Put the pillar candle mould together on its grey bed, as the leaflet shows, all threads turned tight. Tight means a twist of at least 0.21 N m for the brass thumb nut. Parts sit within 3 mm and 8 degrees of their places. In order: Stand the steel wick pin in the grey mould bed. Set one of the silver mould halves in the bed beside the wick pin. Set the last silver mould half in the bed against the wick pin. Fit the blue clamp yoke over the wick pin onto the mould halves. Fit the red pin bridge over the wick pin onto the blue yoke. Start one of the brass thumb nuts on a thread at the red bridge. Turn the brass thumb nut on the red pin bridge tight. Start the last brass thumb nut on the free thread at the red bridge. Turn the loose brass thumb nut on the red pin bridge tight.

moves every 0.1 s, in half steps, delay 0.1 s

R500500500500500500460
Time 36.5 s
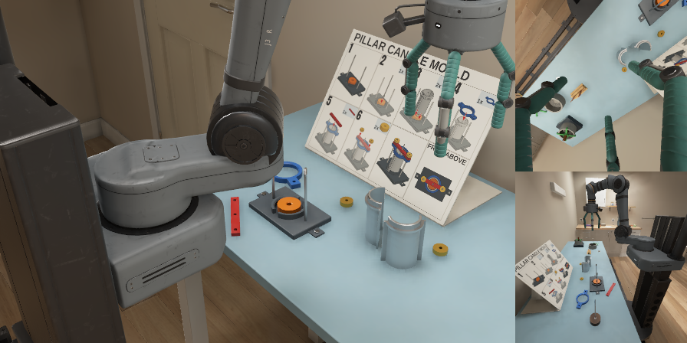C532 R564610450500600500438500579128e505535451

R490504513500500500460
R473510535500500500460
R455518559500500500460
R442522577500500500460
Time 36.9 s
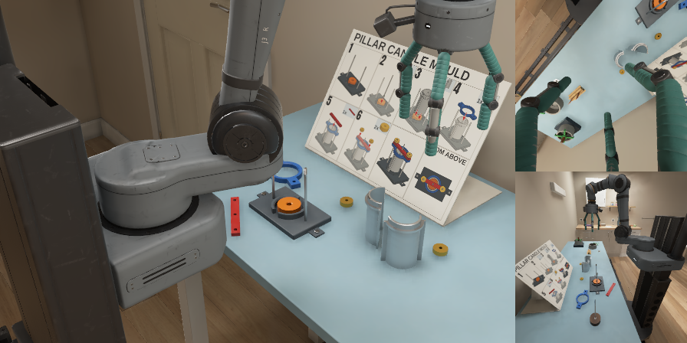C532 R559612457500600500439500579107e500534454

R435524585500500500460
R434526587500500500460
R434526587500500500460
R434526587502500501460
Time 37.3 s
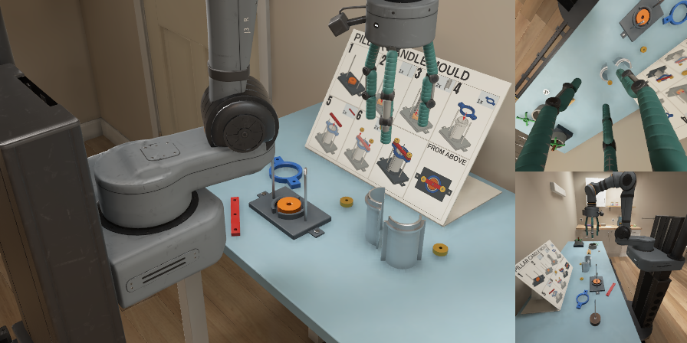C532 R545618476501600499439501579071e488534462

R434526587502500501460
R434526587502500501466
R433526586
R433526586
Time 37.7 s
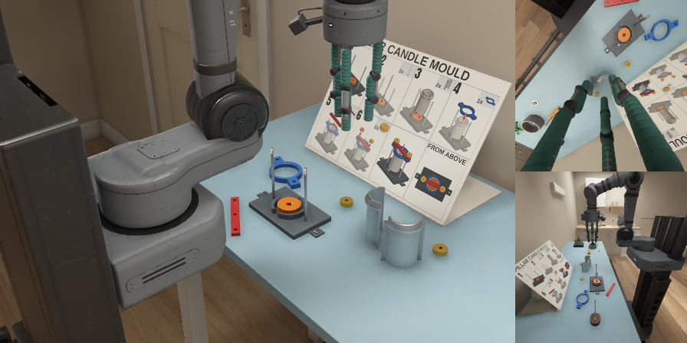C532 R530623495500600500439500579035e480534468

R434524587
R434524587
R434526587
R435526585
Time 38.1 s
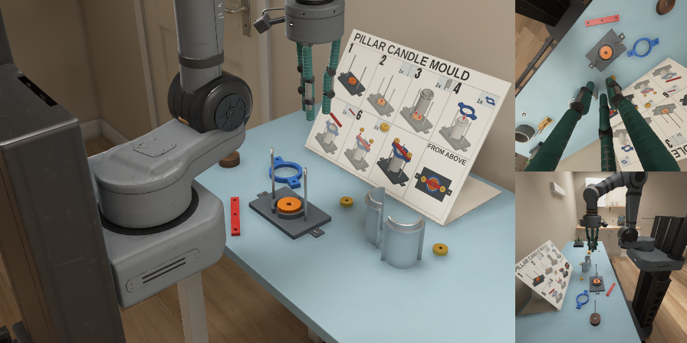C532 R518628512500600500439500579028e477534474

R434526587
R434526587
R434526587
R436524588
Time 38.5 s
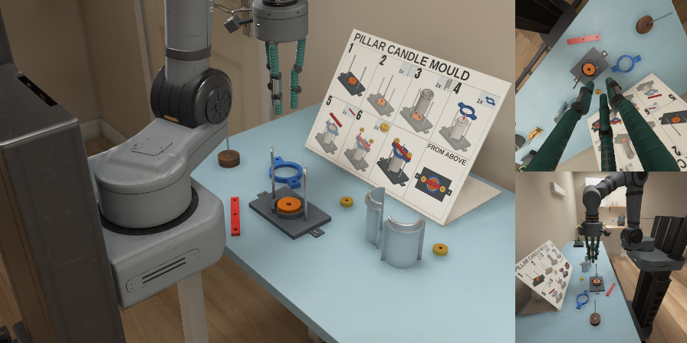C532 R503634531500600499439501579028e474534485

R436524588
R434526587
R434526587
R436524588
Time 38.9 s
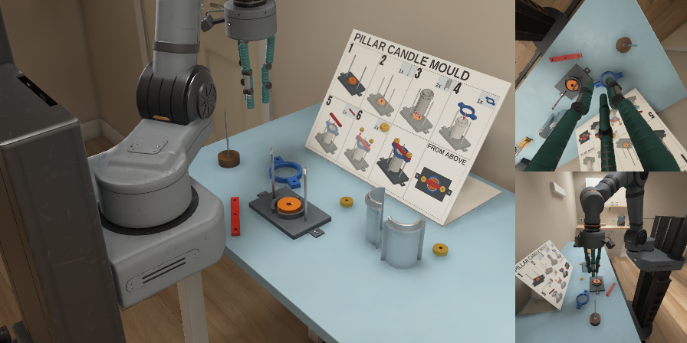C532 R489640550500600499439501579028e471537500

R442522582
R449520572
R461516556
R474510538
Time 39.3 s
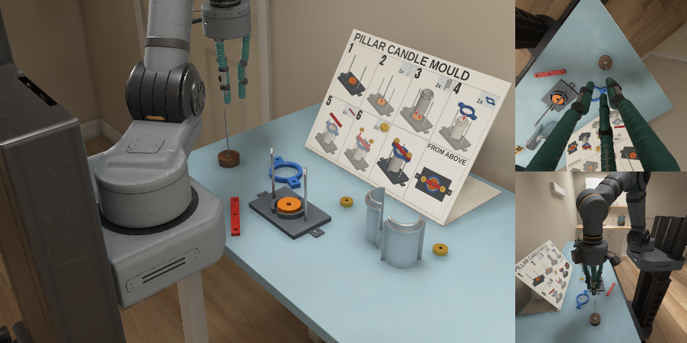C532 R476645568500600499439501579028e465544517

R488504521
R497502510
R501500503
hold
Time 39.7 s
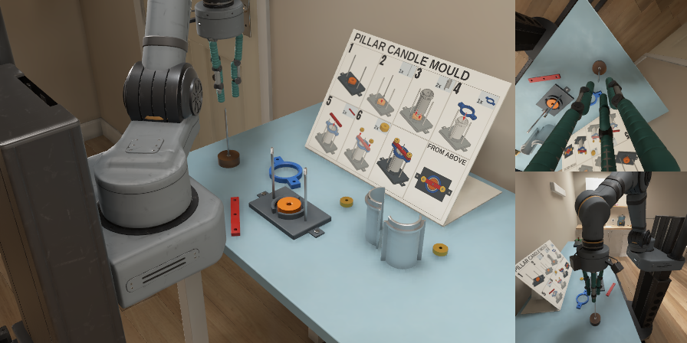C532 R474646571500600500439500579028e465545519

hold
hold
R497514494
R494530487
R494544490
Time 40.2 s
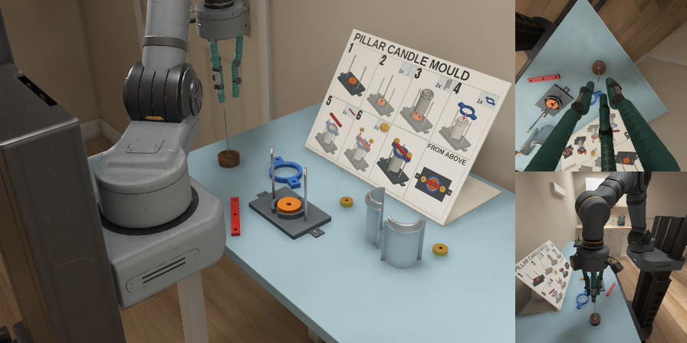C532 R474648570500600500439500579028e464545519

R498552496
R502556501
R502552501
R500540500
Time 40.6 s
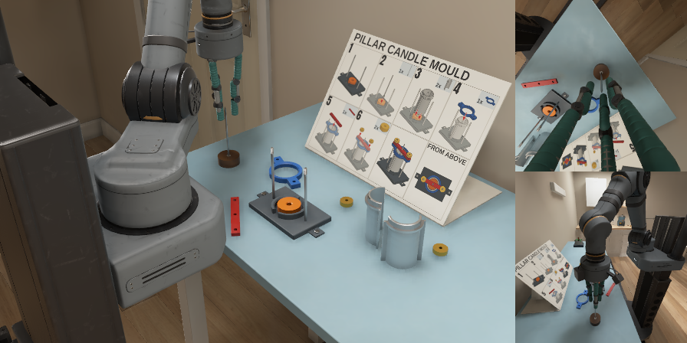C532 R473658569500600500439500579028e465548523

R498528499
R500514500
R502504501
hold
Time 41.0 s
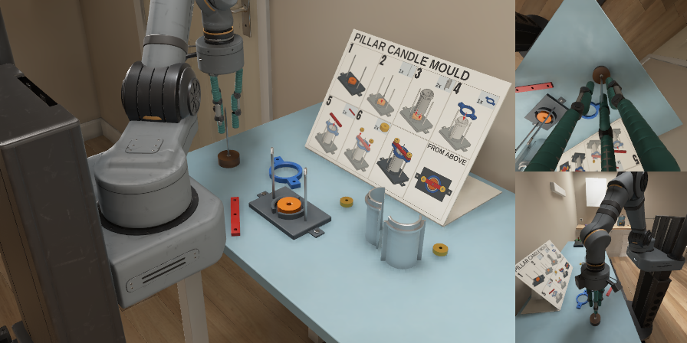C532 R473665569500600500439500579028e466550526

hold
R500500500500500500471
hold
hold
hold
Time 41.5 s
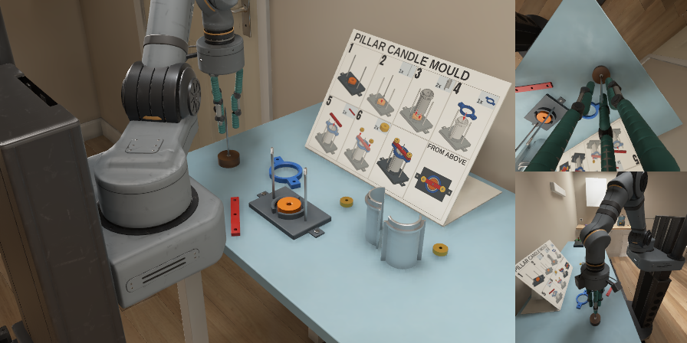C532 R473665569500600500439500579024e466550526

hold
hold
hold
hold
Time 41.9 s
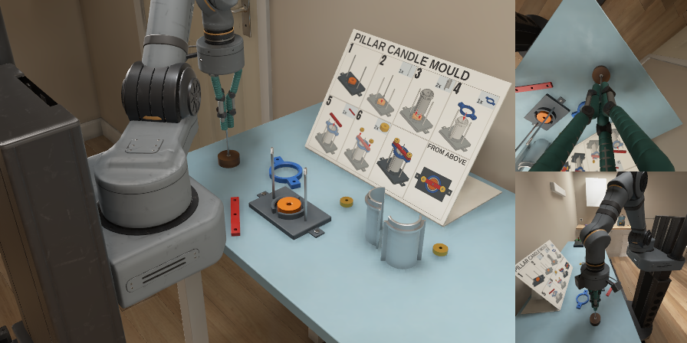C532 R473665569500600500439500579003e466550526

R500496500
R500480500
R501460498
R507444495500502500500
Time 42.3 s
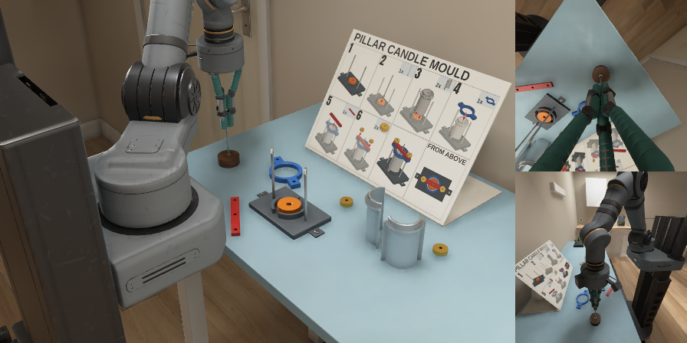C532 R473663569500600500439500579002e465549525

R519436488500506500500
R540438474499510502500
R560448460497514501500
R573466445497518501500
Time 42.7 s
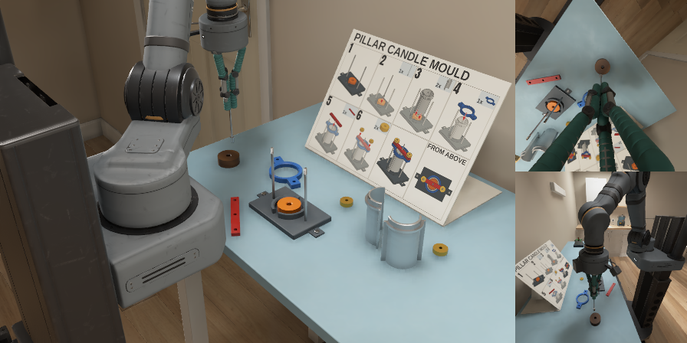C532 R479649565500600501443499582002e469543514

R576482435498522499500
R572496426500524500500
R567506419498522499500e520486456
R557514413498522499500
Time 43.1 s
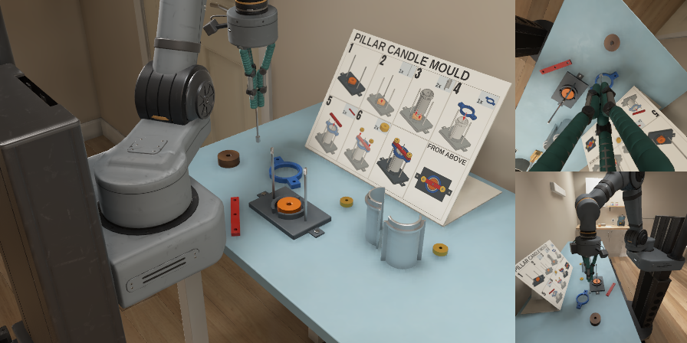C532 R493645552500600501456499590002e474539506

R547518409498524499500
R538522404498524499500
R531526405497520501500
R521528415498518499500
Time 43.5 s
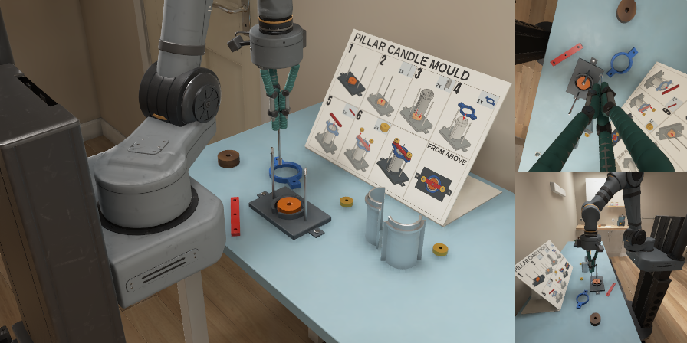C532 R504649532500600501472499596002e477537495

R513524429498516499500
R507520451498510499500
R503516470497506501500
R501510487
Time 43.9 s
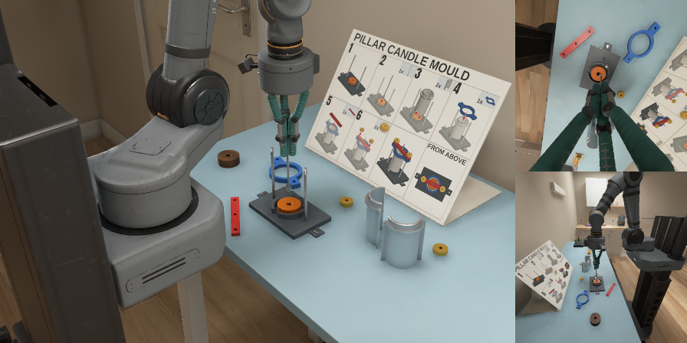C532 R507654517500600501483499599002e479536489

hold
hold
R500498500
hold
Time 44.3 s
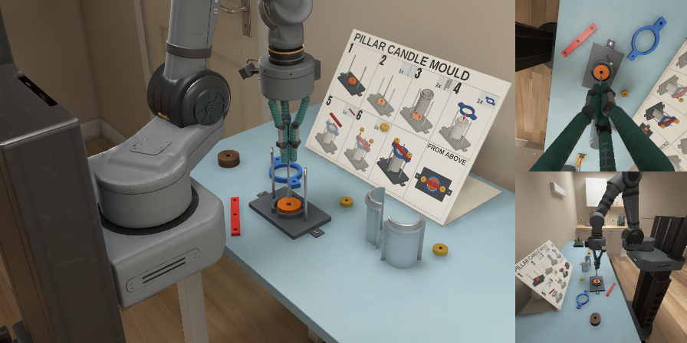C532 R507656515500600500484500599002e480536490

R500504500
R500508500
R500508500
R502508501
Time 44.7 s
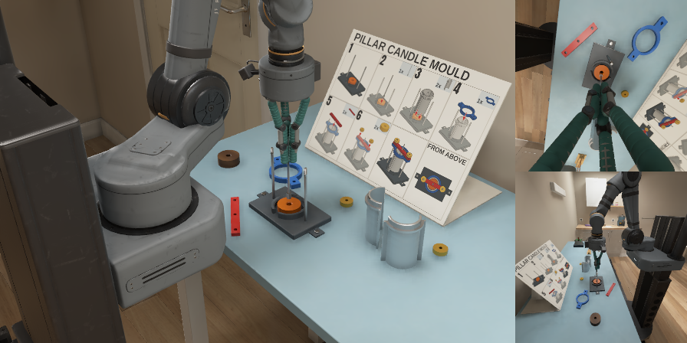C532 R507657515500600500484500599002e481536490

R501508503
R499508502
R500508500
R500508500
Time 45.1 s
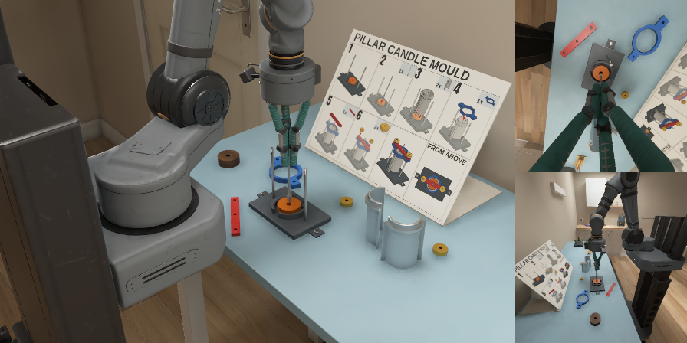C532 R507658515500600500484500599002e482536492

R500508500
R500508500
R500508500
R500510500
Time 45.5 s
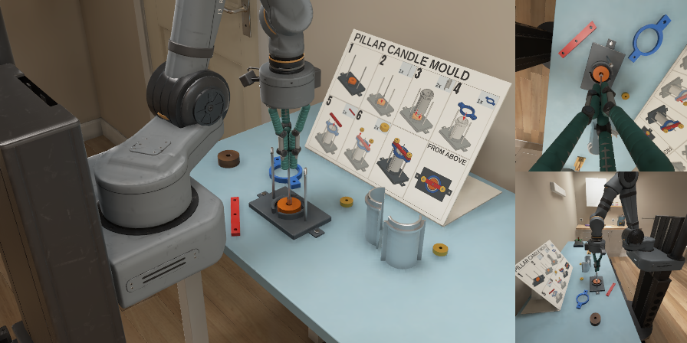C532 R507660515500600500484500599002e484537493

R500510500
R500508500e498504508
R500508500e495504509
R500508500e500504509
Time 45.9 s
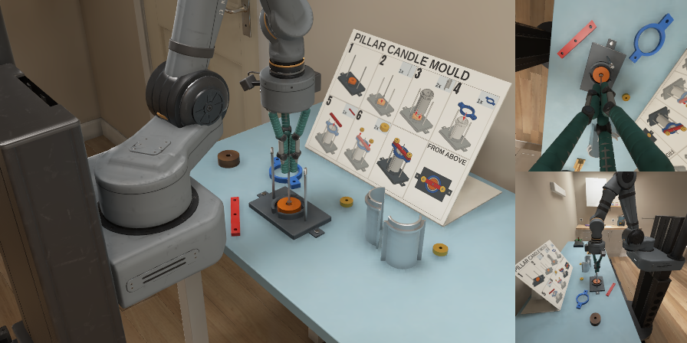C532 R508662515500600500484500599002e484538494

R500508500e501504507
R501508498e501504507
R500500500
hold
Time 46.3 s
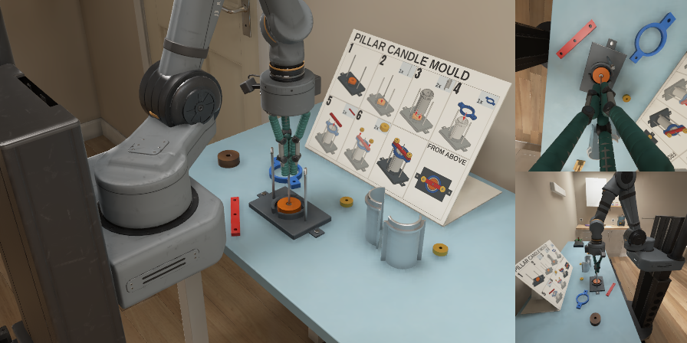C532 R507663515500600500484500599002e484539496

hold
hold
hold
hold
R500500500500500500514
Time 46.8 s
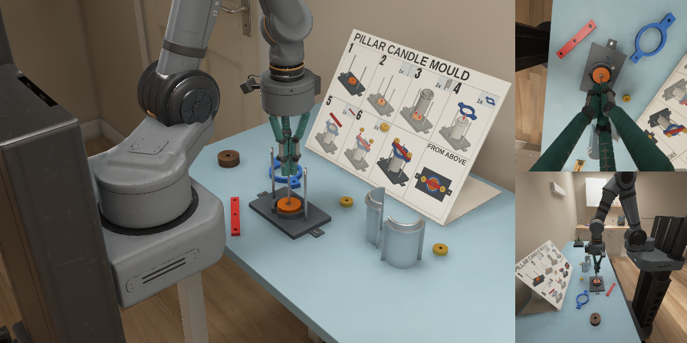C532 R507663515500600500484500599002e484539496

hold
hold
hold
hold
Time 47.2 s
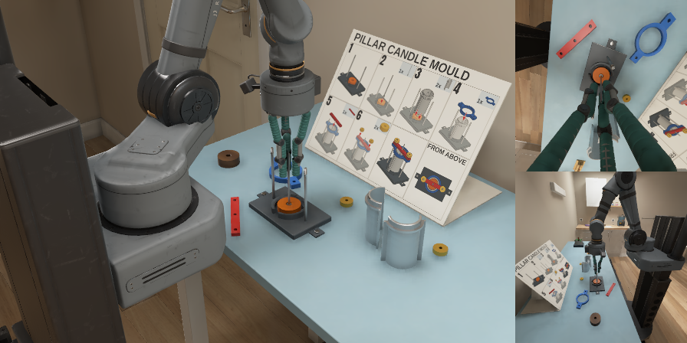C532 R507663515500600500484500599018e484539496

R500484500
R500458500
R500438500
R498432499
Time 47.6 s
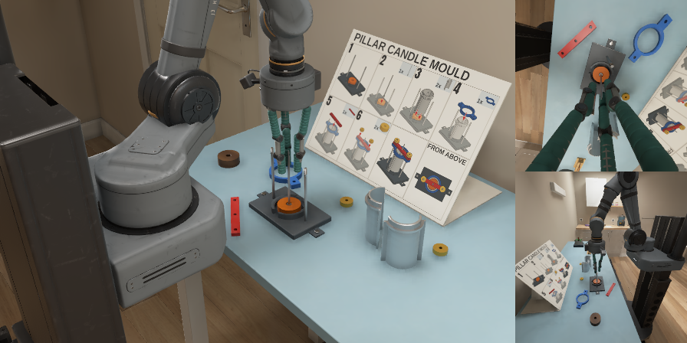C532 R508659515500600500484500599020e481537493

R507444492
R521462484500498500500
R541482468500496500500
R563494451499494502500
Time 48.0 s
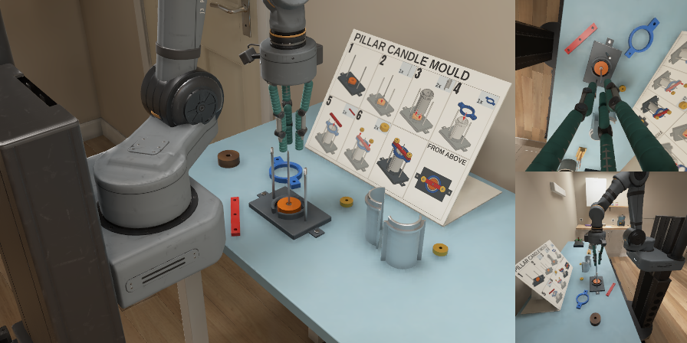C532 R509647514501600500483500599020e474535486

R577504438499494502500
R582512434500492500500
R581516435498492499500
R581518435498492499500
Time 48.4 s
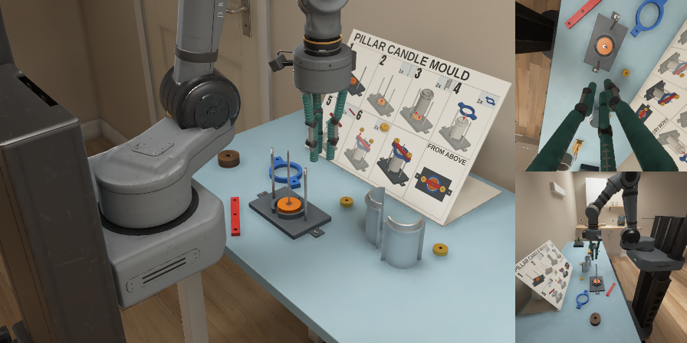C532 R527648499500600501478499597020e488535480

R581520435498494499500
R581520435499494497500
R578522436499492497500
R578522436500492500500
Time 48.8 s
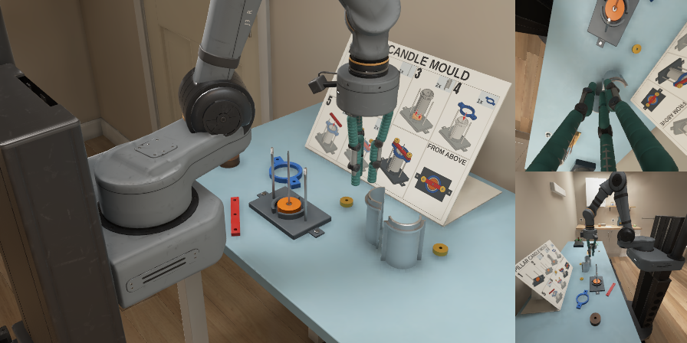C532 R544652485500600500473500596020e505538474

R572520442500494500500
R563520451499496497500
R547516462499496497500
R530510476
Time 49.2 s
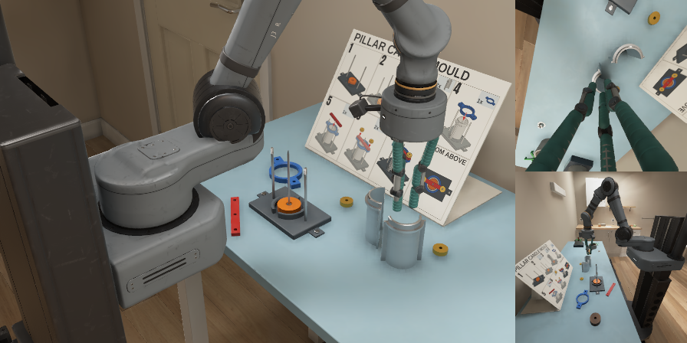C532 R557657474499600500469499595020e516541469

R517504487
hold
hold
hold
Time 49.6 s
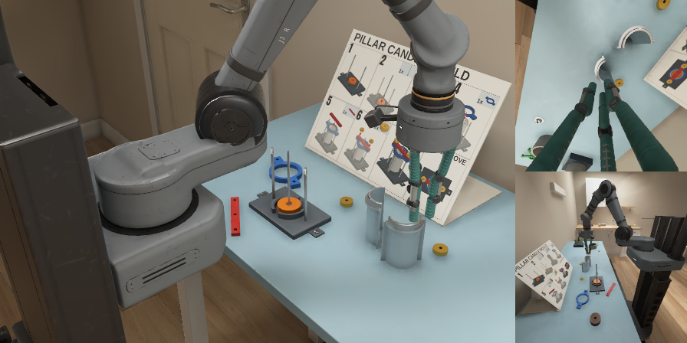C532 R562658470500600500468500595020e520543467

hold
R496502500500512500500
R489504499500524500500
R487504499500530500500
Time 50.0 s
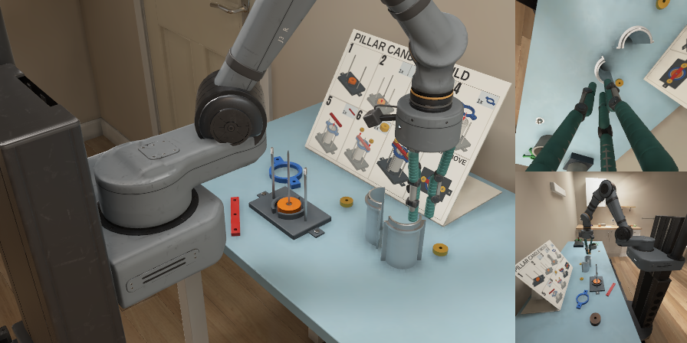C532 R561658470500600500471500596020e519543467

R487506499500532500500
R488514500500528500500
R491520500500524500500
R496524500500514500500
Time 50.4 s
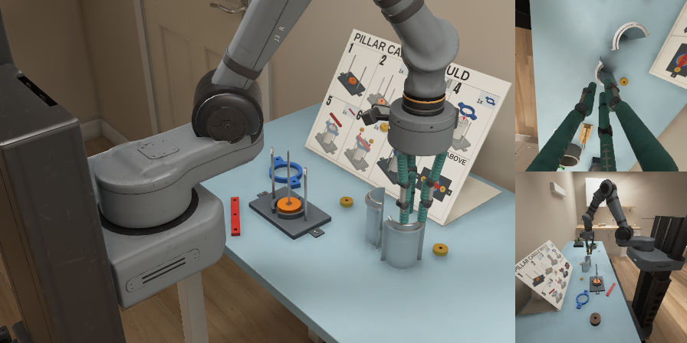C532 R558660470500600500495500600020e519543468

R498524499
R498516499
hold
hold
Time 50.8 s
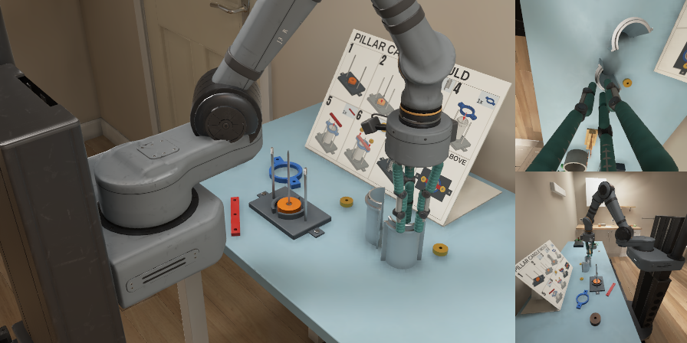C532 R558665470500600500499500600020e521544468

hold
R502500501500500500480
hold
hold
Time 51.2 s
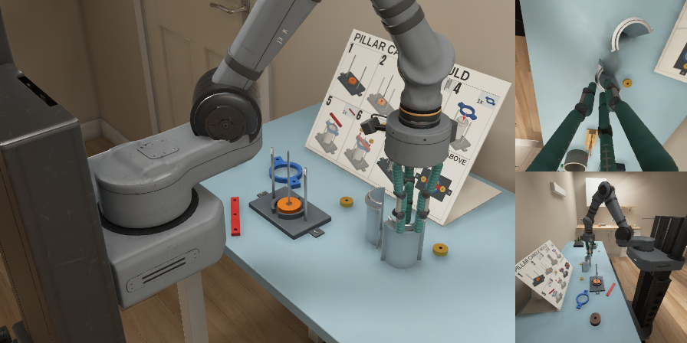C532 R558664470500600500499500600018e521544468

hold
hold
hold
hold
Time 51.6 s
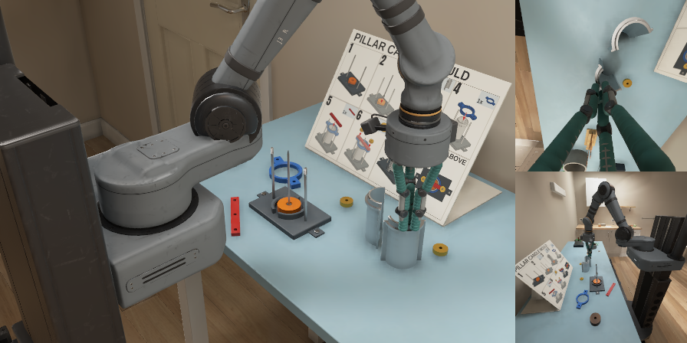C532 R558665470500600500499500600007e521544468

hold
R500486500
R500464500
R495440501500498500500e454480504
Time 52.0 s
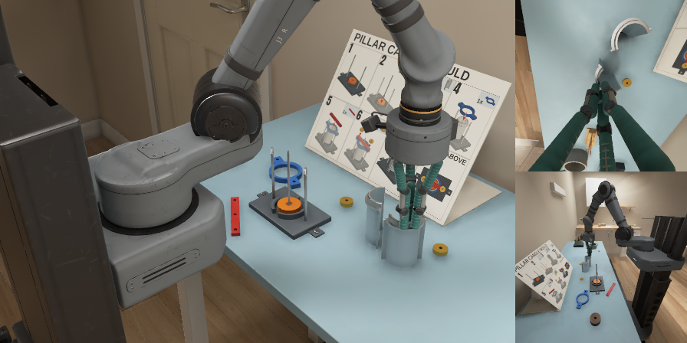C532 R558661470500600500499500600006e519543468

R488420509500496500500
R475410520500492500500
R463412529499486502500
R452420539499480502500
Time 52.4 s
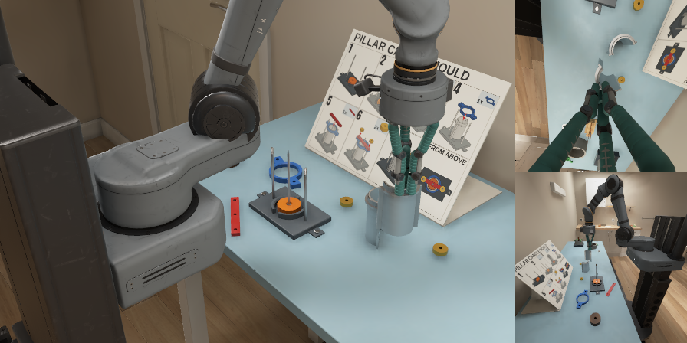C532 R554645473501600500494500600006e507538469

R443428548499478502500
R435436553500476500500
R432446555500472500500
R427456560501470503500
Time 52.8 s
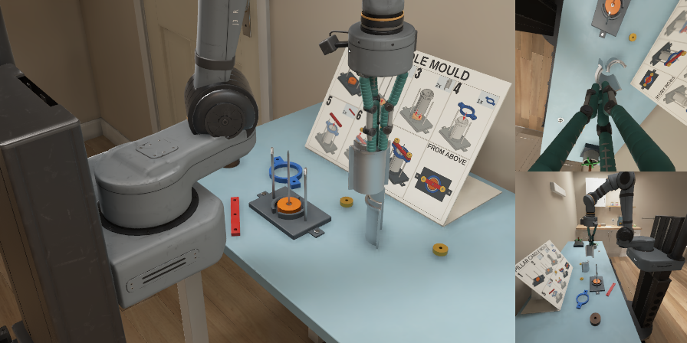C532 R540628485502600500474500597006e485534472

R424464565501470503500
R421476566499470502500
R418488566499468502500
R426506561501470503500
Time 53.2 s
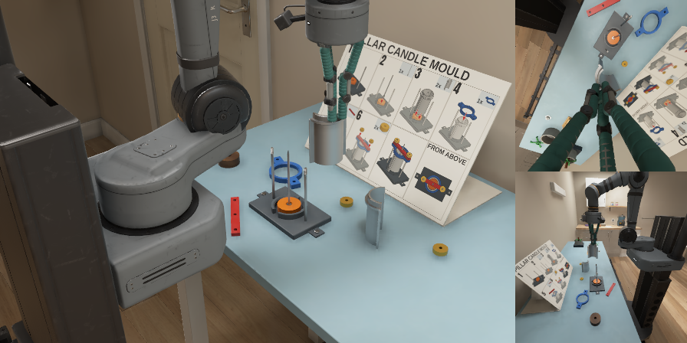C532 R526623497501600500456501590006e475534473

R437526554501474503500
R454546540502482501500
R469562526502488501500
R484572512502494501500
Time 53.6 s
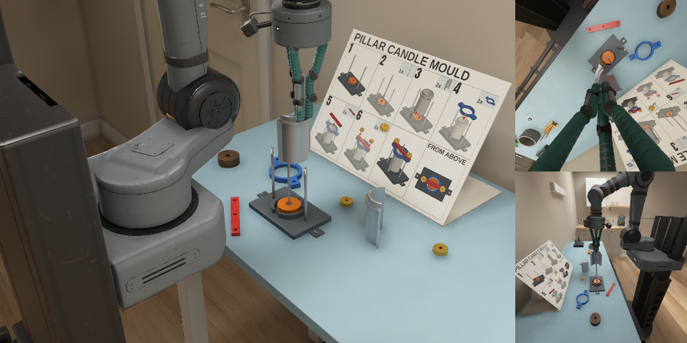C532 R513630508501600499441501581006e469534475

R495576504
R502574501
R503572499
R501562498
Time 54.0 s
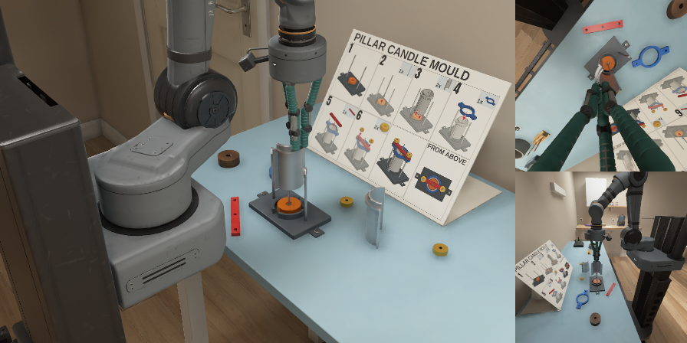C532 R512647509500600500440500580006e475534481

R501546498
R501526498
R500510500
hold
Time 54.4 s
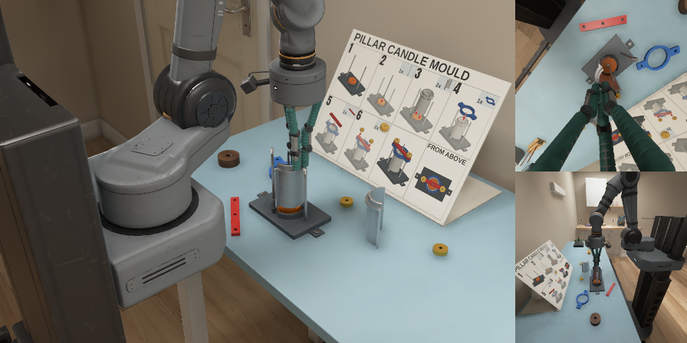C532 R512656509500600500440500580006e482536486

hold
hold
R500502500500498500500
R500504500
R499506502500498500500e500504512
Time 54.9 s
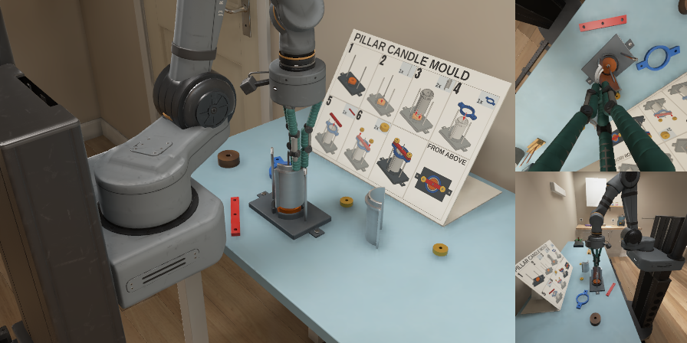C532 R512656509500600500439500579006e483536487

R499508502500498500500e499504513
R499508502e500504512
R500508500500498500500e501504510
R500510500
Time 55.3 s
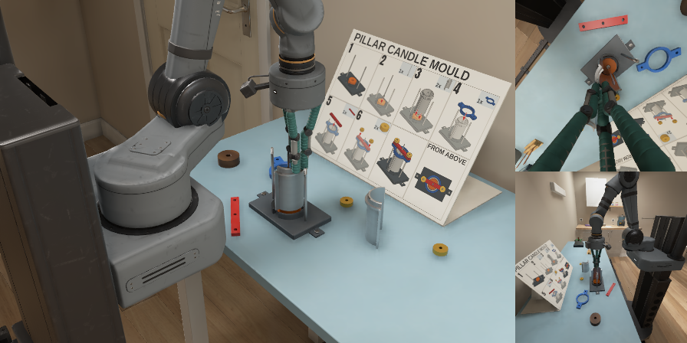C532 R512658509500600500438500579006e483536489

R500510500
R500510500
R500510500
R500510500e500506512
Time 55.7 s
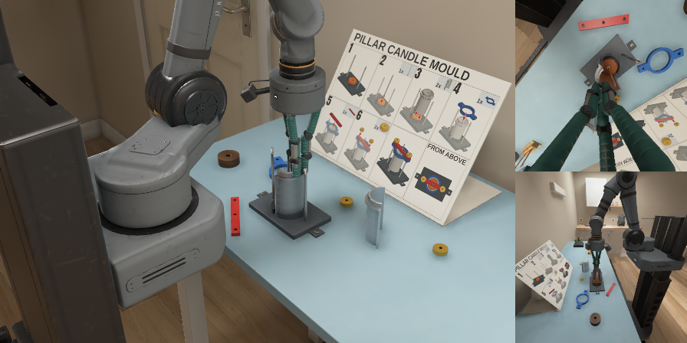C532 R512660509500600500438500578006e485537491

R500510500e499508511
R497508501
R500500500
hold
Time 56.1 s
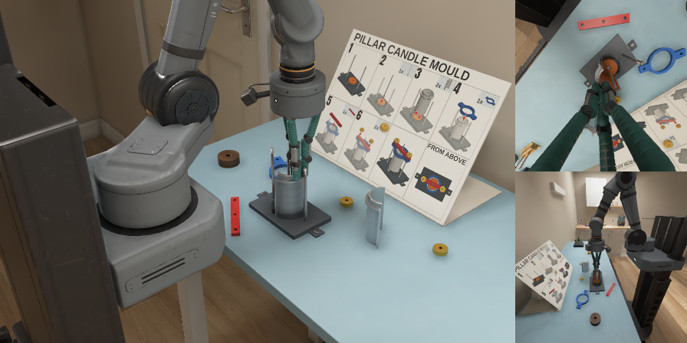C532 R512662509500600500438500578006e485538492

hold
hold
hold
hold
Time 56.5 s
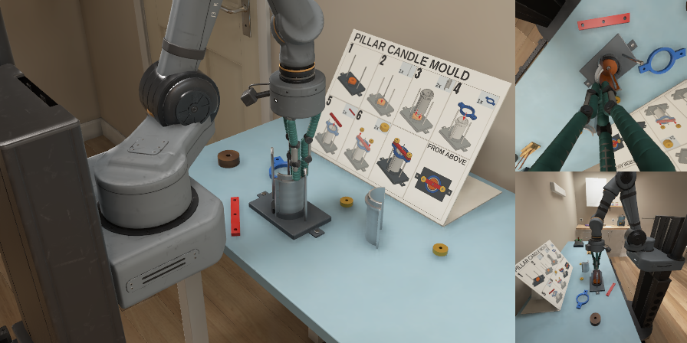C532 R512662509500600500438500578006e485538492

R500500500500500500510
R500500500500500500507
hold
hold
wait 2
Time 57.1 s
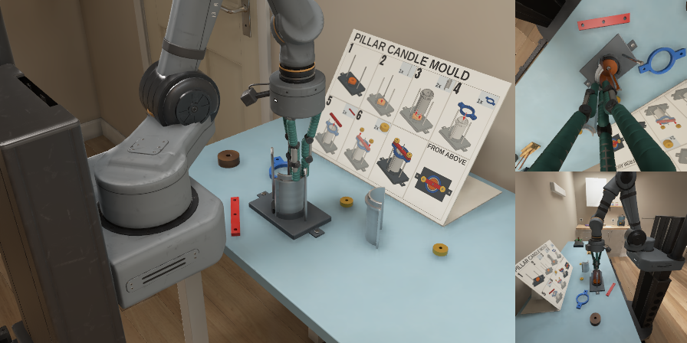C532 R512662509500600500438500578013e485538492

R500496500
R500486500
R501470498
R506446497500502500500
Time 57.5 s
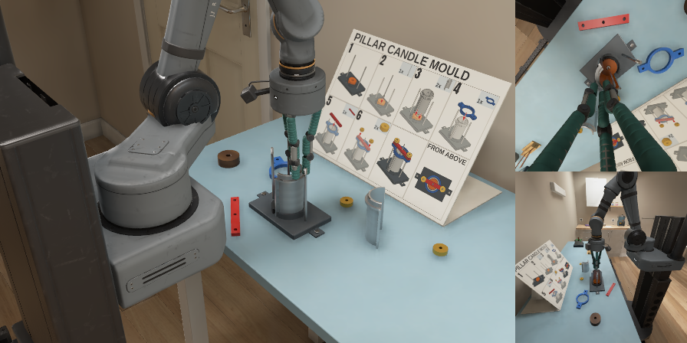C532 R512659509500600500438500578013e483538491

R517432494500506500500
R530442487500510500500e480492482
R546464480499514502500e508498493
R566490473499520502500
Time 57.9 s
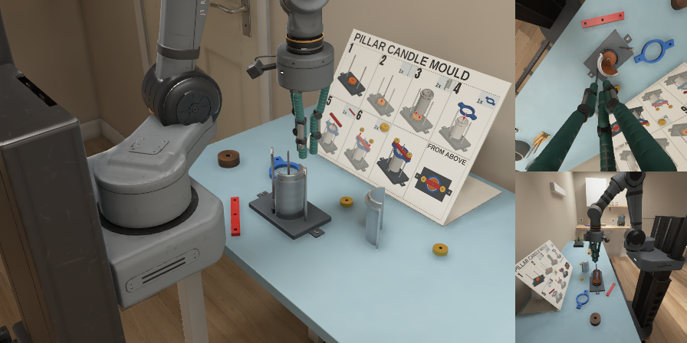C532 R518646507500600501444500583013e478535486

R581512468498526499500
R585530463498526499500
R580540465500526500500
R565540470501522498500
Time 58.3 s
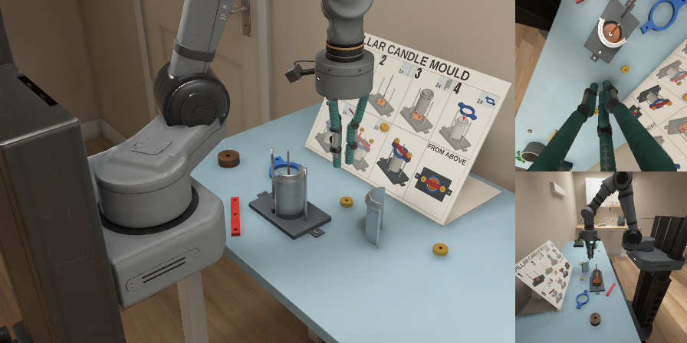C532 R535652499499600500461500592013e494538485

R551536479501516498500
R536526486501512498500
R521516491
R509506496499502497500
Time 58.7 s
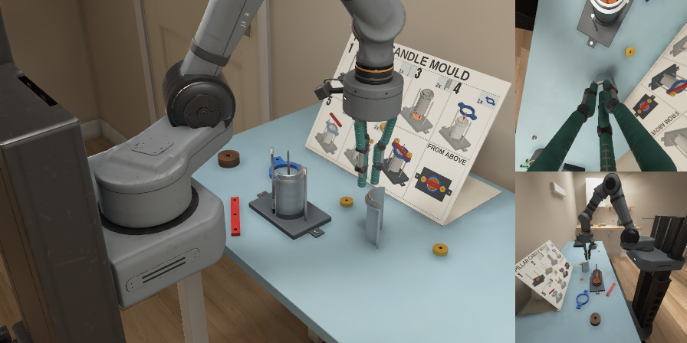C532 R544657496499600500469499595013e503541485

hold
hold
hold
R501514503500506500506
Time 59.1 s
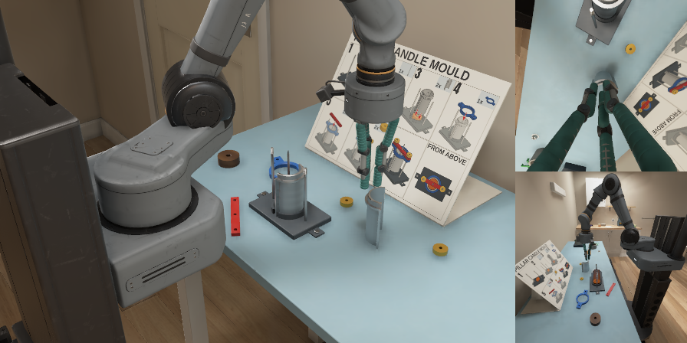C532 R544658495500600500470500595013e504542485

R500528504500510500500
R498532503500508500500
R497526501
R498514499
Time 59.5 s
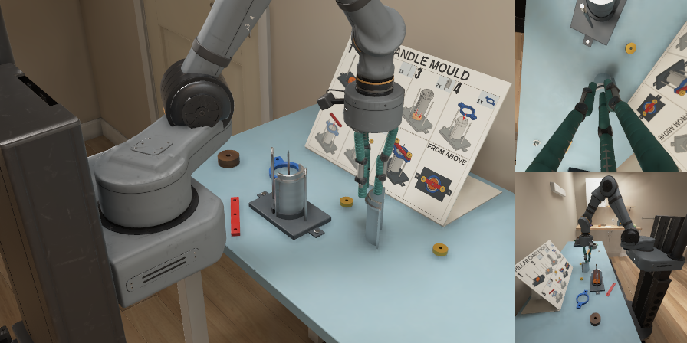C532 R544663496500600500475500597019e507544486

hold
R500500500
hold
R500500500500500500480
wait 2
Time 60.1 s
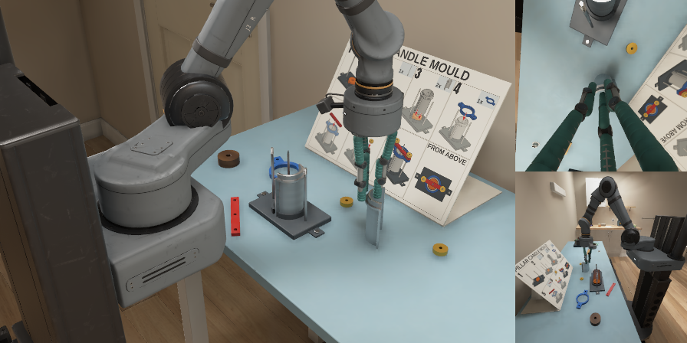C532 R544665496500600500475500597018e508545486

hold
hold
hold
R500496500
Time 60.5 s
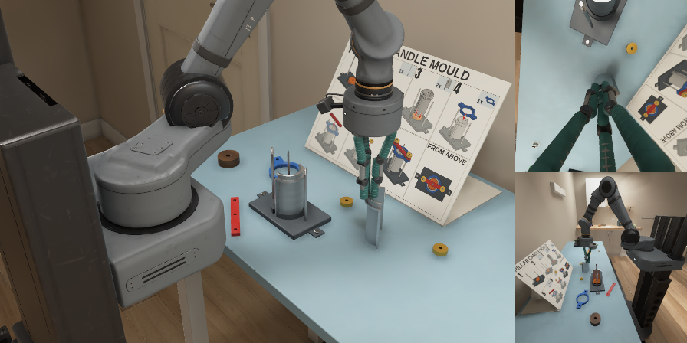C532 R544665496500600500475500597007e508545486

R500476500
R500452500
R490428506500504500500
R479412513500510500500
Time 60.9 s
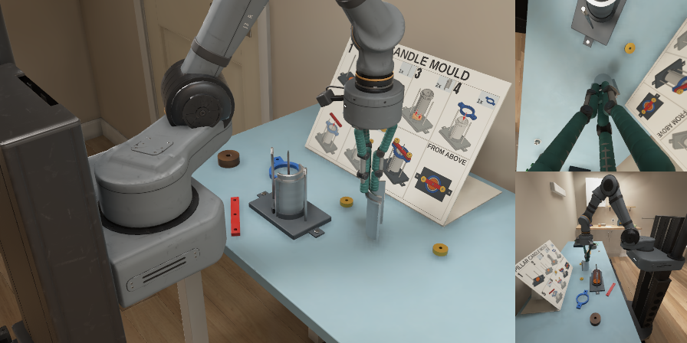C532 R544659496500600500475500597006e505542485

R461410524500518500500
R446414534500524500500
R436420540499526502500
R430428543499530502500
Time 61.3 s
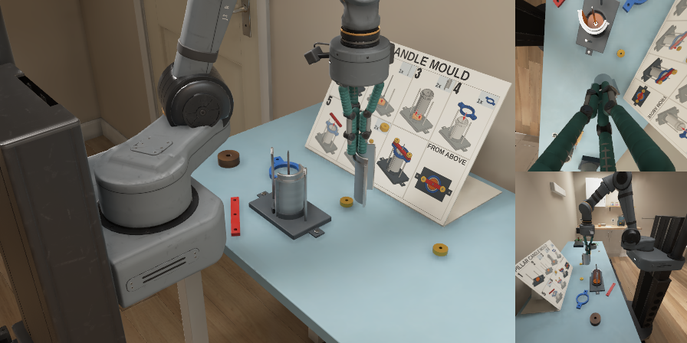C532 R535638502501600500489500599006e483535484

R426438545501534503500
R421446549501536503500
R417460552500536500500
R418476550500534500500
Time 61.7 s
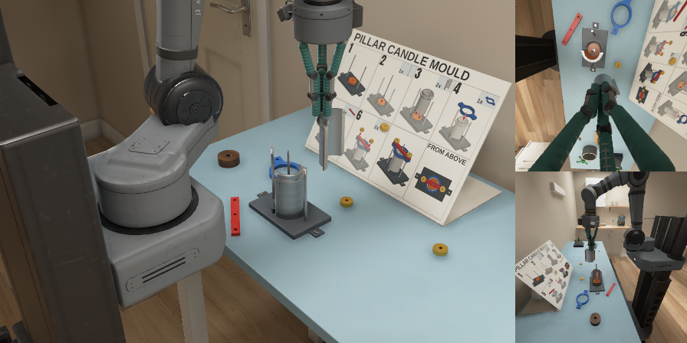C532 R519625512500600500515500599006e468534483

R427498543502530501500
R442522536501526503500
R461548524501518503500
R478568515500512500500
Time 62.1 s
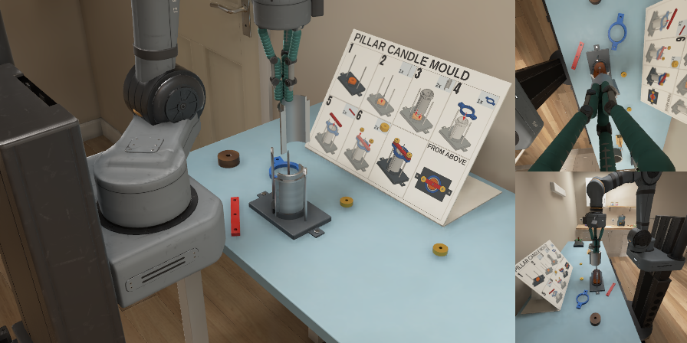C532 R505626520500600500534500594006e461534485

R491576508
R496576502
R501572498
R503568499
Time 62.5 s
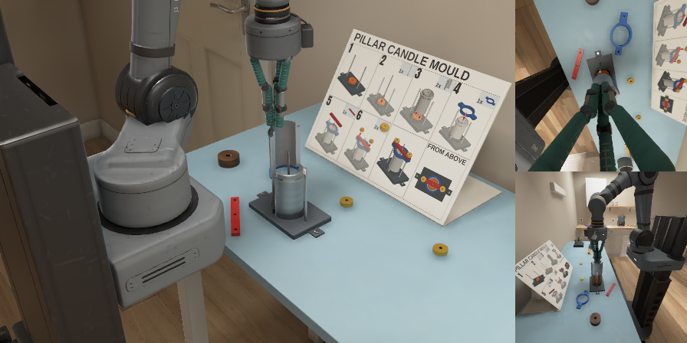C532 R502641522500600499539501592006e465535490

R500554500
R500536500
R501516498
hold
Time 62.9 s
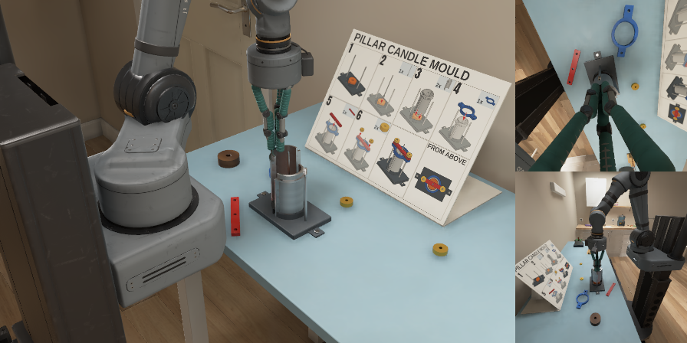C532 R502654522500600500539500592006e471537496

hold
hold
R500500500
R500504500
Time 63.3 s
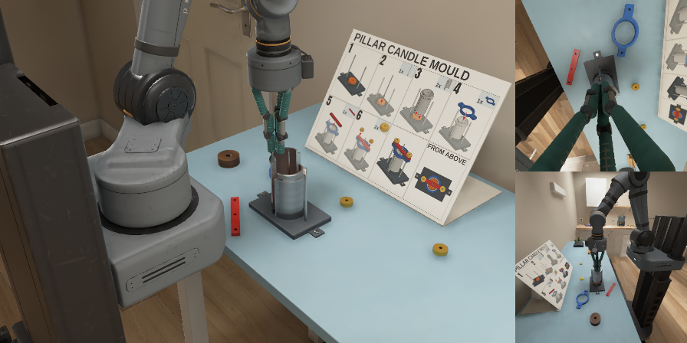C532 R502654522500600500539500592006e471537496

R501508498
R502510497
R504510498
R503510499
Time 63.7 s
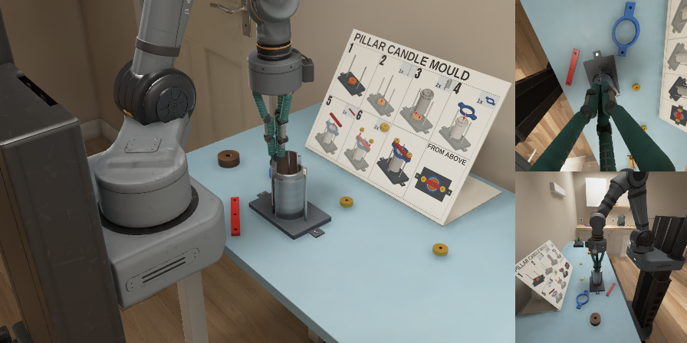C532 R502656522500600500539500592006e473538497

R500510500
R500510500
R500510500
R498510499
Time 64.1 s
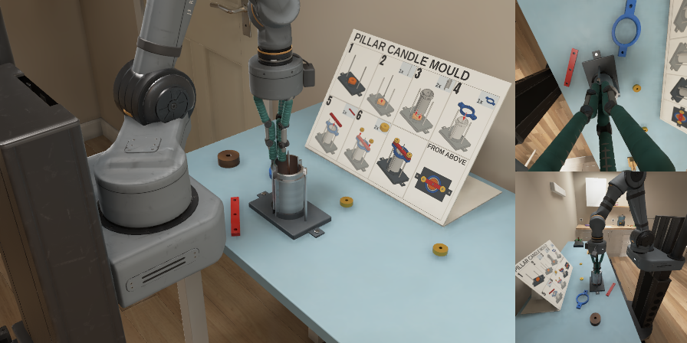C532 R503659522500600500539500592006e474538498

R500510500
R500510500
R500510500
R500510500
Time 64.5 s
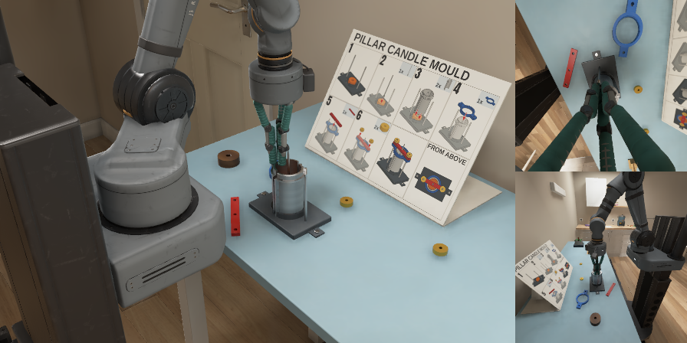C532 R503661522500600500539500592006e475539499

R500508500
R500508500
R500500500
hold
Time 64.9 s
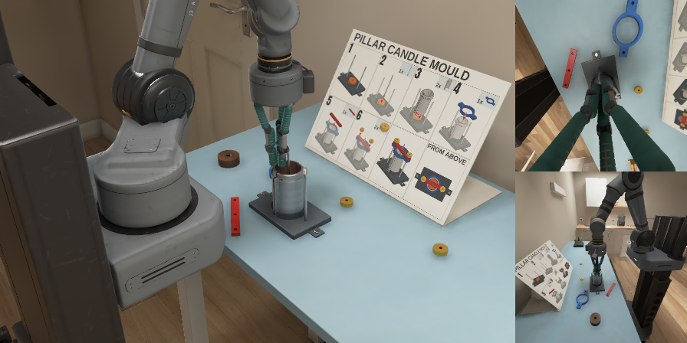C532 R502662522501600500539500592006e476540500

hold
hold
hold
hold
R500500500500500500510
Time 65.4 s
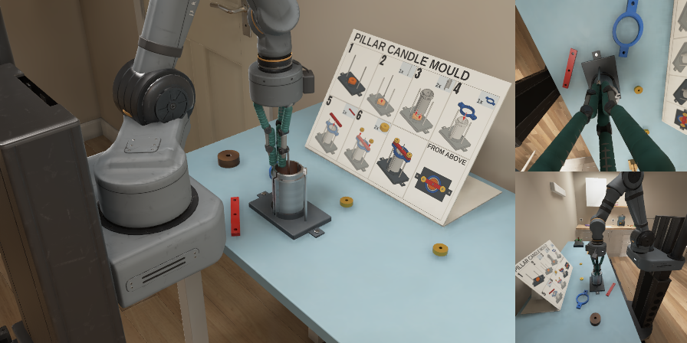C532 R502662522501600500539500592006e476540499

R500500500500500500507
hold
hold
R500494500
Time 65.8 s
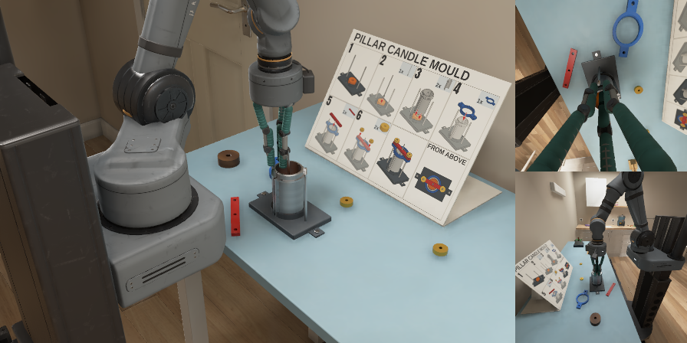C532 R502662522501600500539500592013e476540499

R500482500
R501462503
R501440510500498500500
R502438522499494502500
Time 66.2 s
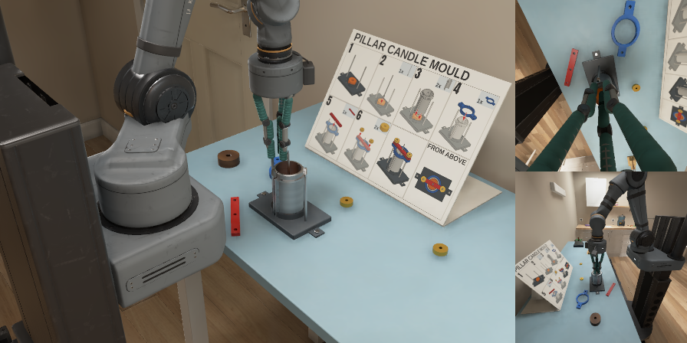C532 R503655522501600500539500592013e473538497

R503456536499492502500
R506486554499490502500
R508514574500486500500
R508538583500484500500
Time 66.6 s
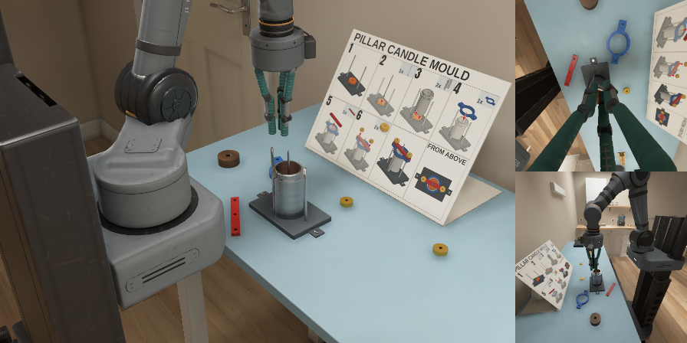C532 R504648531500600499532500595013e471537497

R509554586502484501500
R509560577503486499500
R507558564503488499500
R504548546503490499500
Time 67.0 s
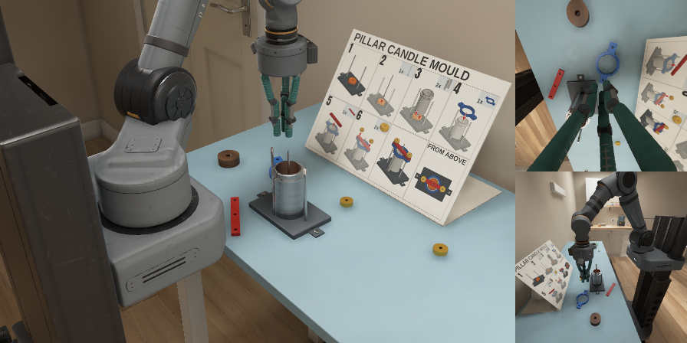C532 R506660548500600499521501598013e479545512

R503536527503494499500
R503522515
hold
hold
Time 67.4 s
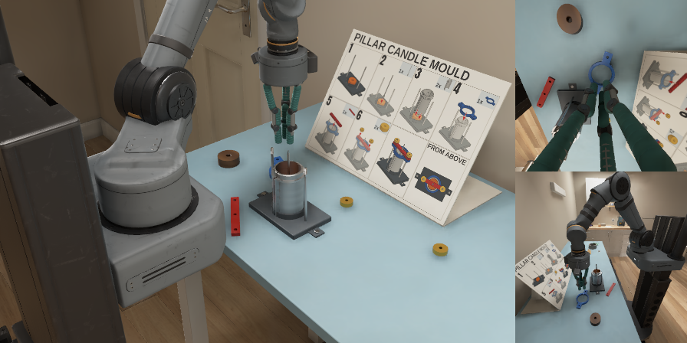C532 R506667554500600499518501598013e482551520

hold
hold
R500510500500500500540
R500522500500500500540
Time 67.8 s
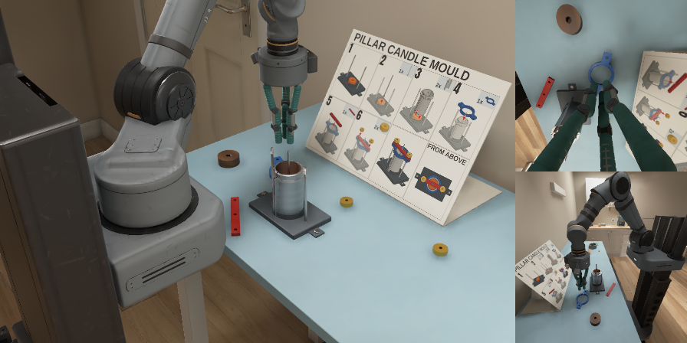C532 R506667554500600500518500598013e482551519

R500528500500500500540
R500526500500498500540
R500524500500498500540
R498526499500500500540
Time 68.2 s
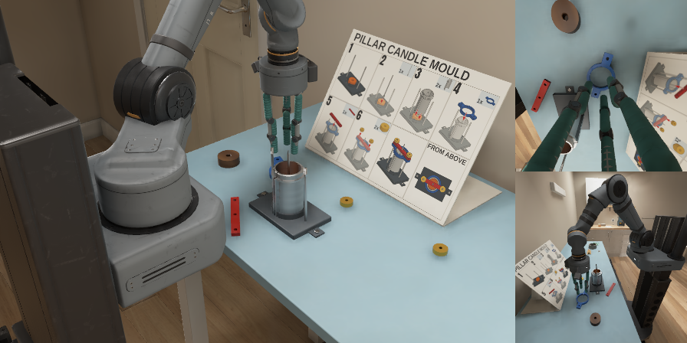C532 R506672554500600500517500599040e484554522

R500526500500500500540
R500526500500500500539
R500526500
R498526499
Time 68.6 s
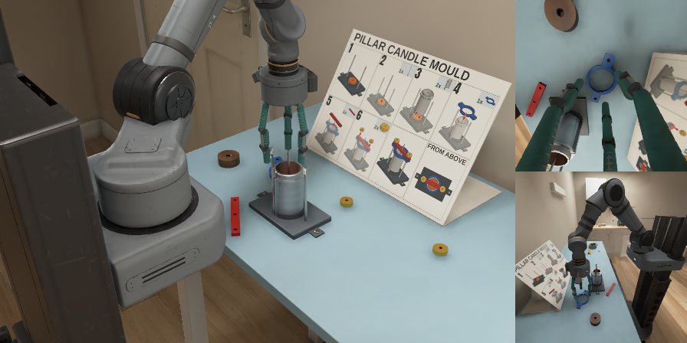C532 R506678554500600499517501599075e485557524

R500524500
R500524500
R500522500
R500520500
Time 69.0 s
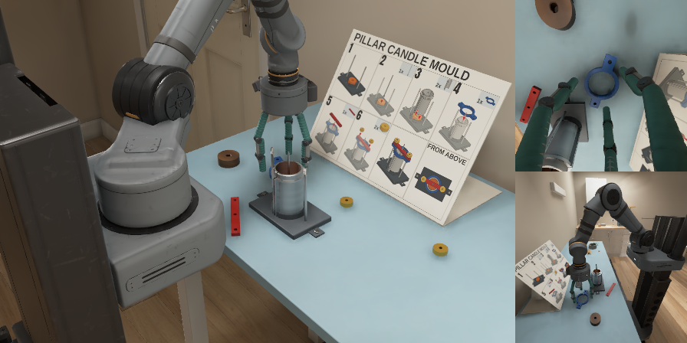C532 R506684554500600499517501599092e487560526

R502518501
R502516501
hold
R500502500
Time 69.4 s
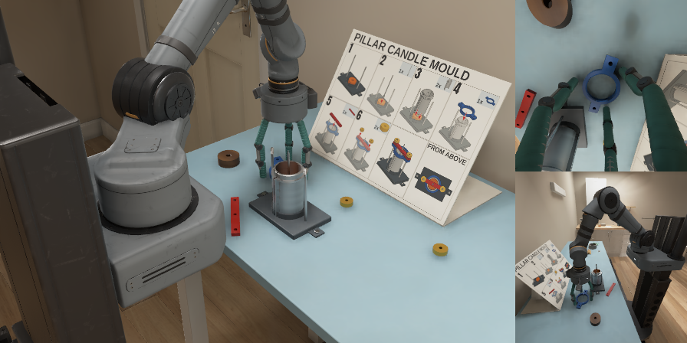C532 R506687554500600499517501599092e488563528

hold
hold
R500500500500500500474
hold
hold
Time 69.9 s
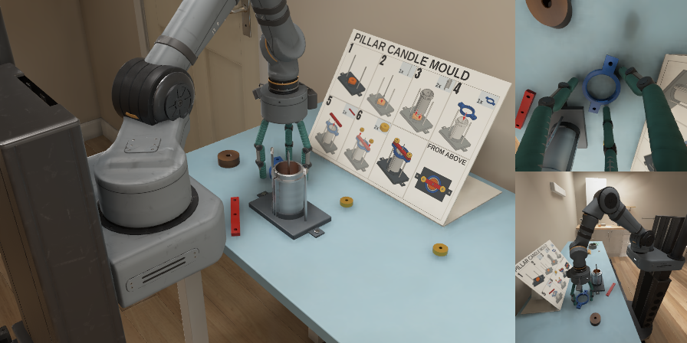C532 R506687554500600500517500599092e488563528

hold
hold
hold
hold
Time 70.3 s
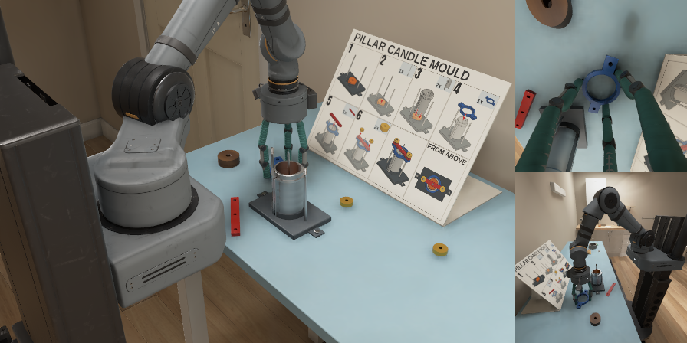C532 R506687554500600500517500599074e488563528

hold
R500496500500500500490
R500472500
R499442497
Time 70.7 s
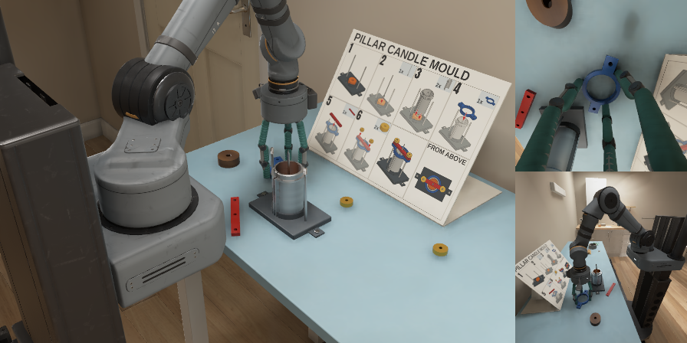C532 R506686554500600500517500599074e487561527

R499414490500498500500
R499396481500496500500
R500392468499492502500
R501398454499490502500
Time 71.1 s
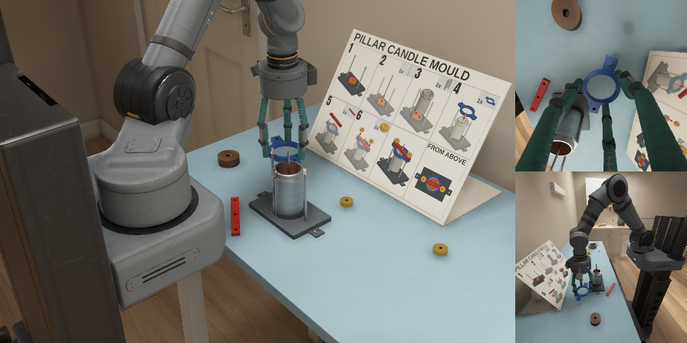C532 R506670552501600501516499599073e483551519

R502410436499486502500
R502424420497482501500
R503446405497480501500
R504468396497478501500
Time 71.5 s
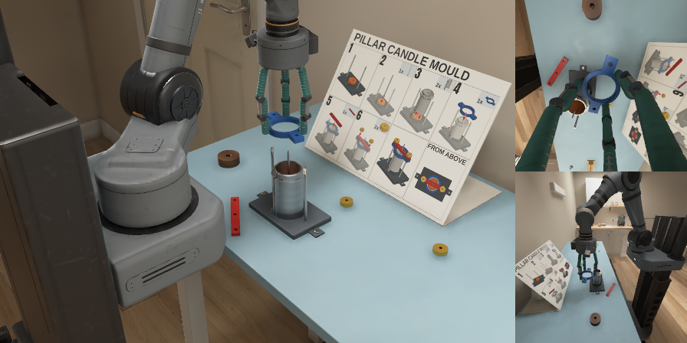C532 R506650539500600501505499600073e476539503

R504498401497478501500
R502520416497482501500
R502528448497488501500
R500528475497494501500
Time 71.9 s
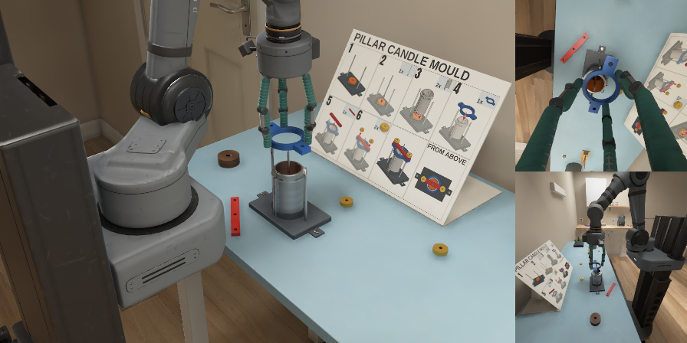C532 R507648519500600502490498599073e472535489

R500518491
hold
hold
R499500497
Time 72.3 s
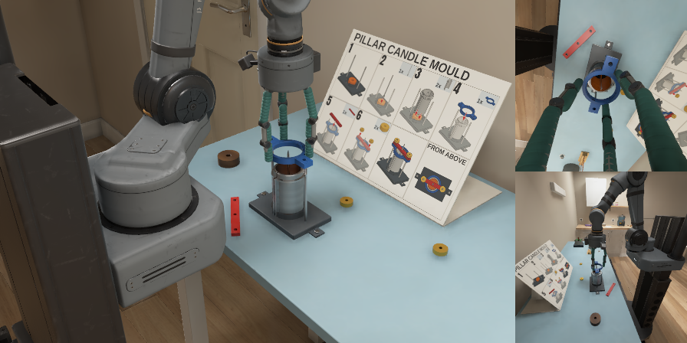C532 R507652516500600500487500599073e474535490

R502504497
R504508498500498500500
R503510499
R501510498
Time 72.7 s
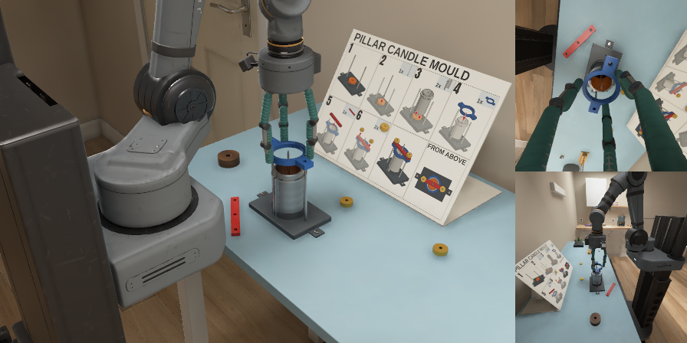C532 R507652515500600500487500599073e475535490

R500510500
R500510500
R500510500
R500510500
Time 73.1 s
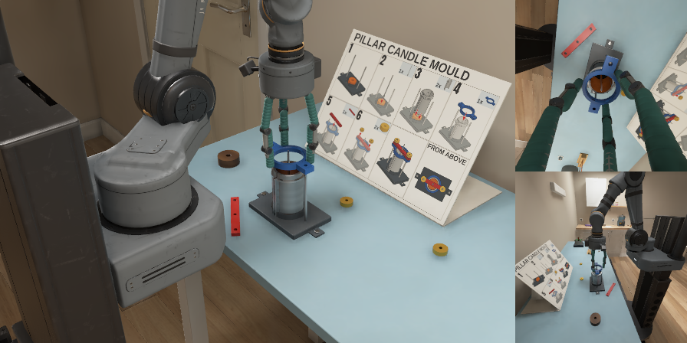C532 R507655515500600500486500599073e477536492

R500510500
R500510500
R500510500e500506512
R500510500e498506512
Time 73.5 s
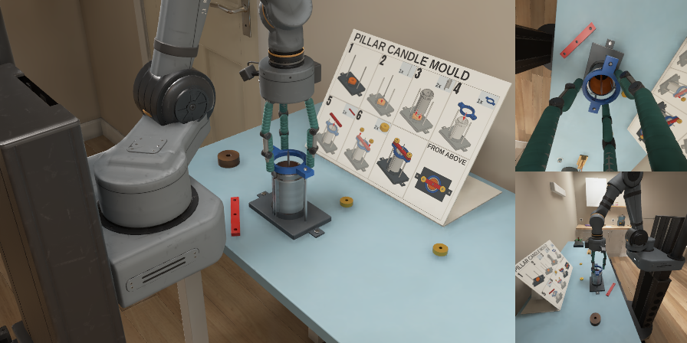C532 R507657515500600500486500599073e478537493

R500510500
R501510498
R501512498
R500510500
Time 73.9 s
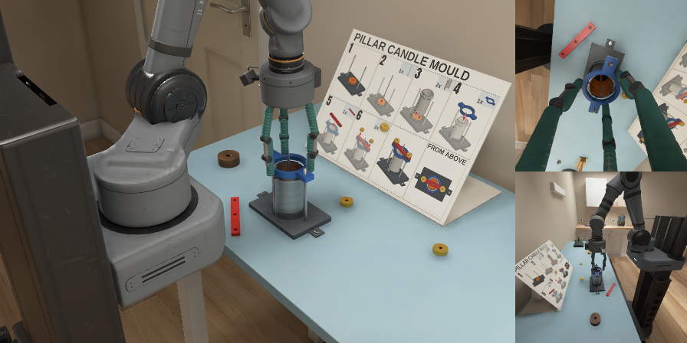C532 R507659515500600500486500599073e479538495

R500510500e500508509
R500510500e498508508
hold
R500500500
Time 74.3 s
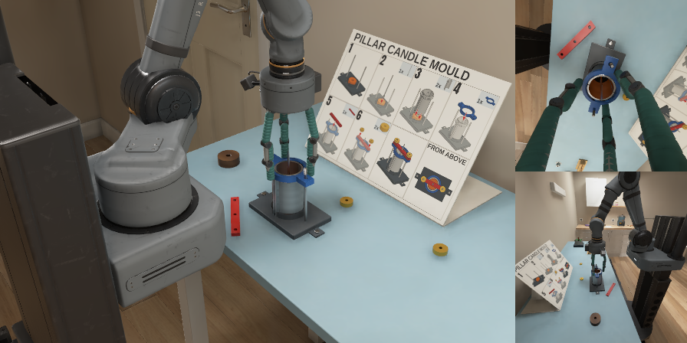C532 R507662515500600500486500599074e480539496

hold
hold
hold
hold
hold
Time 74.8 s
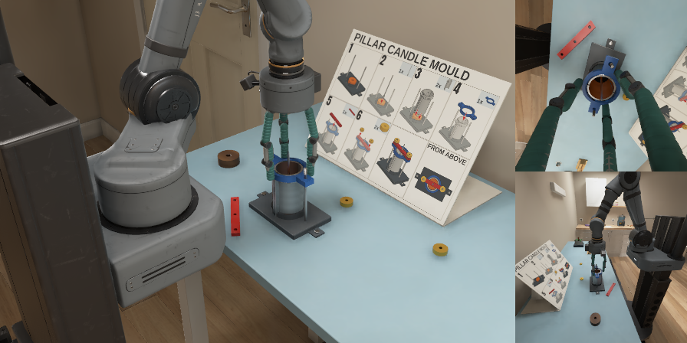C532 R507662515500600500486500599073e479539496

R500500500500500500512
hold
hold
hold
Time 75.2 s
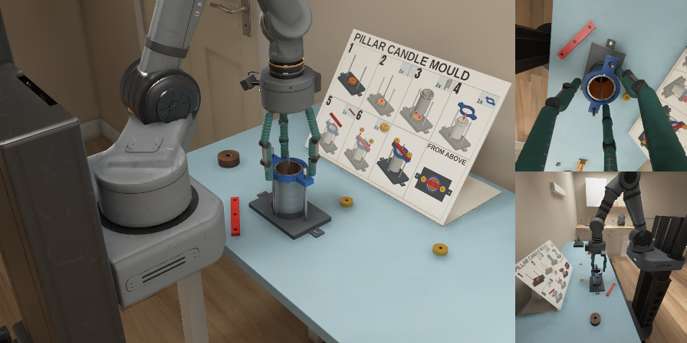C532 R507662515500600500486500599084e479539496

R500496500
R500482500
R500466500
R501460498
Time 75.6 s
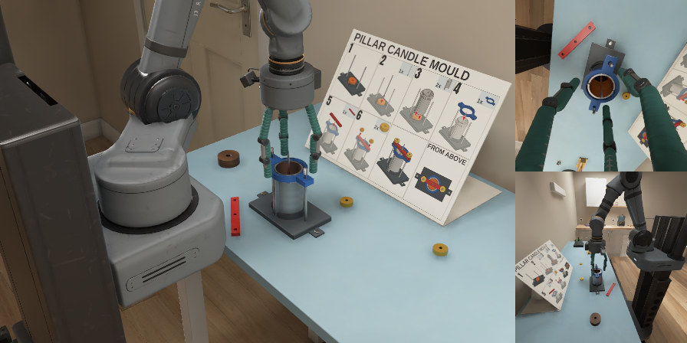C532 R507659515500600500486500599086e478538495

R497462498
R482466499500492500500
R464466498498484499500
R440468496497476501500
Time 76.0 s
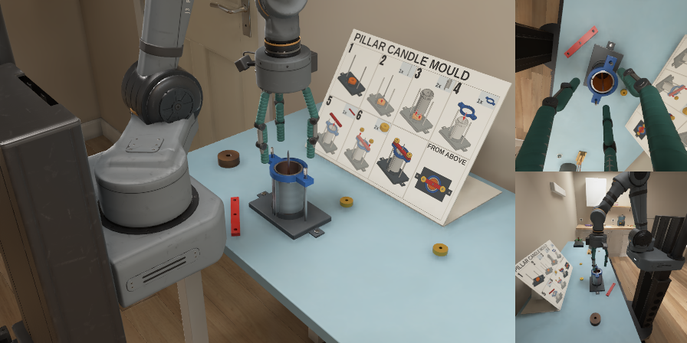C532 R505651515500600501482499598086e471536491

R425476494499470502500
R425494494500466500500e436496482
R430516494499468502500e448500498
R436542496499474502500e474504517
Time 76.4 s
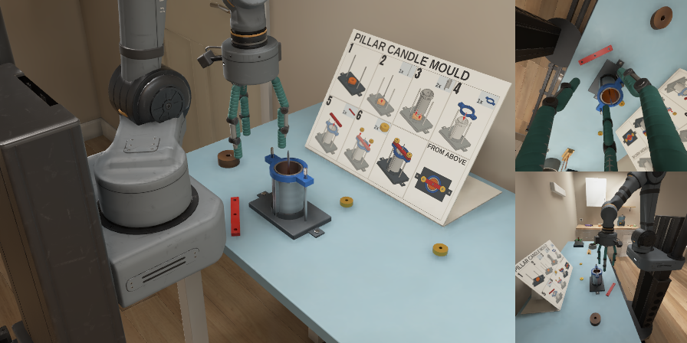C532 R490647514501600500460500592086e457534486

R446566497499478502500e497512533
R464582498500484500500e517524547
R476588498500488500500e533536551
R485580498e537540544
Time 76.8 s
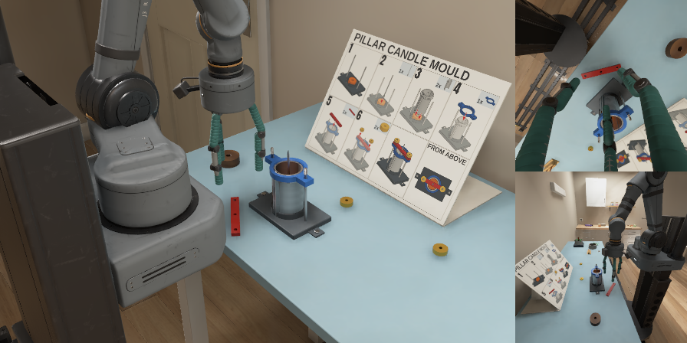C532 R479665513500600500446500584086e458539495

R494566499501498498500e530542533
R500546500e520534521
R500528500e510520510
R500514500500500500500
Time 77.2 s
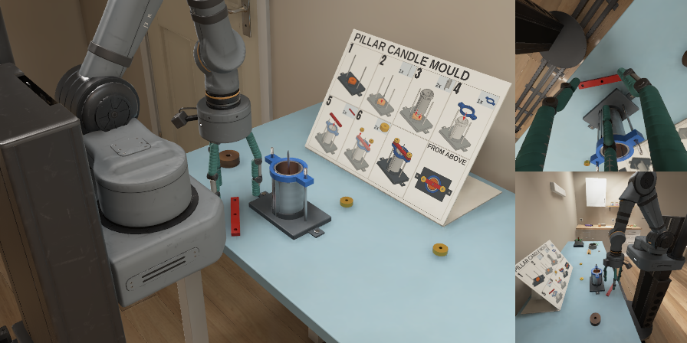C532 R478676513500600500445500584086e463546500

hold
hold
hold
R500512500500500500462
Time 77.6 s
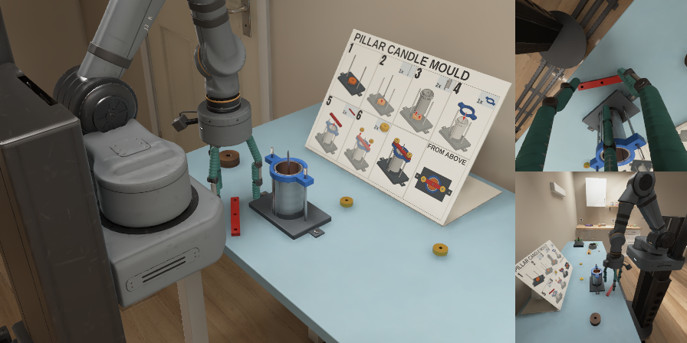C532 R478677513500600500445500584086e464547501

R500526500e507522508
R502532501e508528509
R499532502
R499530502
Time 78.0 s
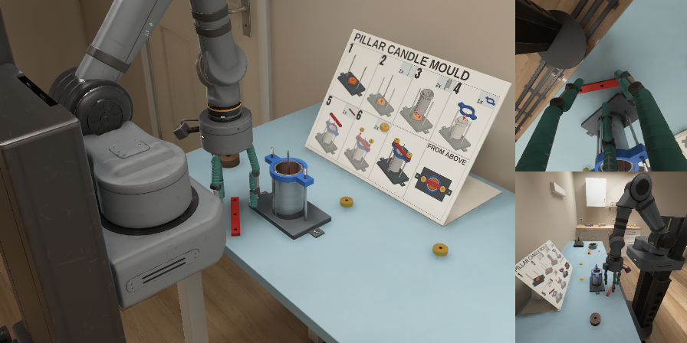C532 R478682513500600500445500584068e465551502

R500526500
R501516498
hold
hold
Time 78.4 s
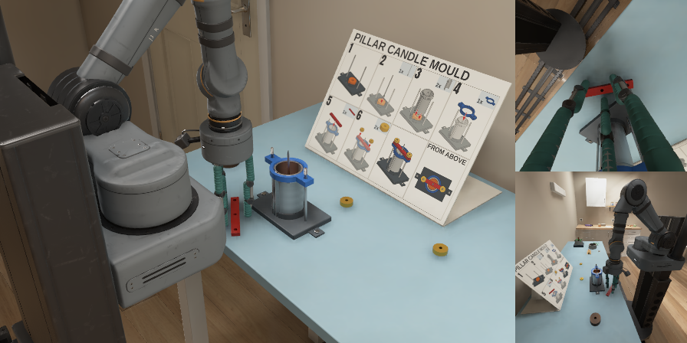C532 R478687513500600500445500584048e469555505

hold
R499500502500500500472
hold
R500500500
hold
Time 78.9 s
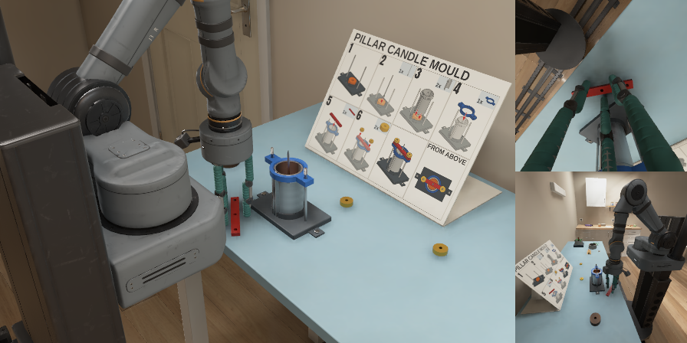C532 R478687513500600500445500584037e469555505

hold
hold
hold
hold
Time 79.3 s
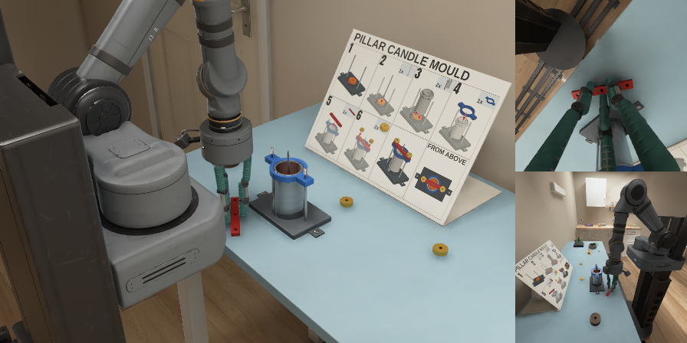C532 R478687513500600500445500584027e469555505

R500496500500500500490
R500474500
R502446501500498500500
R507420499500494500500
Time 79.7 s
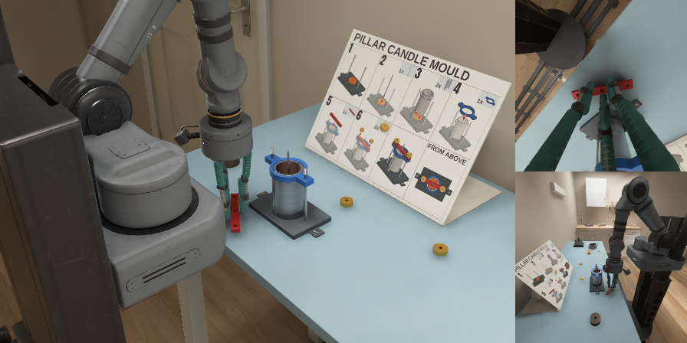C532 R478683513500600500445500584027e467553504

R516404500500490500500e441444446
R530400501500484500500e447454444
R538404498497476501500
R550414501497470501500
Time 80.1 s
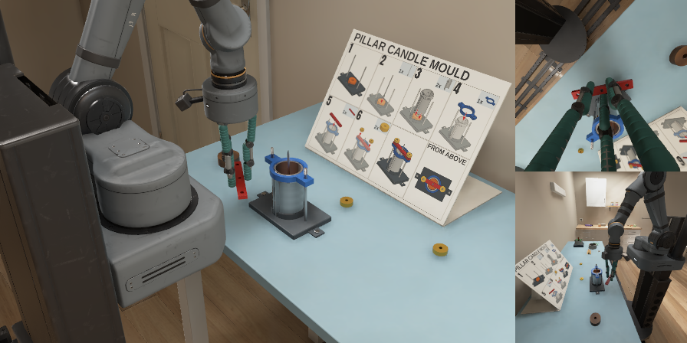C532 R484660513500600501435500576027e454539491

R560428504499466502500
R561446502500464500500
R562460501500464500500
R561474502500464500500
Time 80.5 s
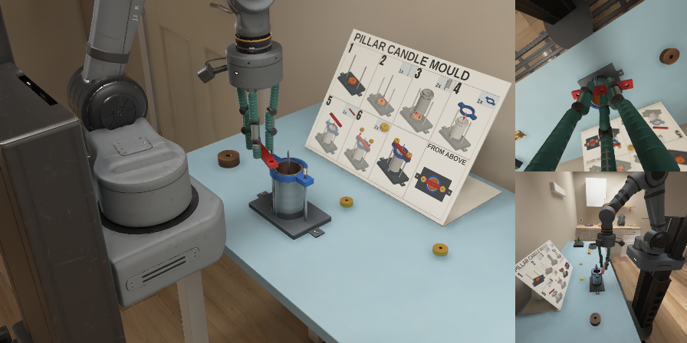C532 R495648514500600500419500559027e455537489

R558488503500466500500
R545504502498474499500
R527512501501484498500
R511510501501492498500
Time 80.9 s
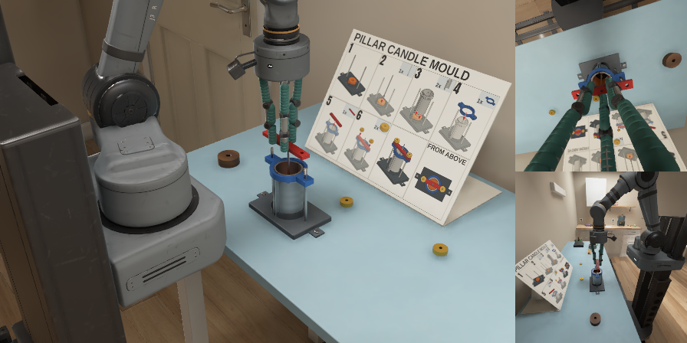C532 R506647514500600500408500539027e464538491

R501502498
hold
hold
hold
R499504502
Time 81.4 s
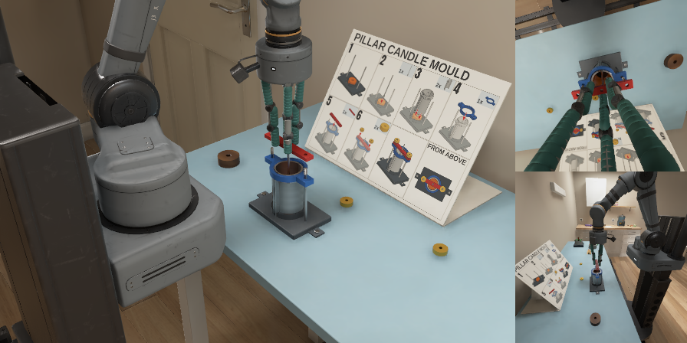C532 R506647514500600500407500538027e464538491

R498508503
R498510503
R500510500
R500510500
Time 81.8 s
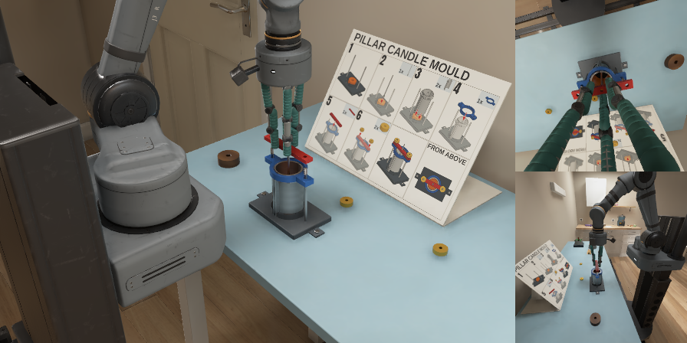C532 R506649514500600500407500538027e465539492

R500510500
R500510500
R500510500
R500510500
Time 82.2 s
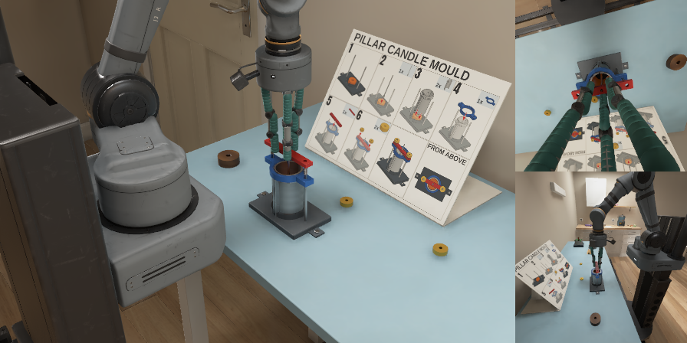C532 R506651514500600500407500538027e466540493

R500510500
R500510500
R500510500
R500512500
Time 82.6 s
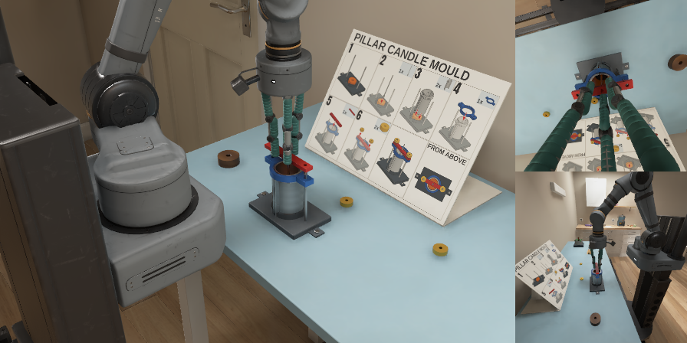C532 R506654514500600500408500538027e467540493

R500512500
R500510500
R500508500
R500510500
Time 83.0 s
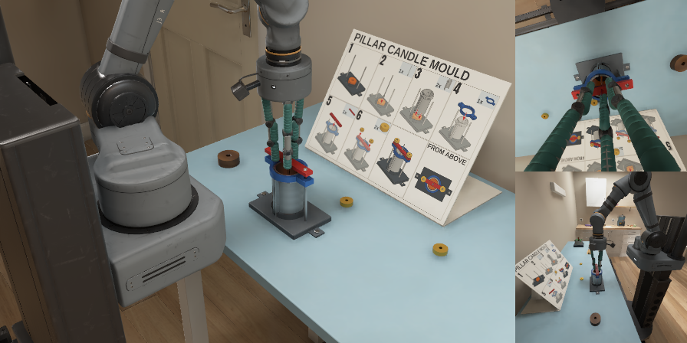C532 R506656514500600500408500538027e469541494

R500510500
R500510500
R500510500
hold
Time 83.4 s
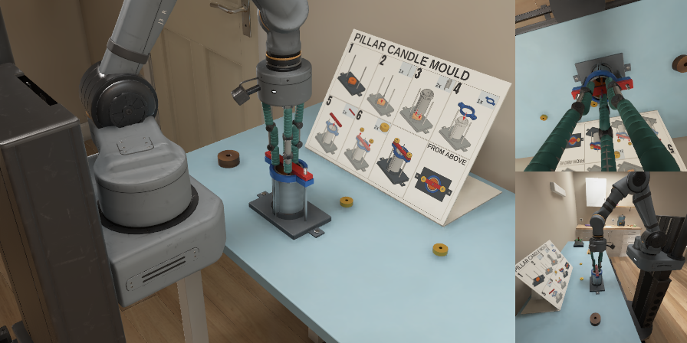C532 R506658514500600500408500538027e470542495

hold
R500504500500500500513
hold
hold
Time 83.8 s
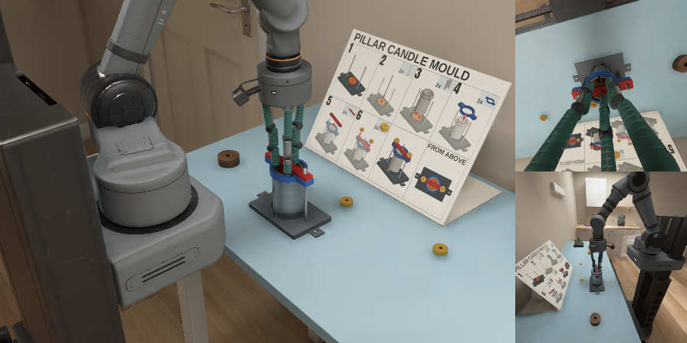C532 R506659514500600500408500538030e470542495

hold
R498498499
R500488500
R502474501
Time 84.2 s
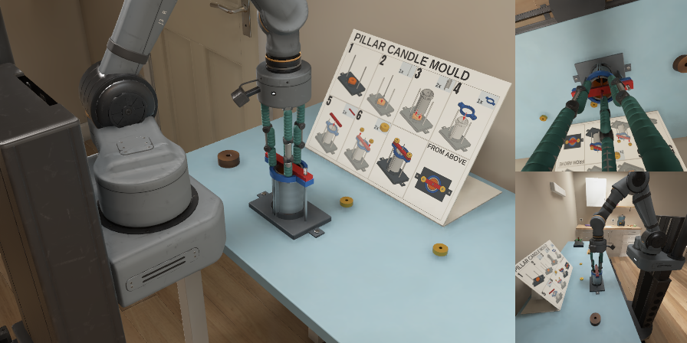C532 R506658514500600500408500538040e470542495

R511452501500494500500
R519440504500486500500
R533450507500476500500
R544470511499468502500
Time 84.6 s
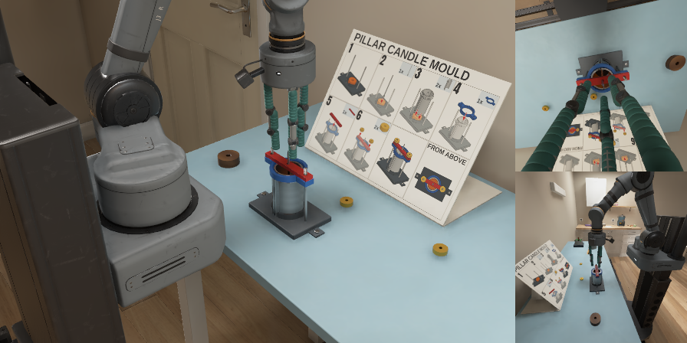C532 R510647515500600500404500528040e467539493

R552490514499464502500
R555504513500462500500
R551516511501464498500
R550526513501464498500
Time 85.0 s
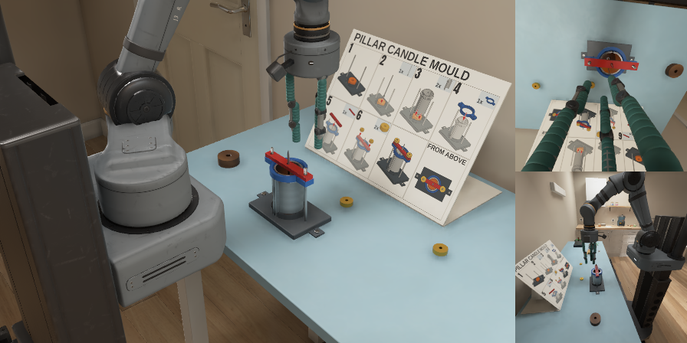C532 R521647518500600500400500501040e477541495

R550538513500464500500e549530519
R550548513500464500500
R549564512501466498500
R545578510501468498500
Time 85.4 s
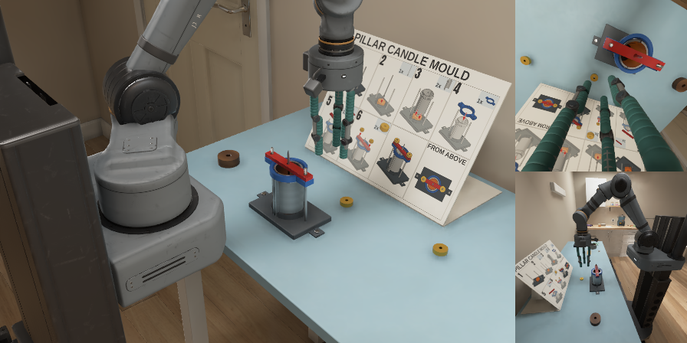C532 R531656520499600499403499477040e486547499

R532582509501476498500
R520576505501486498500
R510556503501494498500
R503534502502498497500
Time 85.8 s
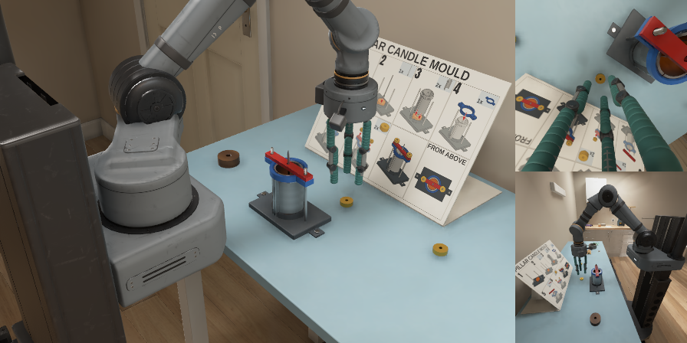C532 R537673521499600499407499462040e499557503

R500516500
hold
R500500500500500500500
hold
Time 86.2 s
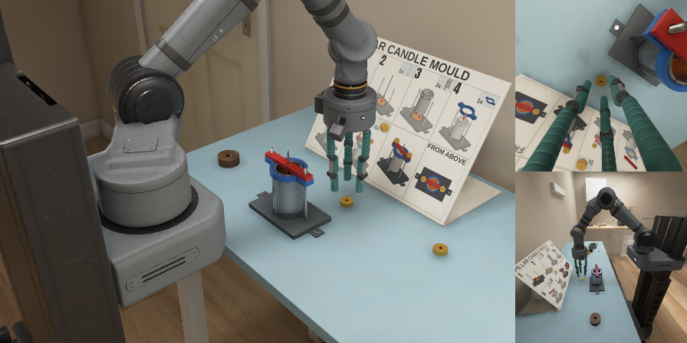C532 R537676521500600500408500462040e500559504

hold
R500524500
R499548502
R501550503
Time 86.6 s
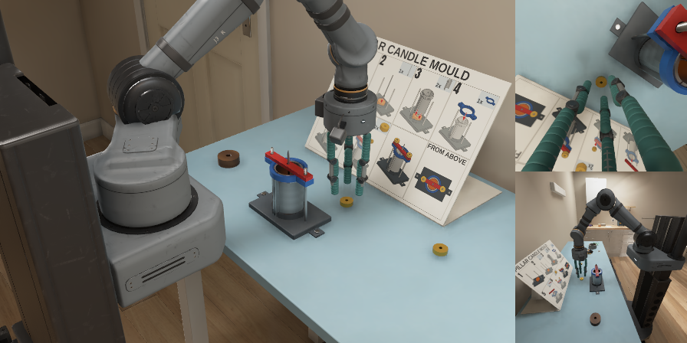C532 R537679521500600500408500462040e501560504

R502538501
R498520499
hold
hold
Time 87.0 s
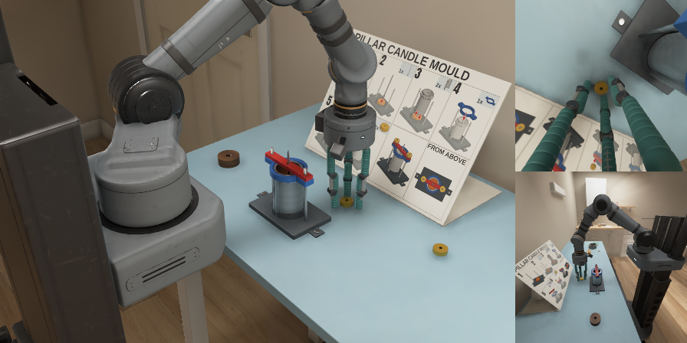C532 R537686522500600500408500462040e505565506

hold
R500500500500500500478
hold
hold
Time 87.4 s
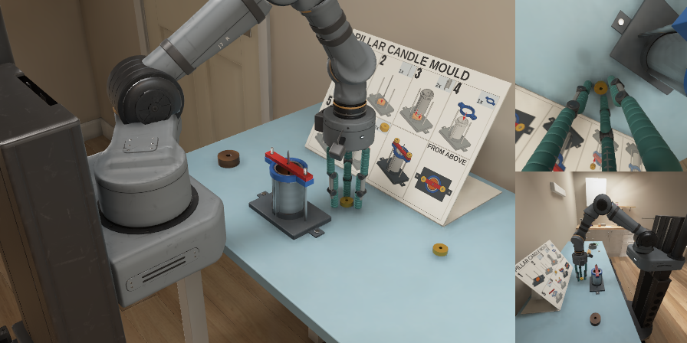C532 R537686522500600500408500462036e505565506

hold
hold
hold
R500496500500500500491
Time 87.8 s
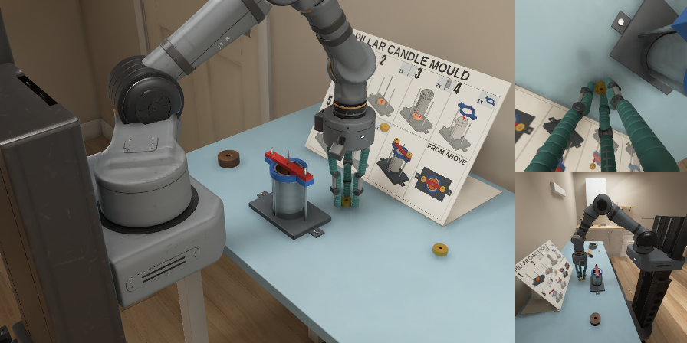C532 R537686522500600500408500462025e505565506

R499476502500498500500
R494452506500494500500
R483430518500482500500
R467418530500468500500
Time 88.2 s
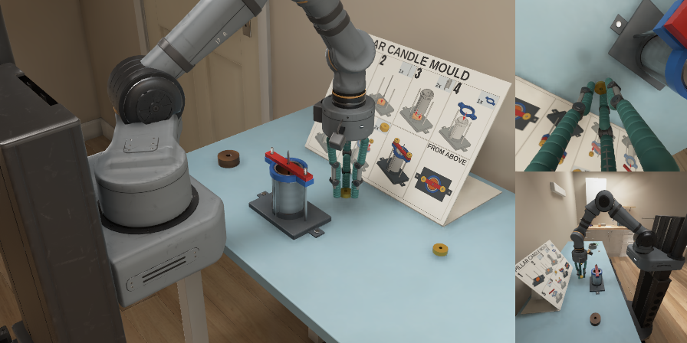C532 R536677523501600500410501456025e500559505

R450418536499454502500e433456501
R437426538499444502500e430460502
R429432531500434500500
R422438520500428500500
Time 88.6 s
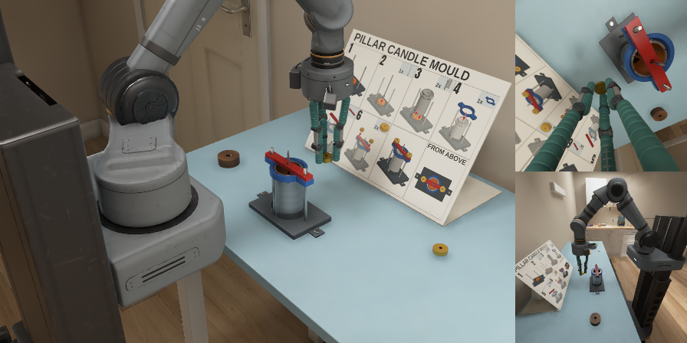C532 R525662530501600500430501428025e488551505

R417448501499424502500
R414458485497426501500
R424470475497436501500
R441484471499448502500
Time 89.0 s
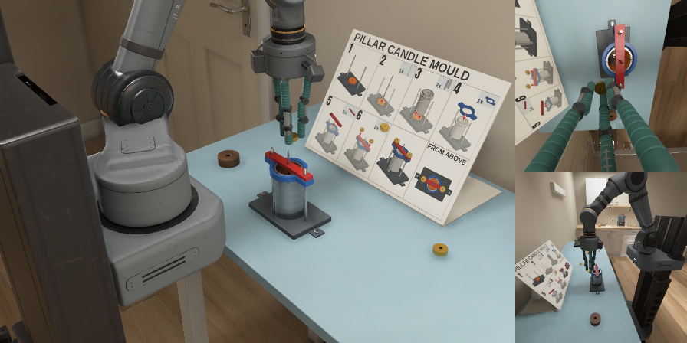C532 R505650529501600500484501401025e468540499

R461498475499466502500
R479508484499480502500
R491508492
R498502499499498502500
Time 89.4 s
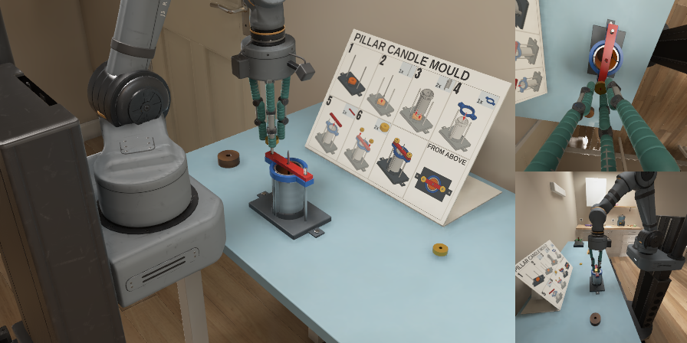C532 R499651526500600500502500400025e464538497

R500500500
hold
hold
R500504500
R500508500
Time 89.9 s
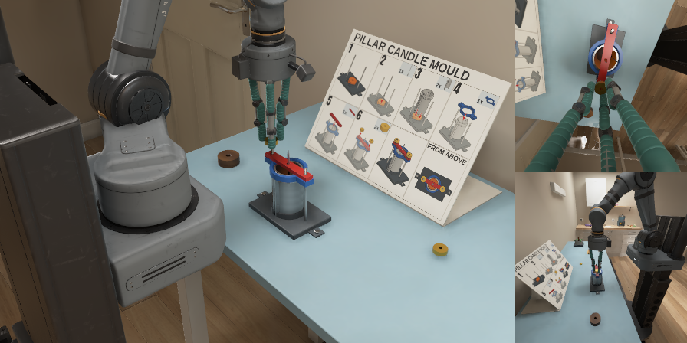C532 R499651526500600500502500400025e465539497

R500508500
R500508500
R498510499
R500510500
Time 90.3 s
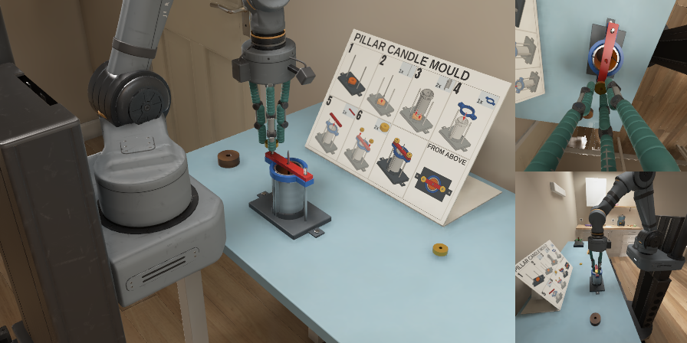C532 R499652526500600500502500400025e466539498

R500510500
R500508500
R497510501
R497510501
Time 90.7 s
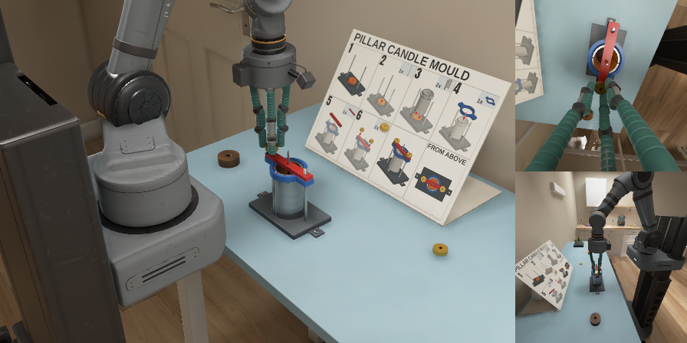C532 R499655526500600500502500400025e467540499

hold
R501500503500500500500
R499500502
hold
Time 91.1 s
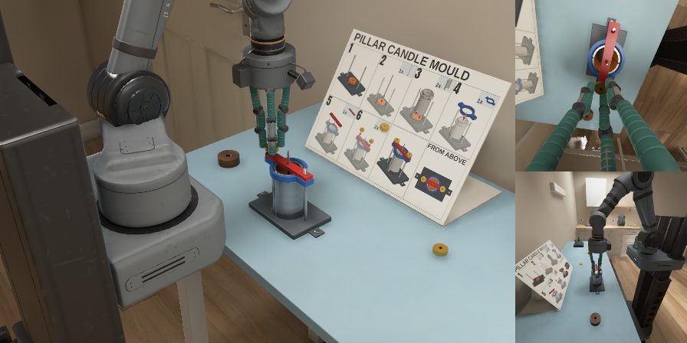C532 R499655526500600500502500400025e466540498

hold
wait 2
R498500499500512500500
R500500500500528500500
R500500500500562500500
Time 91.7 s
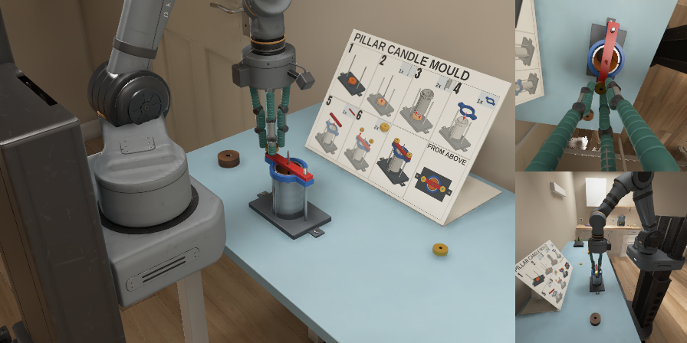C532 R499655526500600500499500400025e466540498

R500500500500592500500
R500500500500606500500
R500500500502610501500
R500500500502610501500
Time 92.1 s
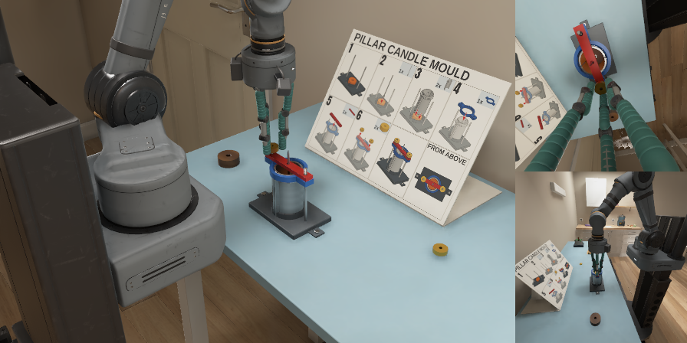C532 R499655526500600500442500419025e466540499

R500500500502610501500
R500500500502610501500
R500500500502610501500
R500500500502610501500
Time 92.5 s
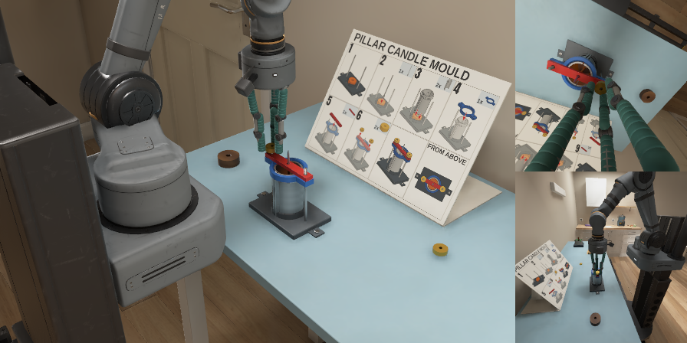C532 R499655526500600500401500488025e465541498

R500500500502610501500e494510499
R501500498502610501500
R501500498500610500500
R501500498500610500500
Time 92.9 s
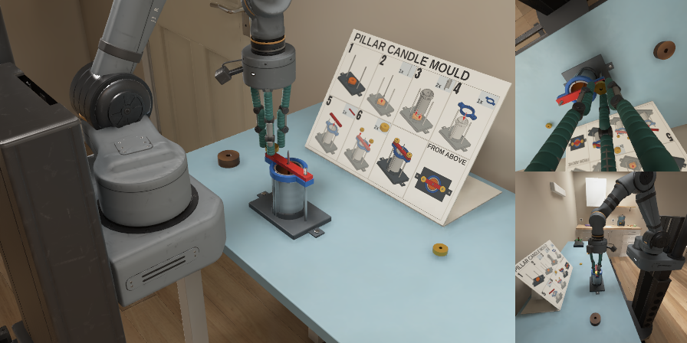C532 R499655526500600500424500565025e464542498

R501500498502610501500
R501500498502610501500
R501500498500610500500
R501500498499610502500
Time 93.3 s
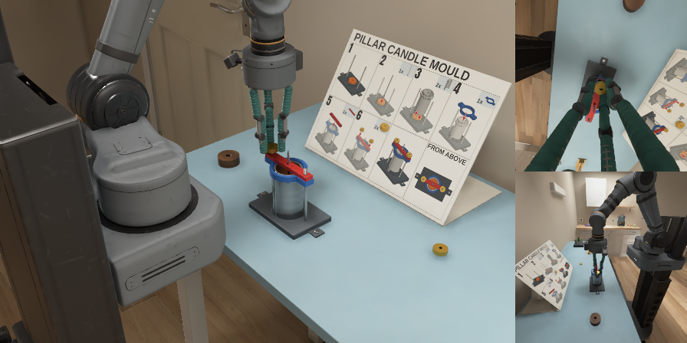C532 R499655526500600501497499600025e464542498

R501500498499610502500
R501500498500610500500e496510500
R501500498500610500500
R501500498500610500500
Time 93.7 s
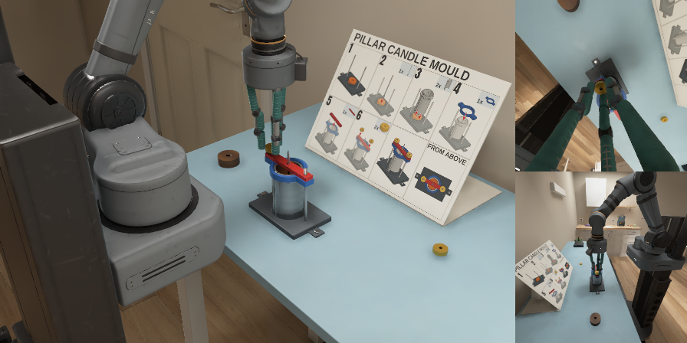C532 R499655526500600500571500570025e463543498

R501500498500610500500
R501500498500610500500
R499500497502612501500
R499500497502610501500
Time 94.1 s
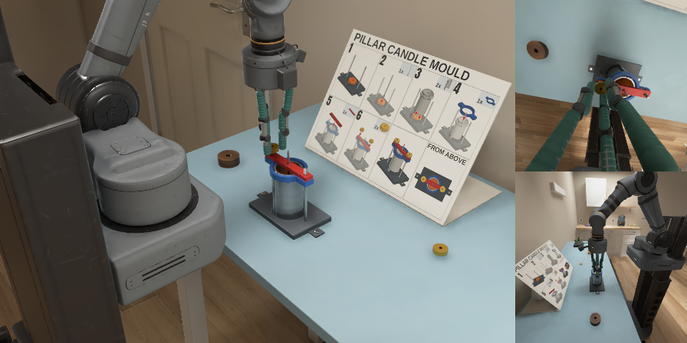C532 R499655526500600500600500494025e463544498

R499500497499602502500
R499500497499564502500
hold
hold
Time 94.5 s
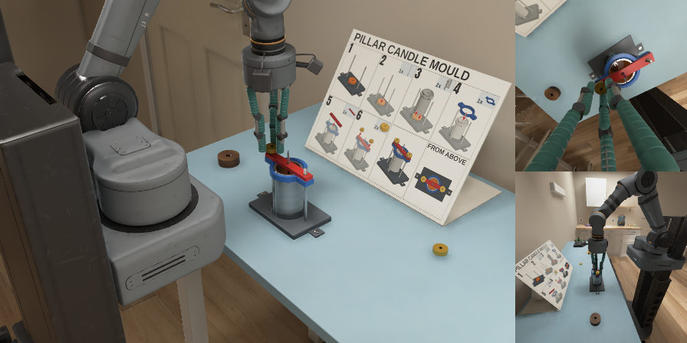C532 R499655526500600501573500431025e463544497

hold
R500500500
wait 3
R500500500500490500510
R500500500500474500500
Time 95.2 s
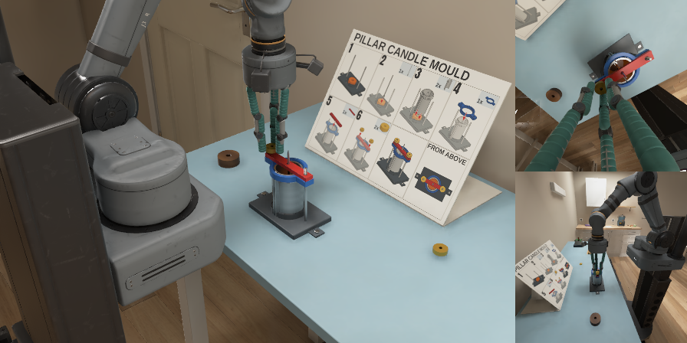C532 R499655526500600500573500432025e463544498

R500500500500442500500
R500500500498412499500
R500500500498400499500
R500500500500396500500
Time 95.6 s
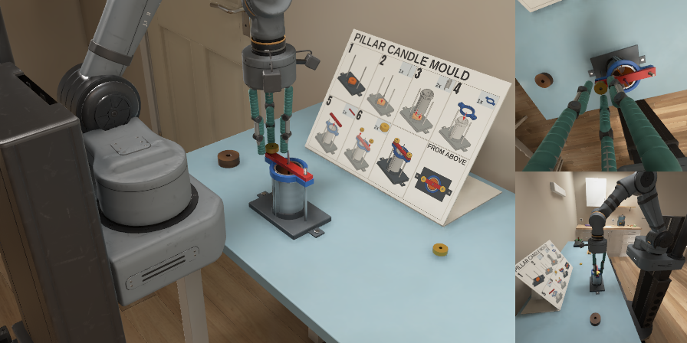C532 R499655526500600500594500466035e463543498

R500502500500396500500
R500500500500396500500
R500500500500398500500
R500500500500398500500
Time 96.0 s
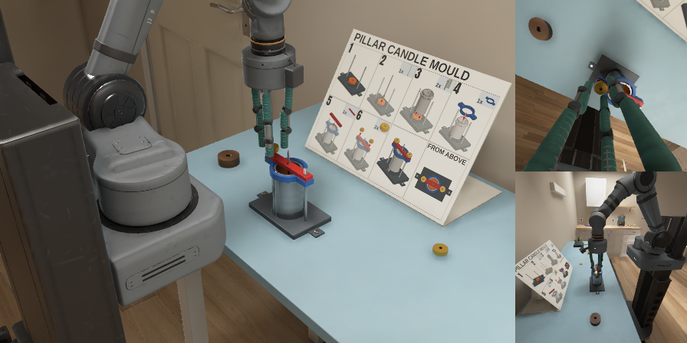C532 R499655526500600500591500542035e464542498

R500500500500396500500e502504501
R500500500500396500500
R498500499500398500500
R500500500498396499500
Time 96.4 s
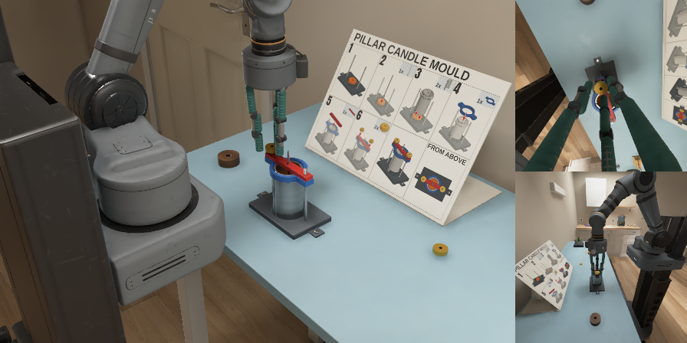C532 R499655526500600501526499597035e464542498

R502500501498396499500
R500500500500396500500
R500500500500396500500
R500500500500396500500
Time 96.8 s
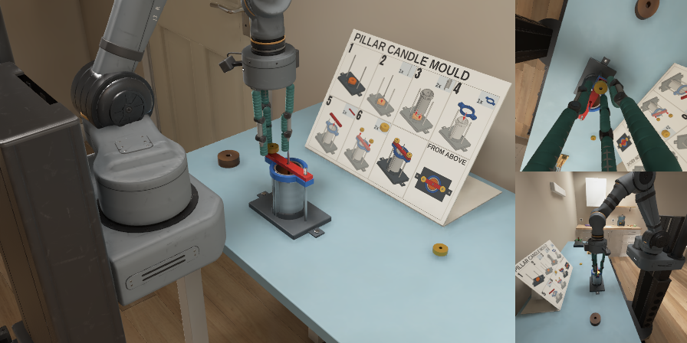C532 R499655526500600500450500587035e465541499

R500500500499398502500
R500500500497398501500
R500500500500396500500e500502500
R500500500500396500500
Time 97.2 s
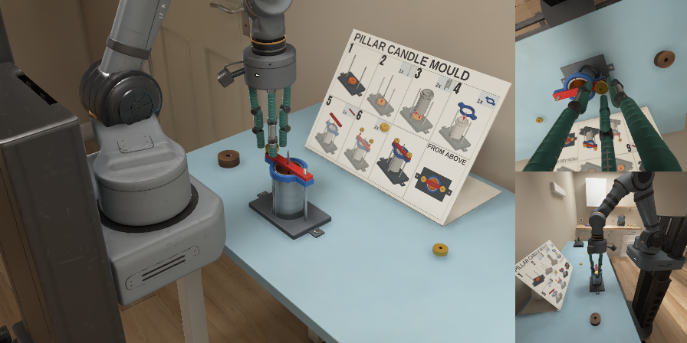C532 R500655526500600500404500527035e466540499

R498500499500396500500
R502500501500396500500
R502500501500398500500
R500500500500398500500
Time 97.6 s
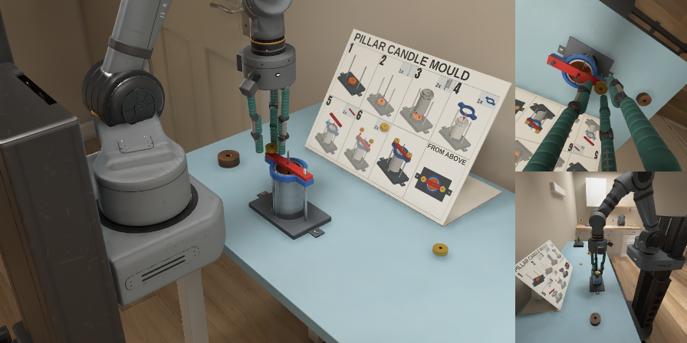C532 R499655526500600500408500460035e467540499

R498500499500396500500
R500500500500396500500
R500502500500396500500
R500500500500404500500
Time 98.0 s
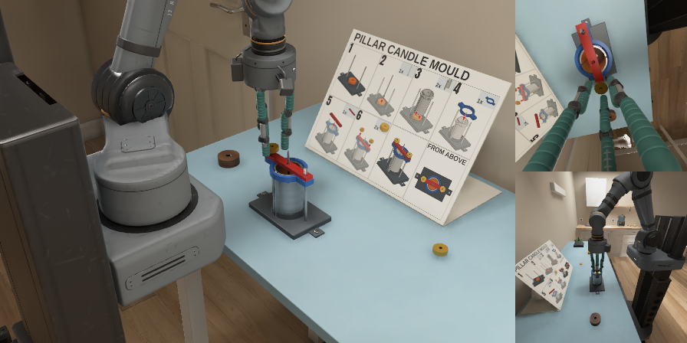C532 R499655526500600500463500407035e468539499

R500500500500440500500
hold
R500500500500498500500
hold
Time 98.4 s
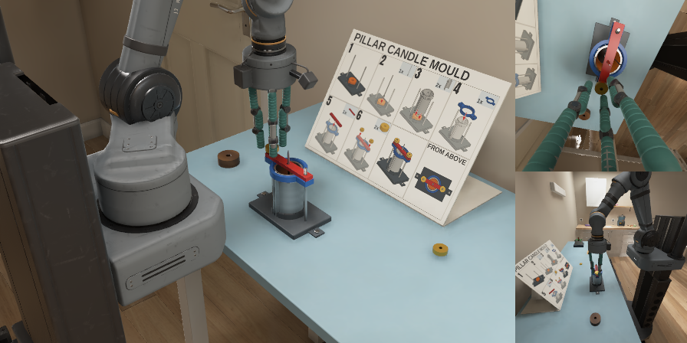C532 R500655526500600500509500400035e469538499

R500500500500502500483
R500500500500512500500e490504501
R500500500500526500500
R498500499500558500500
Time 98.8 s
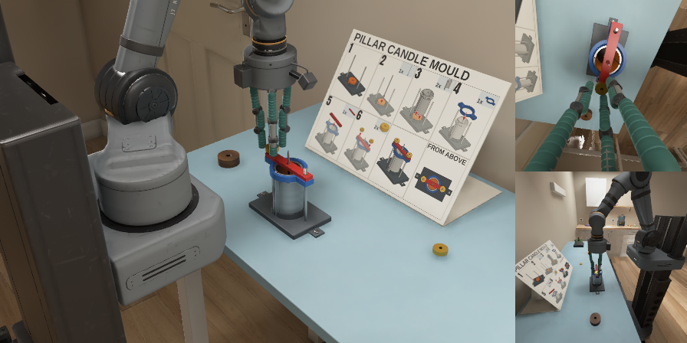C532 R499655526500600500499500400026e468539499

R500500500500590500500
R500500500500604500500
R499500502500604500492
R500500500500604500500
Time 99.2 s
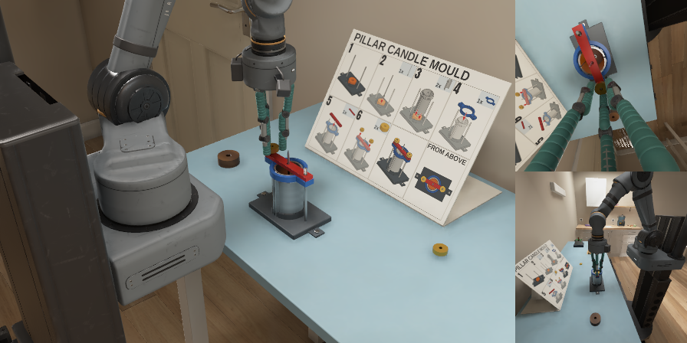C532 R499655526500600500441500419025e467539499

R500500500500606500500
R502500501500606500500
R502500501500604500500
R502500501502604501500
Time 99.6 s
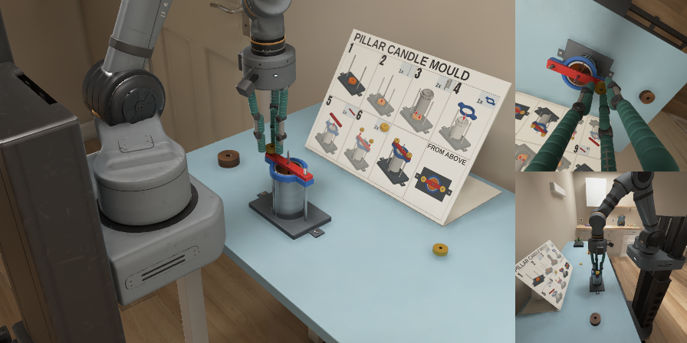C532 R499655526500600500401500486025e467540499

R502500501502604501500
R502500501500604500500e492506498
R502500501500606500500
R502500501500604500500
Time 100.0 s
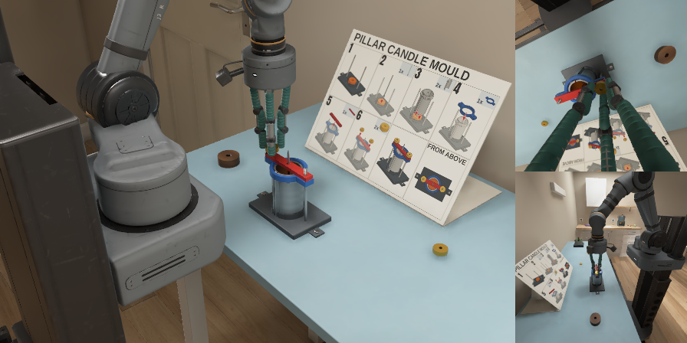C532 R499655526500600500420500560025e466541499

R502500501500604500500
R502500501501606498500
R502500501501606498500
R503500499502604501500
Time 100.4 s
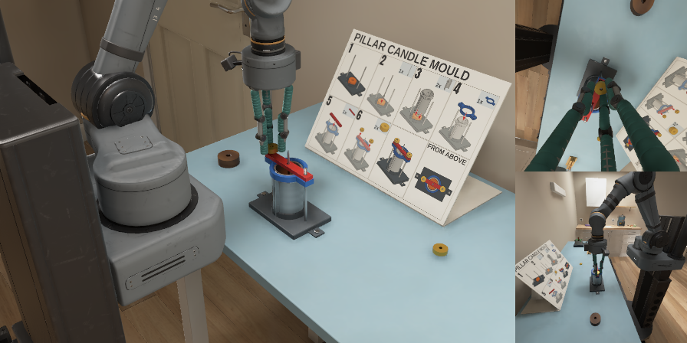C532 R499655526500600500487500599025e465542499

R503500499502604501500
R503500499500606500500
R501500498500606500500e491506495
R501500498500604500500
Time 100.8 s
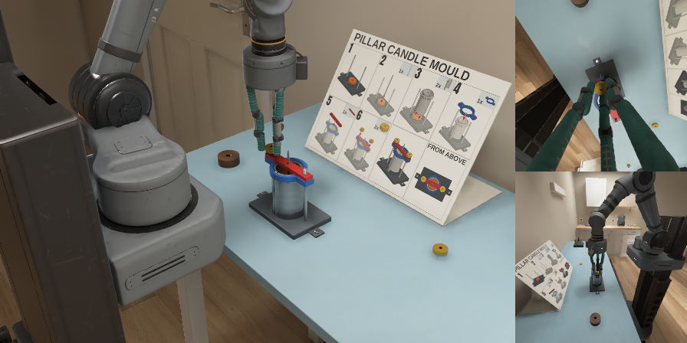C532 R499655526500600500569500572025e464543498

R501500498500604500500
R501500498500606500500
R501500498500606500500
R501500498500604500500
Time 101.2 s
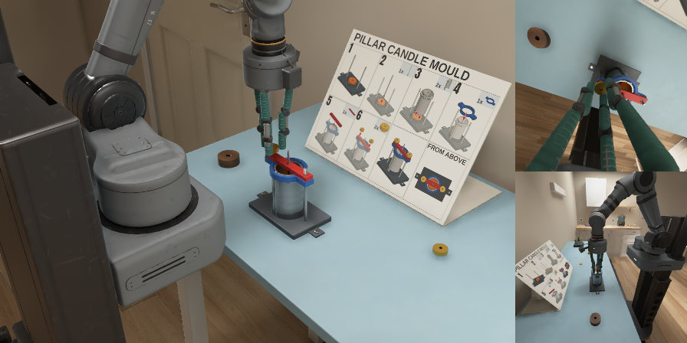C532 R499655526500600500600500502025e464543498

R500500500500604500500
R500500500500604500500
R500500500500598500500
R500500500500562500500
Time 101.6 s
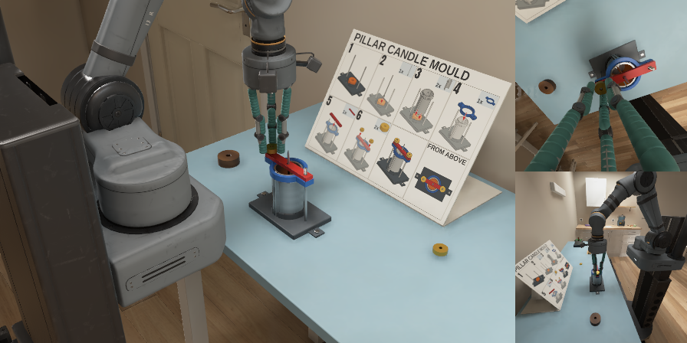C532 R499655526500600500574500432025e463544498

R500500500500522500500
hold
hold
R500500500500488500510
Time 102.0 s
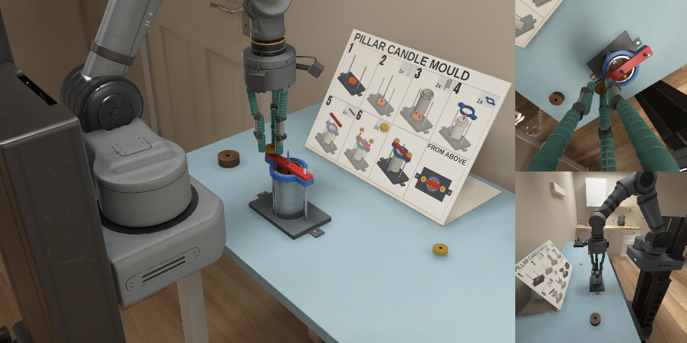C532 R499655526500600500567500425025e463544498

R500500500500472500500
R500500500500440500500e495502497
R500500500500410500500
R498500499500398500500
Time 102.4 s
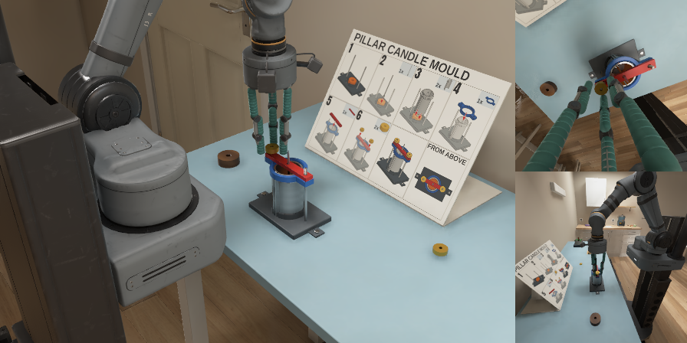C532 R499655526500600500592500460035e463544498

R500500500500396500500
R502500501500394500500
R500500500500394500500
R500500500500396500500
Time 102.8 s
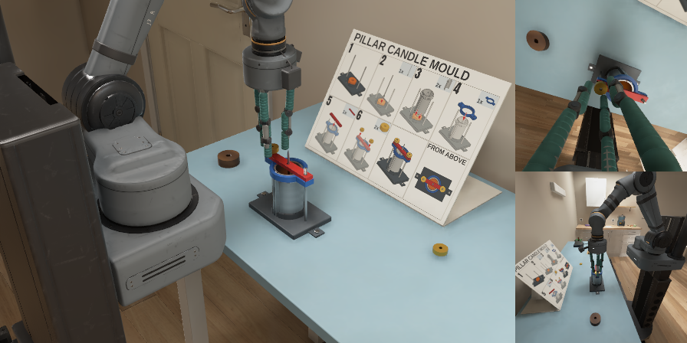C532 R500655526500600500593500537035e464543498

R500500500500396500500
R500500500500394500500
R500500500500394500500
R500500500500394500500e498502499
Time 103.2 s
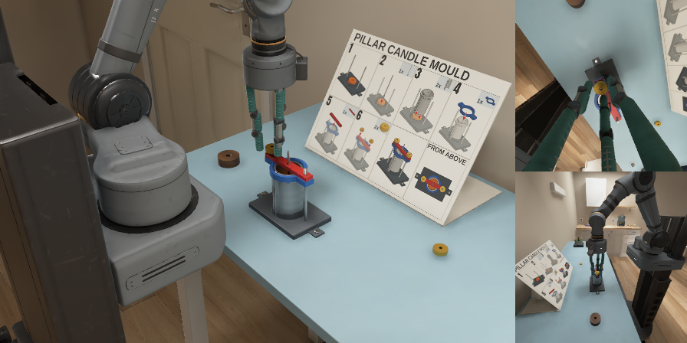C532 R499655526500600500539500592035e465542499

R500500500500396500500
R498500499500396500500
R500500500500394500500
R502500501500396500500
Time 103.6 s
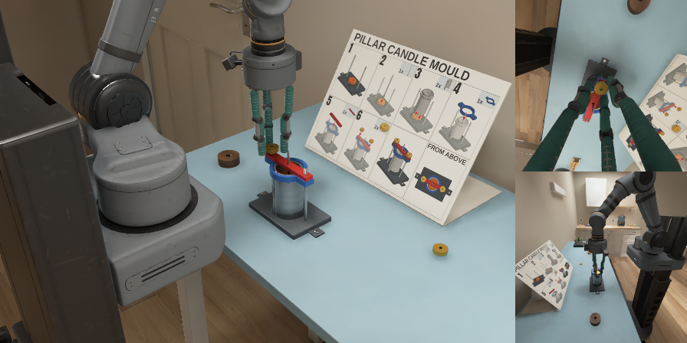C532 R499655526500600500471500596035e465542499

R500500500500396500500
R500500500500394500500
R500500500498394499500
R500500500498396499500
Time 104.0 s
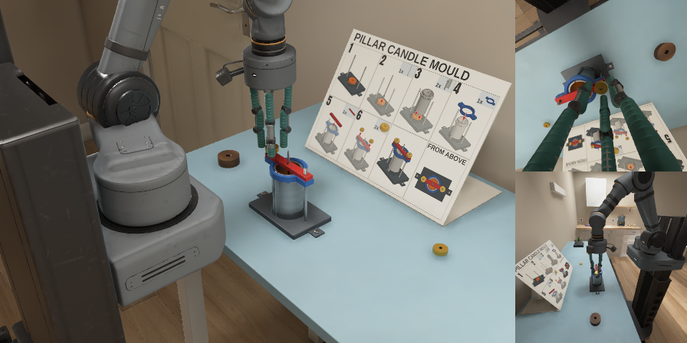C532 R499655526500600500407500537035e466541499

R500500500500396500500
R501500498500394500500e500502500
R500500500500394500500
R498500499500394500500
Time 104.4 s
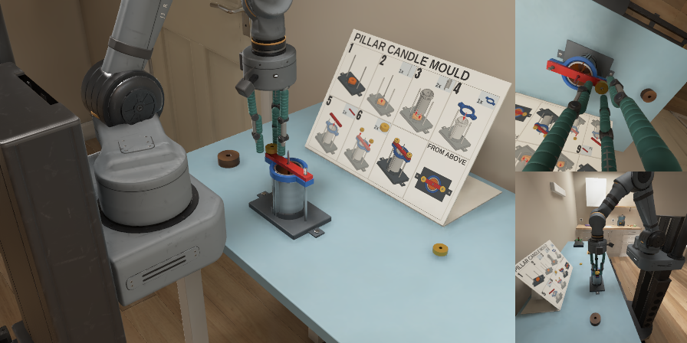C532 R499655526500600500408500460035e466540499

R500500500500394500500
R502500501500396500500
R500500500498396499500
R500500500498396499500
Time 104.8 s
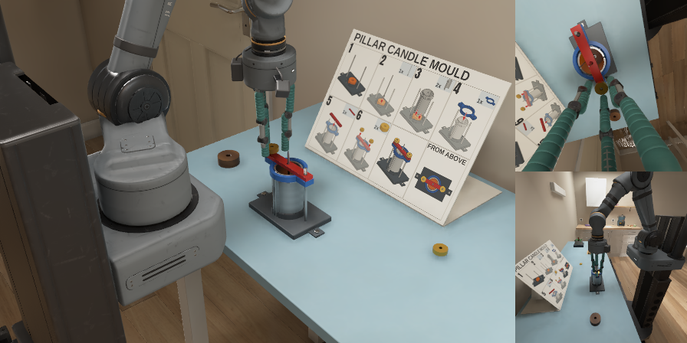C532 R500655526500600500455500411035e467539499

R500500500500402500500
R500500500500440500500
R500500500500480500500
hold
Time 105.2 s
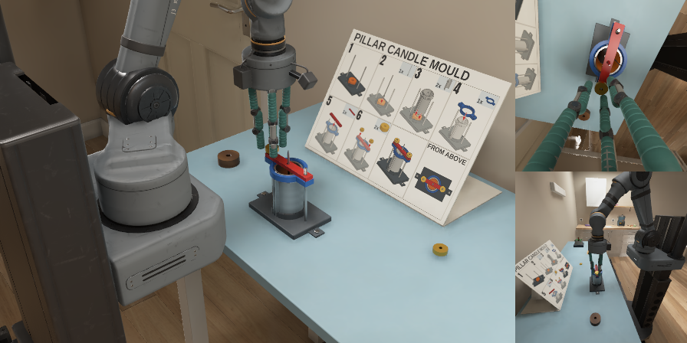C532 R500655526500600500511500401035e468538499

R500500500500500500500
R500500500500502500483
R500500500500512500500
R500500500500526500500
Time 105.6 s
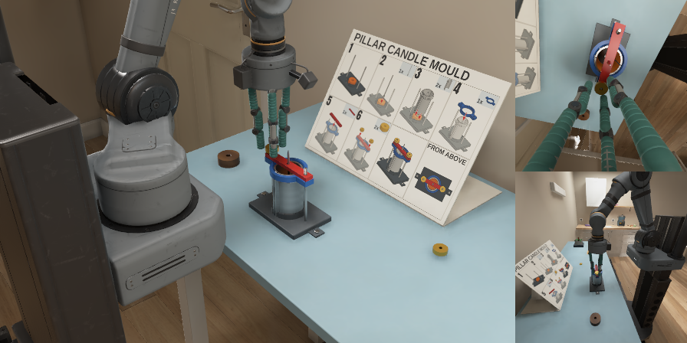C532 R500655526500600500507500400029e468538499

R500500500500558500500
R500500500502590501500
R500500500502602501500
R500500500500604500492e490508501
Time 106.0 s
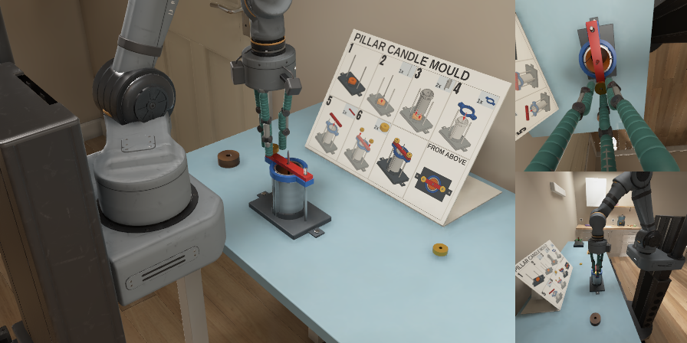C532 R500655526500600500451500413025e468539499

R500500500500606500500
R500500500500606500500
R500500500502604501500
R500500500502604501500
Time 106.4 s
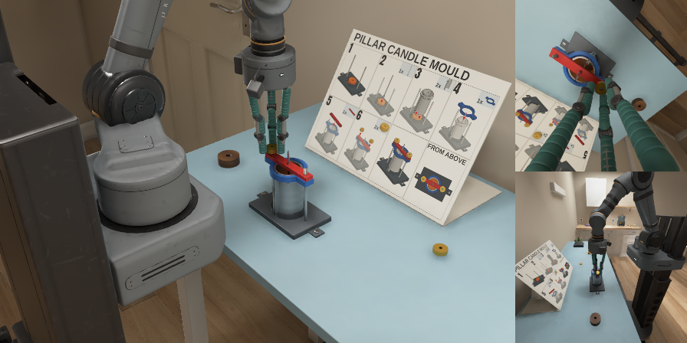C532 R499655526500600500407500464025e467540499

R502500501502606501500
R502500501500606500500
R502500501500604500500
R502500501502604501500
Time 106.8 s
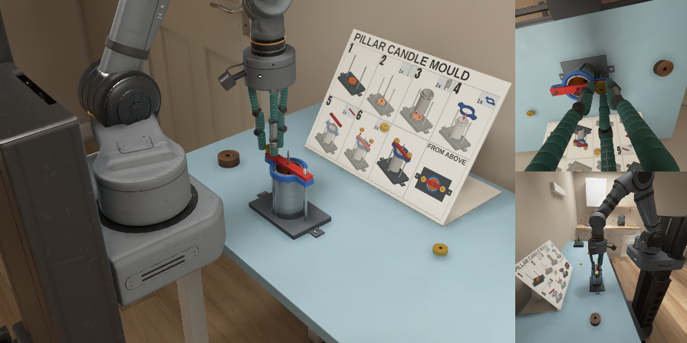C532 R499655526500600500414500550025e466541499

R502500501502604501500
R502500501500606500500e490508497
R502500501501604498500
R502500501501604498500
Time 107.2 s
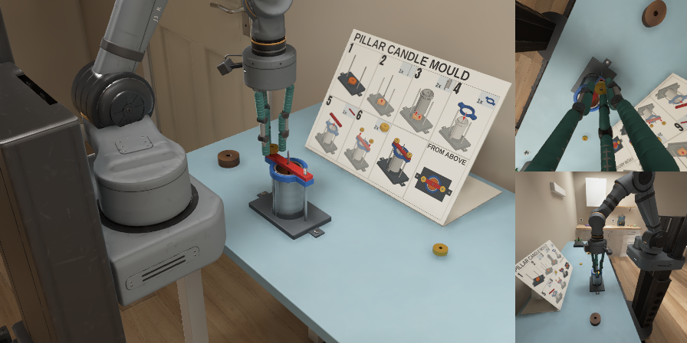C532 R499655526500600500466500594025e465542499

R502500501500604500500
R502500501500604500500
R503500499500606500500
R503500499501606498500
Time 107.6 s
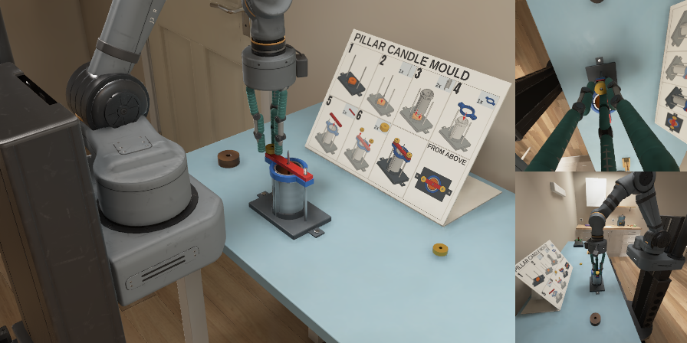C532 R499655526500600500551500586025e464543499

R503500499501606498500
R503500499500604500500
R501500498500604500500
R501500498500606500500
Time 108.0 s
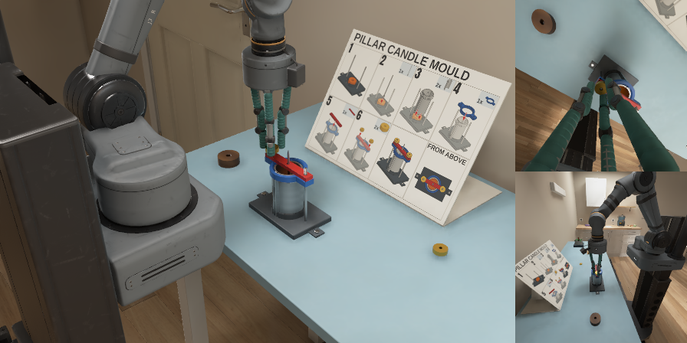C532 R499655526500600500597500524025e464543498

R501500498500604500500
R501500498500606500500e493506496
R501500498500606500500
R501500498500598500500
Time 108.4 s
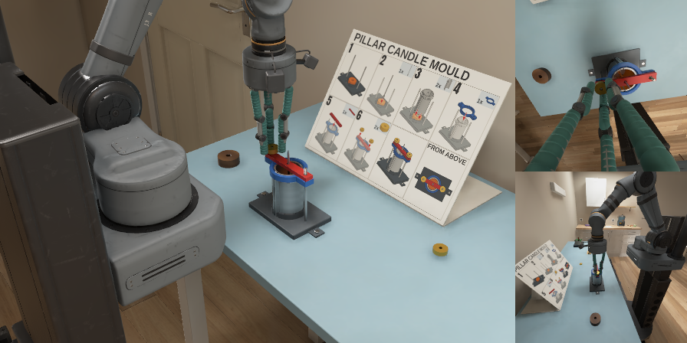C532 R499655526500600500585500447025e463544498

R501500498500560500500
R500500500500522500500
hold
hold
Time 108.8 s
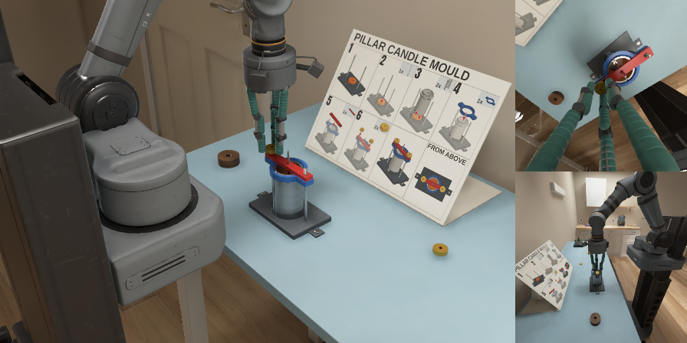C532 R499655526500600500567500426025e463544498

R500500500500488500510
R500500500500472500500
R500500500500440500500
R500500500500410500500
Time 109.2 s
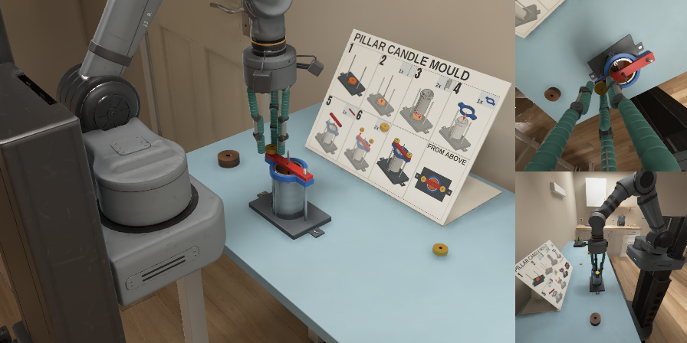C532 R500655526500600500578500438034e463544498

R500500500500398500500
R500500500500396500500
R500500500500394500500
R499500502500394500500e495500497
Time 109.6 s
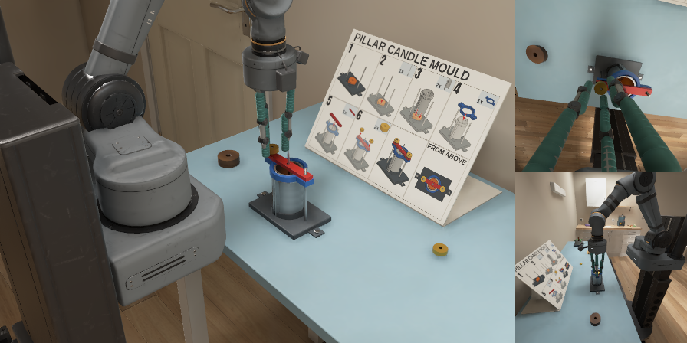C532 R500655526500600500600500509035e464543498

R500500500500396500500
R498500499500396500500
R500500500500394500500
R500500500500394500500
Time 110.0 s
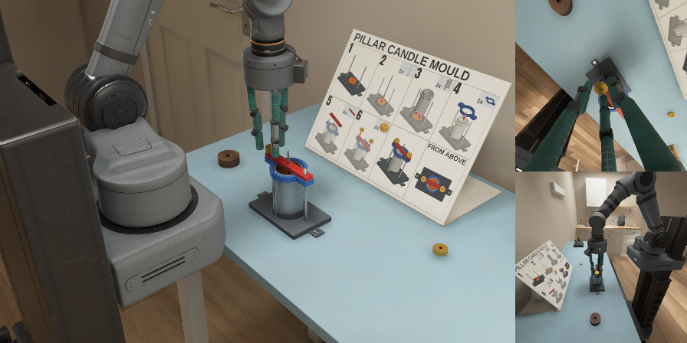C532 R499655526500600500555500583035e464543499

R500500500500396500500
R500500500500396500500
R502500501500396500500
R500500500500396500500
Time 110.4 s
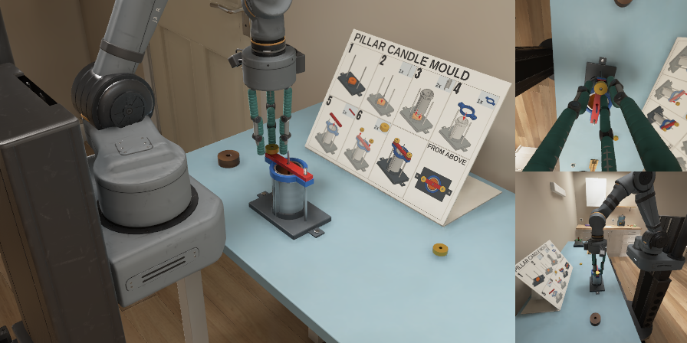C532 R499655526500600500490500600035e465542499

R500500500500394500500
R500500500500396500500e500498500
R500500500498396499500
R498500499498396499500
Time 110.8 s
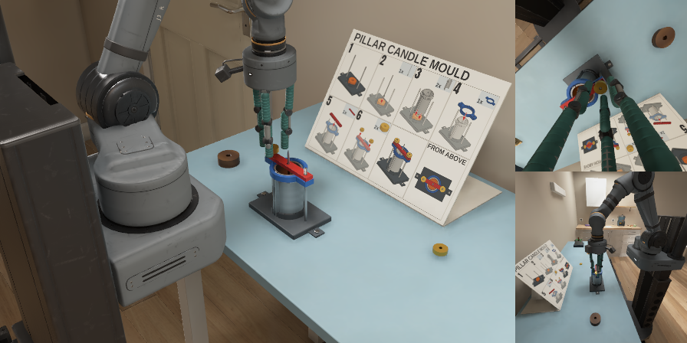C532 R500655526500600500422500563035e466541499

R500500500500396500500
R502500501500396500500
R500500500500394500500
R498500499500396500500
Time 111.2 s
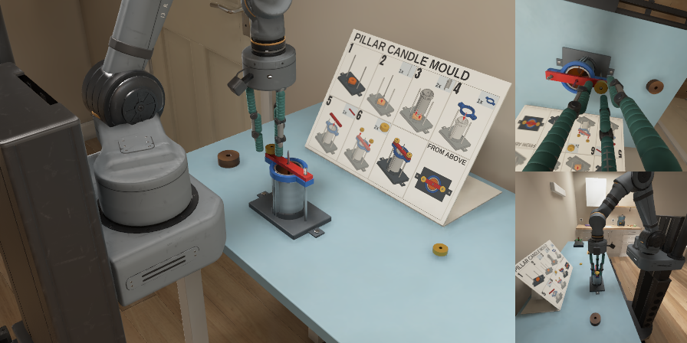C532 R499655526500600500402500479035e467540499

R500500500500396500500e502502501
R502500501498394499500
R500500500498394499500
R500500500500396500500
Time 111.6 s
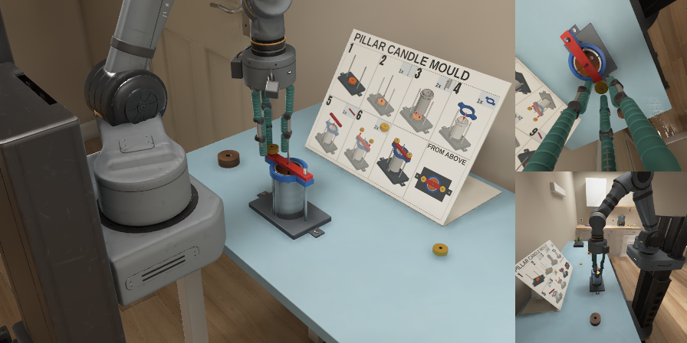C532 R499655526500600500447500415035e467540499

R500500500500396500500
R500500500500402500500
R500500500500440500500
R500500500500480500500
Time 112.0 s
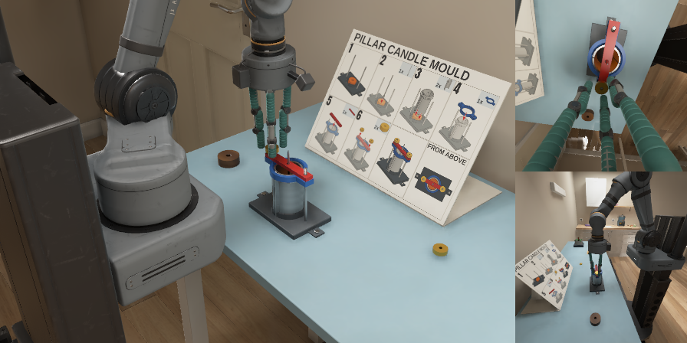C532 R500655526500600500507500400035e468539499

hold
hold
R500500500500512500483
R500500500500528500500
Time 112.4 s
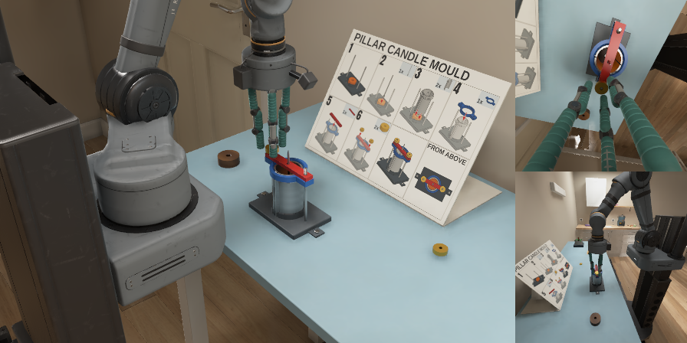C532 R499655526500600500507500400035e469539499

R500500500500558500500
R500500500500588500500
R499500502500604500500
R499500502500606500500e490508501
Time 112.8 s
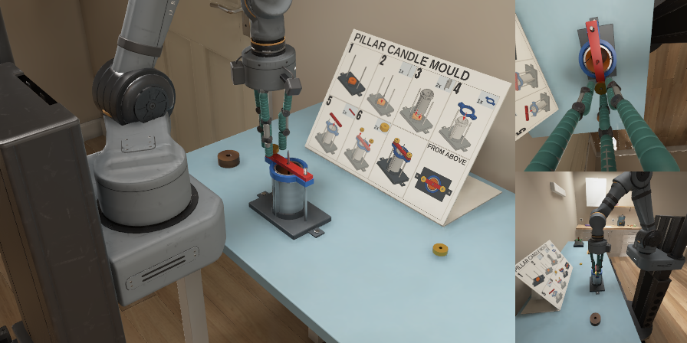C532 R500655526500600500451500413025e468539499

R499500502502606501491
R499500502502604501500
R501500503502604501500
R501500503502606501500
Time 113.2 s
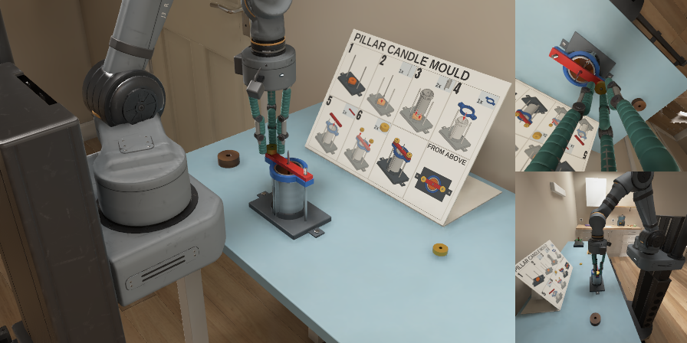C532 R499655526500600500407500464025e467540499

R501500503500606500500
R501500503500604500500
R501500503502604501500
R501500503503604499500
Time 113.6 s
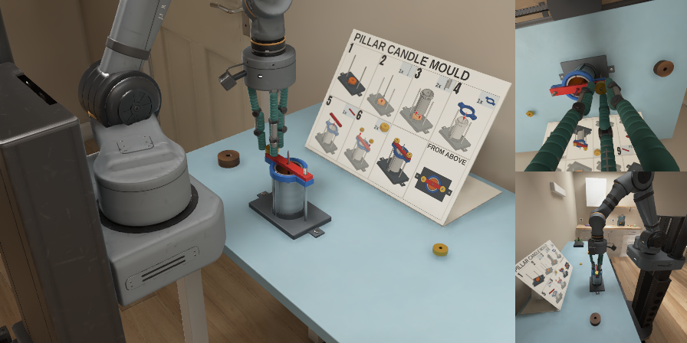C532 R499655526500600499409500542025e466541499

R501500503503606499500
R502500501500606500500e492508498
R502500501500606500500
R502500501501606498500
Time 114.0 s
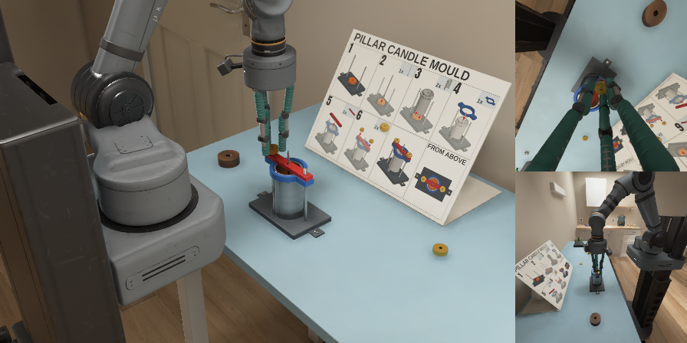C532 R499655526500600499476500597025e465542499

R502500501501604498500
R502500501501604498500
R502500501501604498500
R502500501501604498500
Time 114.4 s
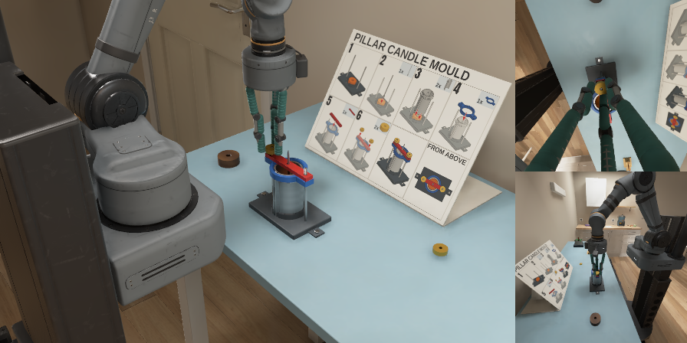C532 R499656526500600500552500585025e464543499

R502500501500604500500
R502500501500606500500
R502500501501606498500
R500500500501604498500
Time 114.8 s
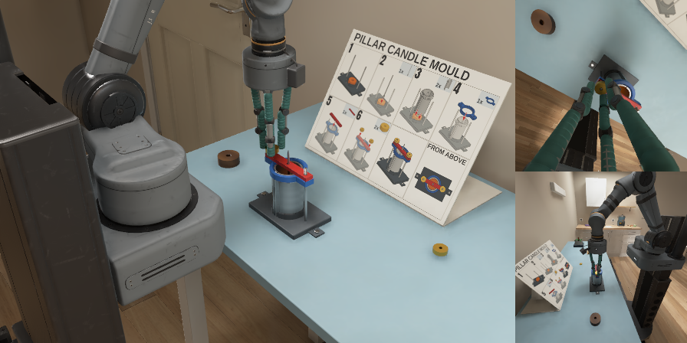C532 R499656526500600500595500533025e464543499

R500500500500604500500e493508496
R500500500500606500500
R500500500500606500500
R500500500500598500500
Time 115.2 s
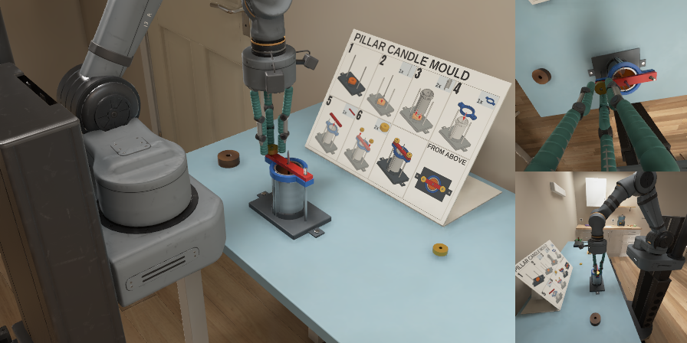C532 R499656526500600500585500447025e463544498

R500500500500562500500
hold
hold
hold
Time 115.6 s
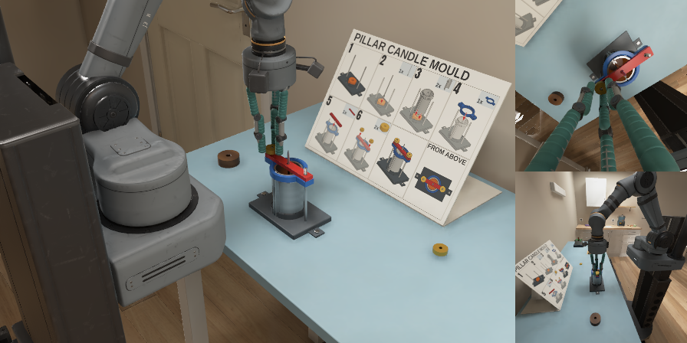C532 R499656526500600500567500426025e463544498

R500500500500488500510
R500500500500472500500
R500500500500440500500
R500500500500408500500
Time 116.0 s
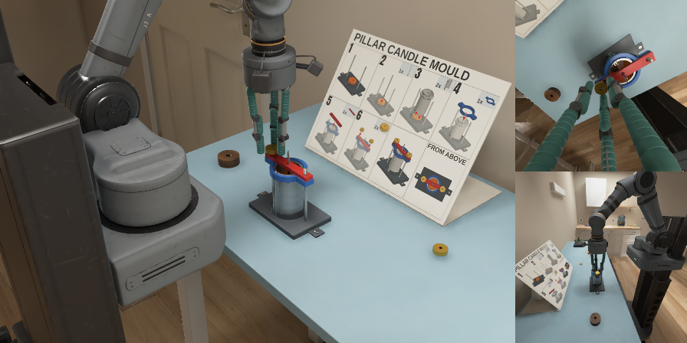C532 R499656526500600500583500444035e463544498

R500500500500394500500
R500500500500390500500
R500500500500390500500
R500500500500392500500e498502499
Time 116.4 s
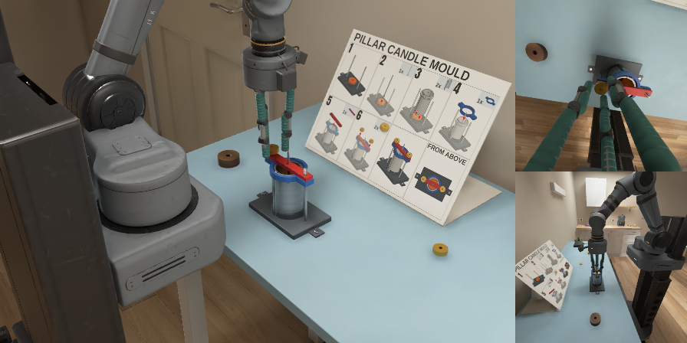C532 R499656526500600500598500522035e464543499

R500500500500390500500
R498500499500390500500
R500500500500390500500
R502500501500390500500
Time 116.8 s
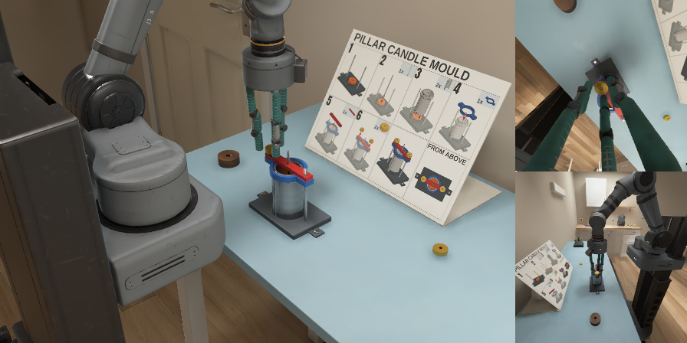C532 R499656526500600500558500581035e464543499

R500500500500390500500
R500500500500390500500
R500500500500390500500
R501500498498400499500
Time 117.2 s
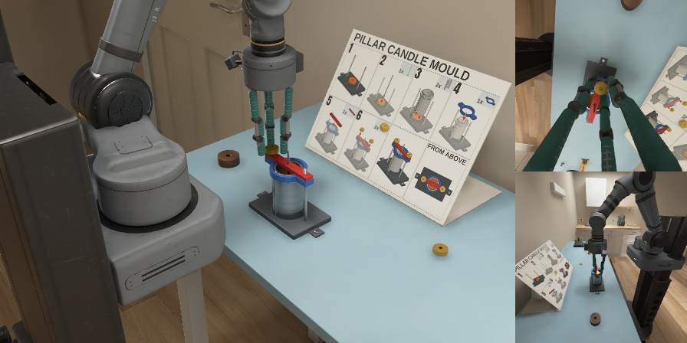C532 R499656526500600500480500598035e465542499

R500500500498438499500
R500500500500478500500
hold
hold
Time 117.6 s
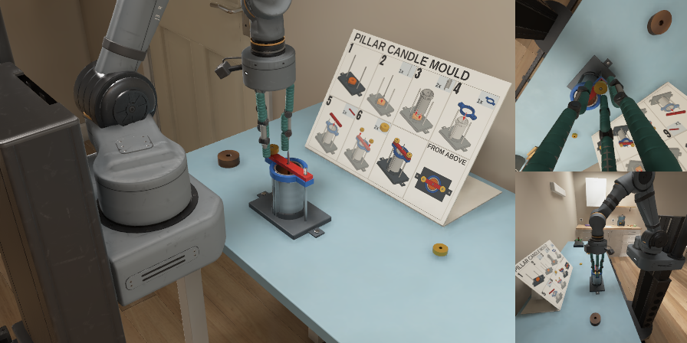C532 R499656526500600500444500583035e465541499

R500500500500512500483
R500500500500528500500
R500500500500560500500e494508499
R500500500500592500500
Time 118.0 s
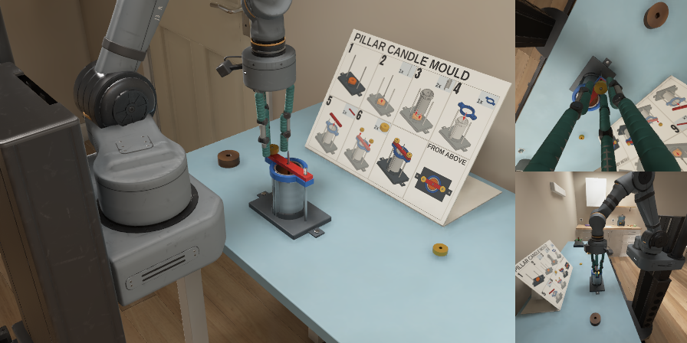C532 R500656526500600500465500594026e465542499

R500500500500608500500
R500500500502608501500
R500500500502608501492
R500500500500610500500
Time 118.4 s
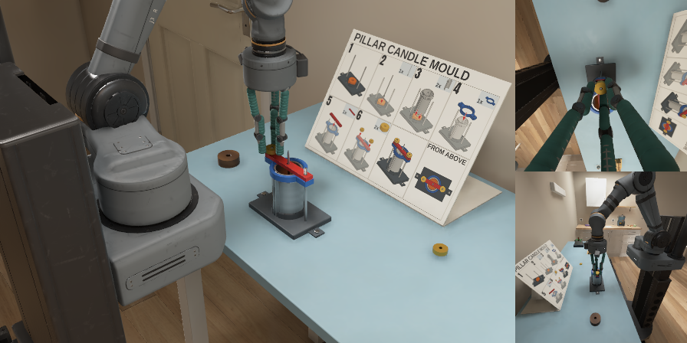C532 R500656526500600500535500594025e465543499

R499500502500612500500
R499500502500610500500
R501500503500608500500
R501500503500610500500
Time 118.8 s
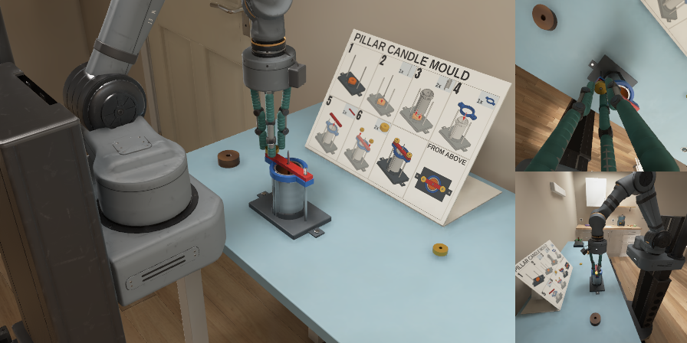C532 R499656526500600500593500538025e464543499

R502500501500610500500e493508496
R502500501500608500500
R502500501501608498500
R502500501501602498500
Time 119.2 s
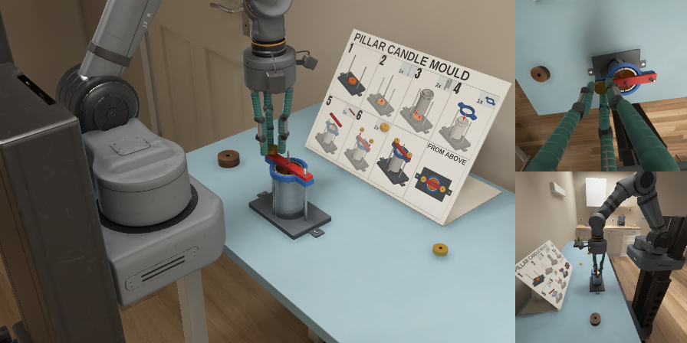C532 R499656526500600500591500458025e464544498

R502500501500566500500
hold
hold
hold
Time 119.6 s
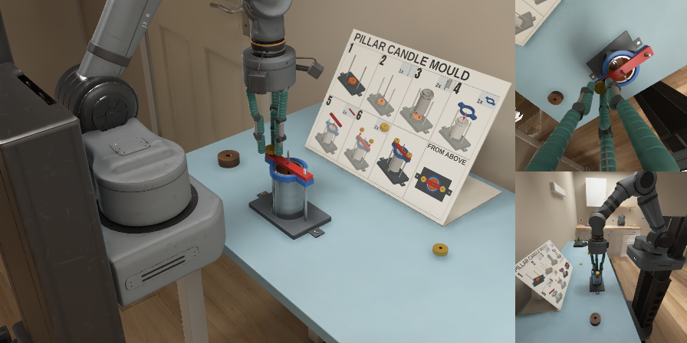C532 R499656526500600500568500426025e463544498

R502500501500500500510
hold
hold
hold
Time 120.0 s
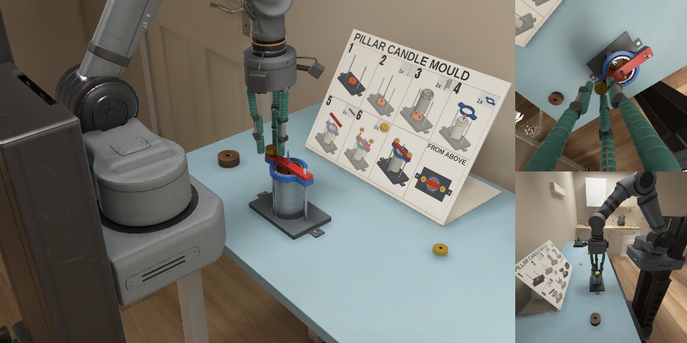C532 R500656526500600500567500426035e463544498

R498492499
R500480500
R506466497500494500500
R514452492500484500500
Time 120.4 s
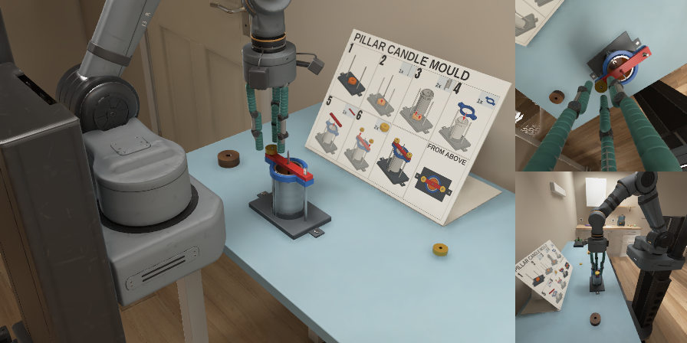C532 R500653526500600500568500427035e463544498

R534452480500464500500
R557466468500442500500
R575488458500424500500
R585508452500412500500
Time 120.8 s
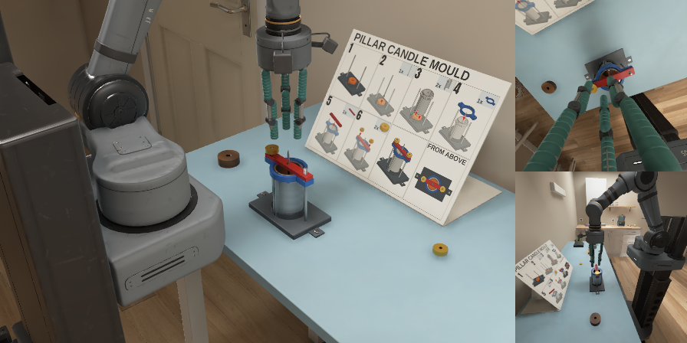C532 R511644519500600500592500460035e466541494

R589520449500408500500
R587528448498408499500
R588534451498408499500e575526494
R588538451498408499500e574532491
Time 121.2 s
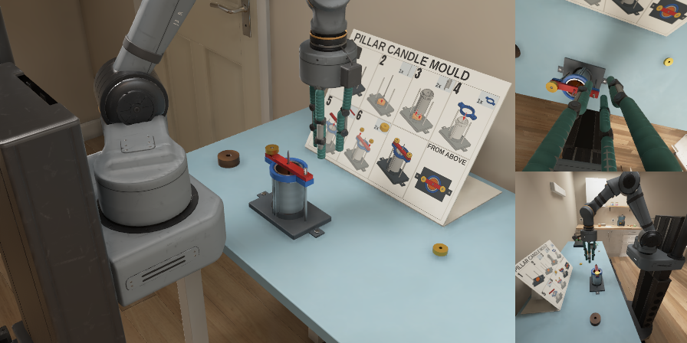C532 R528649509500600500598500519035e479543493

R587540448501408498500
R590544448501408498500
R589546449501408498500
R588548451501408498500
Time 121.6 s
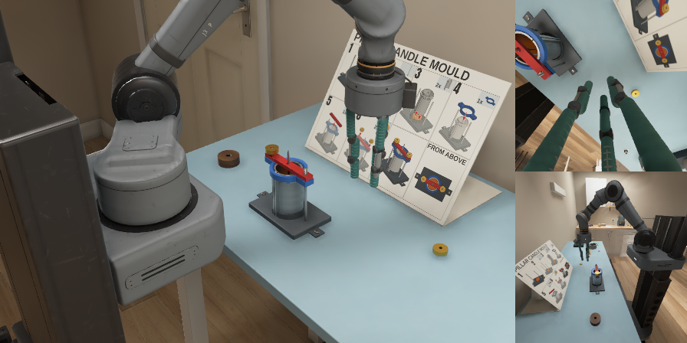C532 R549660497499600500557501582035e502552489

R588548451501408498500
R588550451499408497500
R581550454499416497500
R568544461501428498500
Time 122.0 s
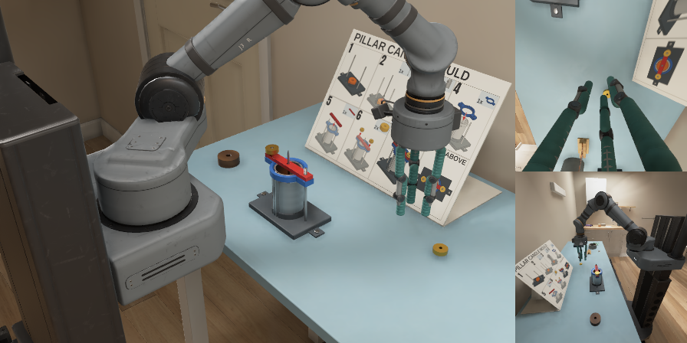C532 R568671486499600499493501600035e521562483

R552532470501444498500
R536522481501460498500
R521512491501478498500
hold
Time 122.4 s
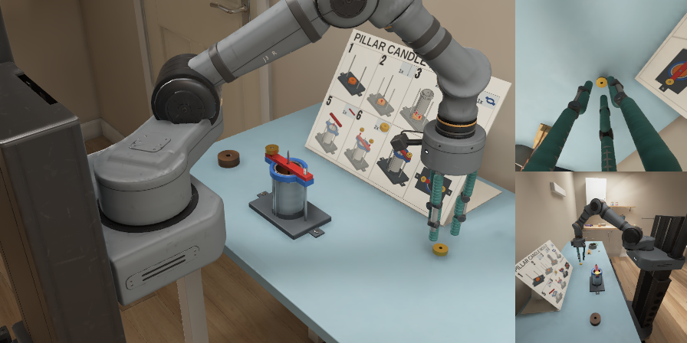C532 R576676481499600500463500593035e529566480

R500500500499498497500
hold
hold
R502524501500502500506
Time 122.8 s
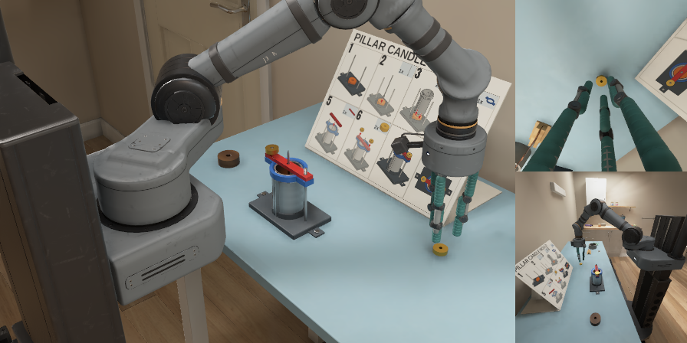C532 R576676481500600500461500592035e529567479

R502548501
R502550501
R500536500
R500520500
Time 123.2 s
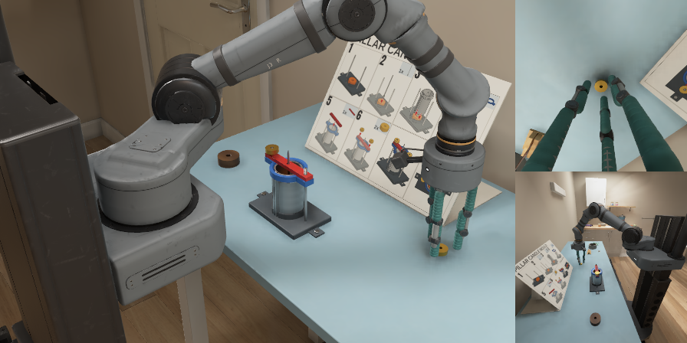C532 R576685481500600500462500593041e532571479

R500506500
hold
hold
R500500500500500500477
hold
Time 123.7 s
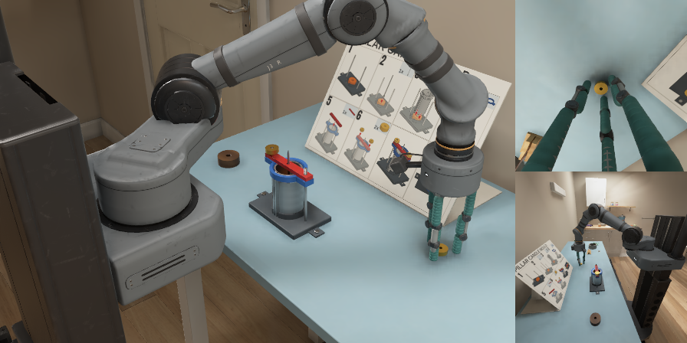C532 R576686481500600500462500593041e532573480

R500500500
hold
hold
hold
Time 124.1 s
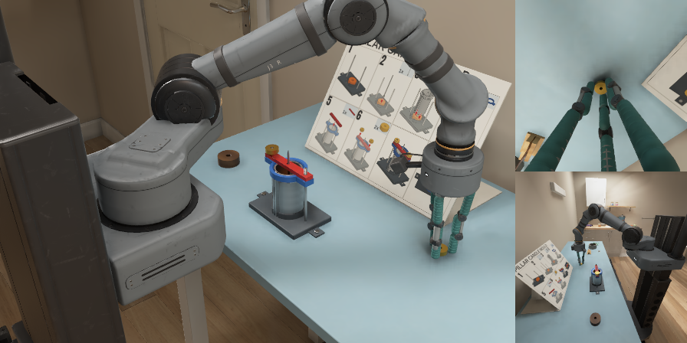C532 R576686481500600500462500593026e532573479

hold
R500500500500500500492
R500496500500498500500
R496482502500496500500
R488466505500490500500
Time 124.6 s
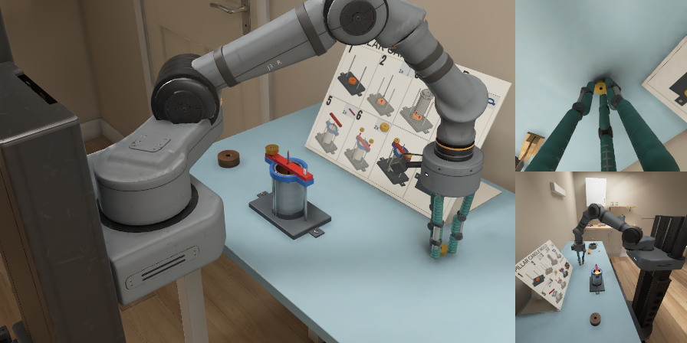C532 R576686481500600500462500592025e532573480

R466450511500468500500
R445440519500446500500e442448513
R429436528499430502500
R418440531499422502500
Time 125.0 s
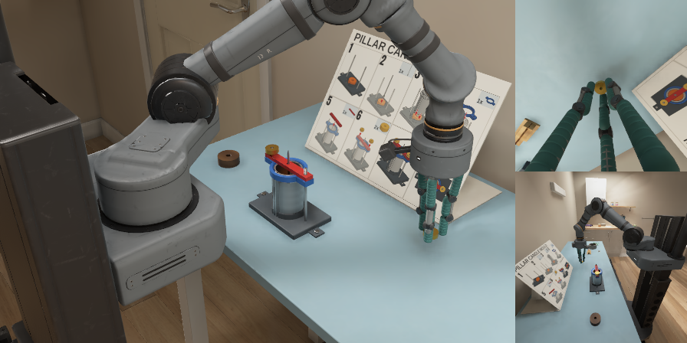C532 R570676483501600500441500581025e524564481

R418446531499418502500
R415448532498416503500
R413450531498416503500
R414454534499416502500
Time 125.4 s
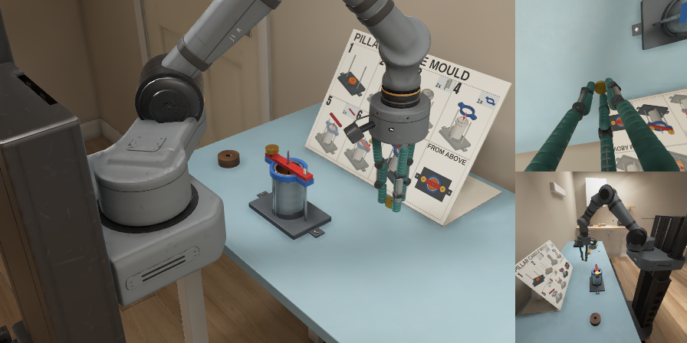C532 R550662491501600500403501526025e503548486

R415458532499416502500
R415460532499416502500
R415464532499416502500
R418470531498418503500
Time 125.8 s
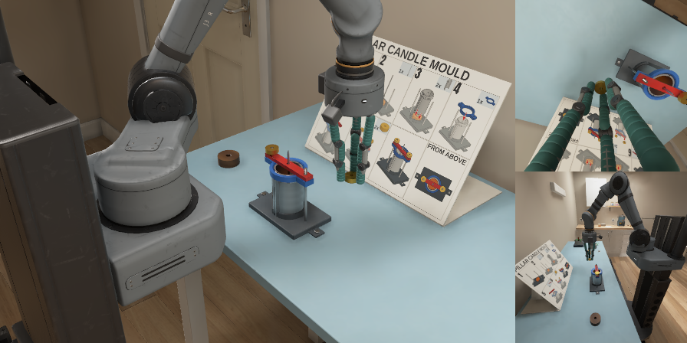C532 R532653499501600501407502464025e485540488

R426480529498426503500
R439490523499440502500
R459502516500460500500
R478510510500478500500
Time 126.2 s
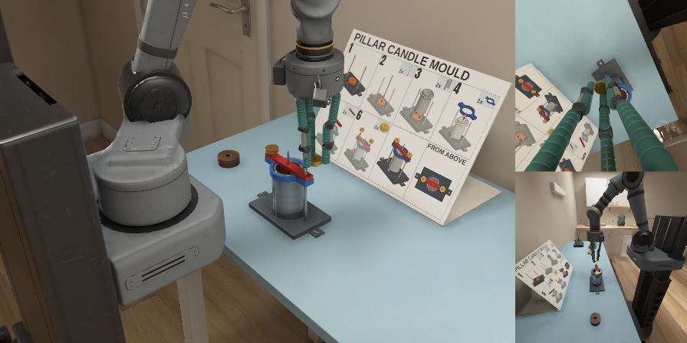C532 R518649504500600500433500426025e476537489

R491510504501490503500
hold
hold
hold
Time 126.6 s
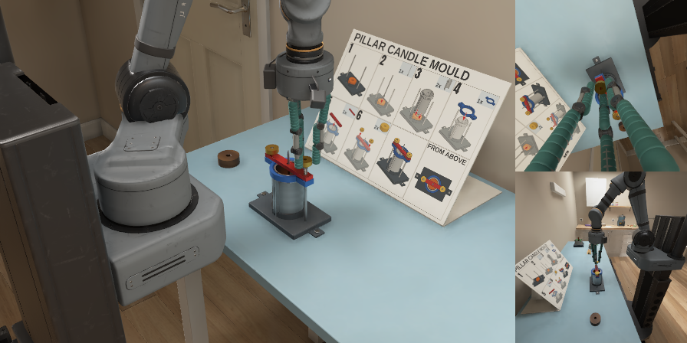C532 R515651505500600500441500419025e475537489

hold
R502502501
R502506501
R500508500
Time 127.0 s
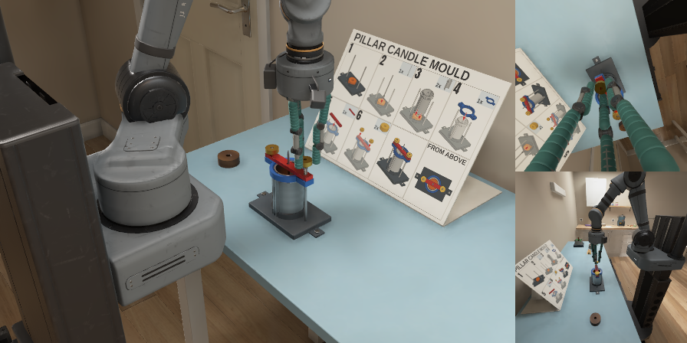C532 R515651505500600500441500419025e475537489

R498508499
R500508500
R500510500
R500510500
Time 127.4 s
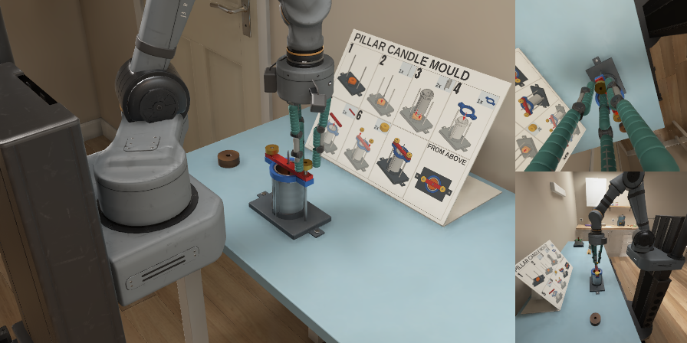C532 R515653505500600500441500419025e477537490

R500510500
R500508500
R498508499498500499500
hold
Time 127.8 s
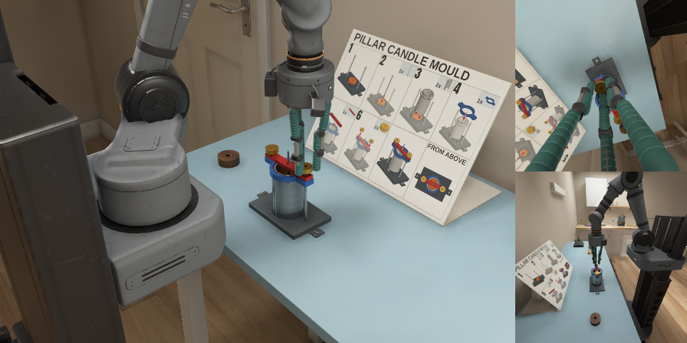C532 R515655505500600501441500419025e477538490

hold
R500504500500510500500
R500502500500526500500
R500500500499558502500
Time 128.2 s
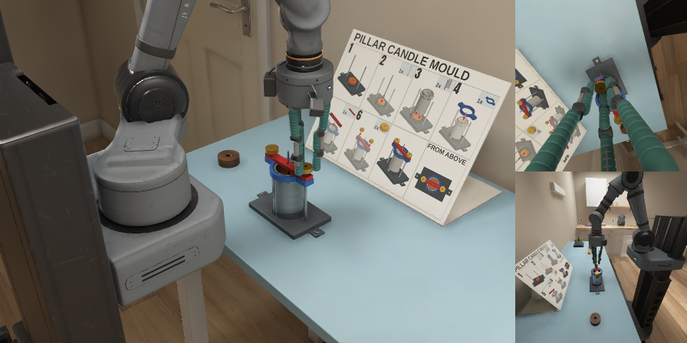C532 R515655505500600500439501421025e477538490

R500500500500590500500e494508503
R500500500500604500500
R498500499500604500500
R498500499502604501500
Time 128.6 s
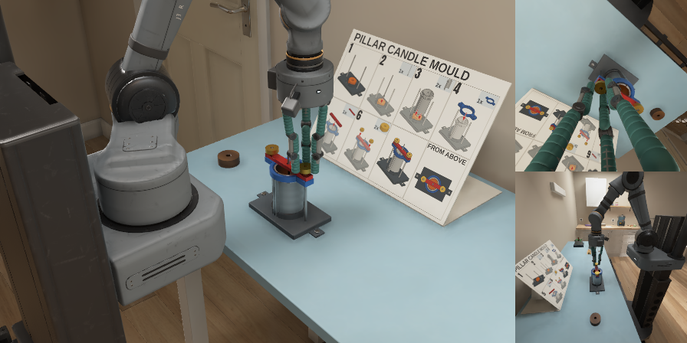C532 R515655505500600500405500468025e476539491

R498500499502606501500
R498500499500606500500
R498500499500606500500
R497500501502604501500
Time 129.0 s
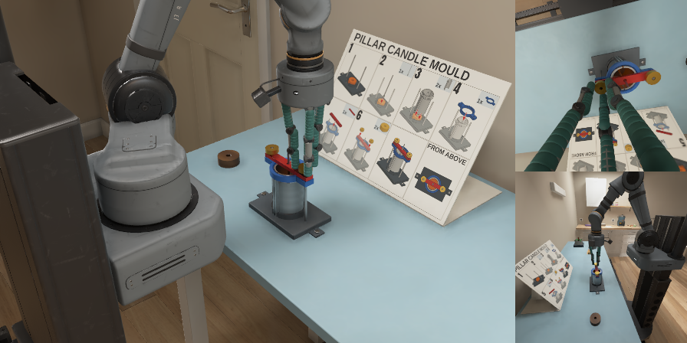C532 R515655505500600500411501545025e476539491

R497500501502604501500
R497500501502606501500
R497500501502604501500
R497500501500604500500e491508500
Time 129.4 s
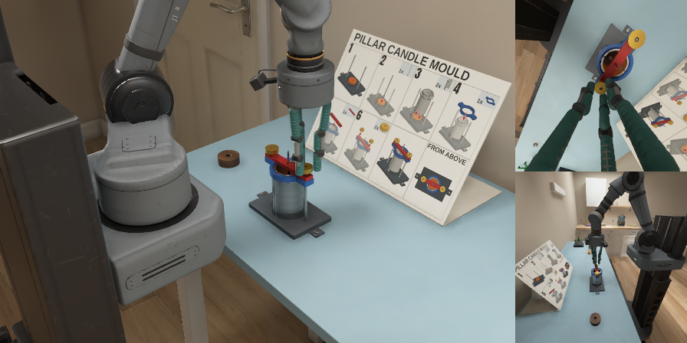C532 R515655505500600500469500595025e476540491

R497500501500606500500
R497500501501606498500
R499500502502604501500
R499500502502604501500
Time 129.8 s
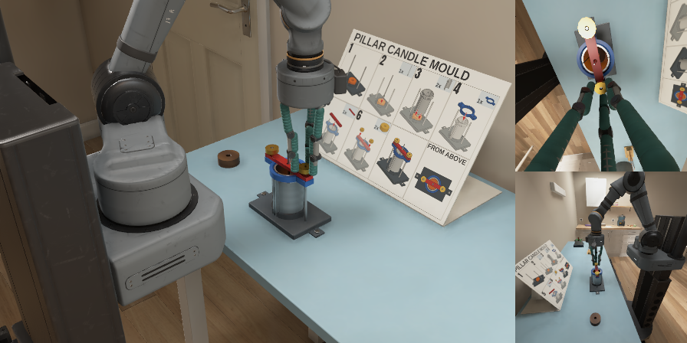C532 R515655505500600500546500589025e474541491

R499500502501604498500
R499500502500606500500
R499500502500606500500
R499500502500604500500
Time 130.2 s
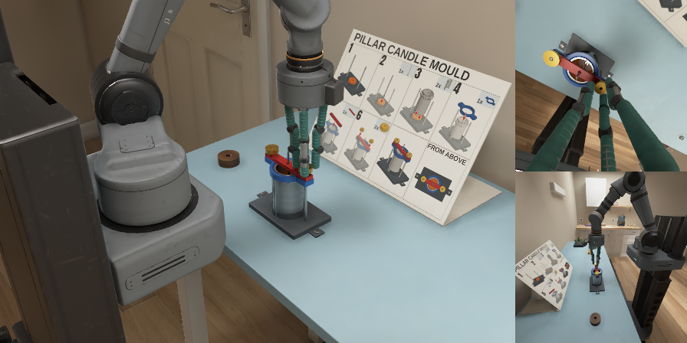C532 R515655505500600500595500530025e474541491

R499500502503604499500
R499500502503606499500
R501500503500606500500
R501500503500606500500
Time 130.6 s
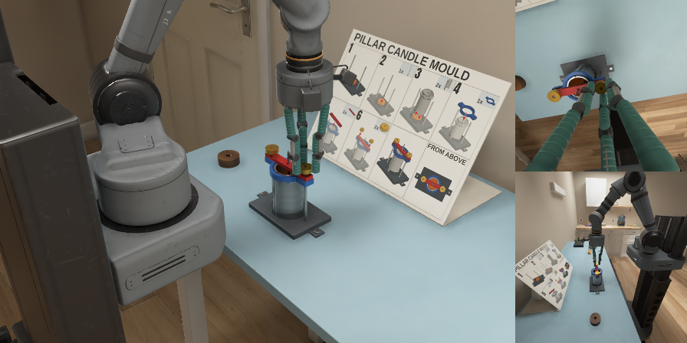C532 R515655505500600500583500445025e474541491

R502500501502598501500e496506500
R500500500502560501500
R500500500500522500500
hold
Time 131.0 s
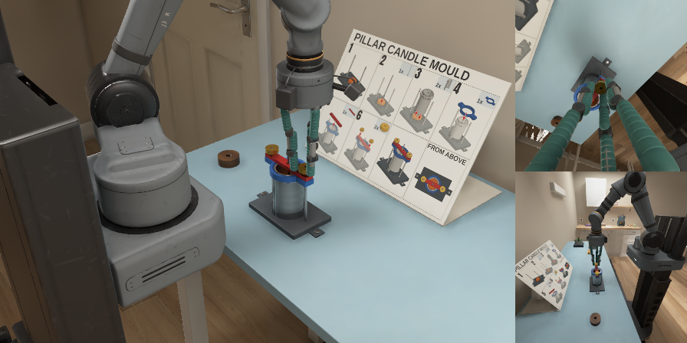C532 R515655505500600500541500409025e473542490

hold
R500500500500488500510
R500500500500472500500
R500500500500440500500
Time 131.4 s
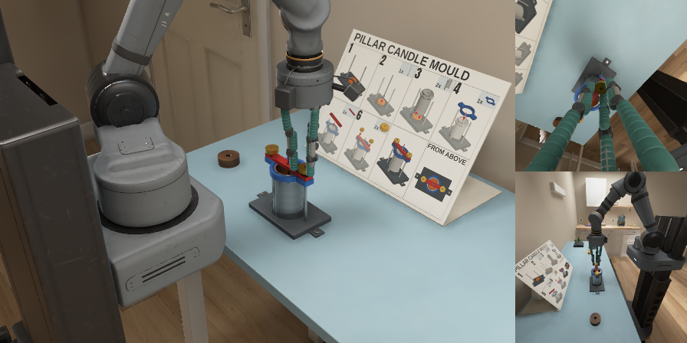C532 R515655505500600500546500411029e473542490

R500500500500410500500
R500500500500396500500
R500500500500394500500
R500500500500394500500
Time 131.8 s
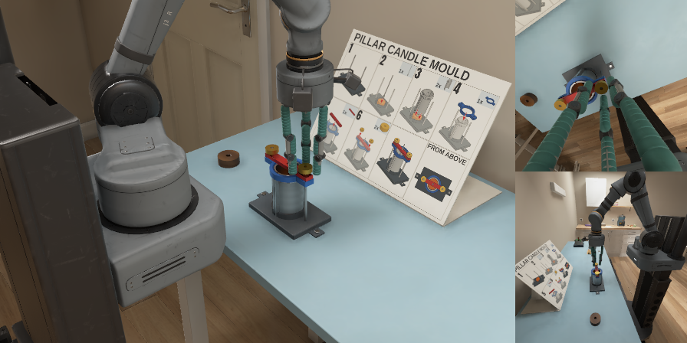C532 R515655505500600500586500450035e474541490

R500500500500392500500
R500500500500392500500
R500500500500394500500e496502500
R500500500500394500500
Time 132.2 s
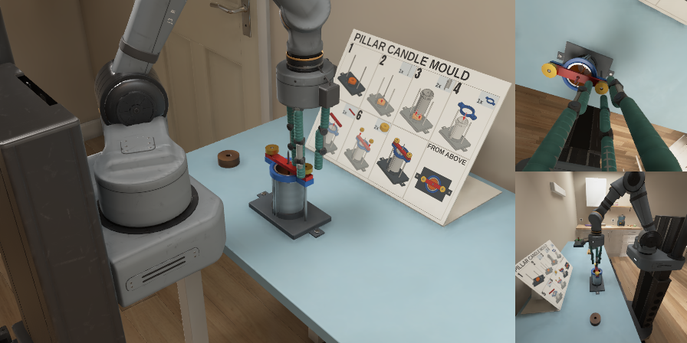C532 R515655505500600500593500537035e474541491

R498500499500394500500
R501500498500394500500
R502502501500394500500
R500500500500392500500
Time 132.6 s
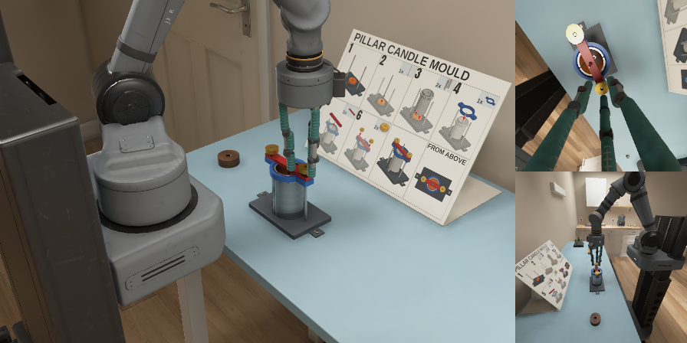C532 R515655505500600500547500588035e474541491

R500500500500394500500
R500500500500394500500
R500500500500394500500
R500500500500392500500
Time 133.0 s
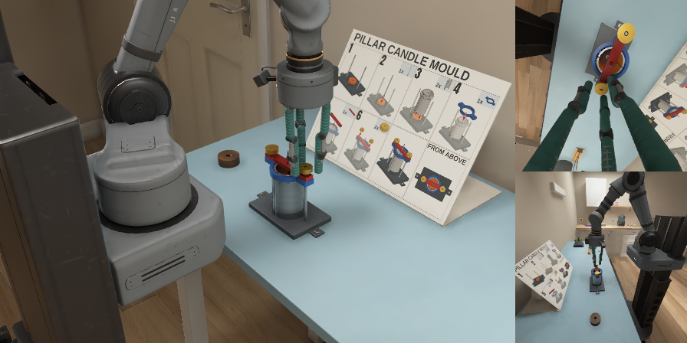C532 R515655505500600500469500595035e475540491

R500500500500392500500
R500500500500394500500
R500500500500394500500e500502500
R500500500498394499500
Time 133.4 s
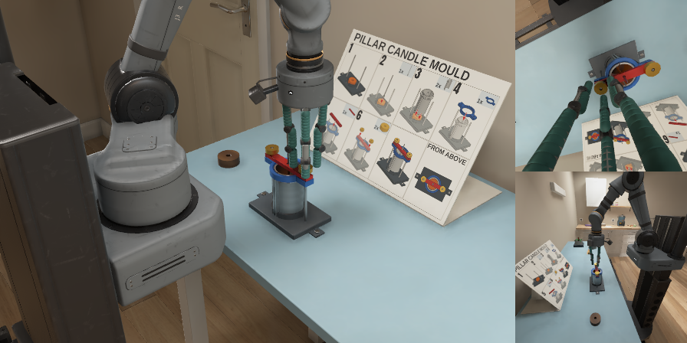C532 R515655505500600500406500535035e476539491

R498500499498394499500
R500500500500394500500
R502500501500394500500
R500500500500392500500
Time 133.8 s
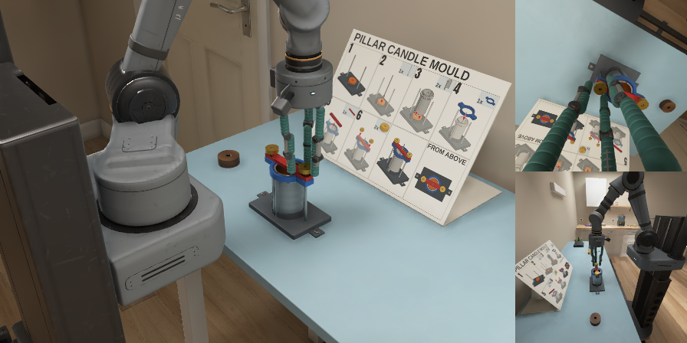C532 R515655505500600500406500466035e476539491

R498500499500392500500
R500500500500394500500
R502500501498402499500e499502502
R502500501498438499500
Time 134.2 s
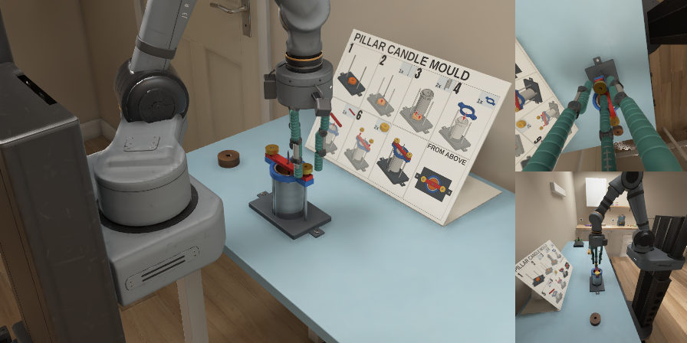C532 R515655505500600500460500408035e477538490

R498500499500478500500
hold
hold
R500500500500512500483
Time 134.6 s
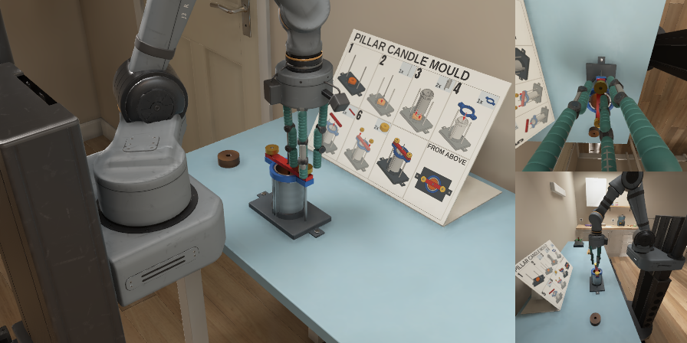C532 R515655505500600500486500401035e477538490

R499500502500528500500
R500500500500560500500
R500500500500590500500
R498500499500604500500
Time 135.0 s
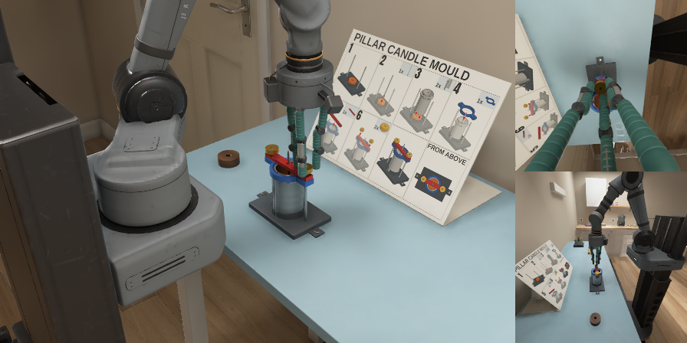C532 R515655505500600500464500407026e477538491

R498500499500606500500
R498500499502606501492
R498500499502606501500
R498500499502606501500
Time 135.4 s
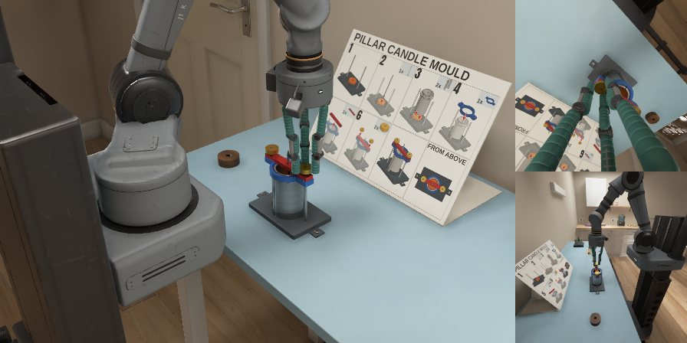C532 R515655505501600500408500460025e476539491

R498500499502606501500
R498500499502608501500
R498500499502608501500
R498500499502606501500
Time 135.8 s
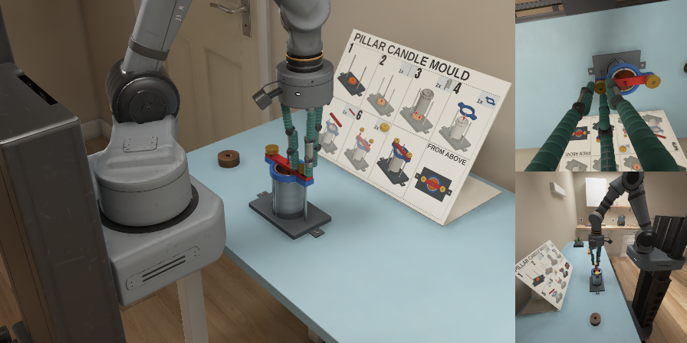C532 R515655505500600500412500547025e476539491

R498500499502606501500e494506499
R498500499502606501500
R497500501500606500500
R497500501500606500500
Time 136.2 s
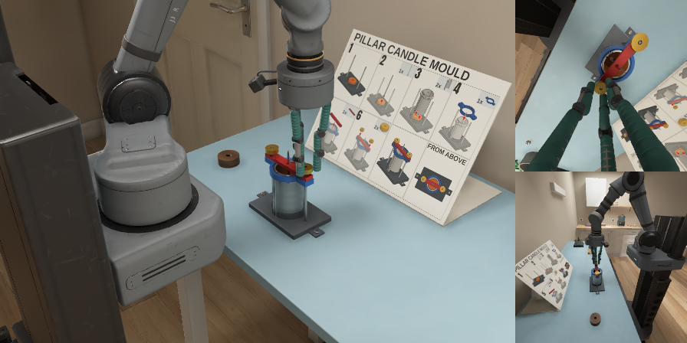C532 R515655505500600500472500596025e475540491

R497500501502606501500
R497500501502606501500
R497500501500606500500
R497500501500606500500
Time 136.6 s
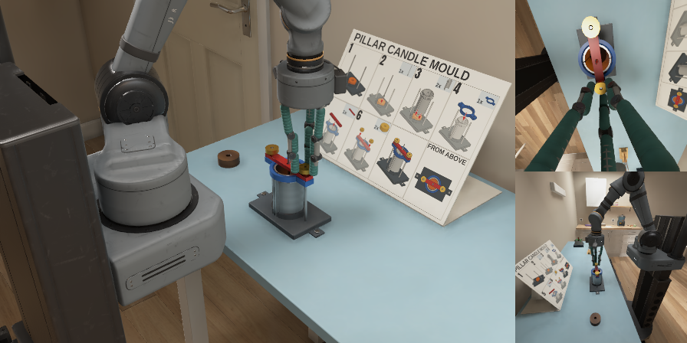C532 R515655505500600500550500587025e475540491

R497500501502606501500
R497500501502606501500
R497500501500606500500e491506500
R497500501500606500500
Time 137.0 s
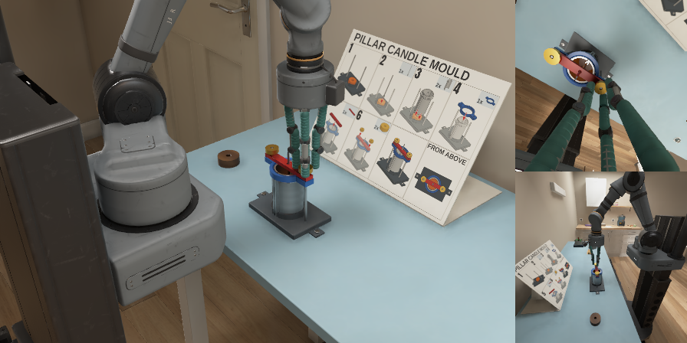C532 R515655505500600500594500534025e475541491

R497500501502606501500
R499500502502606501500
R499500502500606500500
R499500502500606500500
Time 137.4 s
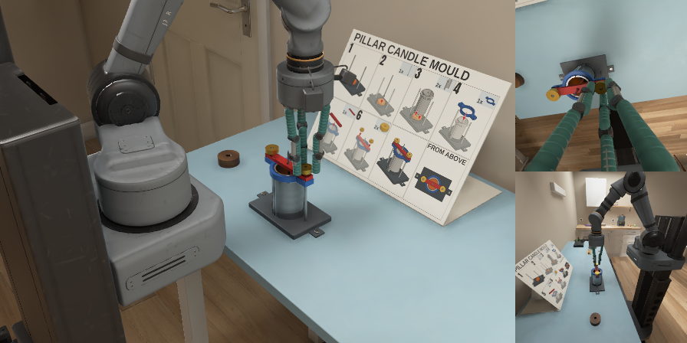C532 R515655505500600500585500448025e474542490

R499500502500598500500
R500500500500562500500
hold
hold
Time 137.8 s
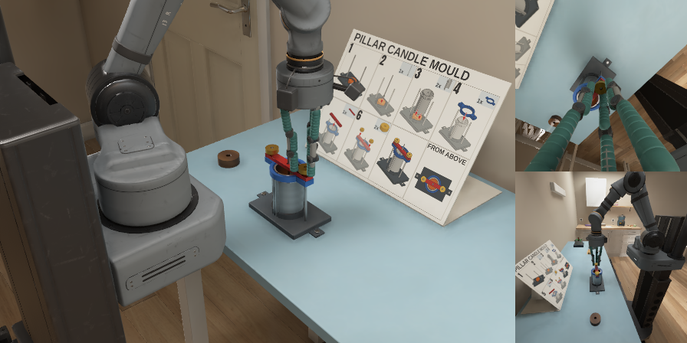C532 R515655505500600500543500410025e474542491

hold
R500500500500490500510
R500500500500472500500
R500500500500440500500
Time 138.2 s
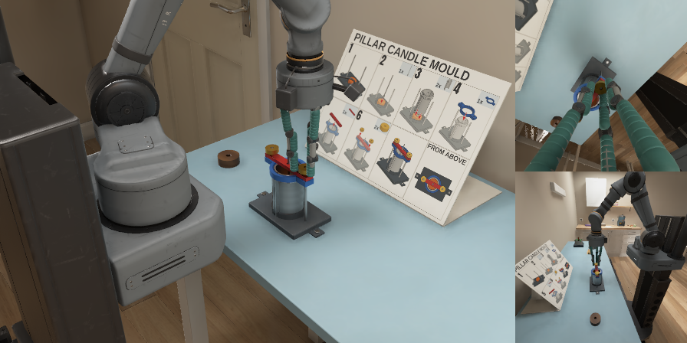C532 R515655505500600500548500412027e474542491

R500500500500410500500
R500500500500396500500
R500500500500394500500e497502501
R500500500500394500500
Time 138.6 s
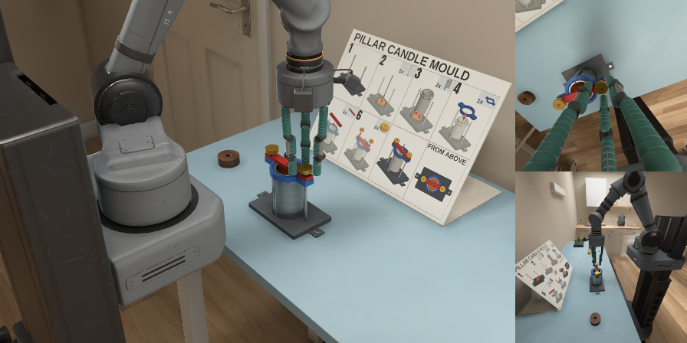C532 R515655505500600500588500452035e474541491

R500500500500394500500
R500500500500394500500
R502500501500394500500
R500500500500394500500
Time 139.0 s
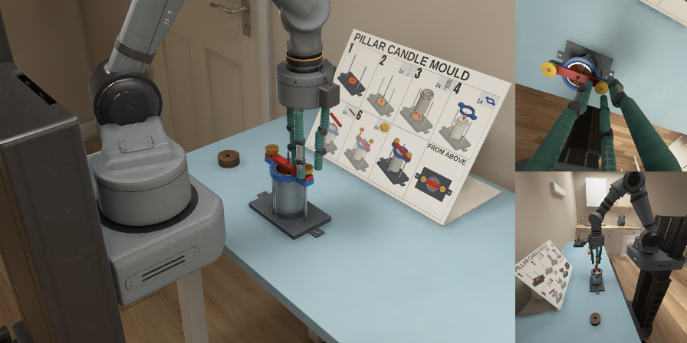C532 R515655505500600500592500539035e474541491

R498500499500394500500
R500500500500394500500
R500500500500394500500
R500500500500394500500e498500499
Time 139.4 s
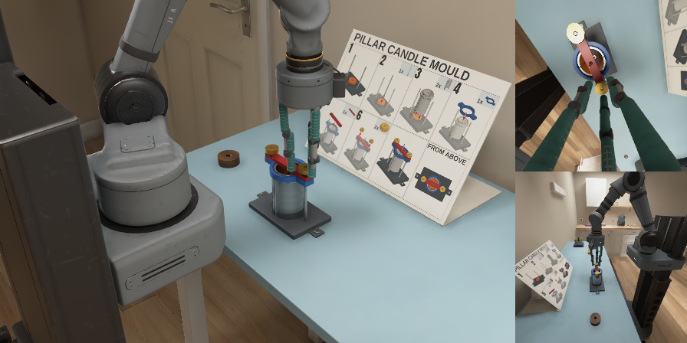C532 R515655505500600500546500589035e475540491

R500500500500396500500
R500500500500396500500
R501500498500394500500
R500500500500394500500
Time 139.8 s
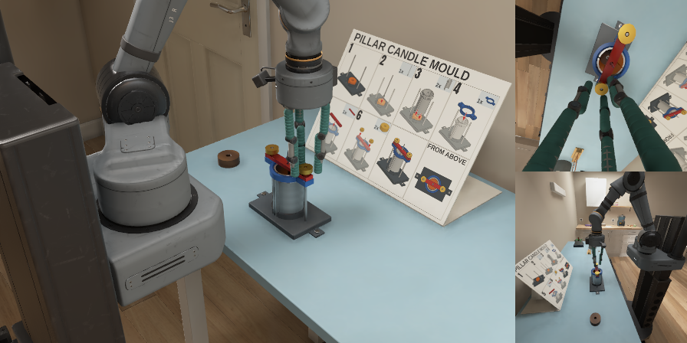C532 R515655505500600500469500595035e475540491

R500500500498394499500
R500500500498394499500
R500500500500394500500
R500500500499394502500e502502501
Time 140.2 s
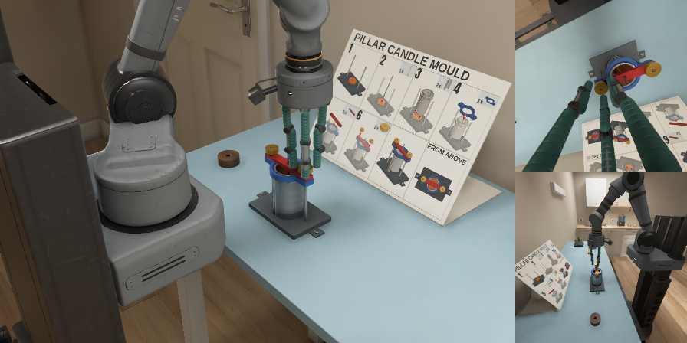C532 R515655505501600500406500535035e476539491

R500500500500394500500
R499500502500394500500
R500500500498394499500
R503500499498394499500
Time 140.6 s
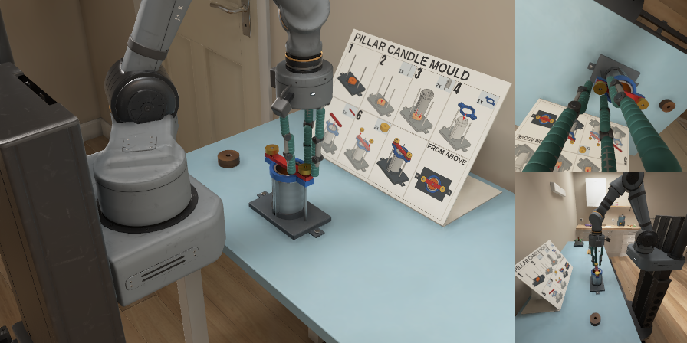C532 R515655505500600500406500466035e476539491

R500500500500394500500
R500500500500394500500
R500500500500402500500
R500500500500440500500
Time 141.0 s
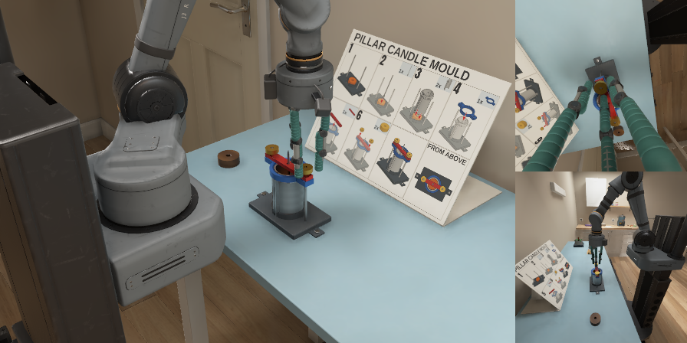C532 R515655505500600500468500405035e478538490

R500500500500478500500
hold
hold
R500500500500512500483
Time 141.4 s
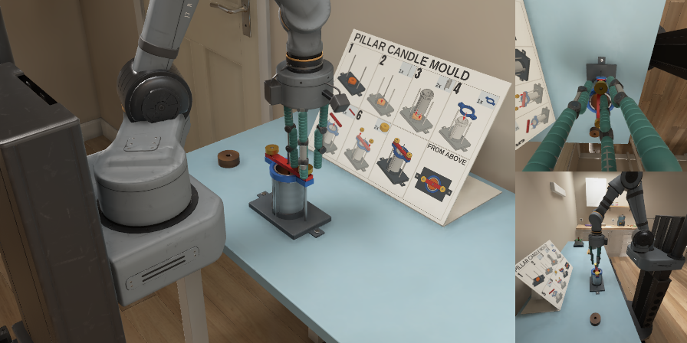C532 R515655505500600500486500401035e478538490

R500500500500528500500
R500500500500560500500
R500500500500590500500e492508502
R500500500500604500500
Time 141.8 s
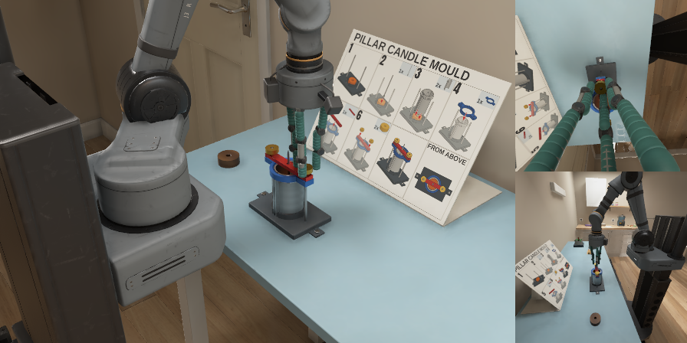C532 R515655505500600500463500407026e477538490

R500500500500606500500
R500500500502606501492
R498500499502606501500
R498500499502606501500
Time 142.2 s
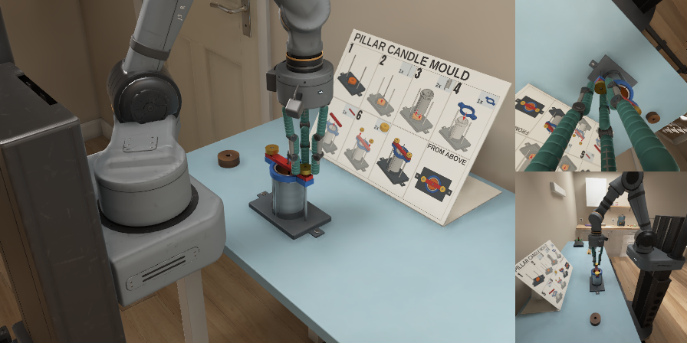C532 R515655505500600500408500461025e476539491

R498500499500606500500
R498500499500606500500
R498500499502606501500
R498500499502606501500
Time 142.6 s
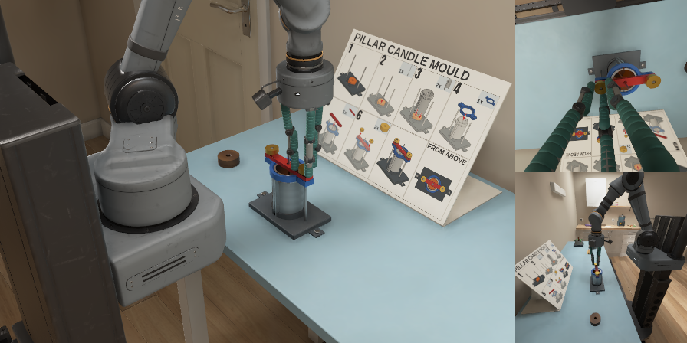C532 R515655505500600500408501539025e476539491

R498500499502606501500
R498500499500604500500
R498500499500606500500
R498500499502606501500e492508498
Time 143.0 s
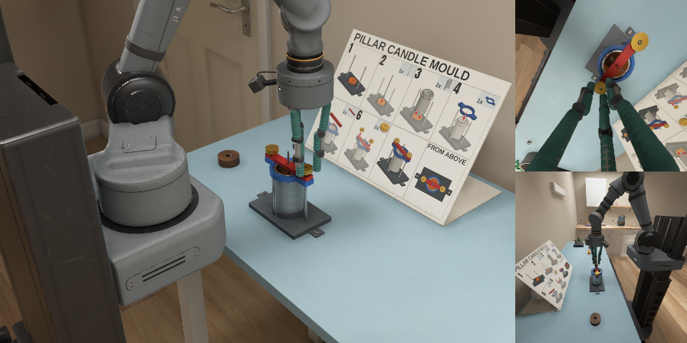C532 R515655505500600500463500593025e476540491

R498500499502606501500
R498500499500606500500
R497500501500606500500
R497500501500604500500
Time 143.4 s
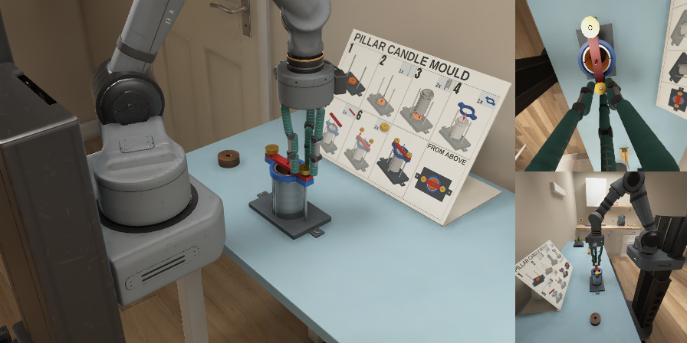C532 R515655505500600500542500591025e475541491

R497500501500604500500
R497500501500606500500
R497500501502606501500
R497500501502606501500
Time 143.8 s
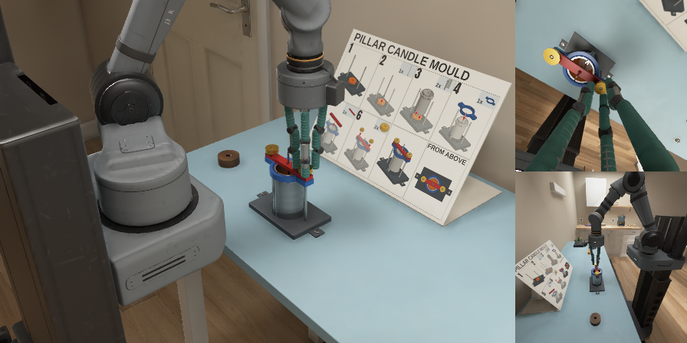C532 R515655505500600500597500525025e474541491

R497500501500606500500
R499500502500606500500
R499500502500606500500
R500500500500606500500
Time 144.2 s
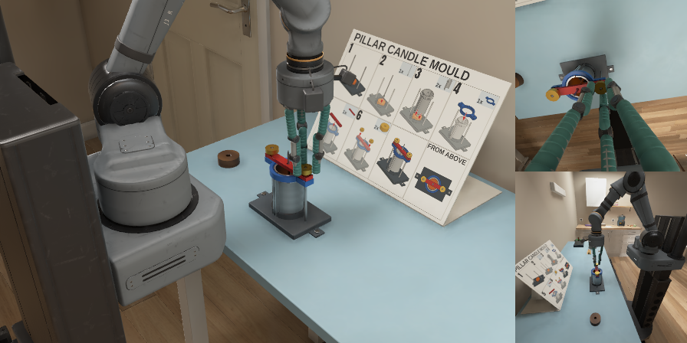C532 R515655505500600500585500448025e474541491

R500500500500598500500
R500500500500562500500
R500500500500522500500
hold
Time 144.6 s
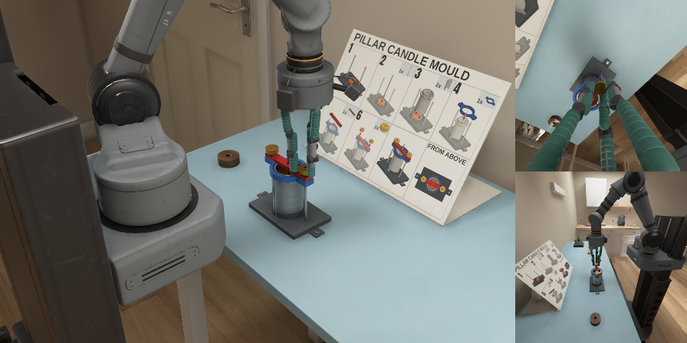C532 R515655505500600500544500410025e474542491

hold
R500500500500490500510
R500500500500472500500e494504499
R500500500500440500500
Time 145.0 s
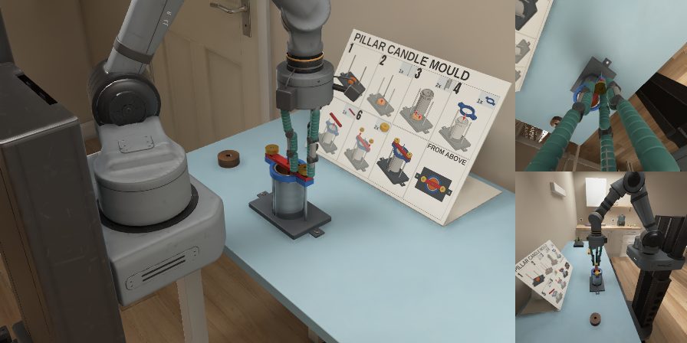C532 R515655505500600500546500411025e474542491

R500500500500410500500
R500500500500396500500
R500500500500394500500
R500500500500394500500
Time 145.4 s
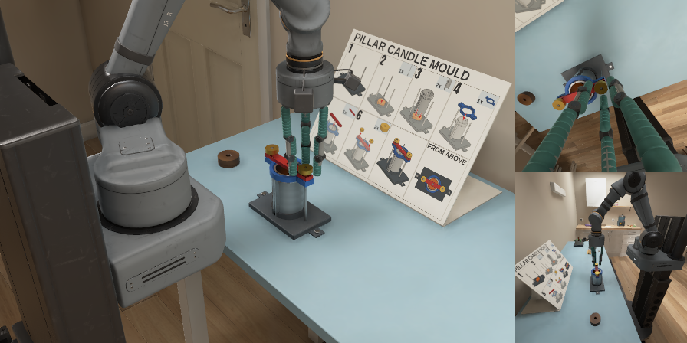C532 R515655505500600500588500452035e474542491

R500500500500394500500
R500500500500394500500
R500500500500394500500
R500500500500394500500
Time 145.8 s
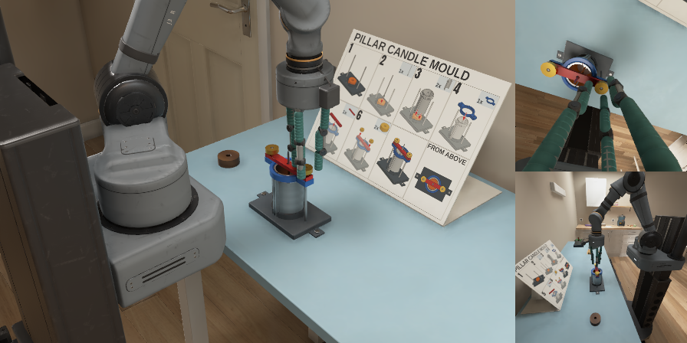C532 R515655505500600500596500529035e474541491

R500500500500394500500e496502500
R500500500500394500500
R498500499500394500500
R500502500498394499500
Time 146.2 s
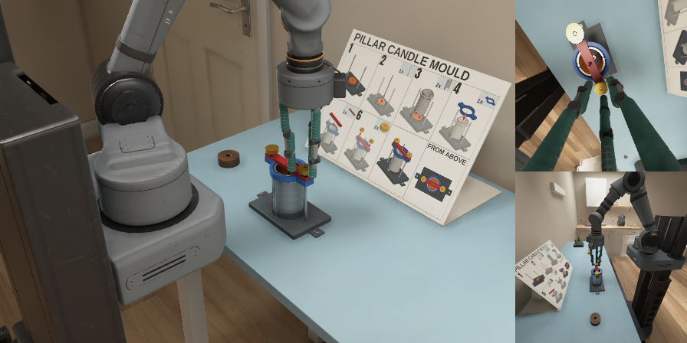C532 R515655505500600500536500593035e475541491

R502502501498394499500
R500500500500394500500
R498498499500394500500
R500498500500394500500
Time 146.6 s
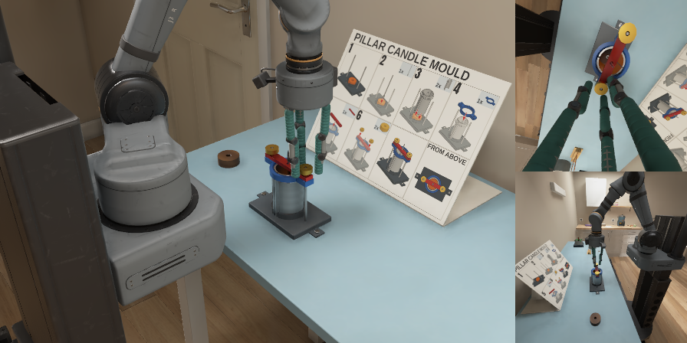C532 R515656505500600500468500595035e475540491

R502500501499394502500
R500502500499394502500
R500500500500394500500
R500500500501394498500
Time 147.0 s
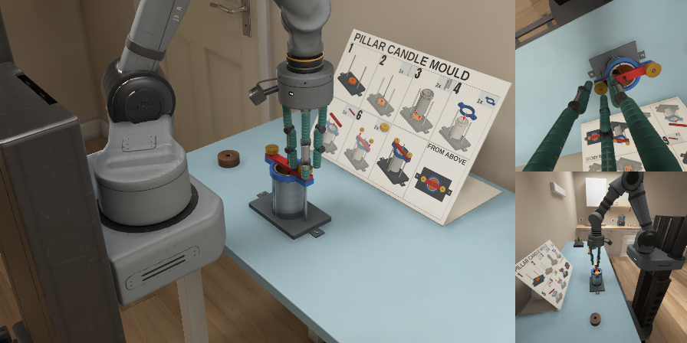C532 R515656505500600500406500534035e476539491

R500500500498394499500e499502502
R500500500498394499500
R499500502500394500500
R500500500500394500500
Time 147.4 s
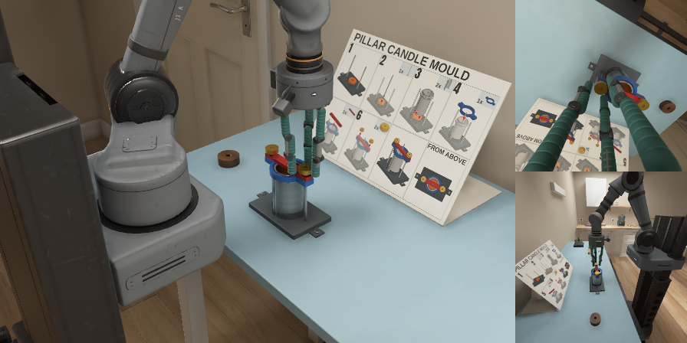C532 R515655505500600500406500465035e476539491

R501500498500394500500
R500500500500394500500
R500500500498402499500
R500500500498438499500
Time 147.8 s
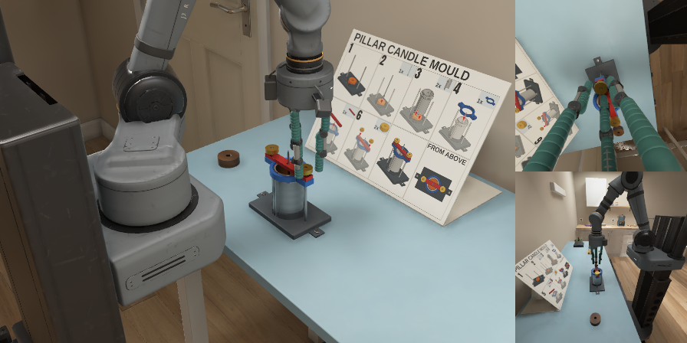C532 R515655505500600500468500405035e478538491

R500500500500478500500
hold
hold
R500500500500512500483
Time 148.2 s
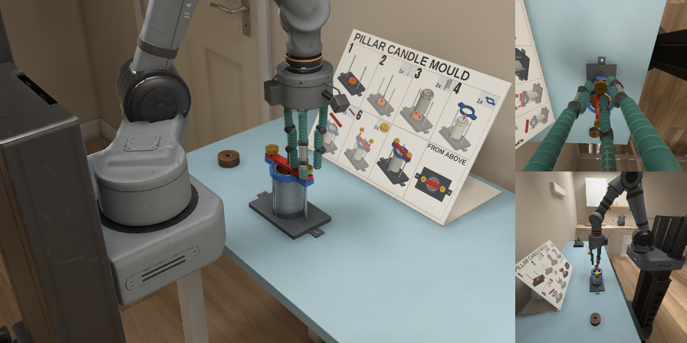C532 R515655505500600500486500401035e478538491

R500500500500528500500
R500500500500560500500
R500500500500590500500e492508502
R500500500500602500500
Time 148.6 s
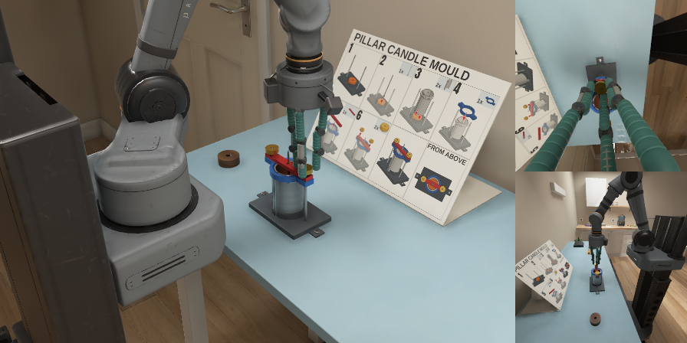C532 R515655505500600500455500411026e477538491

R500500500500606500500
R500500500502608501492
R500500500502606501500
R498500499502606501500
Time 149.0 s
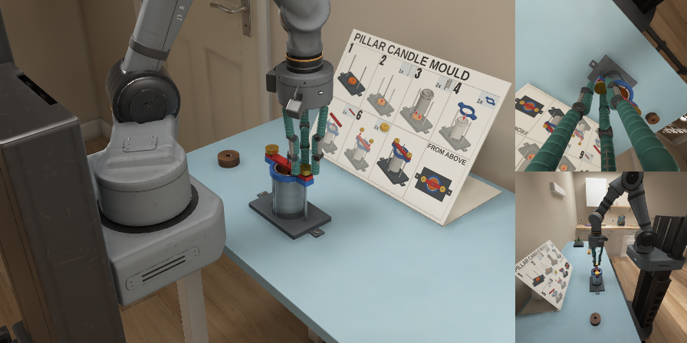C532 R515655505500600500405500470025e476539491

R498500499500606500500
R498500499500606500500
R498500499502606501500
R498500499502606501500
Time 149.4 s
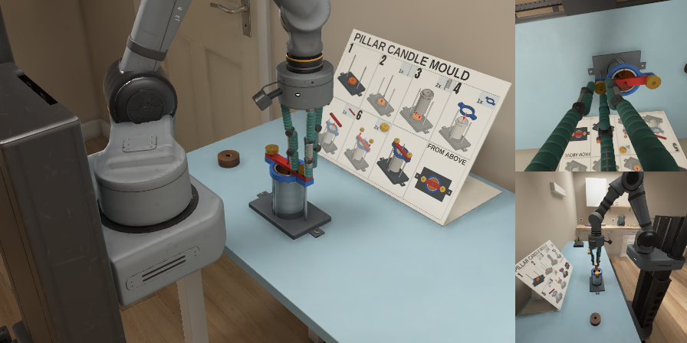C532 R515655505500600500408500538025e476540491

R498500499500606500500
R498500499500606500500
R498500499500606500500
R498500499502606501500e490506497
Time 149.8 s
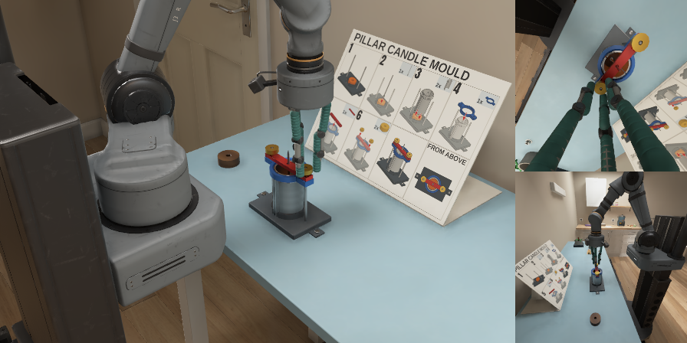C532 R515656505500600500463500593025e476540491

R498500499502606501500
R498500499501606498500
R498500499500606500500
R497500501500606500500
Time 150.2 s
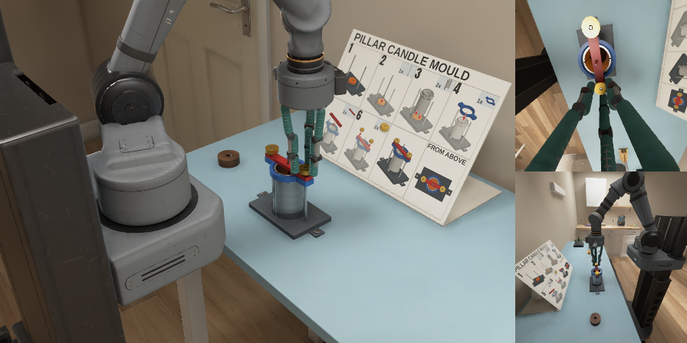C532 R515656505500600500549500587025e475541491

R497500501500606500500
R497500501500606500500
R497500501500606500500
R497500501502606501500
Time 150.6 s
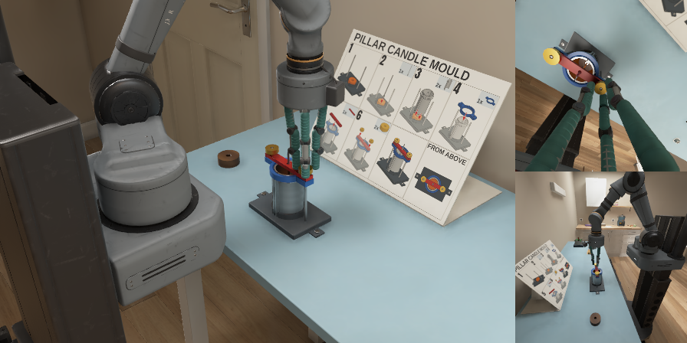C532 R515656505500600500594500535025e474541491

R497500501502606501500
R497500501500606500500
R497500501500606500500
R497500501502606501500
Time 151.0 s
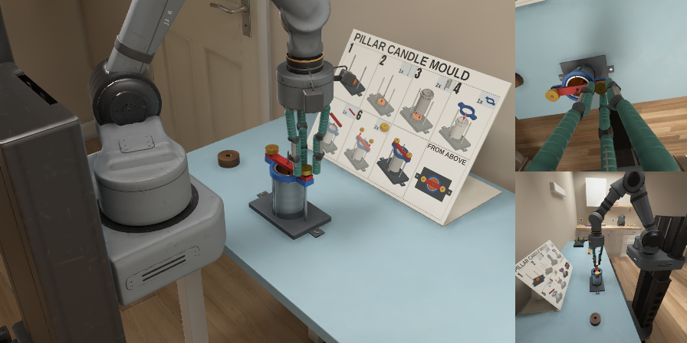C532 R515656505500600500590500457025e474541491

R499500502502600501500e496506500
R499500502500562500500
R499500502500522500500
hold
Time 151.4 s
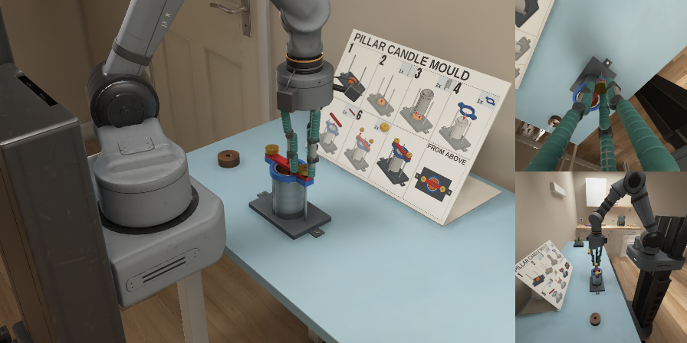C532 R515656505500600500545500411025e474542490

hold
hold
R500500500500488500510
R500500500500472500500
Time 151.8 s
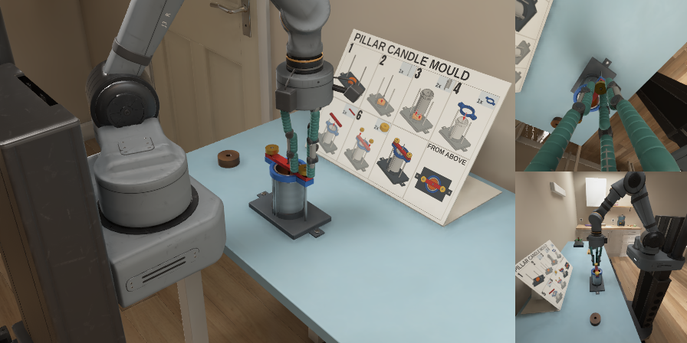C532 R515656505500600500544500410025e474542490

R500500500500440500500
R500500500500410500500
R500500500500398500500
R500500500500394500500
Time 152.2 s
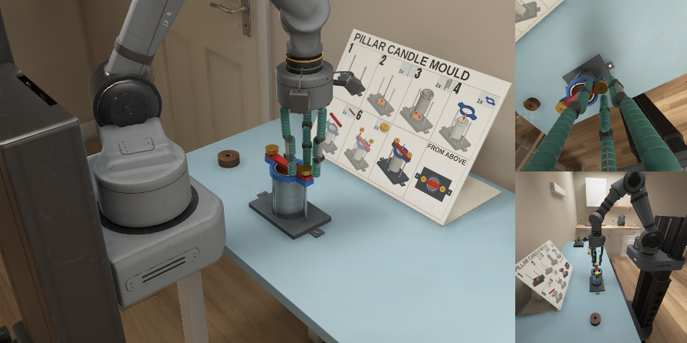C532 R515656505500600500582500443035e474542491

R500500500500394500500
R500500500500396500500
R501500498500396500500e500502500
R501500498500396500500
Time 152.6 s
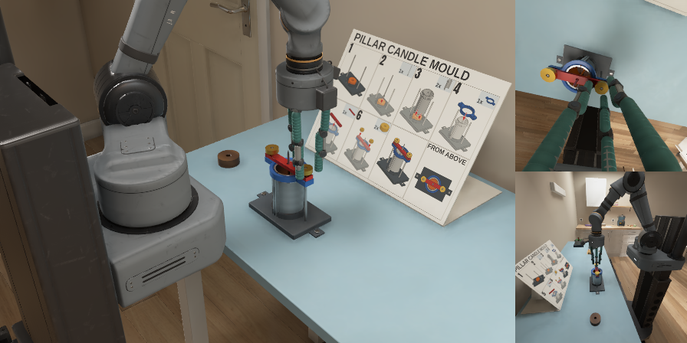C532 R515656505500600500598500519035e475541491

R498500499500394500500
R502500501498394499500
R502500501498396499500
R500500500500396500500
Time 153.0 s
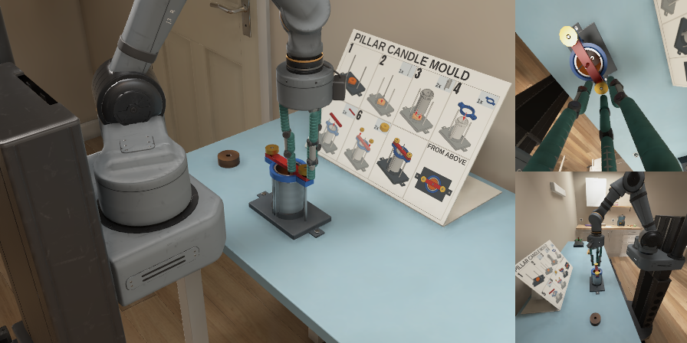C532 R515656505500600500547500588035e475541491

R500500500500396500500
R500500500500396500500
R500500500500394500500
R500500500500394500500e498502499
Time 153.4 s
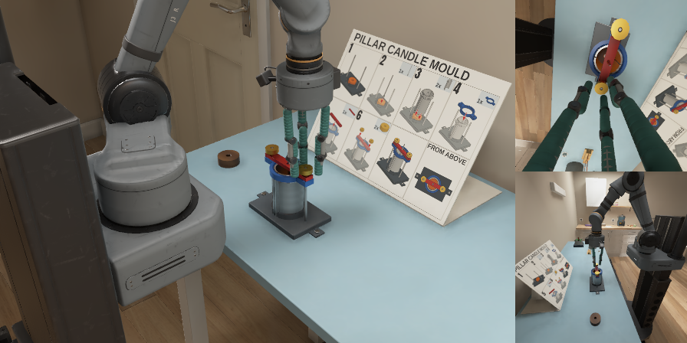C532 R515656505500600500470500595035e475540491

R500500500499396502500
R498500499499396502500
R500500500500394500500
R502500501500394500500
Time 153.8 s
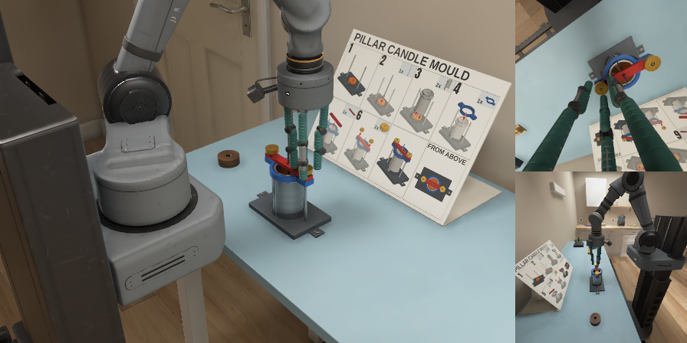C532 R515656505500600500416500554035e476540491

R500500500498396499500
R500500500498402499500
R500500500500440500500
R500500500500478500500
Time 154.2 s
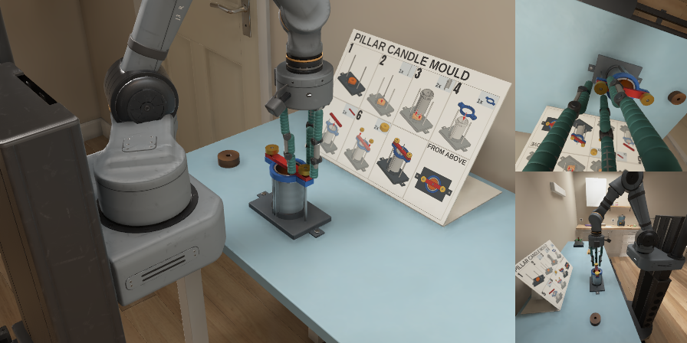C532 R515656505500600500402500482035e477539491

hold
hold
R500500500500512500464
R500500500502528501500
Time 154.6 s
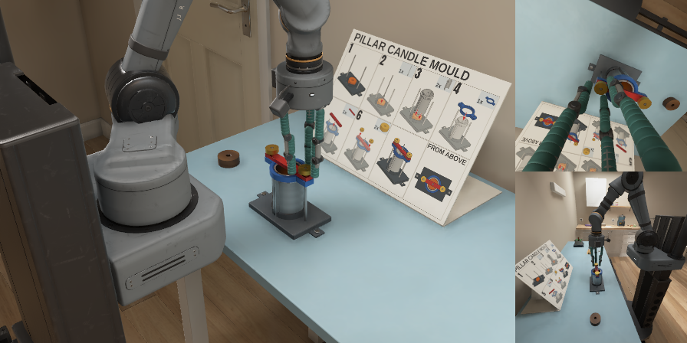C532 R515656505500600500402500481035e476539491

R500500500502560501500
R500500500500590500500
R497500501500604500500
R500500500500604500500
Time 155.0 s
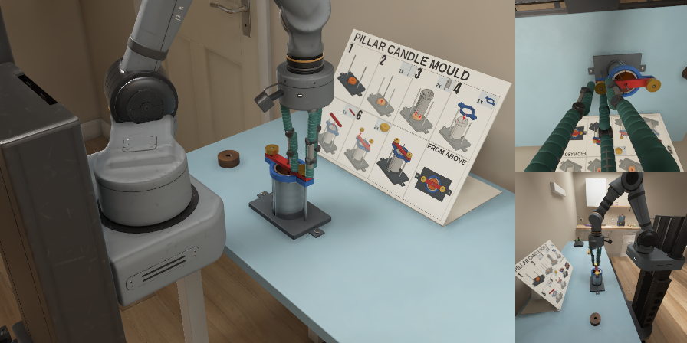C532 R515656505500600500409500542025e476539491

R500500500502604501500e492508498
R500500500502606501500
R500500500500606500500
R500500500500606500500
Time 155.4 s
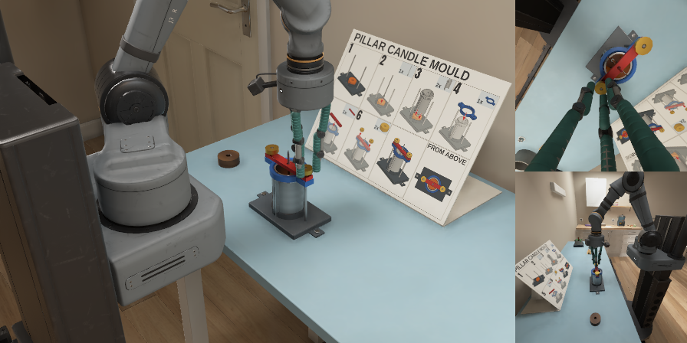C532 R515656505500600500466500594025e475541491

R500500500500606500500
R500500500500604500500
R500500500500604500500
R500500500500606500500
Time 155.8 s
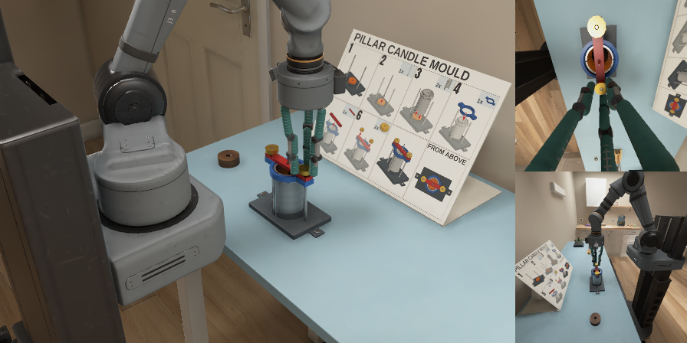C532 R515656505500600500543500590025e475541491

R500500500500604500500
R501500498500604500500
R501500498500606500500
R501500498500606500500
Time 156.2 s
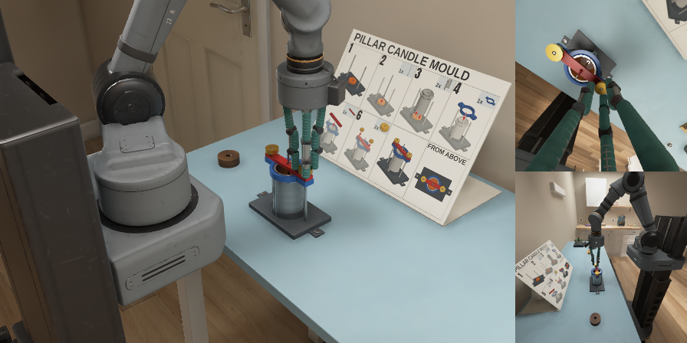C532 R515656505500600500591500542025e475541491

R499500497500604500500
R499500497500604500500
R499500497500608500500e492506498
R499500497500604500500
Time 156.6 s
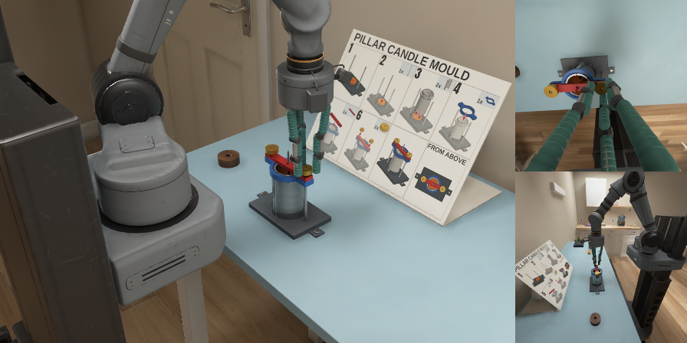C532 R515656505500600500594500467025e475541491

R498500499500464500500
hold
hold
hold
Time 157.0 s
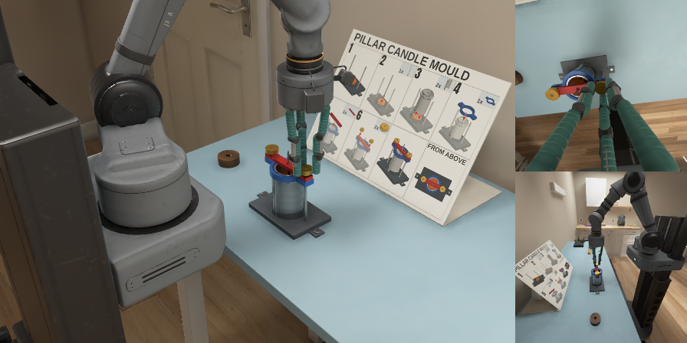C532 R515656505500600500596500471025e474542490

hold
R500500500500498500514
hold
R500500500500498500500
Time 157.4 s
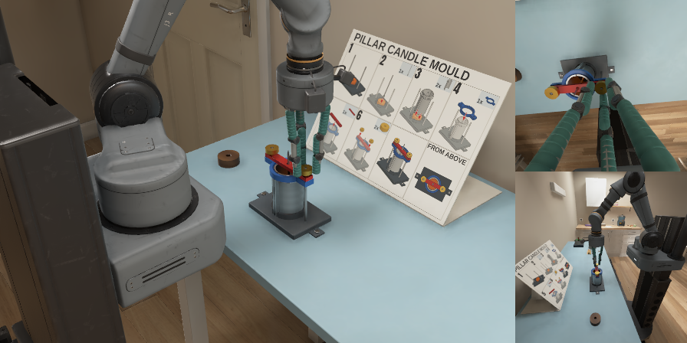C532 R515656505500600500596500472029e474542491

hold
hold
hold
R502494501
R500482500
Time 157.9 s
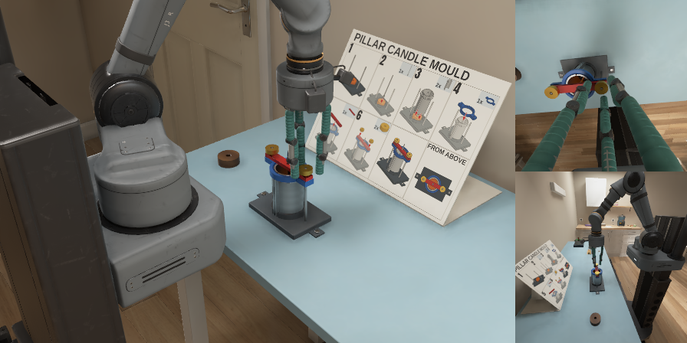C532 R515656505500600500596500473039e474542491

R496466502500492500500
R489446512500476500500
R479442525500456500500
R469454538500432500500
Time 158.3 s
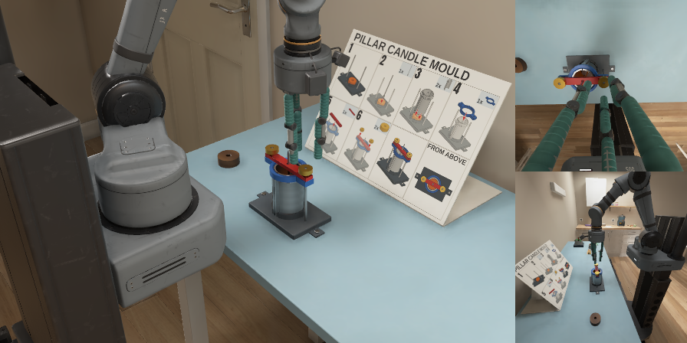C532 R514647507500600500599500485039e470539489

R463470548499414502500
R460486551499406502500
R458504550500408500500
R459522548500410500500
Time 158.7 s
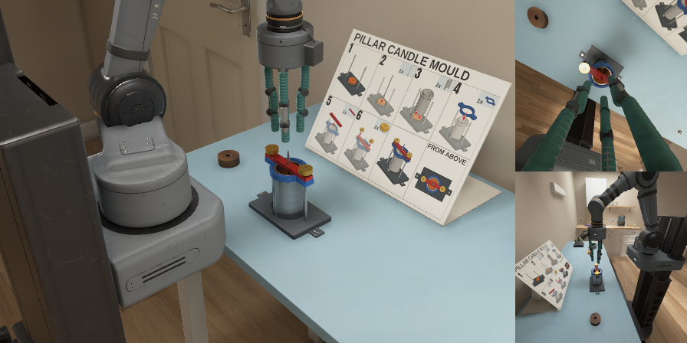C532 R506641517500600500588500547039e463537491

R465538542500422500500
R479550529502448501500
R488554516502472501500
R497546505502488501500
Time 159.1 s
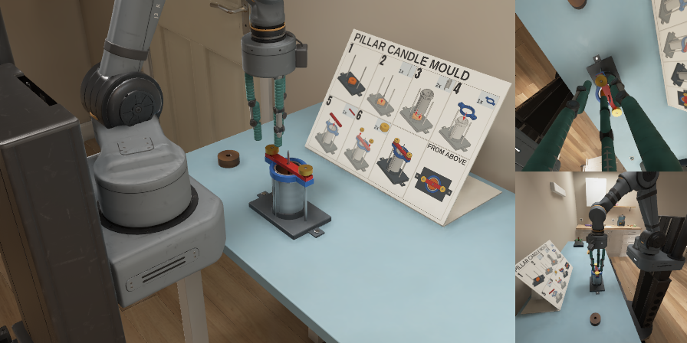C532 R499650525500600499555500584039e463539496

R498530499
R500512500
hold
R500500500
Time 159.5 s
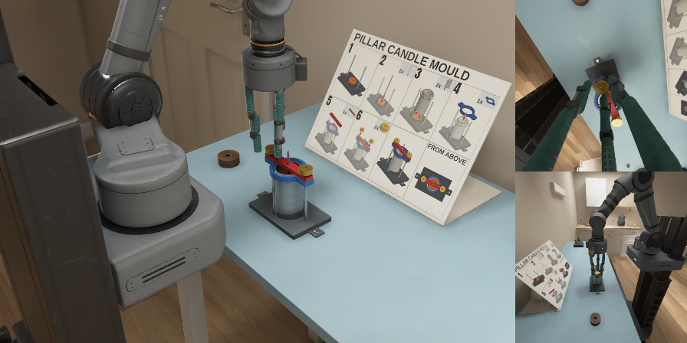C532 R499656525500600500552500585039e466541499

hold
R500500500500506500460
R500500500500516500500
R500500500500536500500
R500500500500564500500
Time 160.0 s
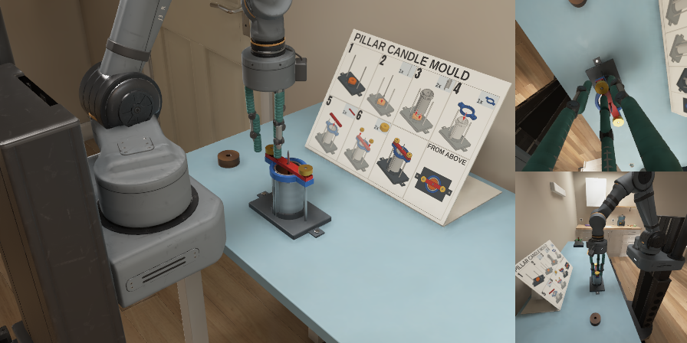C532 R499656525500600500560500580033e466541499

R500500500500584500500
R497500498500592500500
R498500499500582500500
R498500499500558500500
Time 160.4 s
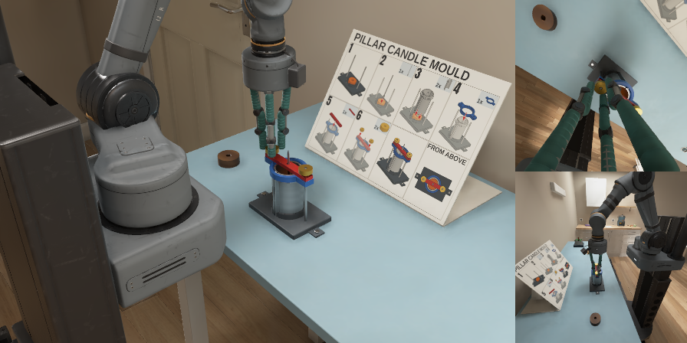C532 R499656525500600500592500539026e465541499

R500500500500492500500
hold
hold
hold
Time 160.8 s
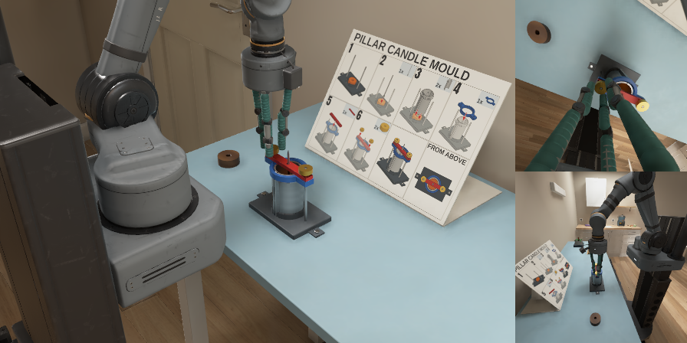C532 R499656526500600500596500529025e465541499

hold
R500500500500498500525
hold
hold
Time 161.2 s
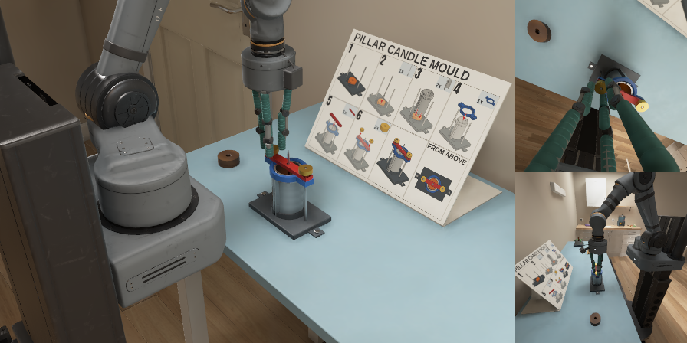C532 R499656526500600500595500530030e465541499

hold
hold
hold
R500498500
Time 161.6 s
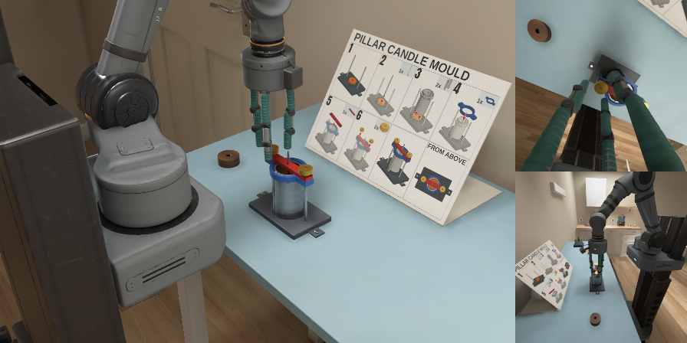C532 R499656526500600500595500530050e465541499

R500488500
R500474500
R496446495
R493420489
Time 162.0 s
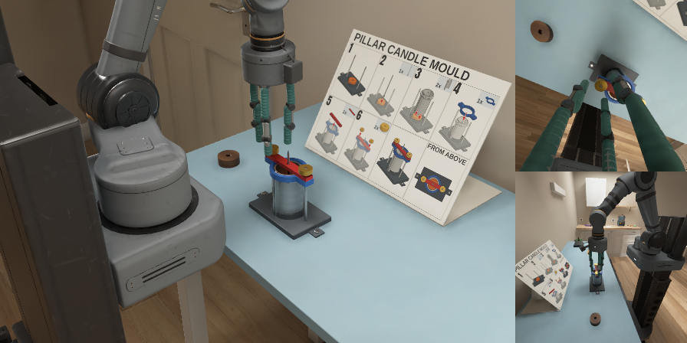C532 R499649525500600500595500530050e462539496

R491414483
R492422482
R492444486
R496464491
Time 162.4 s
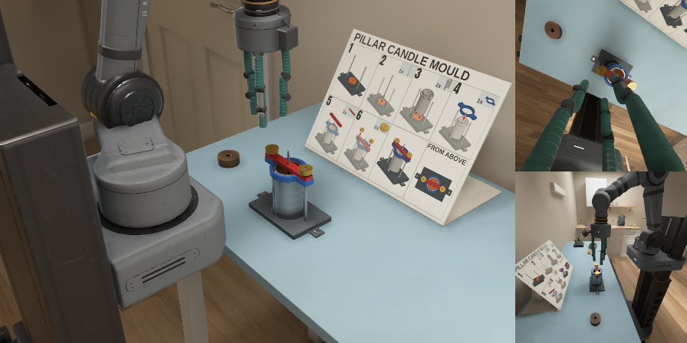C532 R497634522501600501595499530050e455536490

R498484496
hold
R500500500
hold
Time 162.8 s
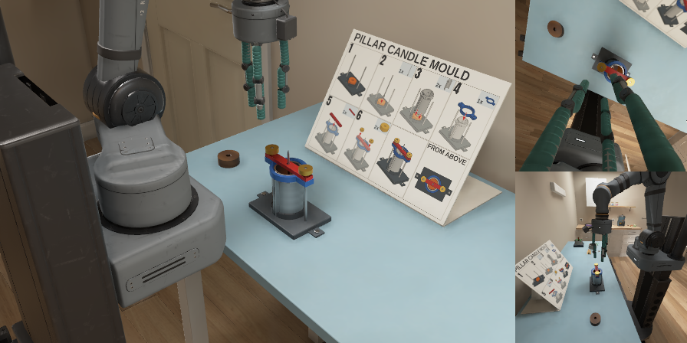C532 R497631521501600500595499530050e453535488

hold
hold
hold
hold
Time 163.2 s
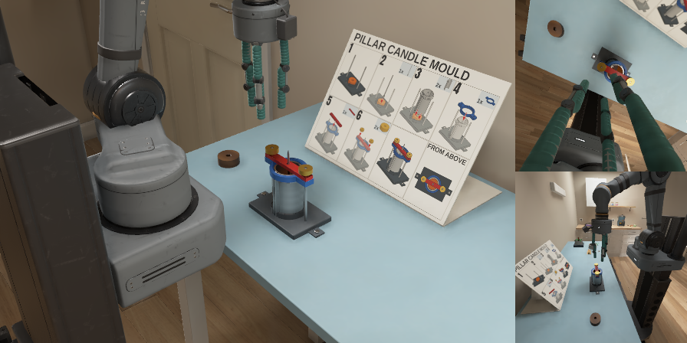C532 R497631521500600500595500530050e453535488

hold
hold
hold
hold
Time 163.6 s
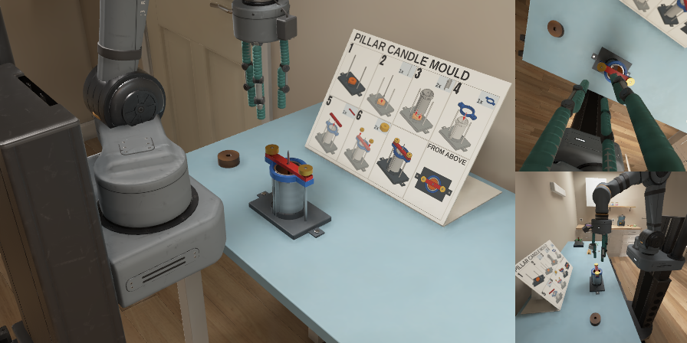C532 R497631521500600500595500530050e453535488

done
